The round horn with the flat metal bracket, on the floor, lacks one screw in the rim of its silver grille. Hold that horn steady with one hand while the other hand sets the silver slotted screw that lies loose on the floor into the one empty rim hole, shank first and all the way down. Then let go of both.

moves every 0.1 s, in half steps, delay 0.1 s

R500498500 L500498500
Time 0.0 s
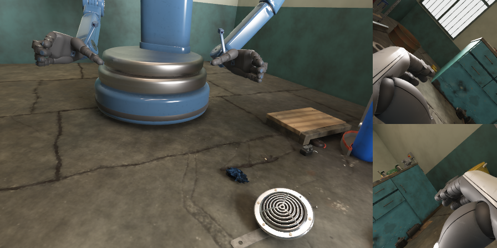C525 R414533438562515423429468437136t521485675i530648677m506649678r482650673l460647646e375495602 L547534459461505408409508540136t521515675i530352677m506351678r482350673l460353646e607454551

R500502500 L499500502
R499508502e500510500 L499508502e500510500
R499512502e500514500 L499512502e500514500
Re500512500 L500506500
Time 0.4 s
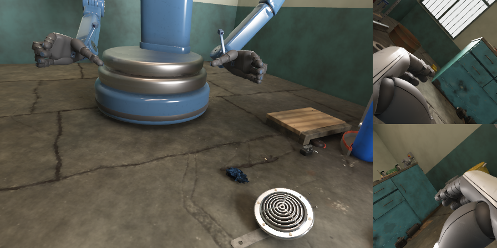C525 R414535438562515423429468437136t521485675i530648677m506649678r482650673l460647646e375497602 L547536459461506408409508540136t521515675i530352677m506351678r482350673l460353646e607456551

hold
hold
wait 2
Ri501500500r500491501l500499501
Ri502500500m502500500r500454496l502475509
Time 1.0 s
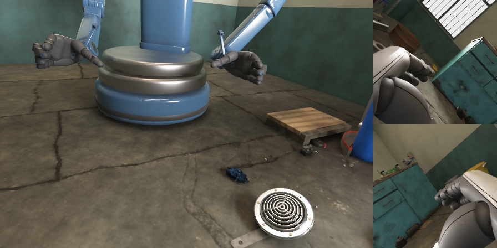C525 R414535438562515423429468437136t521485675i530648677m506649678r482648673l460647646e374497602 L547536459461505408409508540136t521515675i530352677m506351678r482350673l460353646e607456550

Ri503500500m503500500r502414462l507431500
Rr503424433l510412463
Rr503460430l507440435
Rr501492460l502480442
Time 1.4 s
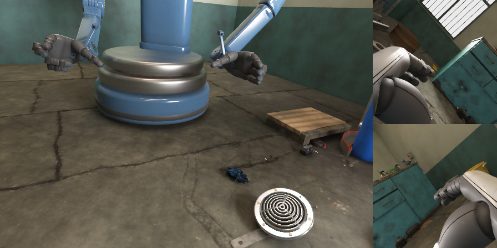C525 R414535438562515423429468437136t521484675i533648677m509649678r485558609l470555614e374497602 L547536459461505408409508540136t521515675i530352677m506351678r482350673l460353646e607456550

Ri501500500r501499486l500500473
Rr500500497l501500496
Rr500500498l501500497
Li501500500r500509501l500501501
Li502500500m502500500r500546497l502525509
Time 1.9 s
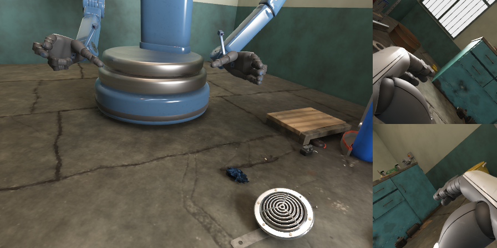C525 R414535438562515423429468437136t521484675i534648677m509649678r486557595l470555586e374497602 L547536459461505408409508540136t521515675i530352677m506351678r482352673l460353646e607456550

Li503500500m503500500r502586462l507569500
Lr503576433l510588463
Lr503542432l507561432
Lr501508460l503522446
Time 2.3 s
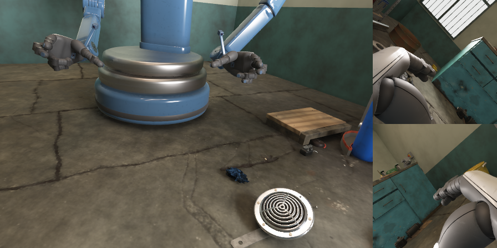C525 R414535438562515423429468437136t521484675i534648677m509649678r486557594l470555585e374497602 L547536459461505408409508540136t521516675i533352677m508351678r484441621l469439629e607456550

Li501500500r501501486l499498475
Lr500499495l500498494
Lr500500497l501499496e496500512
Ll501500497e487502535
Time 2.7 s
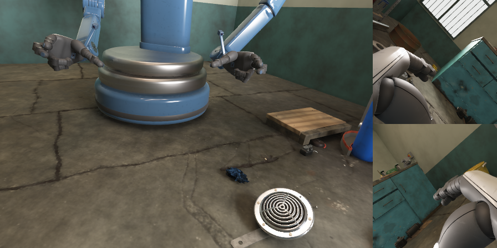C525 R414535438562515423429468437136t521484675i534648677m509649678r486557594l470555585e374497602 L547536459461505408409508540136t521516675i534352677m509351678r486443596l469445588e607456551

Lr500500499e480504552
Le477504560
L500498503e473504562
L500498503e469504561
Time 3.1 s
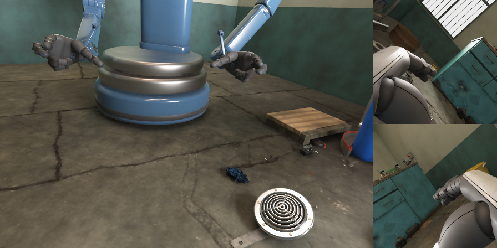C525 R413535438562515423429468437136t521484675i534648677m509649678r486557594l470555585e374497602 L547536458460505408409508540136t521516675i534352677m509351678r486443594l470445585e602457563

Le466506562
R500500500 Le463506559
Le461506558
Le456506557
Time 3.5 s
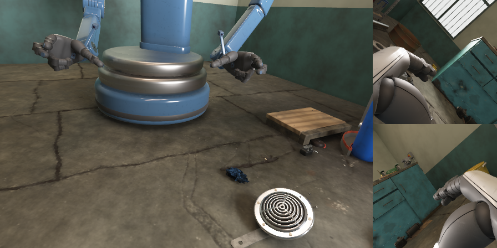C525 R414535438562515423429468437136t521484675i534648677m509649678r486557594l470555585e374497602 L547536458460505408409508540136t521516675i534352677m509351678r486443594l470445585e595458575

Le455508556
Le452508554
L500500503e450508550
Le448508549
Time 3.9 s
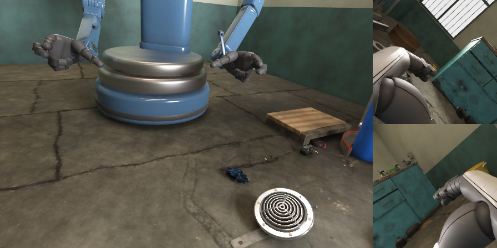C525 R414535438562515423429468437136t521484675i534648677m509649678r486557594l470555585e374497602 L547536458460505408409508540136t521516675i534352677m509351678r486443594l470445585e585460587

Le447508546
L499498502e444508544
Le444508541
Le443510538
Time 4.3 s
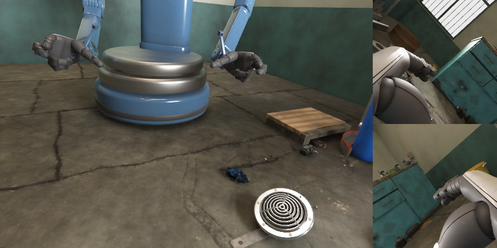C525 R414535438562515423429468437136t521484675i534648677m509649678r486557594l470555585e374497602 L547536458460505408409509540136t521516675i534352677m509351678r486443594l470445585e573462595

R504502498499498502500t500502501i500495501m500498500 L497500498502502501500t500498501i500505501m500502500e454508526
R513510492500492507500t500506501i500491501m500494500 L488500479503508507500t500494501i500509501m500506500
R523520485502486514500t500509501i500489501m500491500 L477502457503516512500t500491502i500511501m500509500
R532530479503480520500t500510501i500490500m500489500 L468504435506524519500t500489501i500510500m500511500
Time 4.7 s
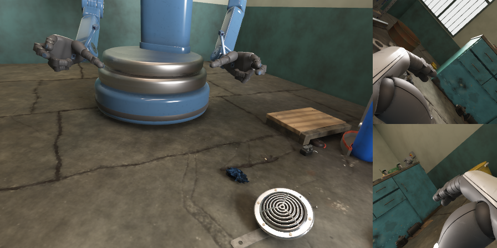C525 R416536437564517425433466435133t521489676i534641678m509645678r486557594l470555585e371497598 L545536456456504410410505544134t521513676i534359678m509355678r486443594l470445585e571464595

R539534474503476524500t500510500i500490500m500489500 L463506424511530523500t500489501i500510500m500511500
R540536472501476526500t500510500i500490500m500489500 L464508420515530523500t500493500i500510500m500511500
R541536473503474527500t500510500i500491500m500490500 L465512418518530523500i500510500m500510500
R543536474504474525500t500505500i500496500m501495500 L471514417521530522500t500499498i500511500m500510500
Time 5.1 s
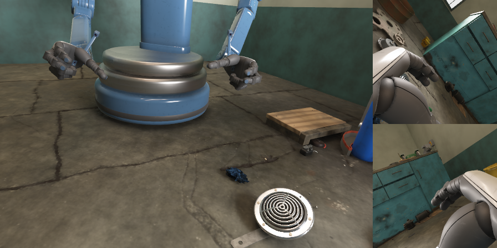C525 R425545432571530436451456425106t521502677i534627678m508631678r486557594l470555585e361498584 L536538440438501422422486561107t521499678i534373678m508369678r486443594l470445585e585466578

R543536471504474525500t500505500i500497500m501495500 L476518417528528520500t500495499i500511500m500511500
R543536474503474527500t500504500m500496500 L483524417532524518500t500491500i500511500m500511500
R543534471503474527500t500504500m500498500r500500499 L491530420534520514500t500490500i500511500m500511500
R544536473505474528500t499500500i500501500 L500534421538516512500t500489500i500511500m501511500
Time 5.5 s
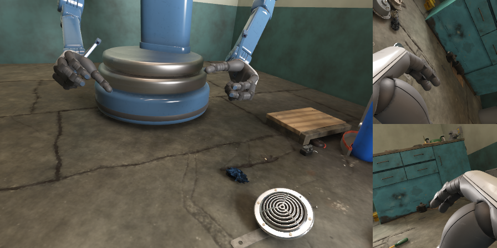C525 R436555426575546453478450416094t521509677i534623678m509624678r486557594l470555585e353496567 L530545420422504437441459570084t521492677i534388678m508384678r486443594l470445585e598465557

R544534473505474528500t500501500i500500499m500499500 L510538424539512511500t500489500i500511500m501511500
R544534473504474525500t500508500i500496500m500495500r500501498l500500498 L520542428540508509500t500489500i500506500m500511500
R545534471504474525500t501500500i500501500m500499500r500501500l501500500 L528544434541504505500t500489500i500505500m500505500
R544532473503474527500t500499500i500501500r500500501 L536544440540500502500t500489500m500505500e426572514
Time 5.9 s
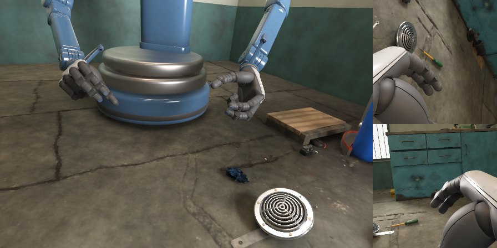C525 R445563422573560466500450413088t521513677i534621678m509622678r486557593l470555584e349492547 L532553407418512444450438560061t521480677i534398678m509397678r486443594l470445585e601466541

R546532474503476527500l500500501 L543546447539496501500t500489500
R546534474504476525500 L549548452537490500500t500497499i500503499m500504499r500500499l500500499
R549534473504474525500 L553546454537488497500t501488498i499507498m500508498r500499496l501500496
R544532473501476526500 L556544456535484496500t500499500i500499500m499500500r500499500l501500499
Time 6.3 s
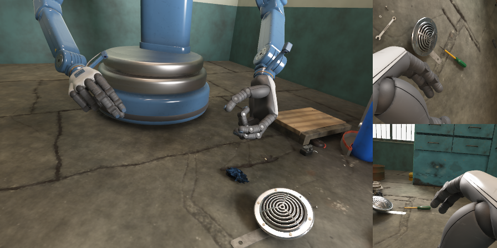C525 R456573416564574482527455415093t521510677i534623678m509623678r486557594l469555585e349485524 L543565394420527447450421536044t522468676i533403677m509402677r486443593l470444584e589478538

R541528473503478524500l501500500 L559540459533482494500t500497500i500499500m500500501r500500501
R534522480503482520500 L563538464533480494500t499503501i501496501m500496501l500500502
R523512485502486514500 L566534466532480493500e495506435
R511506495 L568532470531478490500e498502434
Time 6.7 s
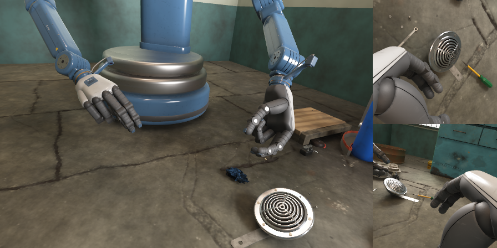C525 R463579412556582490543461419093t521510677i534623678m509623678r486557594l470555585e355478506 L555574386427540445446417512043t522466676i534401678m509401678r486443593l470444584e586481526

R502498497500498503500 L573528474531474490500i500499500e497500436
R499498502499500502500 L575526478530472489500
L576522480527472490500
L573518484527472490500
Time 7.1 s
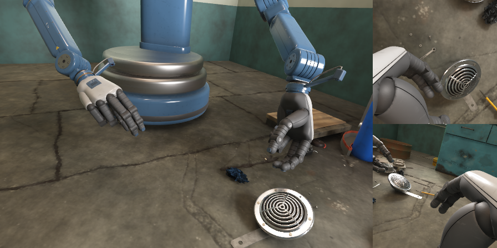C525 R463580412554584491546462420093t521510677i534624678m509623678r486557594l470555585e355477505 L574583381442558443442421479045t521467677i534400678m509400678r486443593l470444585e585481514

L568514487525474489500
R500496500 L556510491520478490500
L539506494513484492500
L520500497508492496500
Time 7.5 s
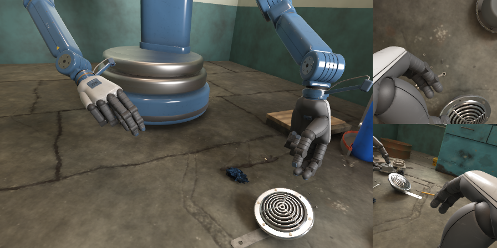C525 R464580412554584491546462420093t521510677i534624678m509623678r486557594l470555585e355477505 L587587379454569444443429459045t521467677i534400678m509400678r486443593l470444585e584480504

hold
hold
hold
hold
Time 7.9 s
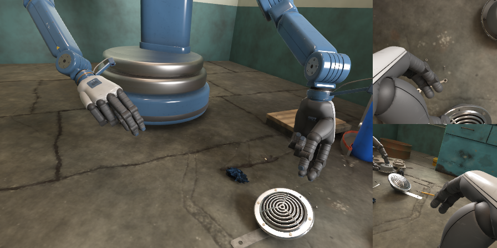C525 R463580412554584491546462420093t521510677i534624678m509623678r486557594l470555585e355477505 L587587378455570444443430457045t521467677i534400678m509400678r486443593l470444585e584480503

hold
R499496502 L500494500
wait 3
R500498500
R500504500e504506498 Le506502499
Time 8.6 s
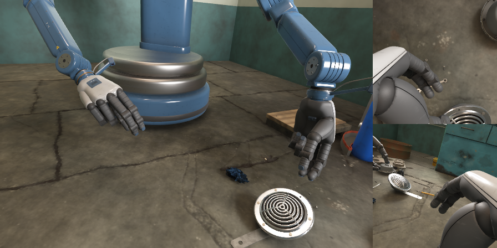C525 R463580412554584491546462420093t521510677i534624678m509623678r486557594l470555585e355477506 L587586378455570444443430457045t521467677i534400678m509400678r486443593l470444585e584480503

R500514500e504516498 L500494500e510510503
R500522503e501524498 Le511518505
R502522501e501526498 L499496502e510520507
R500518500e501522498 L500498500e508518503
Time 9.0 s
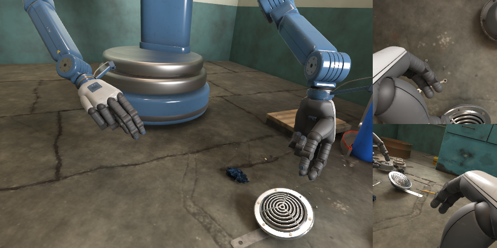C525 R464585412554584491546462420093t521510677i534624678m509623678r486557594l470555585e355482506 L587586379456570444443430457045t521467677i534400678m509400678r486443593l470444585e587483505

R500510500e502514497 L500498500e503512500
Le500504497
hold
hold
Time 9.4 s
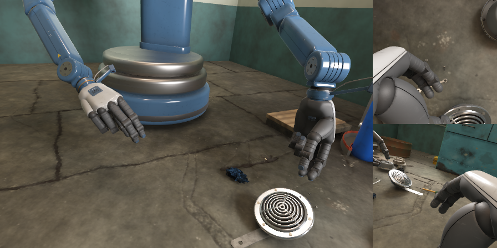C525 R464586412554584491546462420093t521510677i534624678m509623678r486557594l470555585e355484506 L588586379455570444443430457045t521467677i534400678m509400678r486443593l470444585e587484505

hold
L495506497495502504500t500498500i500501500m500501500
L491516491490502510500t500495500i500505500m500505500
L488528489487504515500t500495500
L485532487484506516500t500499500i500501500m500500501
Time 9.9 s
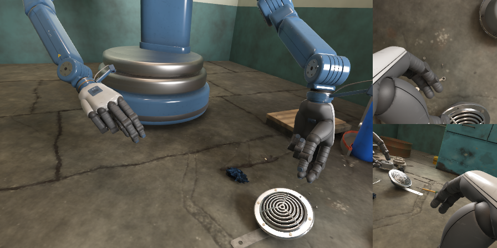C525 R464586412554584491546462420093t521510677i534624678m509623678r486557594l470555585e355484506 L586589377451565442446425461040t521464677i534403678m509403678r486443593l470444585e585486505

L485534487481504516500t500494499i499502500m500502500r500500499l501500499
L485532487481504516500t500499500i500501500m500501500r500500501l501500500
L484530484483504517500t500497500i500502500m500503499r500499500
L483522483483502517500t501492498i500505499m500505498r500499497l500500497
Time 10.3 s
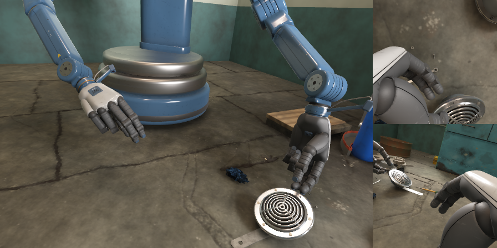C525 R464586412554584491546462420093t521510677i534624678m509623678r486557594l470555585e355484506 L582596373440548436457413476034t521461676i534405678m509406678r486443594l470445585e578490501

L485516487488502513500t500499500i500503500m500503500r500500501l500500501
L490510490491500509500t500498500i500501500m500501500r500501501l500500501
L493504495495500504500t500491498i499504499m500504499r500500498l500500499
Lt499500501i500501501m500501501r500500501l501500500
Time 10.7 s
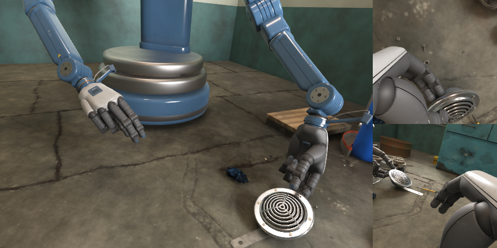C525 R464586412554584491546462420093t521510677i534624678m509623678r486557594l470555585e355484506 L579599370436538434464409482027t522457676i534408678m509409677r486443594l470445585e574492498

Lt500497500i500502500m500502500r500500499l500500499
Lt499505502i501498501m500499501r500500502l500500501
L500496500t500499501i500502500m500503500l500500501
Lt500497500i500504500m500504500
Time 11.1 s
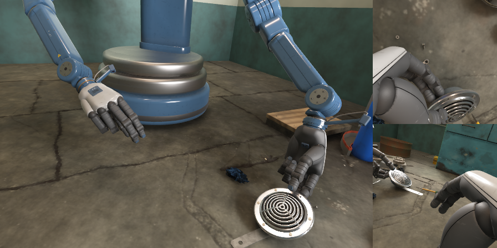C525 R464586412554584491546462420093t521510677i534624678m509623678r486557594l470555585e355484506 L579599370436539434463409482024t521455677i534410678m509411678r486443593l469445584e574492498

Lt500495500i500506500m500504500
L500496500t500495500i500505500m500504500
Lt500496500i500505500m500504500
Lt500496500i500506500m500504500
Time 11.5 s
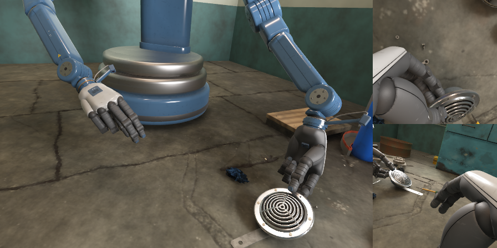C525 R464586412554584491546462420093t521510677i534624678m509623678r486557594l470555585e355484506 L579599370436539434463409482010t521449677i534417678m509417678r486443594l470445585e574492498

Lt500496500i500506500m500505500
Lt500496500i500501500m500499500
Lt500496500m500499500
Lt500496500
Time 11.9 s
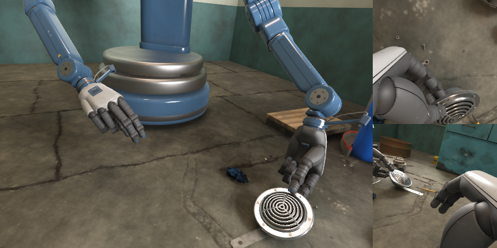C525 R464586412554584491546462420093t521510677i534624678m509623678r486557594l470555585e355484506 L579599370436539434463409482005t522445677i534419679m509417678r486443594l470445585e574492498

Lt500496500
Lt501491497i499507498m500505498r500500498l501500498
Lt502480492i497513495m499511495r500500496l501500496
Lt503470486i496519493m499516492r500500496
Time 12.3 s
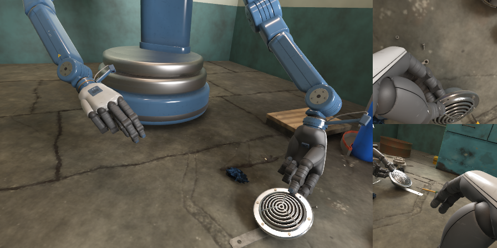C525 R464586412554584491546462420093t521510677i534624678m509623678r486557594l470555585e355484506 L579599370436539434463409482002t522442676i534420678m509418677r486443592l470445583e574492498

Lt503470486r500500496l501499496
Lr500500496l501499496
Lr500500496
Lr500499496l500499497
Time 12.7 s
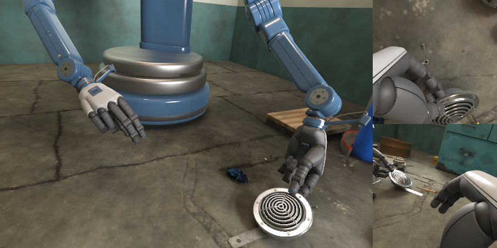C525 R464586412554584491546462420093t521510677i534624678m509623678r486557594l470555585e355484506 L579599370436539434463409482000t522441676i533420678m509419677r486443587l470444578e574492498

Lr500499496l500499497
hold
Lr499499496l500499497
hold
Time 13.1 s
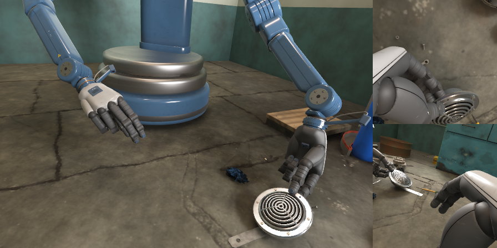C525 R464586412554584491546462420093t521510677i534624678m509623678r486557594l470555585e355484506 L579599370436539434463409482000t522441676i533420678m509419677r486442582l470442574e574491498

L502494501
Lm499514494r500498499l500499499
hold
hold
L499488502r499498499
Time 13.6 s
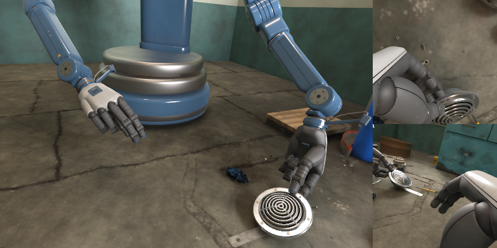C525 R464586412554584491546462420093t521510677i534624678m509623678r486557594l470555585e355484506 L580599370436539434463409482000t522441676i533420678m509419677r486440580l469441573e574491498

L496482502
L477478511
L455480522499504502500
L432488537
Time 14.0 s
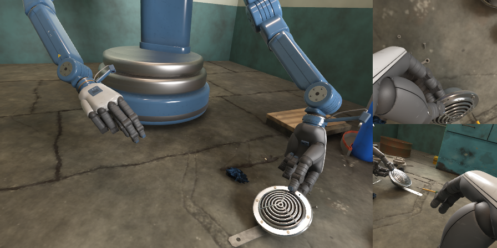C525 R464586412554584491546462420093t521510677i534624678m509623678r486557594l470555585e355484506 L576597372436540434462409481001t522441676i533420678m510419677r485439580l469441573e575492504

L419488545496506502500e496514561
L408494550496508502500e491514560
L410494546e486516554
L410496546498506503500
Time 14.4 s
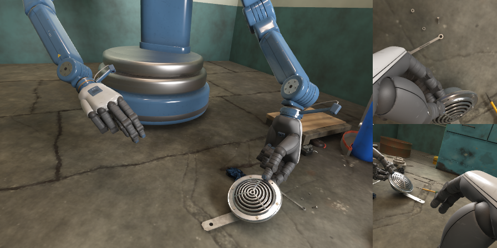C525 R464586412554584491546462420093t521510677i534624678m509623678r486557594l470555585e355484506 L556596383434540437461409483001t522441676i533420678m510419677r485439580l469441573e573495518

L409496548498508503500
L409494548498508503500
L409494548498508503500
L409496548498508503500
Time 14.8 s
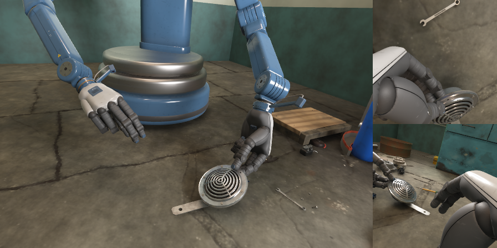C525 R464586412554584491546462420093t521510677i534624678m509623678r486557594l470555585e355484505 L536596393431540440460409484001t522441676i533420678m510419677r485439580l469441573e568498529

L409496548498506503500
L411498549498506503500e472510539
L410496546498506503500e472508536
L413496546498506503500e468510534
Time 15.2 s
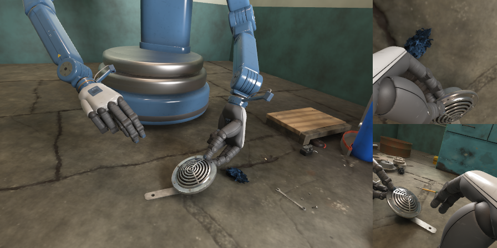C525 R464586412554584491546462420093t521510677i534624678m509623678r486557594l470555585e355484505 L519596402429540442460409486001t522441676i533420678m510419677r485439580l469441573e561501538

L418496542498506503500e468510531
L434496534498506503500
L454496526
L478502514499504502500
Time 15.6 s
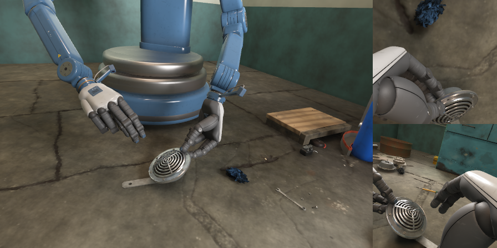C525 R464586412554584491546462420093t521510677i534624678m509623678r486557594l470555585e355484505 L503596411427539445461409488001t522441676i533420678m510419677r485439580l469441573e554503544

L491510506
L500510500
L502506501
hold
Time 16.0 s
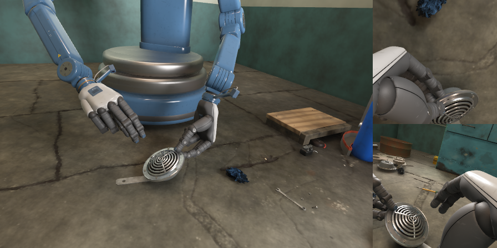C525 R464586412554584491546462420093t521510677i534624678m509623678r486557594l470555585e355484505 L501599412426539446461409488000t522441676i533420678m510419677r485439580l469441573e554503543

L500500500t502478491i498513495m499510496
Lt500492498i499505499m499504499
Lt500500499i500499500m500499500
Lt500500499
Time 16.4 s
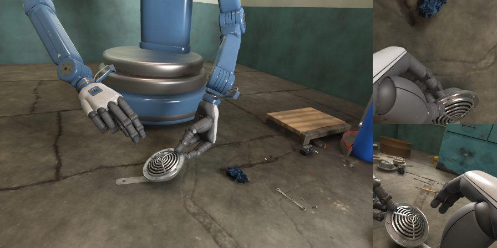C525 R464586412554584491546462420093t521510677i534624678m509623678r486557594l470555585e355484505 L502599412425538446461409489002t522443676i533420679m509419677r485439580l469441573e554503543

Lt500500499i500499500m500499500
Li500499500m500499500
Lt500502500i500497500m500497500
Lt500509500i500493499m500492500r500502503l501502503
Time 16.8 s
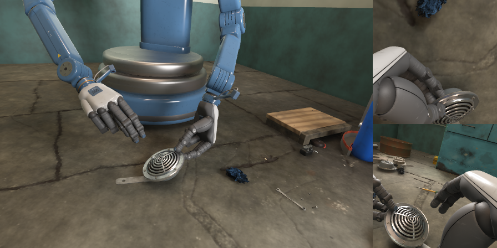C525 R464586412554584491546462420093t521510677i534624678m509623678r486557594l470555585e355484505 L501599412425538446461409489005t521444676i533418679m509417677r485439580l469441573e554503543

Lt500514501i500492500m500487501r501504505l501503504
Lt500511501i500494500m500492501r500503509l501503508
Lm500498501r500501506l500500505
Lm500503500r500500504l501500504
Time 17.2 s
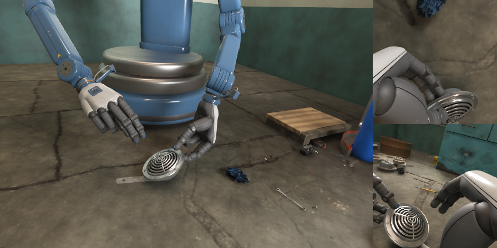C525 R464586412554584491546462420093t521510677i534624678m509623678r486557594l470555585e355484505 L501599412426538445461409489027t521457676i533410678m509406678r486443587l469444579e554503543

Lr500500503l501500502
Lm500502500r500500503l500500502
Lr500500503l500500503
Lr500500503
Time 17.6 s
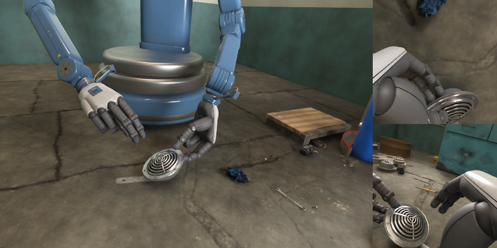C525 R464586412554584491546462420093t521510677i534624678m509623678r486557594l470555585e355484505 L501599412426538445461409489027t521457677i533410678m509409678r486442591l469444582e554503543

hold
Ll501501501
hold
L500498500
L500500500
hold
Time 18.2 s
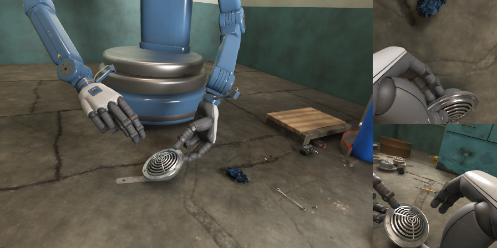C525 R464586412554584491546462420093t521510677i534624678m509623678r486557594l470555585e355484505 L501599412426538445461409489026t521457677i533410678m509410678r486443594l470445585e554503543

hold
hold
R508500496 L507494505t500503500i500497500m500497500
R517504493 L515490510t500507500i500493500m500493500
R527506490 L525484520t500508500i500492500m500492500
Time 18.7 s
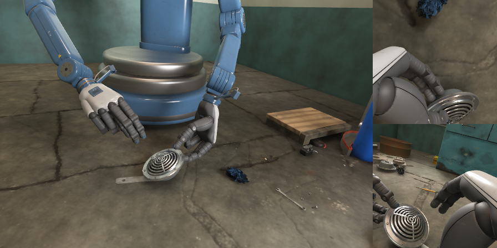C525 R466587411554584491546462420093t521510677i534624678m509623678r486557594l470555585e357484504 L504598413426539445461409488035t521462677i533405678m509405678r486443594l470445585e555502544

R532510486 L533476526t500506500
R533512484 L539458528
R535510486 L540442526e545474537
R532510486 L531422522e545472537
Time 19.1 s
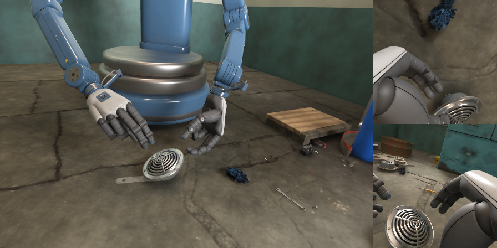C525 R473589408555583491546462420093t521510677i534624678m509623678r486557594l470555585e366485501 L511591419426539445461409488043t521466677i533401678m509401678r486443594l470445585e562498552

R529510487 L521410515e538472532
R524506490 L513412507e530478524
R517504493 L503428502499500502500e522484514
R507502497 L500458500
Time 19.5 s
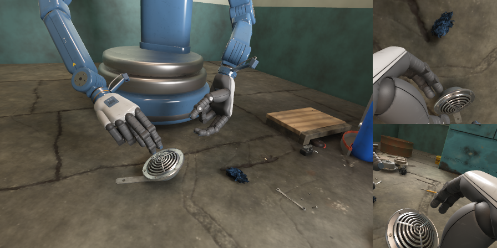C525 R478591406554584491546462420093t521510677i534624678m509623678r486557594l470555585e374486499 L514574421426540445460409488043t521466677i533401678m509401678r486443594l470445585e568493558

R503498500
hold
hold
L499496502
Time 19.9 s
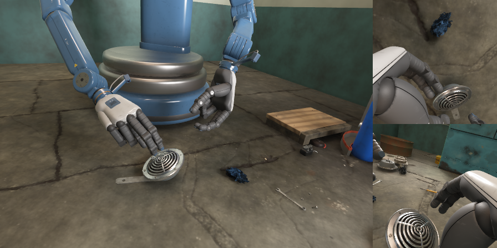C525 R478592405554584491546462420093t521510677i534624678m509623678r486557594l470555585e375486499 L514572421426539445461409488043t521466677i533401678m509401678r486443594l470445585e569493558

Lt500505501i499492501m499505497
Lt500520503i497476503m498524480
Lt501532502i495463501m498533457
Lt500542498i490462497m500527444
Lt500531496i492475495m501512452
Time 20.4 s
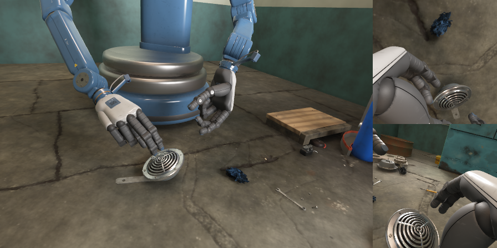C525 R478592405554584491546462420093t521510677i534624678m509623678r486557594l470555585e374486499 L514572421426539445461409488069t521491679i529370681m507431645r486443594l470445585e569493558

Li494488496m501504477
Lm501503490
Lm501500495
R502498501t500502500i500498500m500498500 L501498498t500498501i499502501
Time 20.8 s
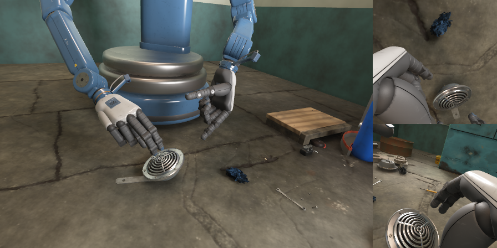C525 R478592405554584491546462420093t521510677i534624678m509623678r486557594l470555585e374486499 L514572421426539445461409488097t521515675i522355677m509439608r486443594l470445585e569493558

R503506502498498499500m500499500 L512502494498504496500t500495502i499505501m500499498
R505518506494496498500t500508500i500496500m500496500r500500497l500500498 L523504489497510490500t500491501i499509500
R507528510492494497500t500501500i500499500m500499500r500500499l501500500 L533508484495514487500t500490501i500510500
R510534514491492496500r500500501l501500500 L541510480494518484500t500490500i500510500
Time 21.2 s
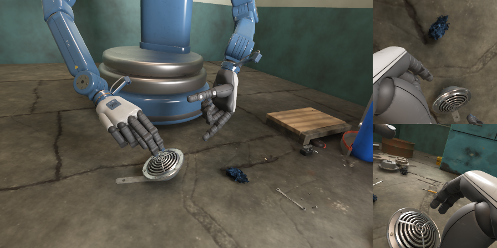C525 R479595406555583490547459422085t521514677i534621678m509621678r486557593l470555584e380488500 L517573419425541448457410492086t521508677i521363678m509438606r486443594l470445585e573492555

R511534513490492497500l500500501 L545512478493518483500t500490500i500509500
R510534514491492499500r500500501 L543510477493518483500t500490500i500510500
R509526509494494498500 L542510479494518481500t500490500i500510500
R505518506496496499500 L543510477494518481500t500490500i500511500e535484461
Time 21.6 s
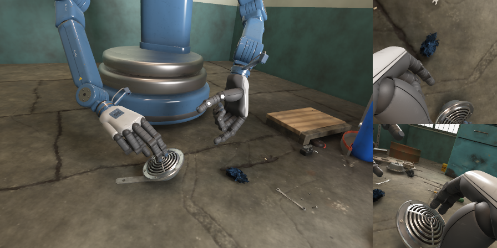C525 R481602409558581488551453428088t521512677i534621678m509621678r486557594l469555585e394489500 L527577415424548456445416503067t521495677i521376678m509438606r486443594l470445585e580489547

R504508505 L544512480496518482500t500490500i500511498
L544512480494518484500t500491499i500511491
L542510479493518483500t500492498i501510486
L543510477494516481500t500491493i502509482
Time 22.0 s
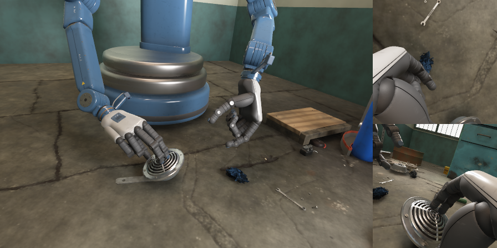C525 R482604409558580487551452429088t521512677i534621678m509622678r486557594l469555585e398489500 L537581410425557466435426517045t521482676i521393669m509438606r486443594l470445585e587485540

Rm500499500 L542510479494516481500t500490485i502509487
L543512481494518481500t501492484i502509493
L544510480494518481500t500497491i501510498
L542510479493518483500t501496492i501510500e522484466
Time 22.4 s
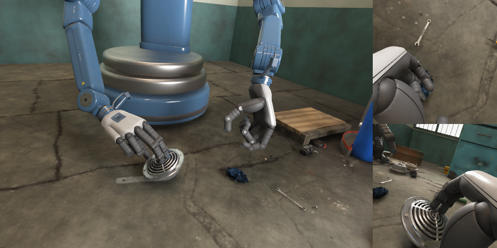C525 R482604409558580487551452429088t521512677i534621678m509622678r486557594l469555585e398489500 L546584407429565472429435528029t522471661i524403656m509438606r486443594l470445585e592482534

L542510479493516483500t501494495i500505500e520486465
L542510479494516481500t502491495i501505500
L541510480494518481500t502490499
L541512480496518482500t501492500
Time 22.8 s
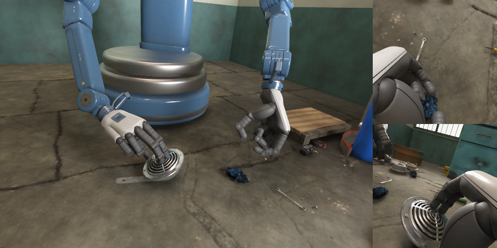C525 R482604409558580487551452429088t521512677i534621678m509622678r486557594l469555585e397489501 L555587402435573478426446540017t524464655i525411657m509438606r486443594l470445585e596479527

Rm500499501 L540510479494516484500t501497500i500501500
L541510480493516483500t500498500
L541512480494518481500t500498500
Rm499498500 L541512480494518481500t500496500
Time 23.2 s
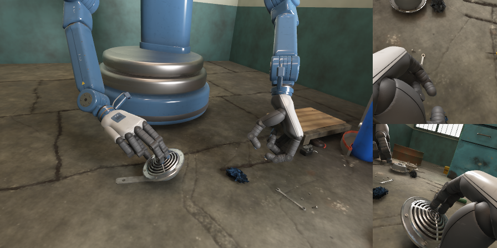C525 R482604409558580487551452429088t521512677i534621678m509622678r486557594l469555585e397489501 L565592398443580484427459554010t524457655i525412657m509438606r486443594l470445585e599476521

L542510479493518483500t500498499i500503499m500500499
L540512482493516483500i500501500m499500500
R499498502500500500500 L541510480494516481500t500499499i500501499m499500500
L540512482494518481500t500499500i500499500m500500501
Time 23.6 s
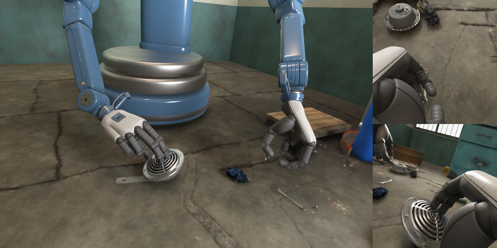C525 R482604409558580487551451429088t521512677i534621678m508621678r486557594l469555585e397489501 L575595393452587488430471565007t525455654i525414656m508438605r486443594l470445585e600475515

L541510480493518483500
Rm500498499 L541510480493516483500e500496473
L541510480491516481500e497498473
L538512481493518483500e494500474
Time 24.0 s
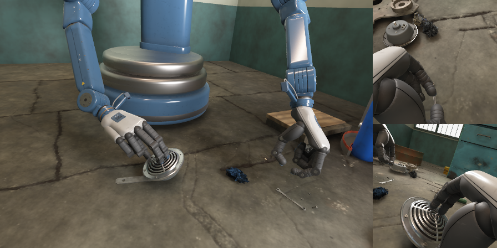C525 R482604409558580487551451429088t521512677i534621678m508621678r486557594l469555585e398489501 L583598389460591489436481574007t525454654i525413656m509439606r486443594l470445585e600473509

Rm501499500 L539514484494518481500e491504474
L538514481493516483500
L537518482494514484500
Rm500500501 L534520483495512487500
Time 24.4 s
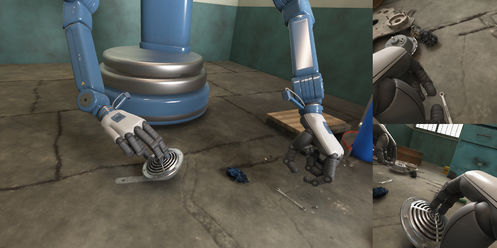C525 R482604409558580487551451429087t521512677i534621678m509620677r486557594l469555585e397490501 L592602385470595489445492583007t525454654i525413656m509439606r486443594l470445585e599473503

L530524485497510488500
Rm500501501 L528528485495508489500
L523532485496506492500
L518536488
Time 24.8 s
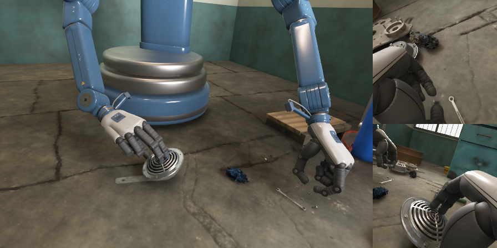C525 R482604409558580487551451429088t521512677i534621678m509621678r486557594l469555585e397490501 L600610381477597489452499588007t525454654i525413656m509438606r486443594l470445585e595475495

L513530489500502497500
L509520494500500497500
L506506495
Rm500500499
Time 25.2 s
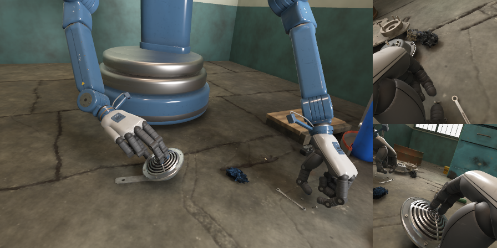C525 R482604409558580487551451429088t521512677i534621678m509621678r486557594l469555585e397490501 L602615380478597489453500588007t525454654i525413656m509439606r486443594l470445585e590476488

hold
hold
L499498502
hold
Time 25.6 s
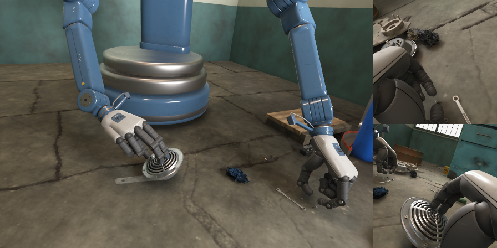C525 R482604409558580487551452429088t521512677i534621678m509621677r486557594l469555585e397489501 L602616379479597488452500588007t525454654i525413656m509438606r486443594l470445585e590477488

R500498500
R502500501m500500501
R503500502
hold
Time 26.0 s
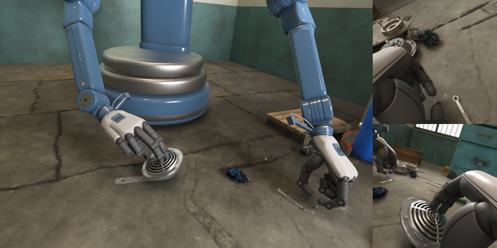C525 R482604409558580487551451429089t521512677i534621678m509622678r486557594l469555585e399489500 L602616379479597488452500588007t525454654i525413656m509439606r486443594l470445585e590477488

R500500503t500503500i500496500m500499500
Rt500507500i500492500
Rt500510500i500499500m500499500
Rt500501500i500499500m500499500
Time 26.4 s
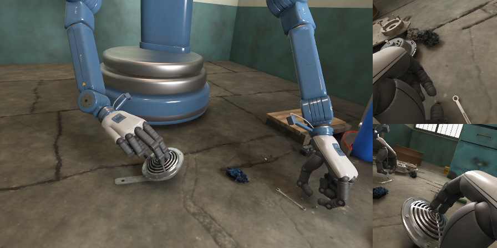C525 R482604409559580487551451429085t521514677i534619678m509622678r486557594l469555585e400489500 L602616379479597488452500588007t525454654i525413656m509439606r486443594l470445585e590477488

Rt500503500i499497500m500497500r500500498l501500498
Rt500505500i499494500m500494499r500500496l501501496
Rr500500496
Rt501507499i500494500r500500496l501501496
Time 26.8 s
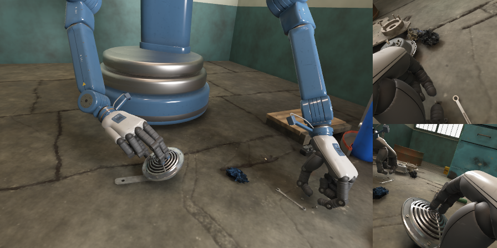C525 R482604409559580487551451429084t521515677i534619678m509621678r486557591l470556581e400489500 L602616379479597488452500588007t525454654i525413656m509438606r486443594l470445585e590477488

Rt501508500m500495500r500500496l501501497
Rt501509500i499493500m500494500r500500496l501501497
Rt500507500i499492500r500501496l500501497
Rt500507499i499492499m500493499r500501496l500501497
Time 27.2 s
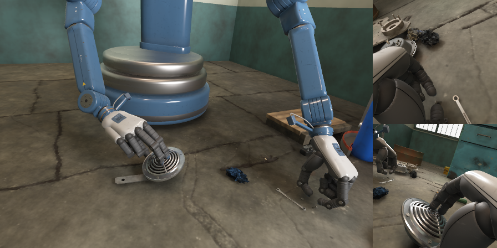C525 R482604409559580487551451429076t522520677i534616678m509619678r486557586l470557577e400489500 L602616379479597488452500588007t525454654i525413656m509439606r486443594l470445585e590477488

Rt499507499m500492499r500501496l500501497
Rt499507499i500493500r500501496l500501497
Rm500492499l500501497
Ri500494500r499502498
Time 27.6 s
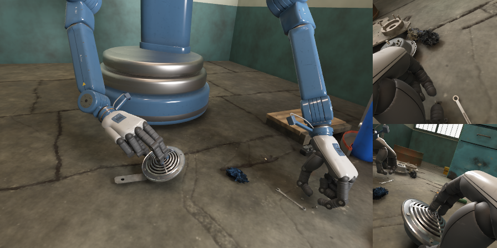C525 R482604409559580487551451429072t521522676i534614678m509618678r486558582l469559574e400489500 L602616379479597488452500588007t525454654i525413656m509438606r486443594l470445585e590477488

Rt501506500
Rr499502499
Rr500502499
Rt500504500
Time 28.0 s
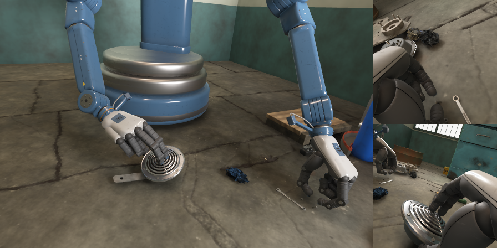C525 R482604409559580487551451429068t522525676i534612678m509616678r486560580l469559572e400489500 L602616379479597488452500588007t525454654i525413656m509439606r486443594l470445585e590477488

Ri500495500
hold
hold
Rl499500500
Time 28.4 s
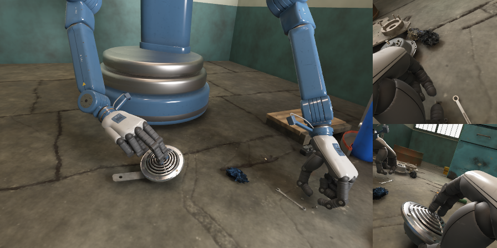C525 R482604409559580487551451429066t522526676i534611678m509615678r486561580l469559572e400489500 L602616379479597488452500588007t525454654i525413656m509439606r486443594l470445585e590477488

hold
hold
Rl501500500
hold
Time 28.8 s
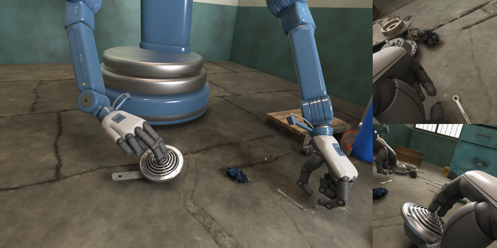C525 R482604409559580487551451429066t522526676i534611678m509614678r486561579l468559572e400489500 L602616379479597488452500588007t525454654i525413656m509439606r486443594l470445585e590477488

hold
hold
Rl501500500
hold
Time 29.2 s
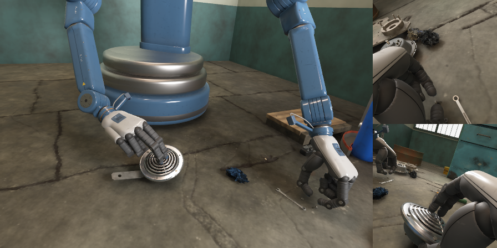C525 R482604409559580487551451429066t522526676i534611678m509614678r486561579l468559572e400489500 L602616379479597488452500588007t525454654i525413656m509438606r486443594l470445585e590477488

hold
hold
hold
hold
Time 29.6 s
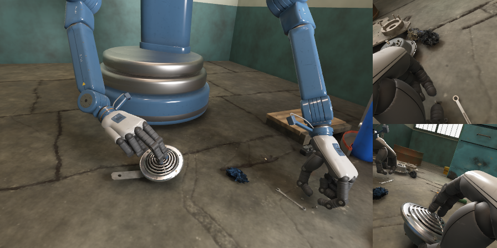C525 R482604409559580487551451429066t522526676i534611678m509614678r486561579l469559572e400489500 L602616379479597488452500588007t525454654i525413656m509439606r486443594l470445585e590477488

hold
hold
hold
Rl500501500
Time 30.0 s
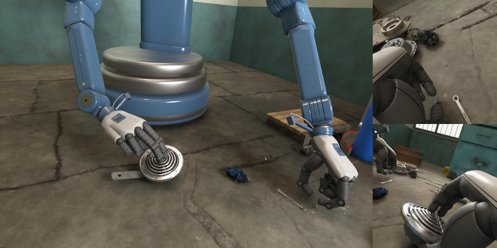C525 R482604409559580487551451429066t522526676i534611678m509614678r486561579l469559572e400489500 L602616379479597488452500588007t525454654i525413656m509438606r486443594l470445585e590477488

Rl499500500
Rl499500500
Rl501500500
Rl501500500
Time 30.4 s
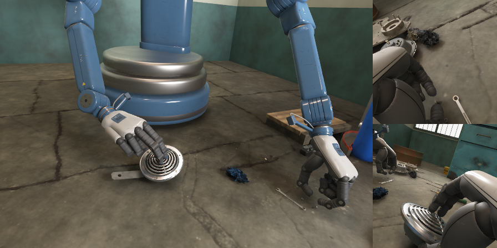C525 R482604409559580487551451429066t522526676i534611678m509614678r486561579l468560572e400489500 L602616379479597488452500588007t525454654i525413656m509439606r486443594l470445585e590477488

Rl502500500
Rl501500500
hold
hold
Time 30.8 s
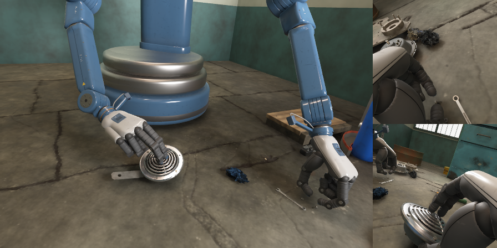C525 R482604409559580487551451429066t522526676i534611678m509614678r486561579l469560572e400489500 L602616379479597488452500588007t525454654i525413656m509438606r486443594l470445585e590477488

hold
hold
hold
hold
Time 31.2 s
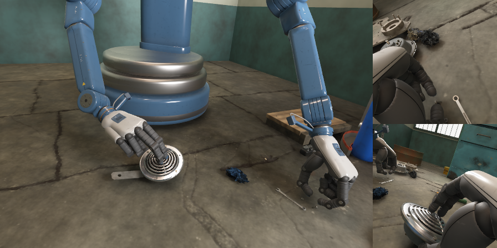C525 R482604409559580487551451429066t522526676i534611678m509614678r486561579l469560572e400489500 L602616379479597488452500588007t525454654i525413656m509438606r486443594l470445585e590477488

Rl499500500
hold
hold
Rl501500500
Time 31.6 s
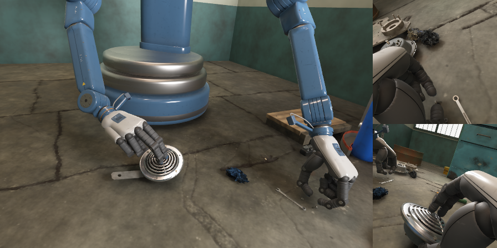C525 R482604409559580487551451429066t522526676i534611678m509614678r486561579l467560572e400489500 L602616379479597488452500588007t525454654i525413656m509439606r486443594l470445585e590477488

hold
Rl502500500
hold
hold
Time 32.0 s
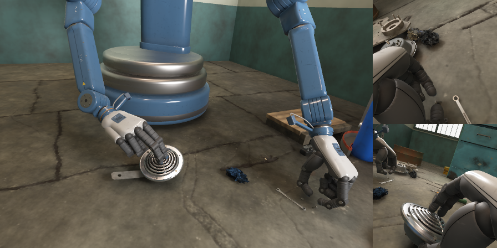C525 R482604409559580487551451429066t522526676i534611678m509614678r486561579l469560572e400489500 L602616379479597488452500588007t525454654i525413656m509438606r486443594l470445585e590477488

Rl500499500
Rl499500500
hold
hold
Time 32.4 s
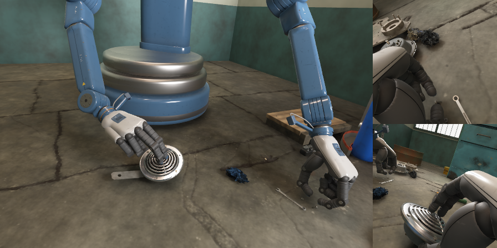C525 R482604409559580487551451429066t522526676i534611678m509614678r486561579l468559572e400489500 L602616379479597488452500588007t525454654i525413656m509438606r486443594l470445585e590477488

Rl501500500
Rl502500500 L500500500
L502504497
L502504494500502500500
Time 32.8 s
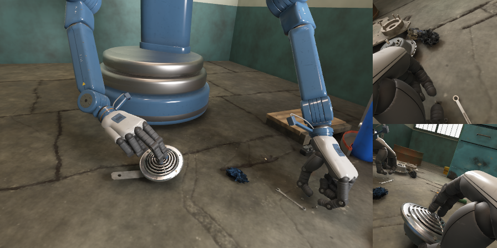C525 R482604409559580487551451429066t522526676i534611678m509614678r486561579l469560572e400489500 L602617379479597488452500588007t525454654i525413656m509439606r486443594l470445585e589477486

L502502494
L502502497
Rl499500500 L503504500
L502504497
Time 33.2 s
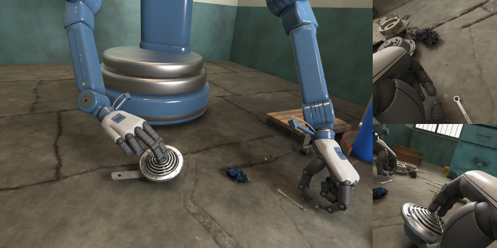C525 R482604409559580487551451429066t522526676i534611678m509614678r486561579l469559572e400489500 L603618378478597488453500588007t525454654i525413656m509438606r486443594l470445585e587476481

L502504497
Rl501500500 L501504498
Rl502500500 L501504498
L501504498
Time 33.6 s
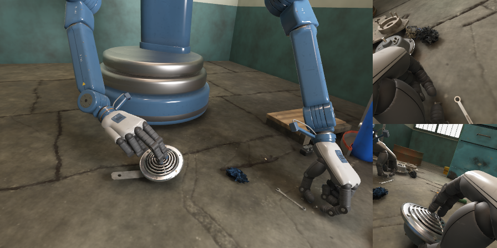C525 R482604409559580487551451429066t522526676i534611678m509614678r486561579l468559572e400489500 L604621377478597489453500588007t525454654i525413656m509439606r486443594l470445585e583476476

Rl501500500 L502504497
L504504498
L502500497
L498494503500500500500
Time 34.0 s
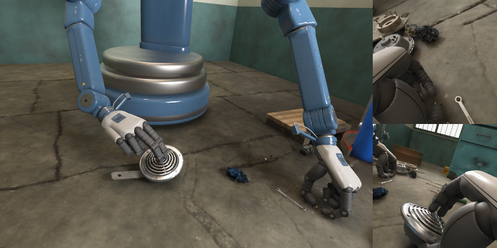C525 R482604409559580487551451429066t522526676i534611678m509614678r486561579l469559572e400489500 L605622376478597489453500588007t525454654i525413656m509439606r486443594l470445585e578477471

hold
Rl499500500
hold
hold
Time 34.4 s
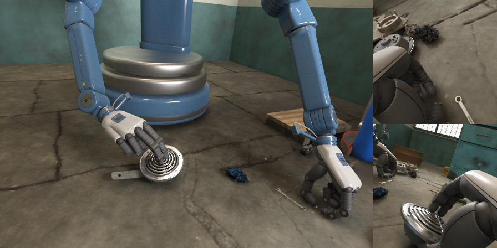C525 R482604409559580487551451429066t522526676i534611678m509614678r486561579l468559572e400489500 L605622376478597489453500588007t525454654i525413656m509439606r486443594l470445585e579476472

Rl501500500
hold
Rl502500500
hold
hold
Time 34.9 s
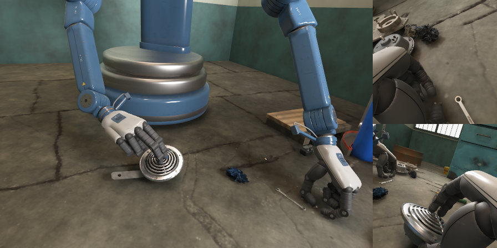C525 R482604409559580487551451429066t522526676i534611678m509614678r486561579l469559572e400489500 L605622376478597489453500588007t525454654i525413656m509438606r486443594l470445585e579476472

Rl500500501 L499494502
Rl499500500
Lt500499500i500501500
L499494502498500499500t500495500i500504500
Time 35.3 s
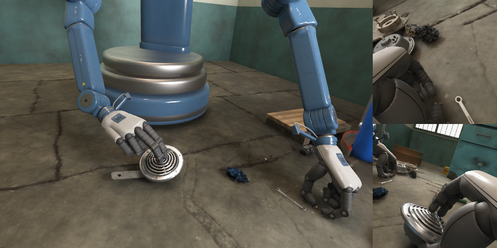C525 R482604409559580487551451429066t522526676i534611678m509614678r486561580l468559572e400489500 L605622376478597489453500588007t525454654i525413656m509438606r486443594l470445585e579476472

Rt499502500l501500500 Li500505500
Rl502500500 L498494503i500505500
Lt500497500i501505500
Rl501500500 Li501505500
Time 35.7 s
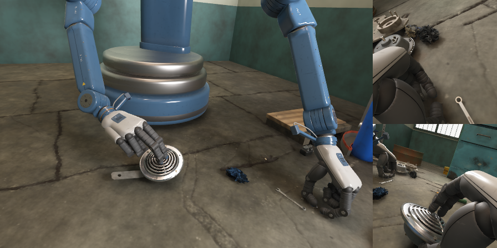C525 R482604409559580487551451429066t521526676i534611678m509614678r486561579l469559572e400489500 L605622376478597488453500588000t525449654i526418657m509439606r486443594l470445585e579477472

Rt500502500 Lt500497500i501505500
Lt500497500i500505500
Lt500496500i500505500
Rm499496500 Lt500496500
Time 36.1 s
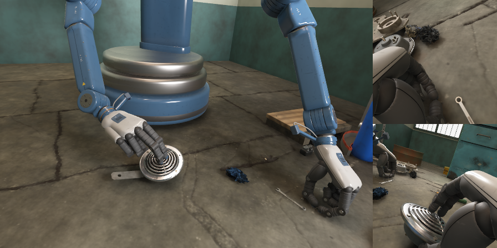C525 R482604409559580487551451429066t521526677i534611678m509614678r486561579l469559572e400489500 L605622376478597488453500588000t525446654i526423657m509439606r486443594l470445585e579477472

Rl499500500 Lt500500499i500501499m500500499
Rt501502500 Lt500499499i500502498m500500496r500500497l500499497
Rt501500500i500498500m500497500l500500501 Lt500499498m500501495r500500496l501500496
Rt500498500i500499500m500499500r500499502l501499502 L496494502t500497499i500503499m500500495r500500496l501499496
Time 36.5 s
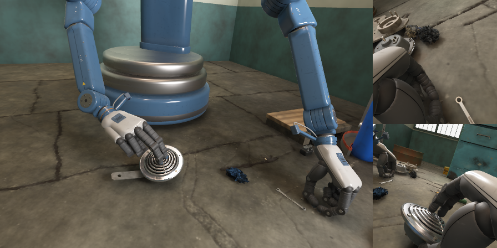C525 R482604409559580487551451429066t521526677i534611678m509614678r486561579l468559572e400489500 L605622376478597488453500588000t525446654i526424656m509439602r486443591l470444582e579477472

Rr500499503l502499503 Lm500500496r500500496l501499496
Ri500498500r500499503l502499503 Lm500500496r500499496
Rt500501500i500499500m500499499r500499503 Lm500499497l500499497
R500500503l501499502
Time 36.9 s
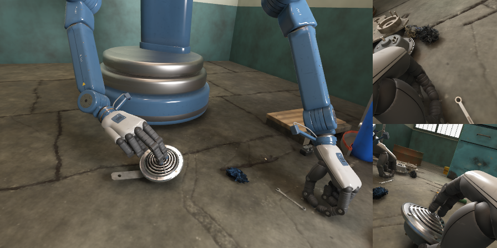C525 R482604409559580487551451429068t521524677i534612678m509615678r486560583l469558575e400489500 L605622376478597488453500588000t524446655i526425657m509439598r486442587l470443578e579477473

R500502503 Lm500499498r499499498
hold
hold
hold
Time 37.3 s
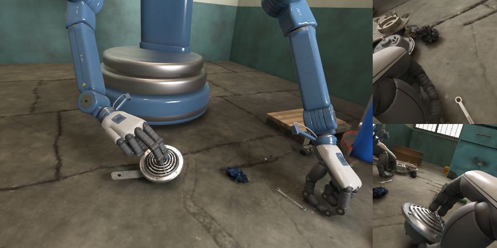C525 R482604409559580487551451429068t521525677i534613678m509616678r486559584l470557577e401489500 L605622376478597488453500588000t524446655i526425657m509437595r486442585l470442577e580477473

L498490503
R501500506 L498484503
L499478504
L498474503
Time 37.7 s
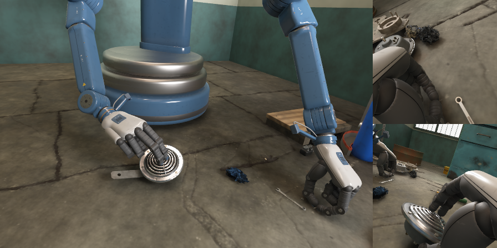C525 R482605409559580487551451429068t521525677i534613678m509616678r486559584l470557577e401489500 L605620376479597488453500588000t524446655i526425657m509438595r486442585l470442577e583475476

R500500503 L498466503500500500500
L496464502
L499474502
hold
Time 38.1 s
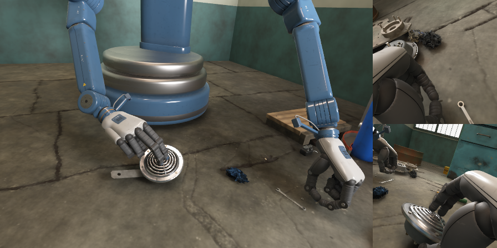C525 R482605409559580487551451429068t521525677i534613678m509616678r486559584l470557577e402489500 L605614376479597488453500588000t524446655i526425657m509438595r486442585l470442577e590474483

R499502504
hold
hold
hold
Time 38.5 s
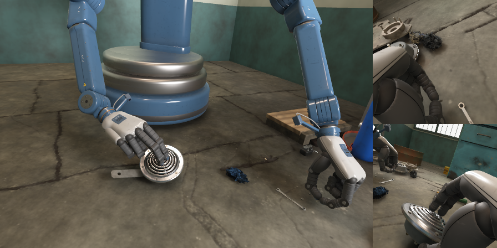C525 R482605409559580487551451429069t521525677i534614678m509616678r486559584l470557577e403489500 L605614376479597488453500588000t524446655i526425657m509438595r486442585l470442577e590473483

hold
R499500504 L496494502
L495492504
hold
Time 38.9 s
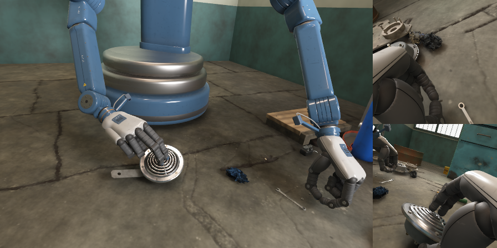C525 R483605409559580487551451429069t521525677i534614678m509616678r486559584l470557577e403489500 L605614376479597488453500588000t524446655i526425657m509438595r486442585l470442577e590474483

R499502504
hold
R499500504
hold
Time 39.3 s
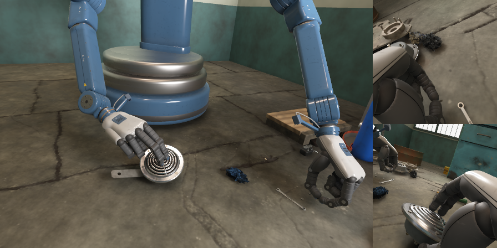C525 R483605409559580487551451429069t521525677i534614678m509616678r486559584l470557577e404489500 L604614377479597488453500588000t524446655i526425657m509438595r486442585l470442577e591474484

hold
R499502504
hold
R501500506i499496500 L499496502
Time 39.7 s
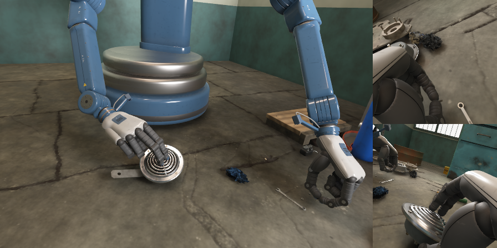C525 R482605409559580487551451429069t521525677i534614678m509617678r486559584l470557577e405488500 L604614377479597488453500588000t524446655i526425657m509438595r486442585l470442577e591474484

hold
hold
Rm500496500
Rt501502500i500495500r499500499l500501499
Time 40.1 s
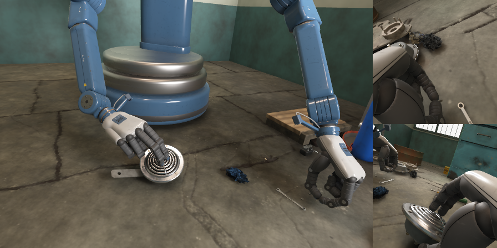C525 R483605409559580487551451429069t521525677i533614678m508617678r486559584l470557577e404489500 L605614376479597488453500588000t524446655i526425657m509438595r486442585l470442577e590474484

Rt501503500r499501498l500501498
Rr500501497l500501498
Ri500495500m500496499l501501498
Rr500500498
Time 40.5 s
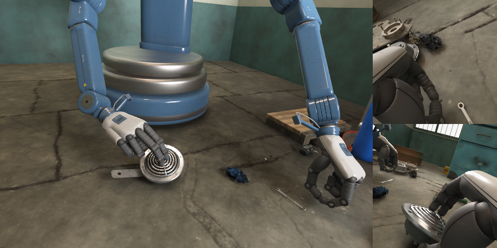C525 R483605409559580487551451429069t522525677i534614678m508616678r486560582l469558575e404489500 L605614377479597488453500588000t524446655i526425657m509438595r486442585l470442577e591474484

Rt500503499
hold
Rt500504499i499494499m500495499r500501499l500500499
hold
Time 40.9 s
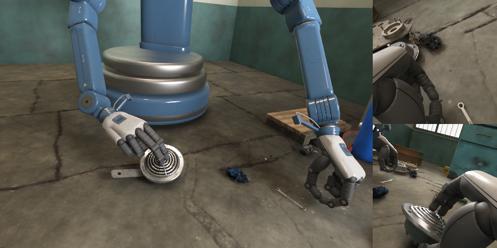C525 R483605409559580487551451429069t522525676i534614678m508616678r486560581l469559574e404489500 L605614377479597488453500588000t524446655i526425657m509438595r486442585l470442577e591474484

Rr500501498
Rt500504500i500495500
R499502504
Rl500501500
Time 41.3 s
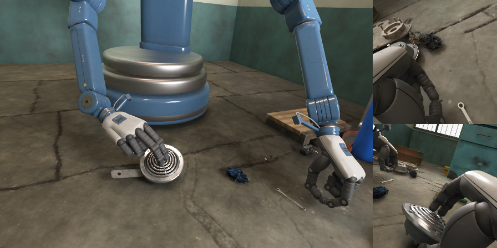C525 R483605409559580487551451429069t522525676i533614678m508616678r486561580l469559572e405488500 L605614377479597488453500588000t524446655i526425657m509438595r486442585l470442577e591474484

R501500506t499504500i500494500
hold
hold
hold
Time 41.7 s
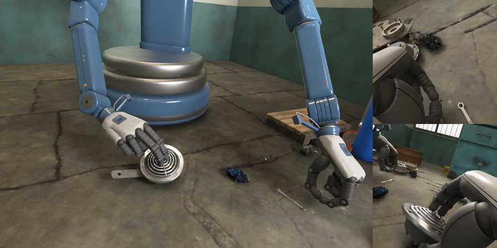C525 R483605409559580487551451429069t521525677i534614678m508616678r486561579l468560572e405489500 L605614377479597488453500588000t524446655i526425657m509438595r486442585l470442577e590474484

hold
hold
hold
hold
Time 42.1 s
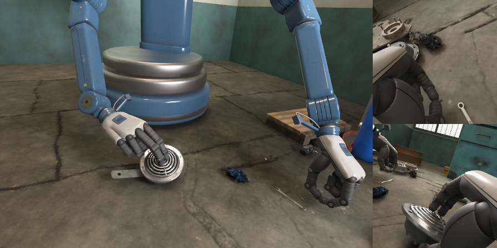C525 R483605409559580487551451429069t521525677i534614678m508616678r486561579l468560572e405489500 L605614377479597488453500588000t524446655i526425657m509438595r486442585l470442577e590474484

hold
hold
hold
Lt501496498i500502499
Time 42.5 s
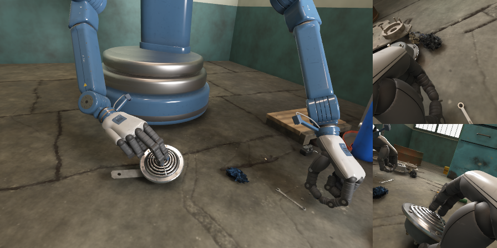C525 R483605409559580487551451429069t521525677i534614678m508616678r486561579l468560572e405489500 L605614377479597488453500588000t524446655i526425657m509438595r486442585l470442577e590474484

Rt500504499
hold
hold
hold
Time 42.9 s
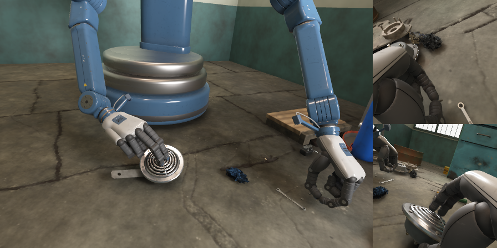C525 R483605409559580487551451429069t521525676i534614678m508616678r486561579l468560572e405489500 L605614377479597488453500588000t525446655i526425657m509438595r486442585l470442577e590474484

hold
hold
hold
hold
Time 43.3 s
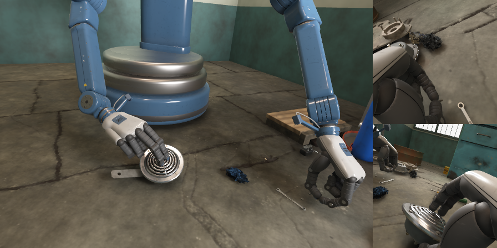C525 R483605409559580487551451429069t521525676i534614678m508616678r486561579l468560572e405489500 L605614377479597488453500588000t525446655i526425657m509438595r486442585l470442577e591474484

R499500504
hold
hold
hold
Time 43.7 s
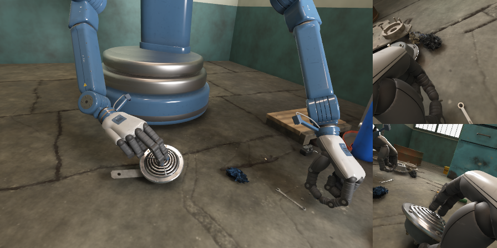C525 R483605409559580487551451429069t521525676i534614678m508616678r486561579l468560572e405488500 L605614377479597488453500588000t525446655i526425657m509438595r486442585l470442577e591474484

hold
hold
hold
hold
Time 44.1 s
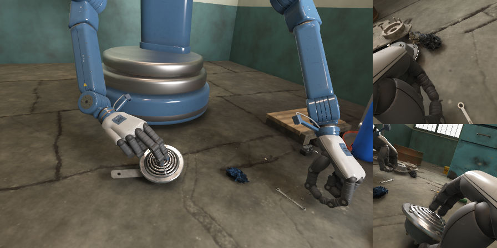C525 R483605409559580487551451429069t521525676i534614678m508616678r486561579l468560572e405488500 L605614377479597488453500588000t525446655i526425657m509438595r486442585l470442577e591474484

hold
hold
hold
hold
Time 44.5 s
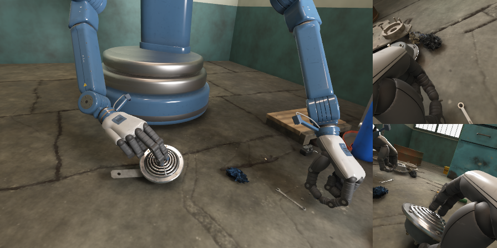C525 R483605409559580487551451429069t521525676i534614678m508616678r486561579l468560572e405488500 L605614377479597488453500588000t525446655i526425657m509438595r486442585l470442577e591474484

hold
hold
Rt501503500
Rm501495499
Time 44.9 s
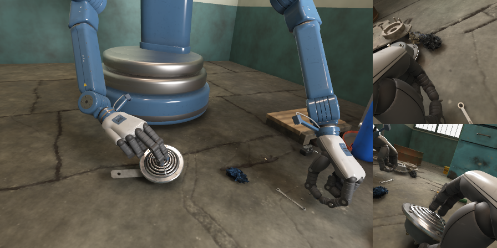C525 R483605409559580487551451429069t521525676i534614678m508616678r486561579l468560572e405488500 L605614377479597488453500588000t525446655i526425657m509438595r486442585l470442577e591474484

hold
Rt500504500
Rm500495499
hold
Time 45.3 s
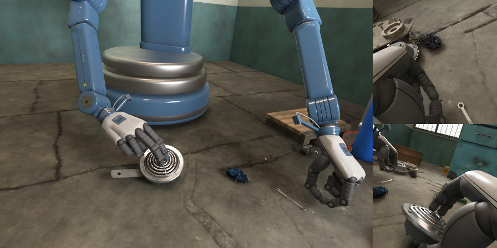C525 R483605409559580487551451429069t522525676i534614678m509616678r486561579l468560572e405488500 L605614377479597488453500588000t525446655i526425657m509438595r486442585l470442577e590474484

hold
hold
hold
hold
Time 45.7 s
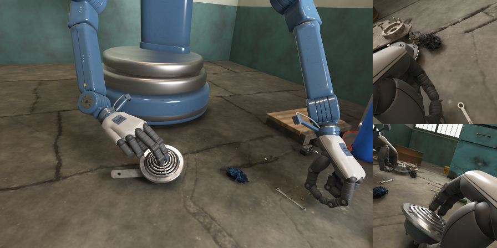C525 R483605409559580487551451429069t521525676i534614678m509616678r486561579l468560572e405488500 L605614377479597488453500588000t525446655i526425657m509438595r486442585l470442577e590474484

hold
hold
hold
hold
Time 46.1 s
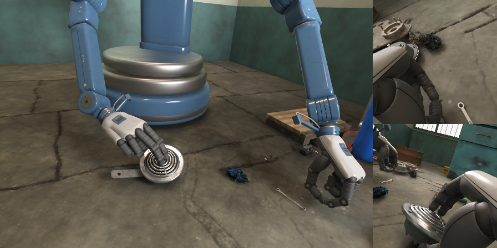C525 R483605409559580487551451429069t521525676i534614678m509616678r486561579l468560572e405488500 L605614377479597488453500588000t525446655i526425657m509438595r486442585l470442577e590474484

hold
hold
hold
hold
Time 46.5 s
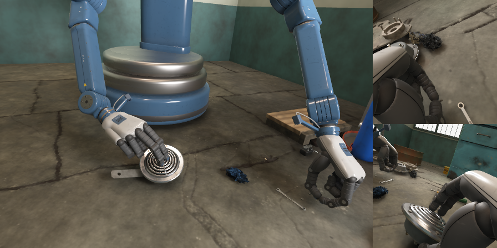C525 R483605409559580487551451429069t521525676i534614678m509616678r486561579l468560572e405488500 L605614377479597488453500588000t525446655i526425657m509438595r486442585l470442577e590474484

hold
hold
hold
Ri499494500
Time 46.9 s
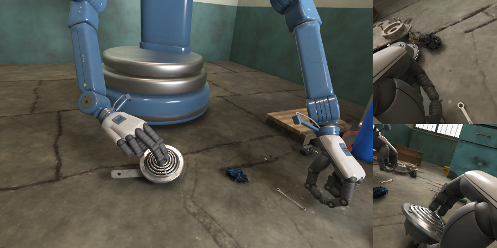C525 R483605409559580487551451429069t521525676i534614678m509616678r486561579l468560572e405488500 L605614377479597488453500588000t525446655i526425657m509438595r486442585l470442577e590474484

hold
hold
hold
hold
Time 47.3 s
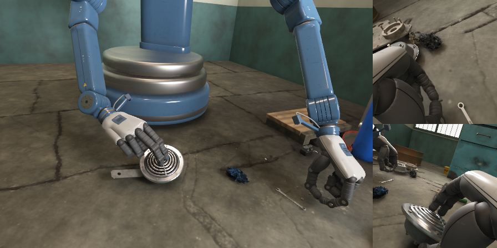C525 R483605409559580487551451429069t521525676i534614678m509616678r486561579l468560572e405488500 L605614377479597488453500588000t525446655i526425657m509438595r486442585l470442577e590474484

hold
hold
Rt501504500
hold
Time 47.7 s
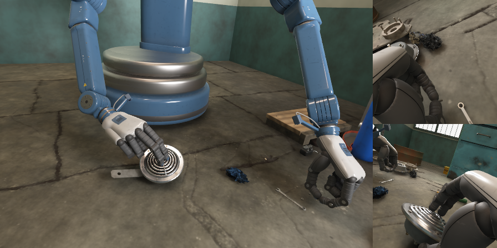C525 R483605409559580487551451429069t522525676i534614678m509616678r486561579l468560572e405488500 L605614377479597488453500588000t525446655i526425657m509438595r486442585l470442577e590474484

hold
hold
hold
hold
Rt500504500
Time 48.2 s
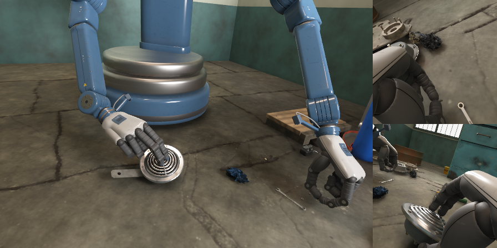C525 R483605409559580487551451429069t522525677i534614678m509616678r486561579l468560572e405488500 L605614377479597488453500588000t525446655i526425657m509438595r486442585l470442577e590474484

hold
Rt500504499
hold
hold
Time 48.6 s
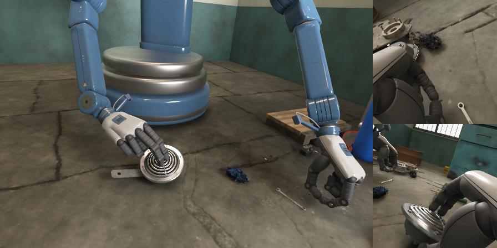C525 R483605409559580487551451429069t522525677i534614678m509616678r486561579l468560572e405488500 L605614377479597488453500588000t525446655i526425657m509438595r486442585l470442577e590474484

Rt499503500
hold
hold
hold
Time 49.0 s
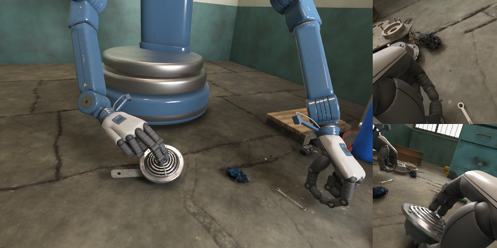C525 R483605409559580487551451429069t521525676i534613678m509616678r486561579l468560572e405488500 L605614377479597488453500588000t525446655i526425657m509438595r486442585l470442577e591474484

hold
hold
hold
R500500507
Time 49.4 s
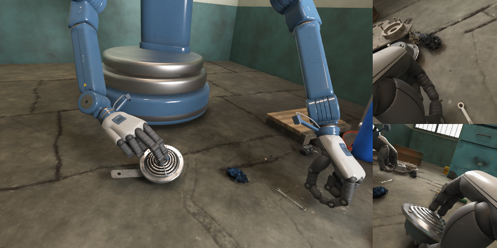C525 R483605409559580487551451429069t521525677i534613678m509616678r486561579l468560572e405488500 L605614377479597488453500588000t525446655i526425657m509438595r486442585l470442577e590474484

Rt501504500
hold
hold
hold
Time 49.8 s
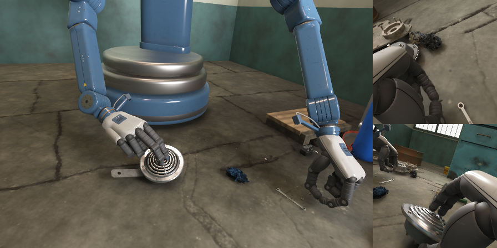C525 R483605409559580487551451429069t521525677i534613678m509616678r486561579l468560572e403489500 L605614377479597488453500588000t525446655i526425657m509438595r486442585l470442577e590474484

Rt500504499
hold
hold
hold
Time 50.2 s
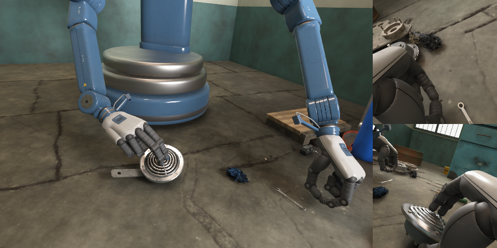C525 R483605409559580487551451429069t521525676i534613678m509616678r486561579l468560572e403489500 L605614377479597488453500588000t525446655i526425657m509438595r486442585l470442577e591474484

hold
hold
hold
R499502504
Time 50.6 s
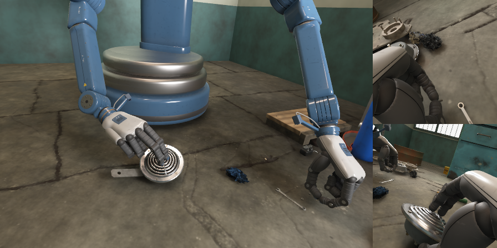C525 R483605409559580487551451429069t521525676i534613678m509616678r486561579l468560572e403489500 L605614377479597488453500588000t525446655i526425657m509438595r486442585l470442577e591474484

Rt501504500
R499500504
hold
hold
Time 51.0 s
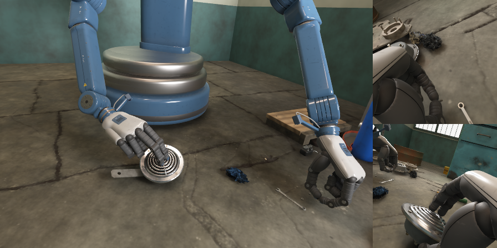C525 R483605409559580487551451429069t522525676i534613678m509616678r486561579l468560572e404489500 L605614377479597488453500588000t525446655i526425657m509438595r486442585l470442577e590474484

hold
hold
hold
hold
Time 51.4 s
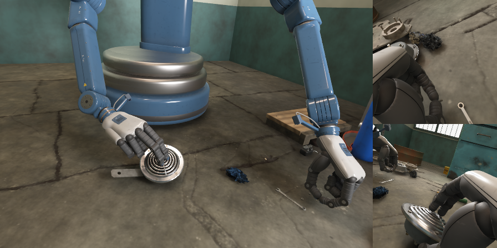C525 R483605409559580487551451429069t522525676i534613678m509616678r486561579l468560572e404489500 L605614377479597488453500588000t525446655i526425657m509438595r486442585l470442577e591474484

hold
Rt500504500
hold
hold
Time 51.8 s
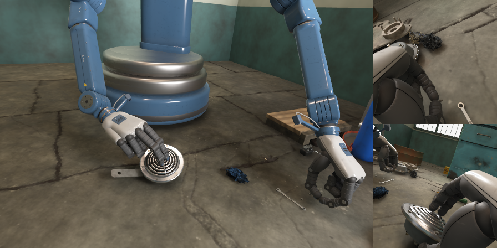C525 R483605409559580487551451429069t522525677i534613678m509616678r486561579l468560572e404489500 L605614377479597488453500588000t525446655i526425657m509438595r486442585l470442577e591474484

hold
hold
hold
hold
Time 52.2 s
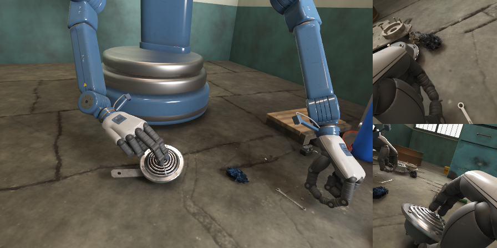C525 R483605409559580487551451429069t522525677i534613678m509616678r486561579l468560572e404489500 L605614377479597488453500588000t525446655i526425657m509438595r486442585l470442577e591474484

hold
hold
hold
hold
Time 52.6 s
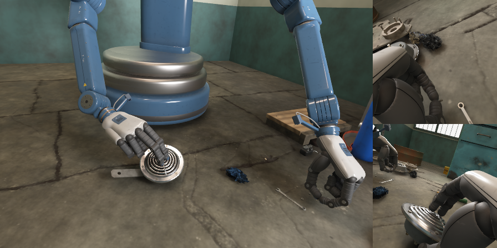C525 R483605409559580487551451429069t522525677i534613678m509616678r486561579l468560572e404489500 L605614377479597488453500588000t525446655i526425657m509438595r486442585l470442577e591474484

hold
hold
hold
hold
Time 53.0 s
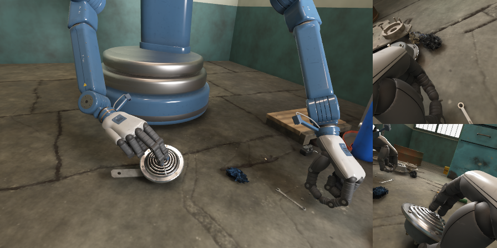C525 R483605409559580487551451429069t522525677i534613678m509616678r486561579l468560572e404489500 L605614377479597488453500588000t525446655i526425657m509438595r486442585l470442577e590474484

hold
hold
hold
hold
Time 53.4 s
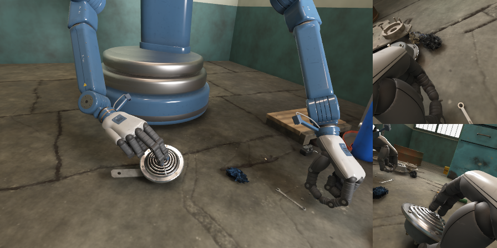C525 R483605409559580487551451429069t522525677i534613678m509616678r486561579l468560572e404489500 L605614377479597488453500588000t525446655i526425657m509438595r486442585l470442577e590474484

hold
hold
hold
hold
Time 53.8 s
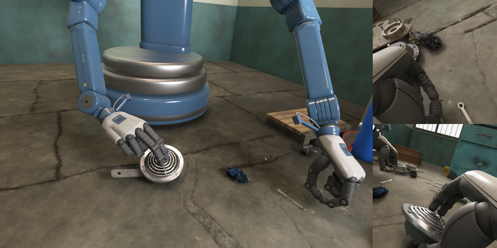C525 R483605409559580487551451429069t522525677i534613678m509616678r486561579l468560572e404489500 L605614377479597488453500588000t525446655i526425657m509438595r486442585l470442577e591474484

hold
hold
hold
hold
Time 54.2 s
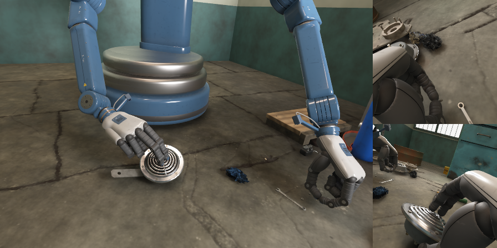C525 R483605409559580487551451429069t522525677i534613678m509616678r486561579l468560572e404489500 L605614377479597488453500588000t525446655i526425657m509438595r486442585l470442577e591474484

hold
hold
hold
hold
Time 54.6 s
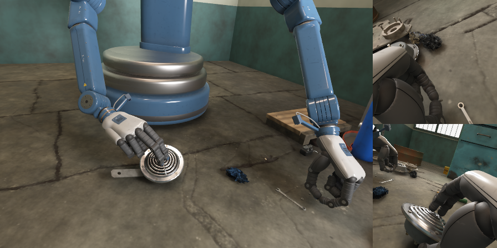C525 R483605409559580487551451429069t522525677i534613678m509616678r486561579l468560572e404489500 L605614377479597488453500588000t525446655i526425657m509438595r486442585l470442577e591474484

hold
hold
Rt499504499
hold
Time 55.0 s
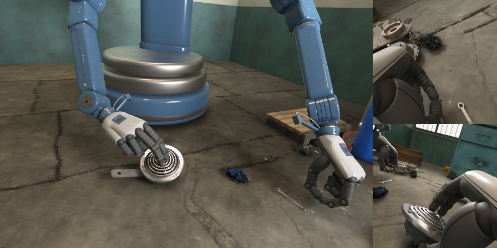C525 R483605409559580487551451429069t522525677i534613678m509616678r486561579l468560572e404489500 L605614377479597488453500588000t525446655i526425657m509438595r486442585l470442577e591474484

hold
Rt500504500
hold
Rm500495499
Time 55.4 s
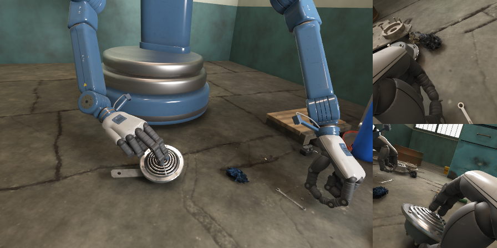C525 R483605409559580487551451429069t521525676i534613678m509616678r486561579l468560572e404489500 L605614377479597488453500588000t525446655i526425657m509438595r486442585l470442577e591474484

hold
hold
hold
Rt501504499
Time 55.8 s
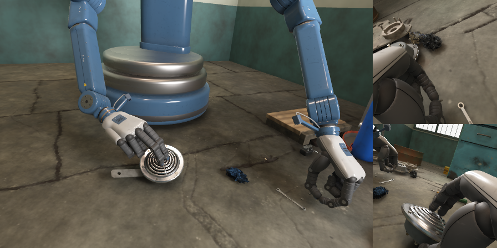C525 R483605409559580487551451429069t521525677i534613678m509616678r486561579l468560572e404489500 L605614377479597488453500588000t525446655i526425657m509438595r486442585l470442577e590474484

hold
hold
hold
hold
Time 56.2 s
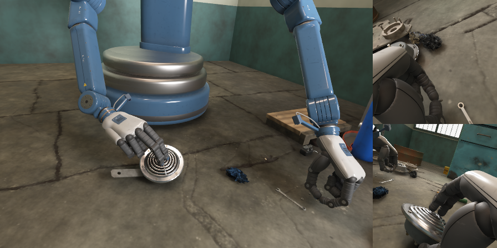C525 R483605409559580487551451429069t521525676i534613678m509616678r486561579l468560572e404489500 L605614377479597488453500588000t525446655i526425657m509438595r486442585l470442577e591474484

hold
hold
hold
hold
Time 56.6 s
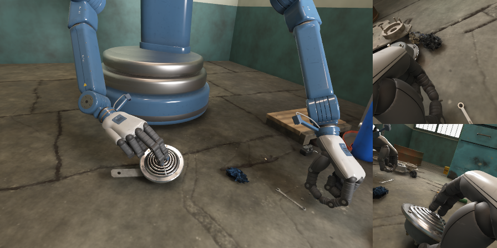C525 R483605409559580487551451429069t521525676i534613678m509616678r486561579l468560572e404489500 L605614377479597488453500588000t525446655i526425657m509438595r486442585l470442577e591474484

hold
hold
hold
hold
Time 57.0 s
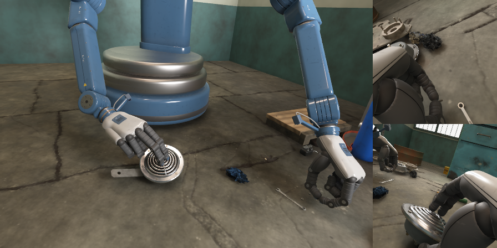C525 R483605409559580487551451429069t521525676i534613678m509616678r486561579l468560572e404489500 L605614377479597488453500588000t525446655i526425657m509438595r486442585l470442577e591474484

hold
hold
hold
hold
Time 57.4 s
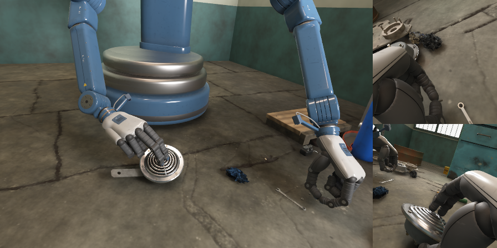C525 R483605409559580487551451429069t521525676i534613678m509616678r486561579l468560572e404489500 L605614377479597488453500588000t525446655i526425657m509438595r486442585l470442577e591474484

hold
hold
hold
hold
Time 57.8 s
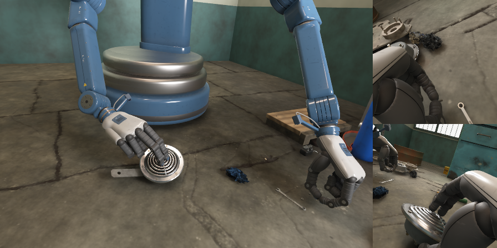C525 R483605409559580487551451429069t521525676i534613678m509616678r486561579l468560572e404489500 L605614377479597488453500588000t525446655i526425657m509438595r486442585l470442577e591474484

hold
hold
hold
hold
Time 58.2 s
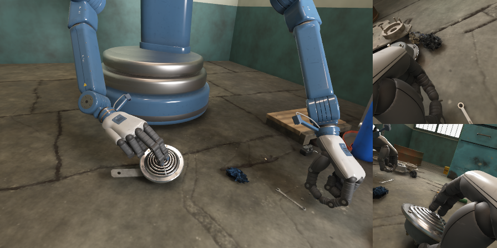C525 R483605409559580487551451429069t521525676i534613678m509616678r486561579l468560572e404489500 L605614377479597488453500588000t525446655i526425657m509438595r486442585l470442577e591474484

hold
hold
hold
hold
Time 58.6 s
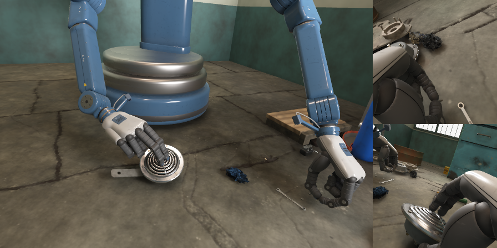C525 R483605409559580487551451429069t521525676i534613678m509616678r486561579l468560572e404489500 L605614377479597488453500588000t525446655i526425657m509438595r486442585l470442577e591474484

hold
hold
hold
hold
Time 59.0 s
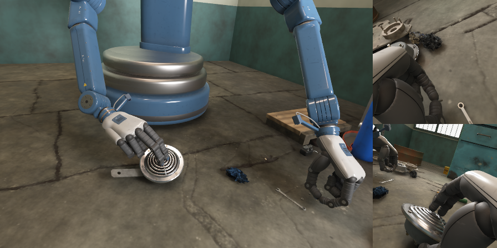C525 R483605409559580487551451429069t521525676i534613678m509616678r486561579l468560572e404489500 L605614377479597488453500588000t525446655i526425657m509438595r486442585l470442577e591474484

hold
hold
hold
hold
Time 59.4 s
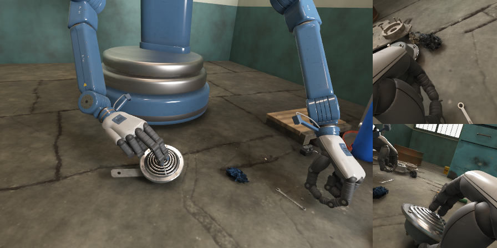C525 R483605409559580487551451429069t521525676i534613678m509616678r486561579l468560572e404489500 L605614377479597488453500588000t525446655i526425657m509438595r486442585l470442577e591474484

hold
hold
hold
hold
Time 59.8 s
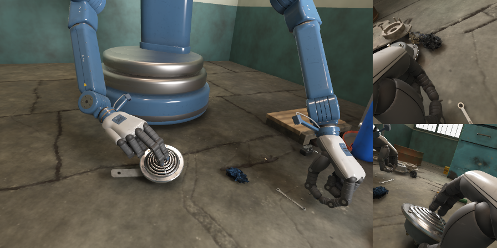C525 R483605409559580487551451429069t521525676i534613678m509616678r486561579l468560572e404489500 L605614377479597488453500588000t525446655i526425657m509438595r486442585l470442577e591474484

hold
hold
hold
hold
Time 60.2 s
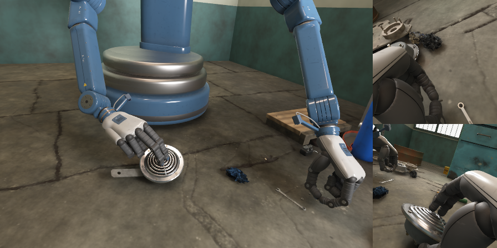C525 R483605409559580487551451429069t521525676i534613678m509616678r486561579l468560572e404489500 L605614377479597488453500588000t525446655i526425657m509438595r486442585l470442577e591474484

hold
hold
hold
hold
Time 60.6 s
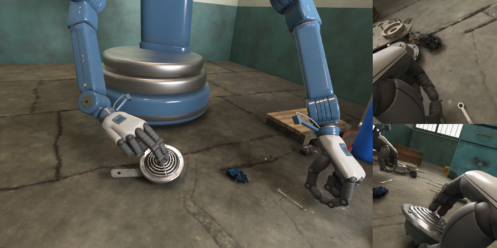C525 R483605409559580487551451429069t521525676i534613678m509616678r486561579l468560572e404489500 L605614377479597488453500588000t525446655i526425657m509438595r486442585l470442577e591474484

hold
hold
hold
hold
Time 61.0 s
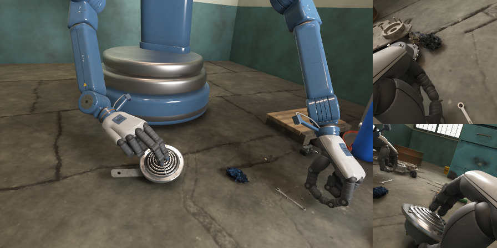C525 R483605409559580487551451429069t521525676i534613678m509616678r486561579l468560572e404489500 L605614377479597488453500588000t525446655i526425657m509438595r486442585l470442577e591474484

hold
hold
hold
hold
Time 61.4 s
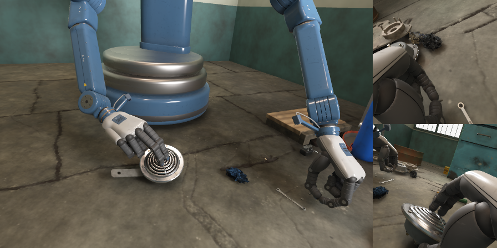C525 R483605409559580487551451429069t521525676i534613678m509616678r486561579l468560572e404489500 L605614377479597488453500588000t525446655i526425657m509438595r486442585l470442577e591474484

hold
hold
hold
hold
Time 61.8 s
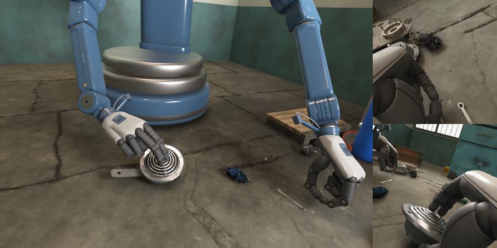C525 R483605409559580487551451429069t521525676i534613678m509616678r486561579l468560572e404489500 L605614377479597488453500588000t525446655i526425657m509438595r486442585l470442577e591474484

hold
hold
hold
hold
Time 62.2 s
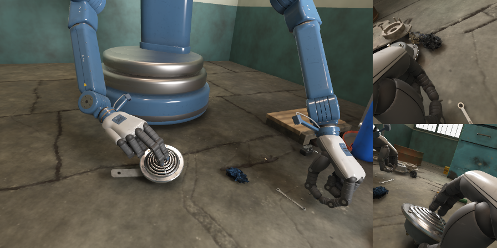C525 R483605409559580487551451429069t521525676i534613678m509616678r486561579l468560572e404489500 L605614377479597488453500588000t525446655i526425657m509438595r486442585l470442577e591474484

hold
R498500506t500502500i500497499m500497499r501500500l499500500
R494500508t500501500i500499500m500499500
R490500510t500499500i500501500m500501500
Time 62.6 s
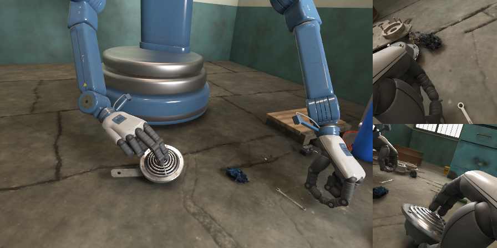C525 R483605409559580487551451429069t521525676i534614678m509616678r486561579l468560572e402489500 L605614377479597488453500588000t525446655i526425657m509438595r486442585l470442577e591474484

R488498513
R487498515t500498500i499500500m500501500r499500500l501500500
R485500514t500498500i500500501
R485500514t500495500i500503500m500503500
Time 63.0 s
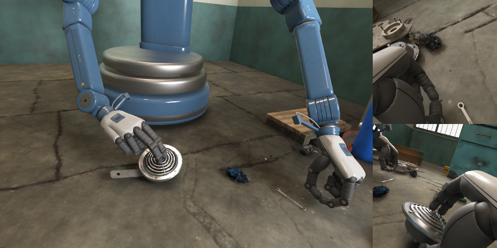C525 R480605411558580487551451429073t521524676i533617678m509620678r486561579l468560572e394491502 L605614377479597488453500588000t525446655i526425657m509438595r486442585l470442577e591474484

R485500514t500489500i500506500m500506499r500499502l501499502
R485500514t500488500i500508499m500507499r500497509l502496505
R488500513m500506499r500498506l502497509
R487500511i500503500m500501500l501499504
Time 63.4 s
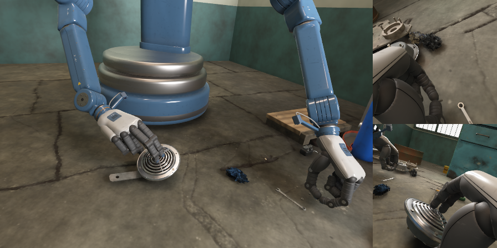C525 R477605414558580487551452429094t521512676i534626678m509628677r486558586l470556578e388492504 L605614377479597488453500588000t525446655i526425657m509438595r486442585l470442577e591474484

R487498508i500499500m500497500r500497505l500500502
R491498506m500496500r500497505l500500502
R494500505i500496500m500496500
R495500507r500500502l500500502
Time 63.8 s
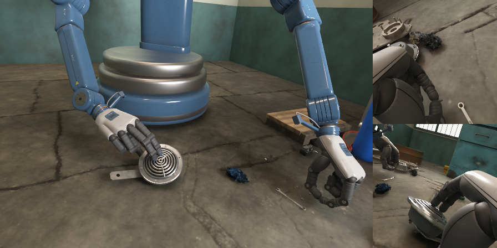C525 R475605415559580487551451429096t521510676i534627678m509627678r486556591l469556581e386492505 L605614377479597488453500588000t525446655i526425657m509438595r486442585l470442577e591474484

Ri500496501m500495501r500501502l500500502
R498502503l501500502
Rm500494501r499501502l501500502
Ri500497500m500494500l501499502
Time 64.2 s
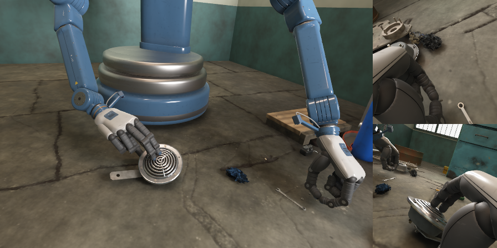C525 R474605415559580487551451429095t521510676i534625678m509627678r486556593l470556583e385492506 L605614377479597488453500588000t525446655i526425657m509438595r486442585l470442577e590474484

Ri500497500
Ri499497500m500493499
Rt500502500i499499500m500496499
R498494503t500505501i500501500m500499500
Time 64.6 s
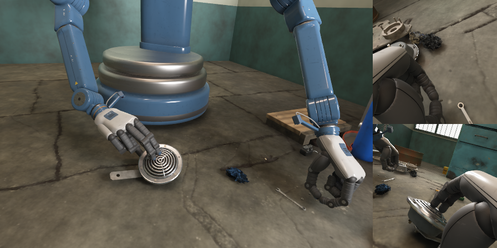C525 R474605415559580487551451429093t521510676i534624678m509625678r486557594l470555585e385492506 L604614377479597488453500588000t525446655i526425657m509438595r486442585l470442577e590474484

R497482505503500502500t500509501m500501500
R498462503505502503500t500511500m500501500
R499444502507502505500t500510500
R514438483509504504500t500498500m500499500
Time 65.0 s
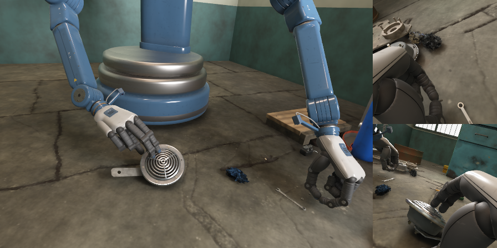C525 R474600416557581488551454427084t521521677i534625678m509626678r486557594l470555585e372491507 L605614377479597488453500588000t525446655i526425657m509438595r486442585l470442577e591474484

R537440458509504504500t500499500i500497500m500496500r500501498l500500499
R544454453511504505500t500499500i500499500m500498500r500501500l501500500
R524472460511506505500t500502500i500496500m500496500l501500500
R511490474509506504500t500503500i500493500m500494500r500500501
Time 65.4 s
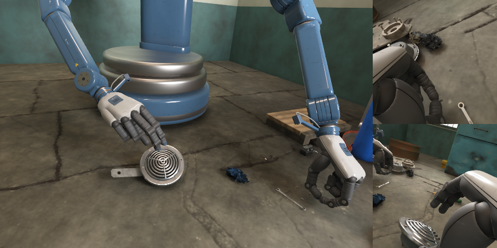C525 R480590409553584493550462422082t521521677i534624678m509623678r486557594l470555584e372484497 L605614377479597488453500588000t525446655i526425657m509438595r486442585l470442577e590474484

R511502478507504505500i500490500m500490500 L499494502
R512508487505502503500t500502500i500489500m500489500
R503510495505502503500t500502500i500489500m500489500
R502508501t500502500i500495500m500495500
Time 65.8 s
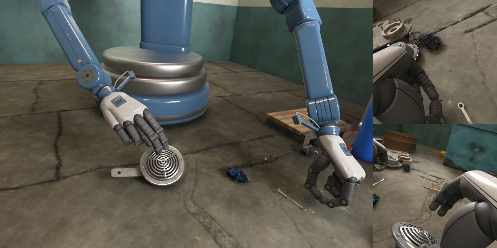C525 R482591405551586497549468419068t521523677i534612678m509612678r486557594l470555585e377481493 L605614377479597488453500588000t525446655i526425657m509438595r486442585l470442577e591474484

R500502503t500503500i500496500m500496500
Rt500501500m500499500r500500499
Rt500499500i500499500
Rt500499500i500499500
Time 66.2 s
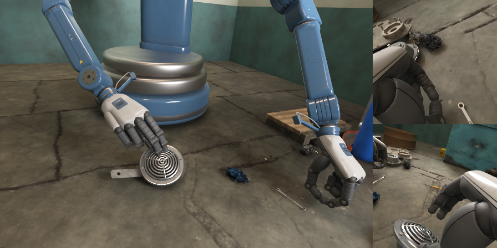C525 R482592405550586497549469419060t521525677i534606678m509607678r486557594l470555585e377482493 L605614376479597488453500588000t525446655i526425657m509438595r486442585l470442577e591474484

Rt500501500m500499500
Rt500502500
hold
hold
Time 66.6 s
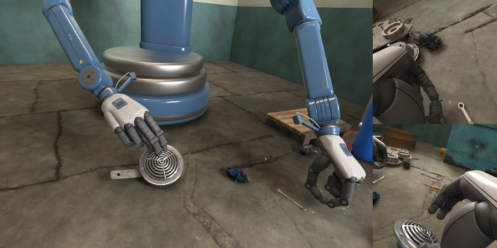C525 R482592405550586497549469419059t521526677i534606678m509606678r486557594l470555585e377482493 L605614376479597488453500588000t525446655i526425657m509438595r486442585l470442577e591474484

R502500501
R505502503
R507504505
R501504506
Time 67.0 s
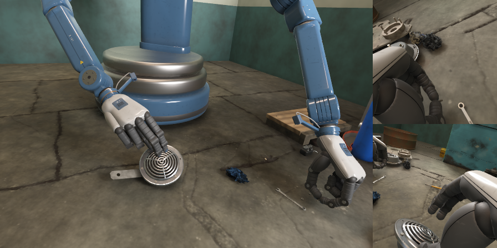C525 R483593405550586497549469419058t521527677i534606678m509606678r486557594l470555585e378482493 L605614376479597488453500588000t525446655i526425657m509438595r486442585l470442577e591474484

R497506508
R494508508
R494506508500500500500t500498500
R494506508
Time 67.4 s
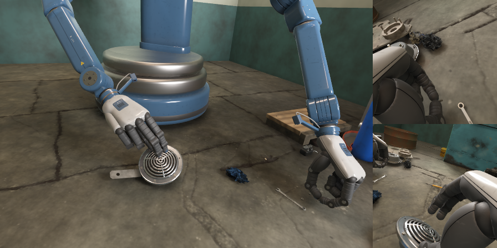C525 R482594407550586497549469419057t522528677i534606678m509606678r486557594l470555585e378483494 L605614376479597488453500588000t525446655i526425657m509438595r486442585l470442577e590474484

R494506508499500502500t500498500
R493506507
R493504507500498500500
R493504507
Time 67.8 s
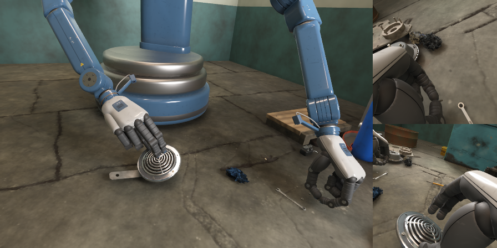C525 R481596408549587497549469419058t522526677i534606678m509606678r486557594l470555585e377483495 L605614377479597488453500588000t525446655i526425657m509438595r486442585l470442577e591474484

R494504505502500501500
R495506507502500501500
R497504505
R495506507500498500500
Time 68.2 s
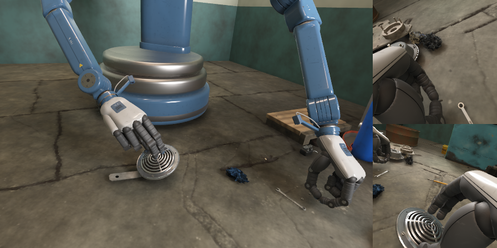C525 R479597410549587499550471419059t521526677i534606678m509606678r486557594l470555585e377483495 L605614376479597488453500588000t525446655i526425657m509438595r486442585l470442577e591474484

R495506507t500501500
R495504507
R495504507
R497506505500500500500t500502500
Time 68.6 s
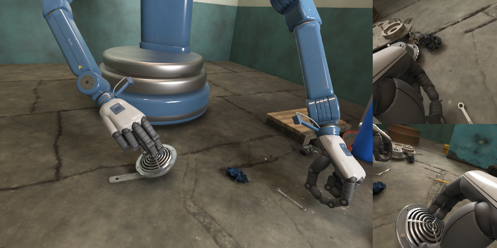C525 R478599411549587499551471419059t521526677i534606678m509606678r486557594l470555585e377484495 L605614376479597488453500588000t525446655i526425657m509438595r486442585l470442577e591474484

R497506505502498501500
R495508507
R495508504
R500496500
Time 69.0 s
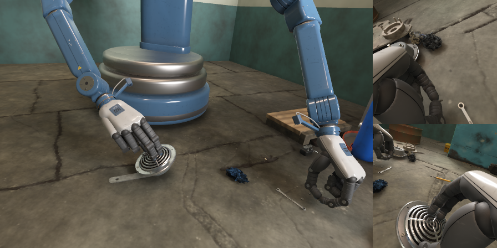C525 R478600412549587500552471419057t522529676i534606678m509608678r486557594l470555585e377483495 L605614376479597488453500588000t525446655i526425657m509438595r486442585l470442577e590474483

hold
Rt499498500
L499494502
Rt499498500
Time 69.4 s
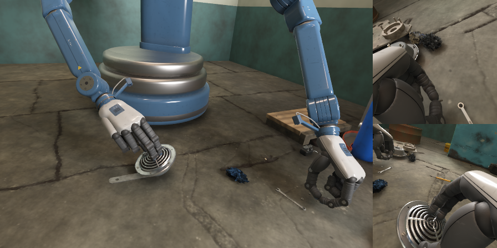C525 R478600411548588500552472419058t521527676i534606678m509606678r486557594l470555585e377483495 L605614376479597488453500588000t525446655i526425657m509438595r486442585l470442577e591474484

hold
hold
R502500501502500501500
R503502500503498502500
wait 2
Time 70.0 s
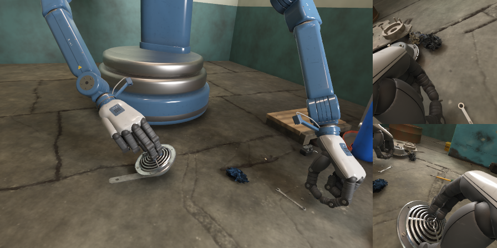C525 R478600411548588502553473419058t521526676i534606678m509606677r486557594l470555585e378482493 L605614376479597488453500588000t525446655i526425657m509438595r486442585l470442577e591473483

hold
Rt500501501i500498500
Rt500501500
Rt500505499i500497499m500498500r500500498l500500499
Rt500506499i500497499m500497500r500500496l500500496
Rr500500496
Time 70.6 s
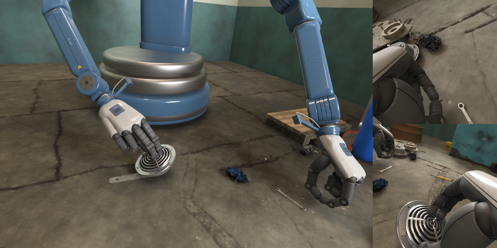C525 R478600411548588502553473419054t521528676i534602677m509606677r486557591l470555582e378482493 L605614376479597488453500588000t525446655i526425657m509438595r486442585l470442577e591473483

Rr500500496l501501496
Rr500500496l501501496
Rr500501496
Rr500501497l500501497
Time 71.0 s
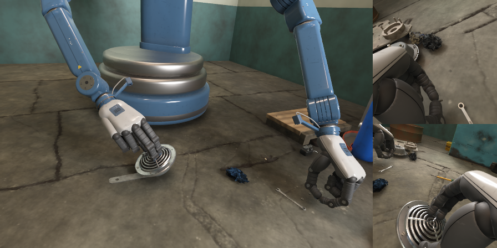C525 R478600411548588502553473419054t521528676i534602677m509606678r486557587l470556578e378482493 L605614376479597488453500588000t525446655i526425657m509438595r486442585l470442577e591473483

hold
Rr499502498l500501499
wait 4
L496496499500502500500
L494494498
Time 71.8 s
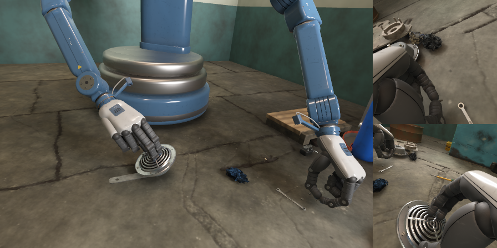C525 R478600411548588502553473419054t521528676i534602677m509606678r485559584l469558576e378482493 L604614376478597488454500589000t525446655i526425657m509438595r486442585l470442577e591473483

L492492497501504498500
L490494497500506497500
L487494493498506499500
L486494495500506500500
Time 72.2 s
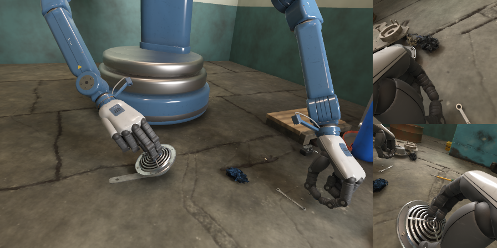C525 R478600411548588502553473419054t521528676i534602677m509606678r485559584l469558576e378482493 L603614375479597489457501590000t525446655i526425657m509438595r486442585l470442577e590473481

L487490493501508498500
L486490495502508497500
L481490492500510497500
L477490491500512497500
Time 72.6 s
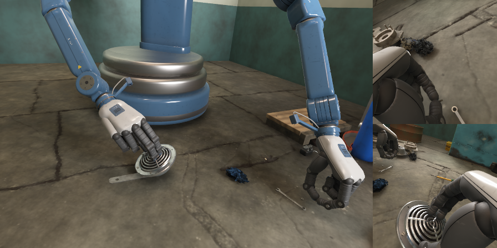C525 R478600411548588502553473419054t521528676i534602677m509606678r485559584l469558576e378482493 L600613374480598491462501592000t525446655i526425657m509438595r486442585l470442577e591470478

L477490488500514497500
L475488487501516496500
R500500503 L470486486501518496500
L466486486501520496500
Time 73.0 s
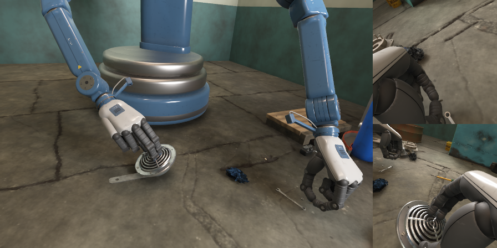C525 R478600411548588502553473419054t521529676i534602677m509606678r485559584l469558576e378482493 L595612371482598493472502596000t525446655i526425657m509438595r486442585l470442577e590467473

R502502501 L460484484501524496500
L450482481500528493500
L442480478500532493500e487482463
L432480478499538492500e484482461
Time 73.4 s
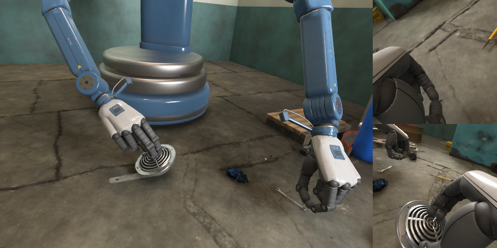C525 R478600411548588502553473419054t521529676i534602677m509606678r485559584l469558576e378482493 L587609367486599496491503600000t525446655i526425657m509438595r486442585l470442577e589463466

L423476477498546489500e483478456
R500500503 L410472478497552488500e481478454
L398472481495560487500e477478457
L389470487492564487500
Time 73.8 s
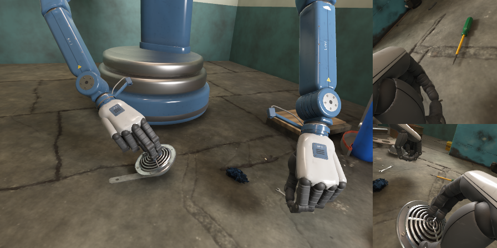C525 R478600411547588502553473419054t521529676i534602677m509606678r485559584l469558576e377482493 L570605362494600497527504596000t525446655i526425657m509438595r486442585l470442577e587458458

R502502501 L387470493491566489500
L390470500490566490500e479490470
L391472508487568491500e481496479
L391474518486570492500e482502484
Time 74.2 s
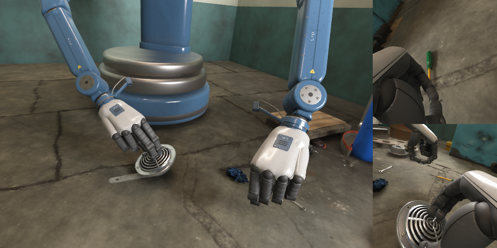C525 R478600411547588502553473419054t521529676i534602677m509606678r485559584l469558576e377482493 L546599360501600490570506571000t525446655i526425657m509438595r486442585l470442577e584454452

L393474526483572496500e483506490
L393474536482574497500e483510493
L392474548480582500500e482514497
R500500503 L395476560479588502500e480520500
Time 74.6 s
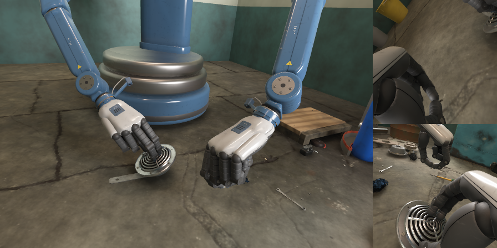C525 R478600411547588502553473419054t521529676i534602677m509606678r485559584l469558576e378481493 L520593367495597475598509515000t525446655i526425657m509438595r486442585l470442577e582454451

L408480570481586506500e480524503
L424482571483580510500
R503502502 L443486570486572512500
L457488567488566513500
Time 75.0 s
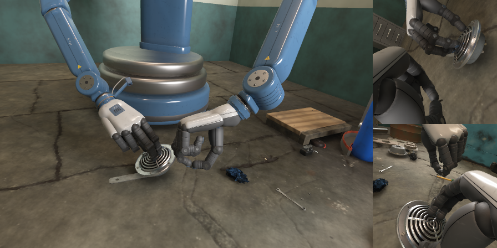C525 R478600411547588502553473419053t521529676i534602677m509606678r485559584l469558576e377482493 L504589380476592469591510461000t525446655i526425657m509438595r486442585l470442577e580457451

L469490564491562513500e474522499
R502500501 L479492561493556513500e474522499
L486492557496552512500e473518493
L494492550497548510500e473514493
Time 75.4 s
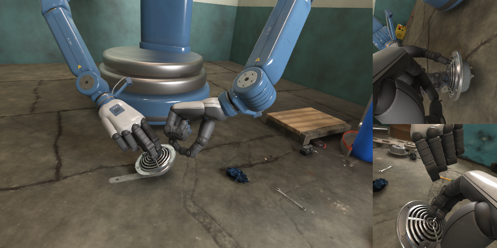C525 R478600411547588502553473419054t521529676i534602677m509605678r485559584l469558576e378481493 L497587394456586476565513425000t525446655i526425657m509438595r486442585l470442577e578460451

R500502503 L499492543497544510500
L503492541497540510500
L505492538499536509500
L508494533500534507500
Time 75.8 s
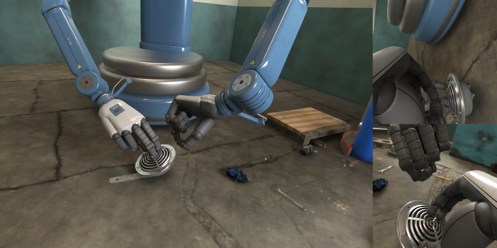C525 R478600411547588502553473419054t521529676i534602677m509606678r485559584l469558576e378481493 L497586405443582489537513408000t525446655i526425657m509438595r486442585l470442577e575461450

L510494527501530506500
L510494524501526506500
L508494520501522506500
L506494516502518504500
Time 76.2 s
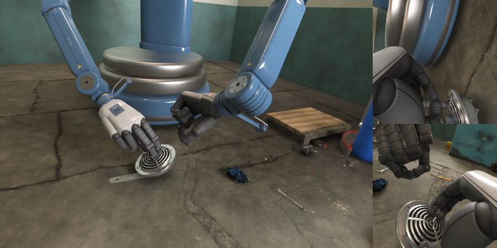C525 R478600411547588502553473419054t521529676i534602677m509606678r485559584l469558576e378481493 L500585411438579502515514402000t525446655i526425657m509438595r486442585l470442577e572461448

L506494512500514503500
L506496509502510501500
hold
L500498503500502500500
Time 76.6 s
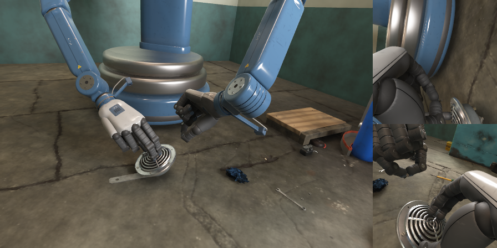C525 R478600411547588502553473419054t521529676i534602677m509606678r485559584l469558576e378481493 L501584414437577508506515401000t525446655i526425657m509438595r486442585l470442577e571462447

hold
hold
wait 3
L501498498
L501500498
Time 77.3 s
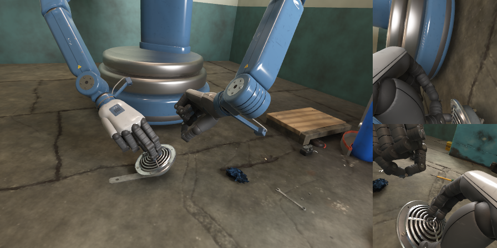C525 R478600411547588502553473419054t521529676i534602677m509606678r485559584l469558576e378481493 L501584414437577508505515401000t525446655i526425657m509438595r486442585l469442577e571462447

hold
hold
hold
L487506501
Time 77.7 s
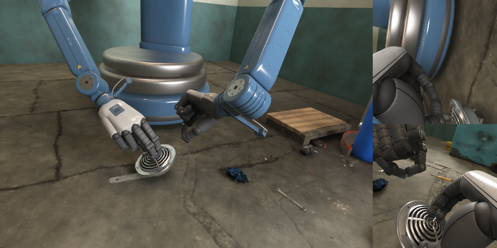C525 R478600411547588502553473419054t521529676i534602677m509606678r485559584l469558576e378481493 L501584413437577508505515401000t525446655i526425657m509438595r486442585l470442577e570462447

L473516500
L459524503
L457526501500500497500
L463522500
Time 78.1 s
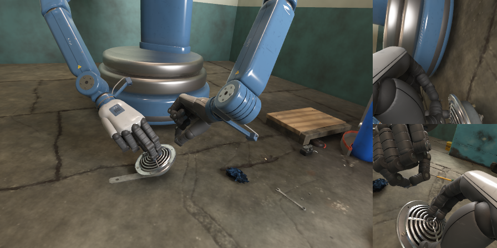C525 R478600411547588502553473419054t521529676i534602677m509606678r485559584l469558576e378482493 L492590413437577509505516401000t525446655i526425657m509438595r486442585l470442577e563466446

L473514500
L487506501
L494500501
hold
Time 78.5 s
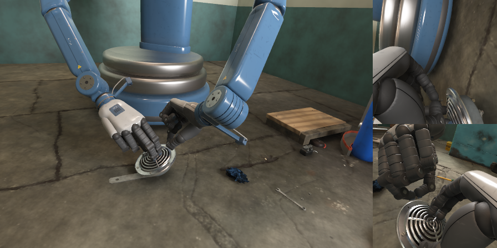C525 R478600411547588502553473419054t521529676i534602677m509606678r485559584l469558576e378481493 L490592413438578509505515401000t525446655i526425657m509438595r486442585l470442577e559468446

hold
L502506501
L500514503
L502518504
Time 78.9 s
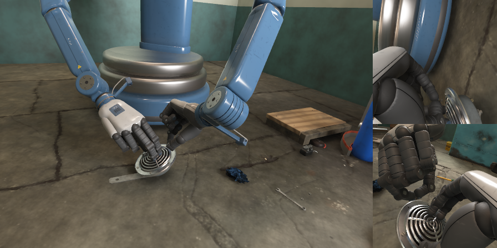C525 R478600411548588502553473419053t521529676i534602677m509606678r485559584l469558576e378482493 L490594414437578508505515401000t525446655i526425657m509438595r486442585l469442577e557469446

L505518503
L505512503
L503504502498500499500
L502500501
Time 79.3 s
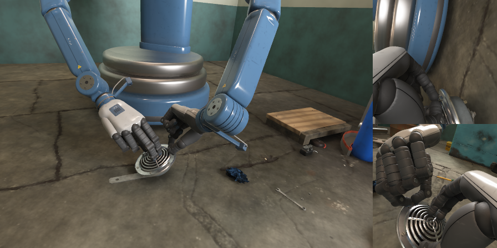C525 R478600411547588502553473419054t521529676i534602677m509606678r485559584l469558576e378481493 L491597414438578508506515401000t525446655i526425657m509438595r486442585l469442577e555471447

hold
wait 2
L500498500
L502500501
hold
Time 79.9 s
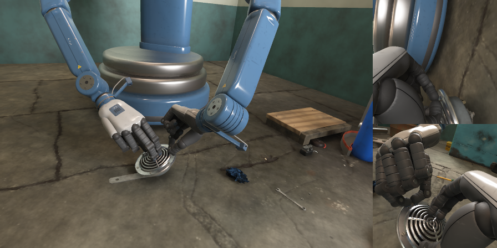C525 R478600411547588502553473419054t521529676i534602677m509606678r485559584l469558576e378482493 L491597414438578508506515401000t525446655i526425657m509438595r486442585l469442577e555471447

L500500503
L499500502
L500500500
hold
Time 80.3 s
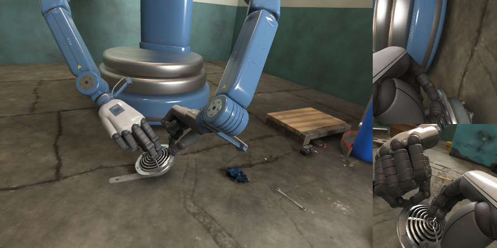C525 R478600411547588502553473419054t521529676i534602677m509606678r485559584l469558576e378482493 L491598414438578508506515401000t525446655i526425657m509438595r486442585l469442577e554471447

hold
hold
L499496502
L499494502
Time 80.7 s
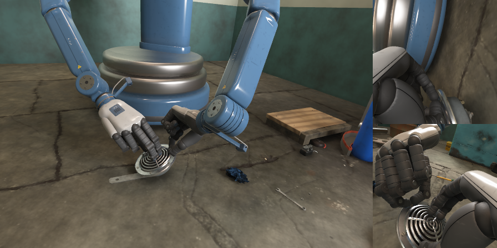C525 R478600411548588502553473419054t521529676i534602677m509606678r485559584l469558576e378482493 L491598414438578508506515401000t525446655i526425657m509438595r486442585l469442577e554471447

hold
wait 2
L500498500
L502500501
hold
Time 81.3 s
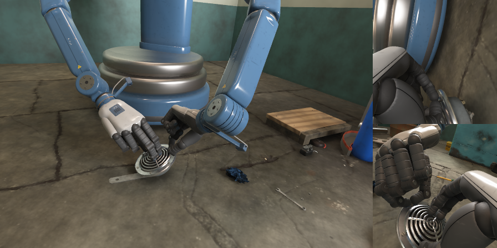C525 R478600411547588502553473419054t521529676i534602677m509606678r485559584l469558576e378482493 L491598414438578508506515401000t525446655i526425657m509438595r486442585l470442577e554471447

hold
hold
L499498502
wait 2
L502498501
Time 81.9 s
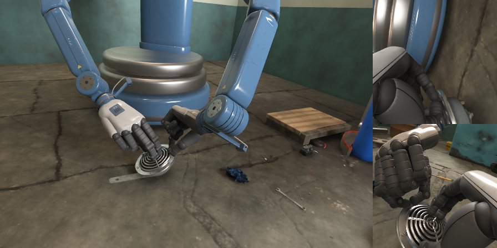C525 R478600411548588502553473419054t521529676i534602677m509606678r485559584l469558576e378482493 L491598414438578508506515401000t525446655i526425657m509438595r486442585l469442577e554472447

hold
hold
hold
L500498500
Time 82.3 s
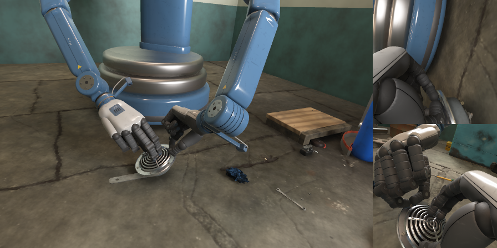C525 R478600411548588502553473419054t521529676i534602677m509606678r485559584l469558576e378482493 L492598414438578508506515401000t525446655i526425657m509438595r486442585l469442577e554472447

L500500500
hold
L500498503499500502500
L503500502499498512500
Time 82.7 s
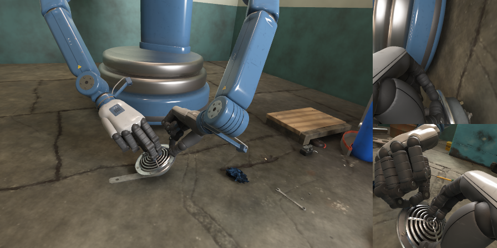C525 R478600411548588502553473419053t521529676i534602677m509606678r485559584l469558576e378482493 L492598414437577508505514401000t525446655i526425657m509438595r486442585l469442577e554472447

L506500502498496520500
L505500503498496516500
hold
Lt500497498
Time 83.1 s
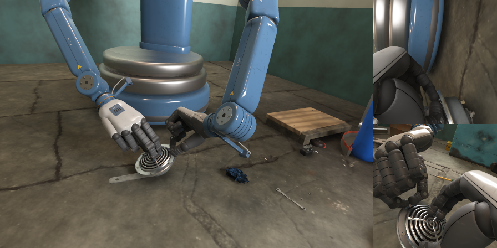C525 R478600411548588502553473419053t521529676i534602677m509606678r485559584l469558576e378482493 L492598414429571506506515401000t525446655i526425657m509438595r486442585l469442577e553474449

Lm500500501
Lt500498499i500501500r500500501
Lt500499500m500500501r500500501
Lt500501500i500499500m500500499r500500499
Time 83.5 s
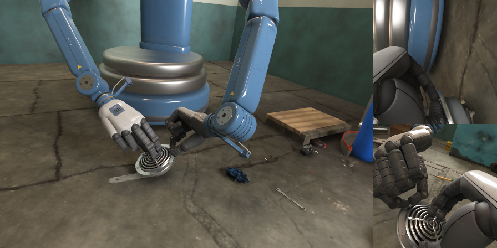C525 R478600411548588502553473419053t521529676i534602677m509606678r485559584l469558576e378482493 L492598414430571506506514401000t524446655i526425657m509438596r486442585l470443577e553474449

Lr500500499
Lt500501500i500498500
Lt500502500
Lt500504500i499496500
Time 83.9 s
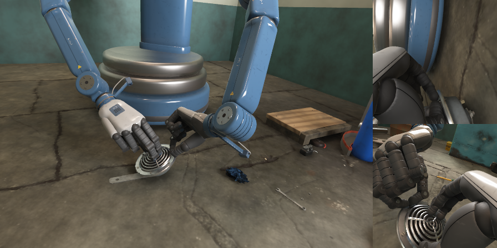C525 R478600411548588502553473419053t521529676i534602677m509606678r485559584l469558576e378482493 L492599414430571506506514401000t524447655i526423657m509438595r486442585l470443577e553474449

Lt500505500i498491500m500500503r500500503l500501502
Lt500503500i498490500m499499505l501502504
Li499495500m499498505l501502504
Li500500499m500500503r500500503l501501504
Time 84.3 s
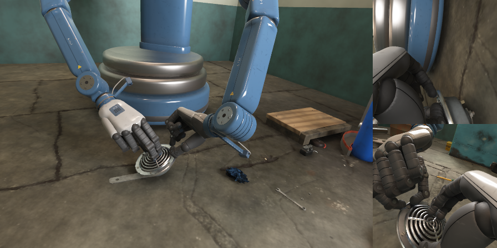C525 R478600411548588502553473419053t521529676i534602677m509606678r485559584l469558576e378482493 L492599414430571506506514401005t524451655i525414657m509437599r486442588l470444580e553474449

Li500502500m500500503r500500503
Lm500500503r500500503l500500503
Lm500500503r500500503
Lt500499500
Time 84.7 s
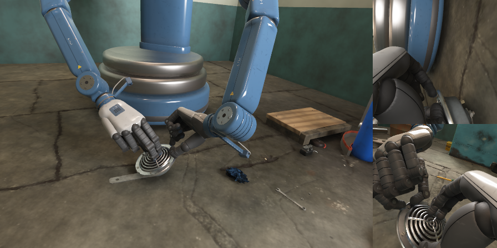C525 R478600411548588502553473419053t521529676i534602677m509606678r485559584l469558576e378482493 L492599414430571506506514401004t524451655i525415657m509437603r486442592l470445584e553474449

L500496500t500501500i500499500m500501502r500501502
L497492500498498499500m500501502
L493488503498494499500
L490490507494488498500
L489494512492482497500
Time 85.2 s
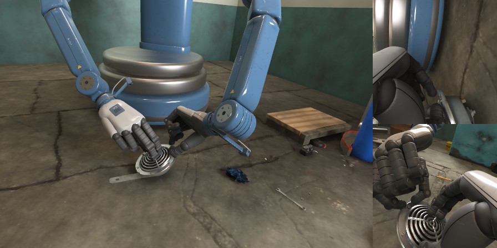C525 R478600411548588502553473419053t521529676i534602677m509606678r485559584l469558576e378482493 L491597414430572503509513401005t524452655i525414657m509438605r486443593l470445584e559473451

L494496515490478497500
L491496516490476497500
L491498516490474497500
L491498516490476497500
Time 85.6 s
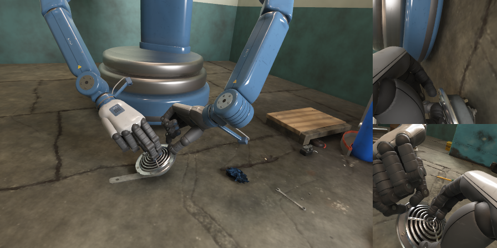C525 R478600411548588502553473419053t521529676i534602677m509606678r485559584l469558576e378482493 L489597416434574486526506404005t524452655i525414657m509438605r486443594l470445584e573469457

L497496510493486500500
L499496504
hold
hold
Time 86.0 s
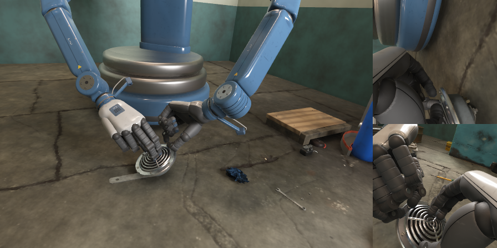C525 R478600411548588502553473419053t521529676i534602677m509606678r485559584l469558576e378482493 L488597417436573478534502406005t524452655i525414657m509438605r486443594l470445584e578468460

hold
L500500500
L502502501
L502504501
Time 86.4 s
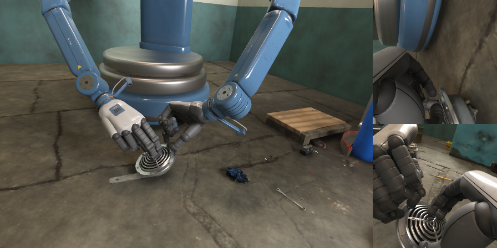C525 R478600411548588502553473419053t521529676i534602677m509606678r485559584l469558576e378482493 L488598417436573478534502406005t524452655i525414657m509438605r486443594l470445584e577469460

L503504502
L502504501
L503504502
L502504501
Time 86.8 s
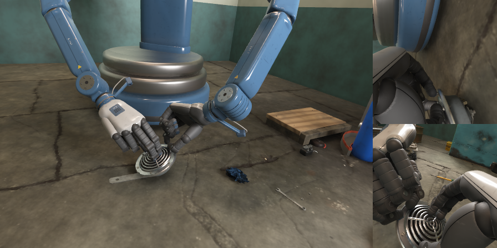C525 R478600411548588502553473419053t521529676i534602677m509606678r485559584l469558576e378482493 L489599418435573478534502406005t524452655i525414657m509438605r486443594l470445584e576470460

L500498500t501500500
hold
hold
Lt502500500
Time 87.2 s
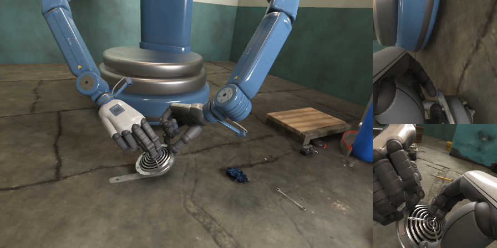C525 R478600411548588502553473419053t521529676i534602677m509606678r485559584l469558576e378482493 L489599418436573478534502406005t524452654i525414657m509438605r486443594l470445584e577470460

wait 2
L502496501
R502500501t500503500m499498500r500500501l501500501 L499494502t502500501
R499496502t500501500i500502501m499499500r500500503l500499502 L498488499
R497492500t500496500i500507501m500503500l501496505 L502476497
R494484498t500497500i500504501m500501500r501496506l501497505 L511466495t499500500
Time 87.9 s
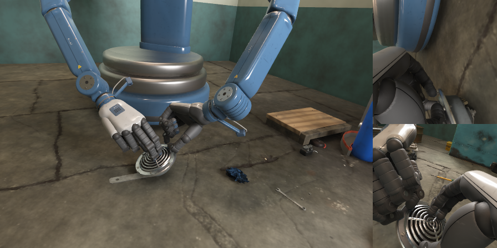C525 R478599411547588502553473419054t521529676i534604678m509606678r486559587l469556579e377481493 L489597417436573478534502406005t526452655i525414657m509438605r486443594l470445584e578468460

R483468500t500494500i500505500m500504500r500497505l501498504 L531458495
R469458505t500493500i500506500m500506500r500498504 L551454494
R448452517t500490500i500509500m500509500r500501502l500501502 L565452495
R432452530t500492500i500508500m500508500r500501502 L567454499
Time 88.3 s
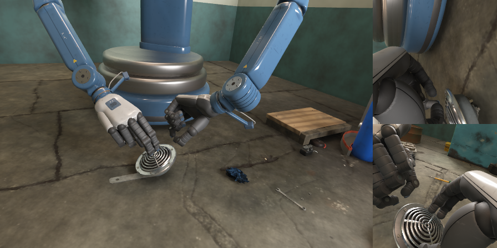C525 R473593412547588502553473419068t521522677i534611678m509611678r486556592l470554583e364477493 L497589416436574478535501406005t525452655i525414657m509438605r486443594l470445584e588460461

R422460540r500501502l500501502 L556462501
R428470542 L539474501
R456484527 L519488501
R485494511l501500500
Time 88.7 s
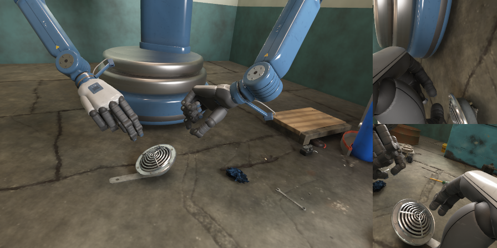C525 R457585419547588501552473419080t521516677i534617678m509617678r486557594l469555585e345474499 L508582416436573478534502406005t525452655i525414657m509438605r486443594l470445584e594455463

L499498502
hold
hold
Lt500505505i499495506m499500506
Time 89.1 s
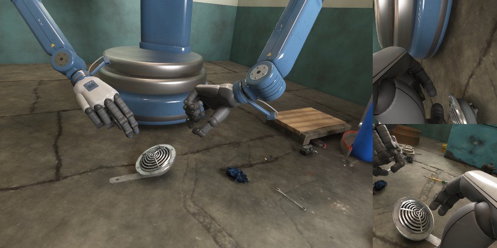C525 R457585420547588502553473419080t521516676i534617678m509617678r486557594l470555585e345473499 L508582416436573478534502406005t525452655i525414657m509438605r486443594l470445584e594455463

Lt499521517i497474519m498498527
Lt498544522i503453521m498469559
L500498500t499549515i507452512m498424563
Lt499538504i506468501m500426542
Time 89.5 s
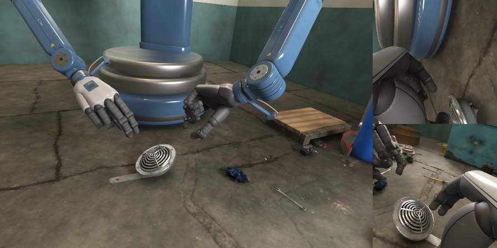C525 R457585420547588502553474419080t521516676i534617678m509617678r486557594l470555585e346473499 L508582416436573478534502406084t523494678i527368680m507408666r486443594l470445584e594455463

Lt499520498i506489499m502450512
Lt498510497i504493498m502477500
hold
Lt499503499
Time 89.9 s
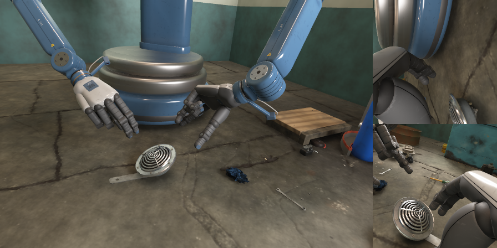C525 R457585420547588502553474419080t521516676i534617678m509617678r486557594l470555585e346473499 L508582416436573478534502406136t522514675i533353677m508353678r486443594l470445584e594455463

L491494496494498501500t500493501i500506501m500507500
L478486486487498505500t500488502i500510501m500512500
R500498500 L464478479479496509500t500486501i500512501m500512500
L452470471470496511500t500489500i500511500m501510500
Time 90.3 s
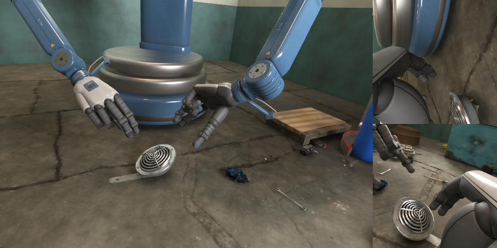C525 R457585420547588502553474419080t521516676i534617678m509617678r486557594l470555585e346473499 L504580414434570473535497407124t522506677i533360678m508361678r486443594l470445584e595454464

L446466466465494512500t500489500i500510500m501510500
L447464464463494510500t500489500i500511500m500511500
L452464468464494509500t500489500i500510500m500511500
L456462466464492506500t500489500i500511500m500511500
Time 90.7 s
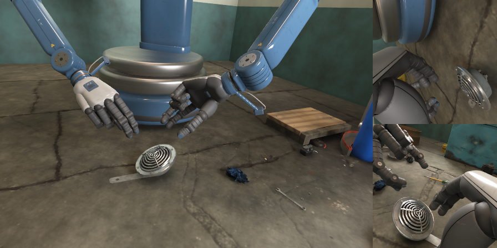C525 R457585420547588502553474419080t521516676i534617678m509617678r486557594l470555585e346473498 L493573406431556454540476412096t522492677i533374678m509374678r486443594l470445584e598454467

L461466469463492503500t500489500i500511500m500511500
L463466469463492500500t500490500i500511500m500511500
L470470473464494496500t500490500i500511500m500511500
L475472477464494492500t500491500i500511500m500511500
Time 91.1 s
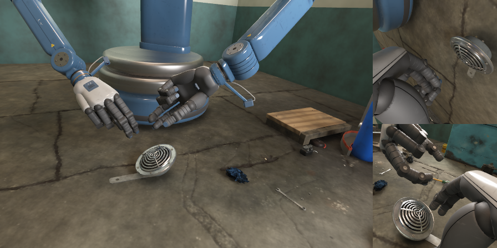C525 R457585420547588502553473419080t521516676i534617678m509617678r486557594l470555585e346473499 L484565397434539435545452425066t522478677i533390678m509390678r486443594l470445584e599454470

L481480482468494490500t500491500i500511500m500510500
L487486488472494487500t500492500i500505500m500505500
L493490493478496486500t500498500i500503500m500503500
L490490497483498490500t500497500
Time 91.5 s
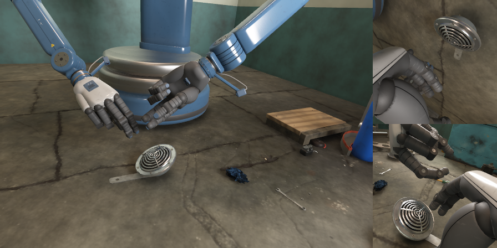C525 R457585420547588502553474419080t521516676i534617678m509617678r486557594l470555585e346473498 L481562394439530426543435438048t522468677i533399678m509399678r486443594l470445584e599449464

L487494501490500493500i500503500m500502500r500500499l501500499
L490500503495500494500t500499500i500501500m500501500r500500501l500500501
L501498498495498494500t500499500i500501500m500501500r499500500
L507498500493498493500i500499500r500500501l500500501
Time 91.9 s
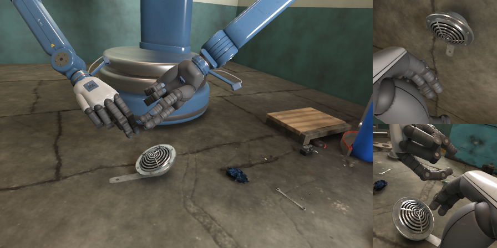C525 R457585420547588502553474419080t521516676i534617678m509617678r486557594l470555585e346473498 L480561393442527423540428444045t522467677i533401678m509401678r486443594l470445584e595441453

L504496501495500494500
L499498502496500492500m500499500e475474460
L502500501496500492500e470476459
L502502501491500489500
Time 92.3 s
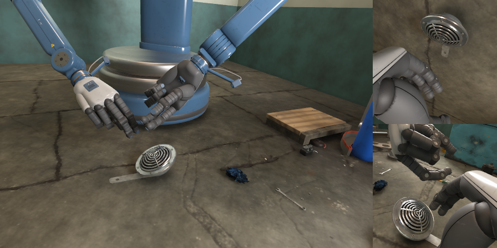C525 R457585420547588502553474419080t521516676i534617678m509617678r486557594l470555585e346473499 L481562393444526422536423448045t522467677i533400678m509400678r486443594l470445585e590435445

L506510509488500479500e453474449
L508516516485500470500e442478444
L513524524486502465500e438486449
L515530530490504463500e441496458
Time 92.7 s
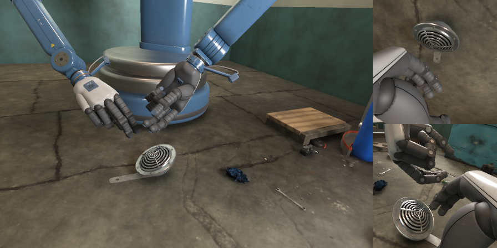C525 R457586420547588502553474419080t521516676i534617678m509617678r486557594l470555585e346473499 L483565395447528420523414455045t522467677i533400678m509400678r486443594l470445585e580430435

L516532536494506464500e451504469
L517536542497508463500e456514479
L516536546498510464500e462518485
L517538549501512464500e464522489
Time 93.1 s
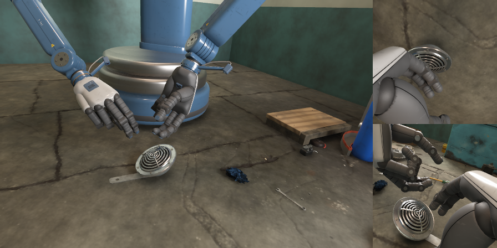C525 R457585420547588502553474419080t521516676i534617678m509617678r486557594l470555585e346473498 L487573403451537421496409459045t522467677i533400678m509400678r486443594l470445585e572432430

L519538553504512464500e469524492
L519538556507514466500e475526497
L520536558509514467500e477530501
L517532559510516468500e480530503
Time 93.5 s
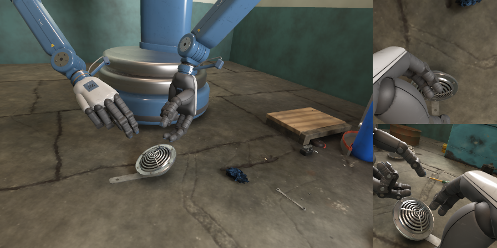C525 R457585420547588502553474419080t521516676i534617678m509617678r486557594l470555585e346473499 L492582414453551428469414459045t522467677i533400678m509400678r486443594l470445585e567437430

L517530559511516471500e485530507
L514528552510514475500e492532511
L510522541510512480500e497530515
L506514529506508485500e501524513
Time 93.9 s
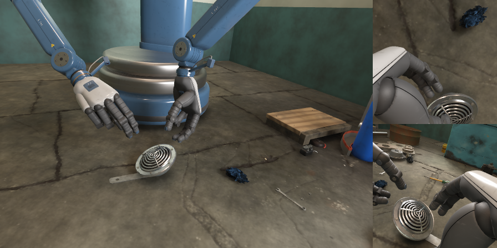C525 R457585420547588502553474419080t521516676i534617678m509617678r486557594l470555585e346473498 L496589426457565438447426459045t522467677i533400678m509400678r486443594l470445585e566443432

L504504515
hold
L499498502
hold
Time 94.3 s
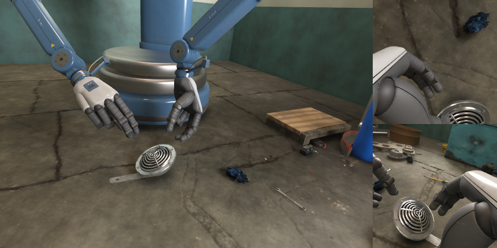C525 R457585420547588502553474419080t521516676i534617678m509617678r486557594l470555585e346473498 L497591429459568440443429459045t522467677i533400678m509400678r486443594l470445585e566445433

hold
L500506497497502505500t500499500i500501500m500501500
L498514496490502510500t500495500i500505500m500504500e522526528
L499522494485504514500m500505500e536540546
L499526492483506517500m500505500e535540547
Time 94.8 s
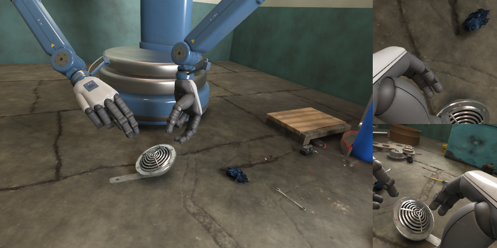C525 R457585420547588502553474419080t521516676i534617678m509617678r486557594l470555585e346473498 L496593428455564437446425462040t522464677i533403678m509402678r486443594l470445585e570449438

L500528490482506519500t500494499i500503499m500502499r500500499l501500499
L497526488482506519500t499500500i500501500m500501500r499500500l501500500
L495524487481506516500t500497500i500502500m500502500r500500499l500500499
L492520484483506517500t500493498i500504499m500504499r500499496l500499497
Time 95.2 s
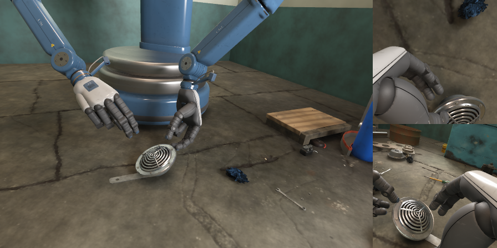C525 R457585420547588502553474419080t521516676i534617678m509617678r486557594l470555585e346473499 L495599425446549432455414475033t521460676i533406678m509406677r486443594l470445584e574458446

L492514487486504512500t500498500i500502500m500502500r500499500l500499500
L493508490491504509500t500499500r500500501l501500501
L493502495495502507500t500493498i500503499m500503499r500500499l501500499
Lt500501500i500501500m500501500r500500501l500500501
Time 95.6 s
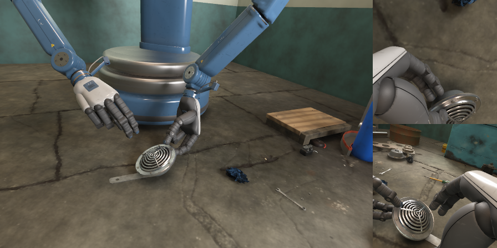C525 R457585420547588502553474419080t521516676i534617678m509617678r486557594l470555585e346473498 L493601422440537429462409484027t521457676i533408678m509408677r486443593l470444584e574462450

Lt500496500i500502500m500502500r500500499l500500499
Lt500505502i500498501m500499501r500500502l500500502
Lt500500501i500502501m500503501
L500498500t500498501i500503501m500504501
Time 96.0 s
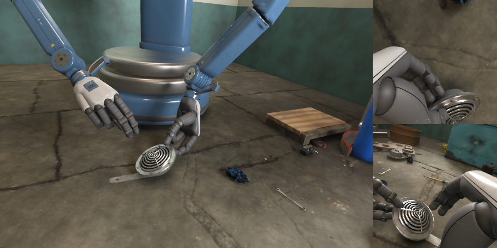C525 R457585420547588502553474419080t521516676i534617678m509617678r486557594l470555585e346473498 L493601422440537429463409484024t522455676i533410678m509410678r486443593l470444584e575462451

Lt500496500i500505500
Lt500495500i500506500m500505500
Lt500495500i500506500m500506500
Li500506500m500506500
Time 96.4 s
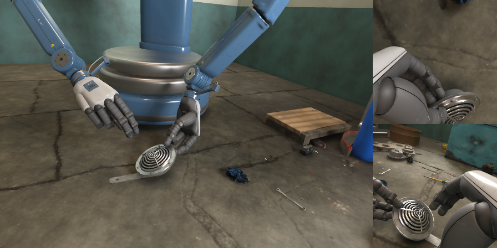C525 R457585420547588502553474419080t521516676i534617678m509617678r486557594l470555585e346473498 L493601422440537429463409484012t522450677i533417679m509417678r486443594l470444585e575462451

Lt500496500i500507500m500506500
Lt500495500i500507500m500506500
Lt500500499i500507499m500506499
Lt500495498i500503498m500503498
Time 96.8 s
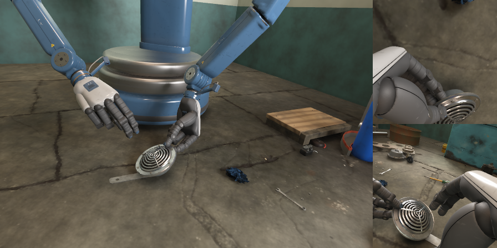C525 R457585420547588502553474419080t521516676i534617678m509617678r486557594l470555585e346473498 L493601422440537429463409484004t522449677i534424679m509422679r486443594l470444585e575462451

Lt501483494i498507496m499506496r500500497l501500497
Lt503471490i497512495m499511494r500500496l501500496
L500498500498500499500t504466486i496516494m499514493r500500496
L500498500r500500496l501499496
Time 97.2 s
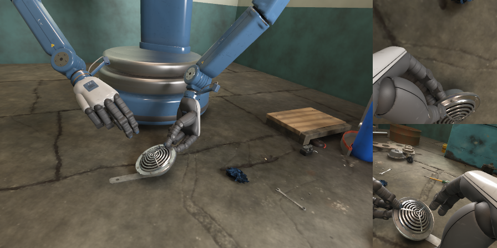C525 R457585420547588502553473419080t521516676i534617678m509617678r486557594l470555585e346473498 L493601422440537429462409484001t522446676i533425678m509423677r486443590l470444581e574462450

Li496516493r500500496
Lr500500496l501499497
L500492500r500499496l500499497
L504484498
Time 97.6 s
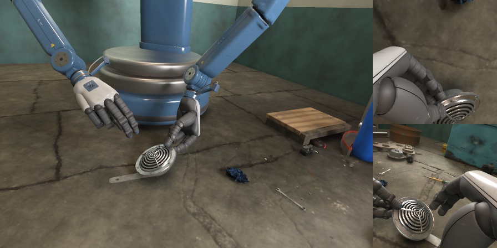C525 R457585420547588502553474419080t521516676i534617678m509617678r486557594l470555585e346473498 L493601422440537429462409484000t522445676i533424678m509423677r486443585l470443577e574462450

L521482488t503469487r499499496l500499497
L542484476499498502500
L565488461499496502500i497517493r499499497l500499497
L581488452497494500500
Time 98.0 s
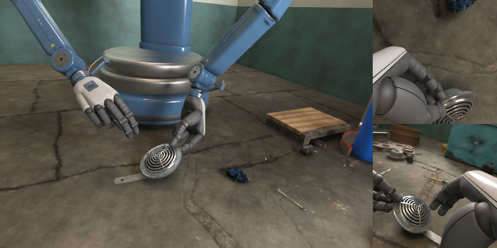C525 R457585420547588502553474419080t521516676i534617678m509617678r486557594l470555585e346473498 L501599418441538429463409483000t522446676i533424678m509424676r486442582l469442574e580457451

L588490450497494500500r500498498l500499498
L588494450498494499500
L587496451498494499500e527478507
L587494451497494500500m498512495r499498499e524480507
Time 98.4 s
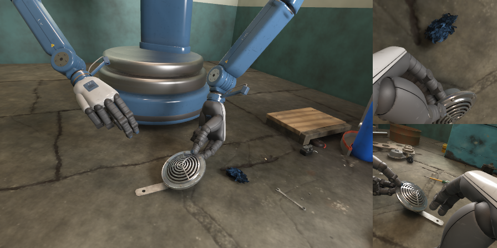C525 R457585420547588502553474419080t521516676i534617678m509617678r486557594l470555585e346473499 L522599405444538426463409481000t522446676i534424678m509424676r486440580l469441572e588451453

L587494451497494500500
L586494448498494499500
L587494451498494499500
L587494451498492499500t503468487i496518492m500510496
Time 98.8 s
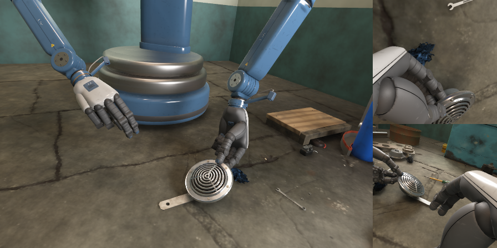C525 R457585420547588502553474419080t521516676i534617678m509617678r486557594l470555585e346473499 L538599395446537424464409480000t522446676i534423678m508425676r485439579l469440572e593447456

L588494452498492499500
L585492450498494499500
L587494454498494499500
L585494453498492499500
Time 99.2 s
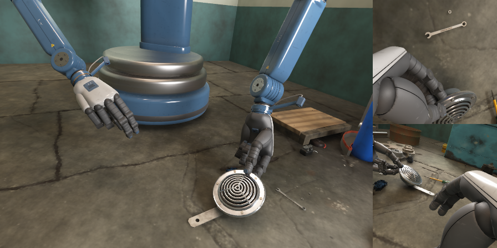C525 R457585420547588502553474419080t521516676i534617678m509617678r486557594l470555585e346473499 L559598383450537422465409479000t522446676i535424678m509425676r485439579l469440572e597447460

L584496455498492499500
L576494456498494499500
L563494467498494499500
L546496477498494499500
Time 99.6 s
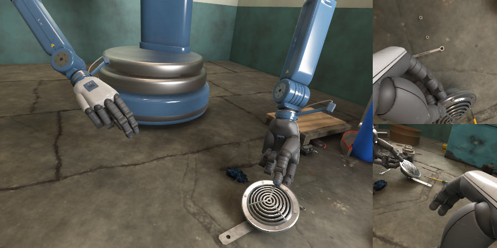C525 R457585420547588502553474419080t521516676i534617678m509617678r486557594l470555585e346473499 L573598375452537420466409478000t522446676i535424678m509425676r485439579l469440572e600450466

L525504489
L510510497
L502512501t503468486i494519492m499509497
L500508500
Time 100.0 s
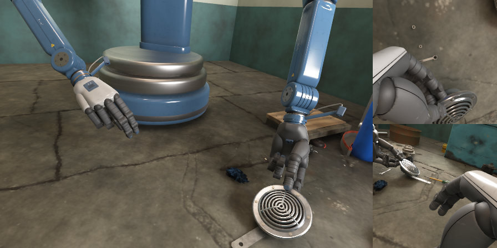C525 R457585420547588502553474419080t521516676i534617678m509617678r486557594l470555585e346473499 L576600374453537420466409477000t522446676i535424678m509425676r485439579l469440572e600455471

L503502500
L500504500t502475491i497514494m499507498e490508493
Lt501492497i499505498m500502499e491504491
Lt500501500i501500500m500500499
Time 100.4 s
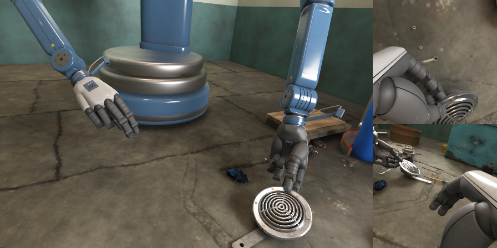C525 R457585420547588502553474419080t521516676i534617678m509617678r486557594l470555585e346473499 L576601374454536419466408478001t522446676i533423678m509424677r485439579l469440572e599456471

Li500499500m500500499
Lt500501500i500499500m500499500
Li500499500
Lt500502500i500497500m500497500
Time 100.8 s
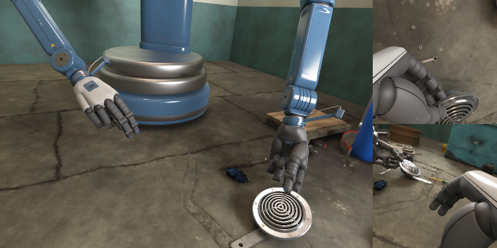C525 R457585420547588502553474419080t521516676i534617678m509617678r486557594l470555585e346473499 L576602373454537419466409478005t522449677i534422678m509423677r485439579l469440572e599456471

Lt500506500i500492500m500492501r500502503l501502503
Lt500510500i500489500m500487501r500501505l500502505
Lt500508500i500491500m500490501r501503510l500503508
Lt500503500l500502507
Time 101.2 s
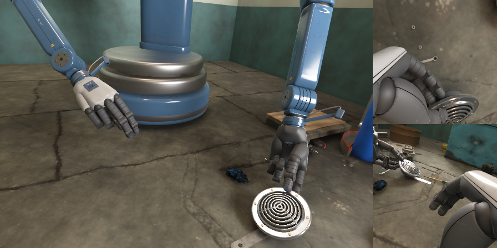C525 R457585420547588502553474419080t521516676i534617678m509617678r486557594l470555585e346473499 L576602373454537419466409478026t521458677i534411678m509410678r486442587l469444579e599456471

Lr500499505l501500504
Lr500500503l501500502
Lr500500503l501500502
Lr500501502
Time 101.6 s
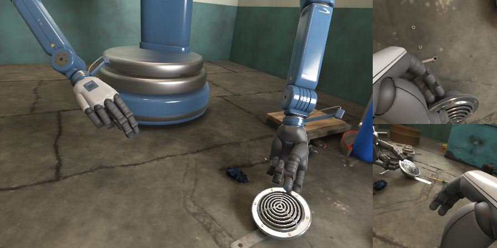C525 R457585420547588502553474419080t521516676i534617678m509617678r486557594l470555585e346473499 L576602373454537419466409478026t521457677i534410678m509410678r486442592l469444583e599456471

Lr500501502l501500502
hold
Ll500501501
hold
L498494503
L498492503
hold
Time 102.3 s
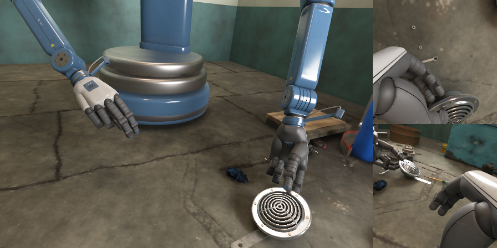C525 R457585420547588502553474419080t521516676i534617678m509617678r486557594l470555585e346473499 L576601374454537419466409478026t521457677i534410678m509410678r486443593l469445584e599455471

hold
hold
L501494508t500503500i500496500m500497500
L506490516t500507500i500493500m500493500
L515482528t500508500i500491500m500492500
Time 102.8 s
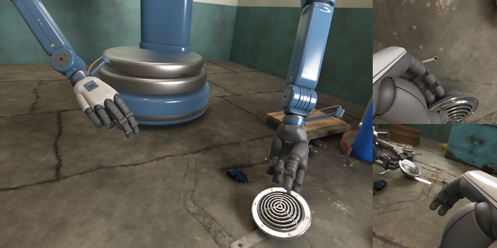C525 R457585420547588502553474419080t521516676i534617678m509617678r486557594l470555585e346473498 L576601375454537419466409478029t521459677i534408678m509408678r486443593l469445584e600454470

L520472537t500506500i500494500m500494500
L521456542
L520438541
L516418533
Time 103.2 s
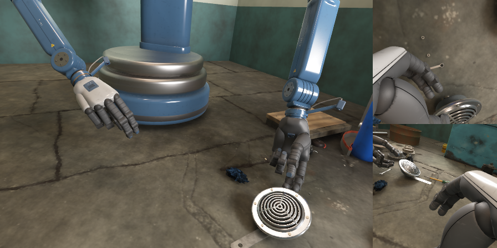C525 R457585420547588502553474419080t521516676i534617678m509617678r486557594l470555585e346473499 L581595383455537419466409477043t521466677i534401678m509401678r486443593l469445584e607443471

L508408523
L503410512
L499424504
L494454501
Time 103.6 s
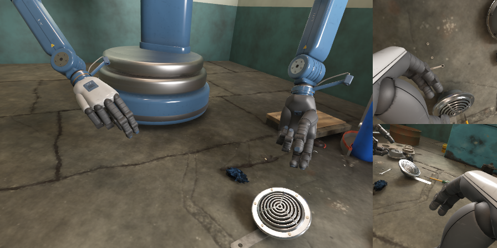C525 R457585420547588502553473419080t521516676i534617678m509617678r486557594l470555585e346473498 L584577387455538419466409477044t521466677i534401678m509401678r486443593l469445584e615425472

hold
hold
hold
hold
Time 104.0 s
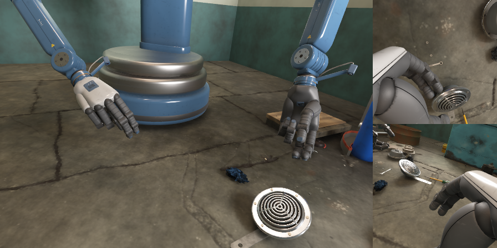C525 R457585420547588502553474419080t521516676i534617678m509617678r486557594l470555585e346473498 L584574387454537419466409477044t521466677i534401678m509401678r486443593l469445584e616424472

L500496500
hold
hold
hold
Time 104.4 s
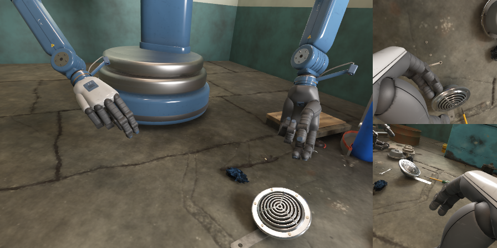C525 R457585420547588502553474419080t521516676i534617678m509617678r486557594l470555585e346473499 L584574387454537419466409478044t521466677i534401678m509401678r486443593l469445584e616424472

hold
hold
hold
hold
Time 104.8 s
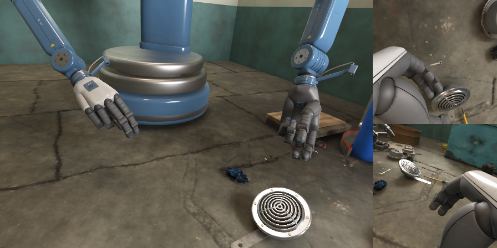C525 R457585420547588502553474419080t521516676i534617678m509617678r486557594l470555585e346473499 L584574387454537419466409478044t521466677i534401678m509401678r486443593l469445584e616424472

hold
hold
hold
hold
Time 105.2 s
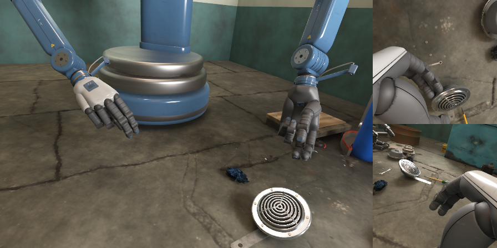C525 R457585420547588502553474419080t521516676i534617678m509617678r486557594l470555585e346473499 L584574387454537419466409478044t521466677i534401678m509401678r486443593l469445584e616424472

done
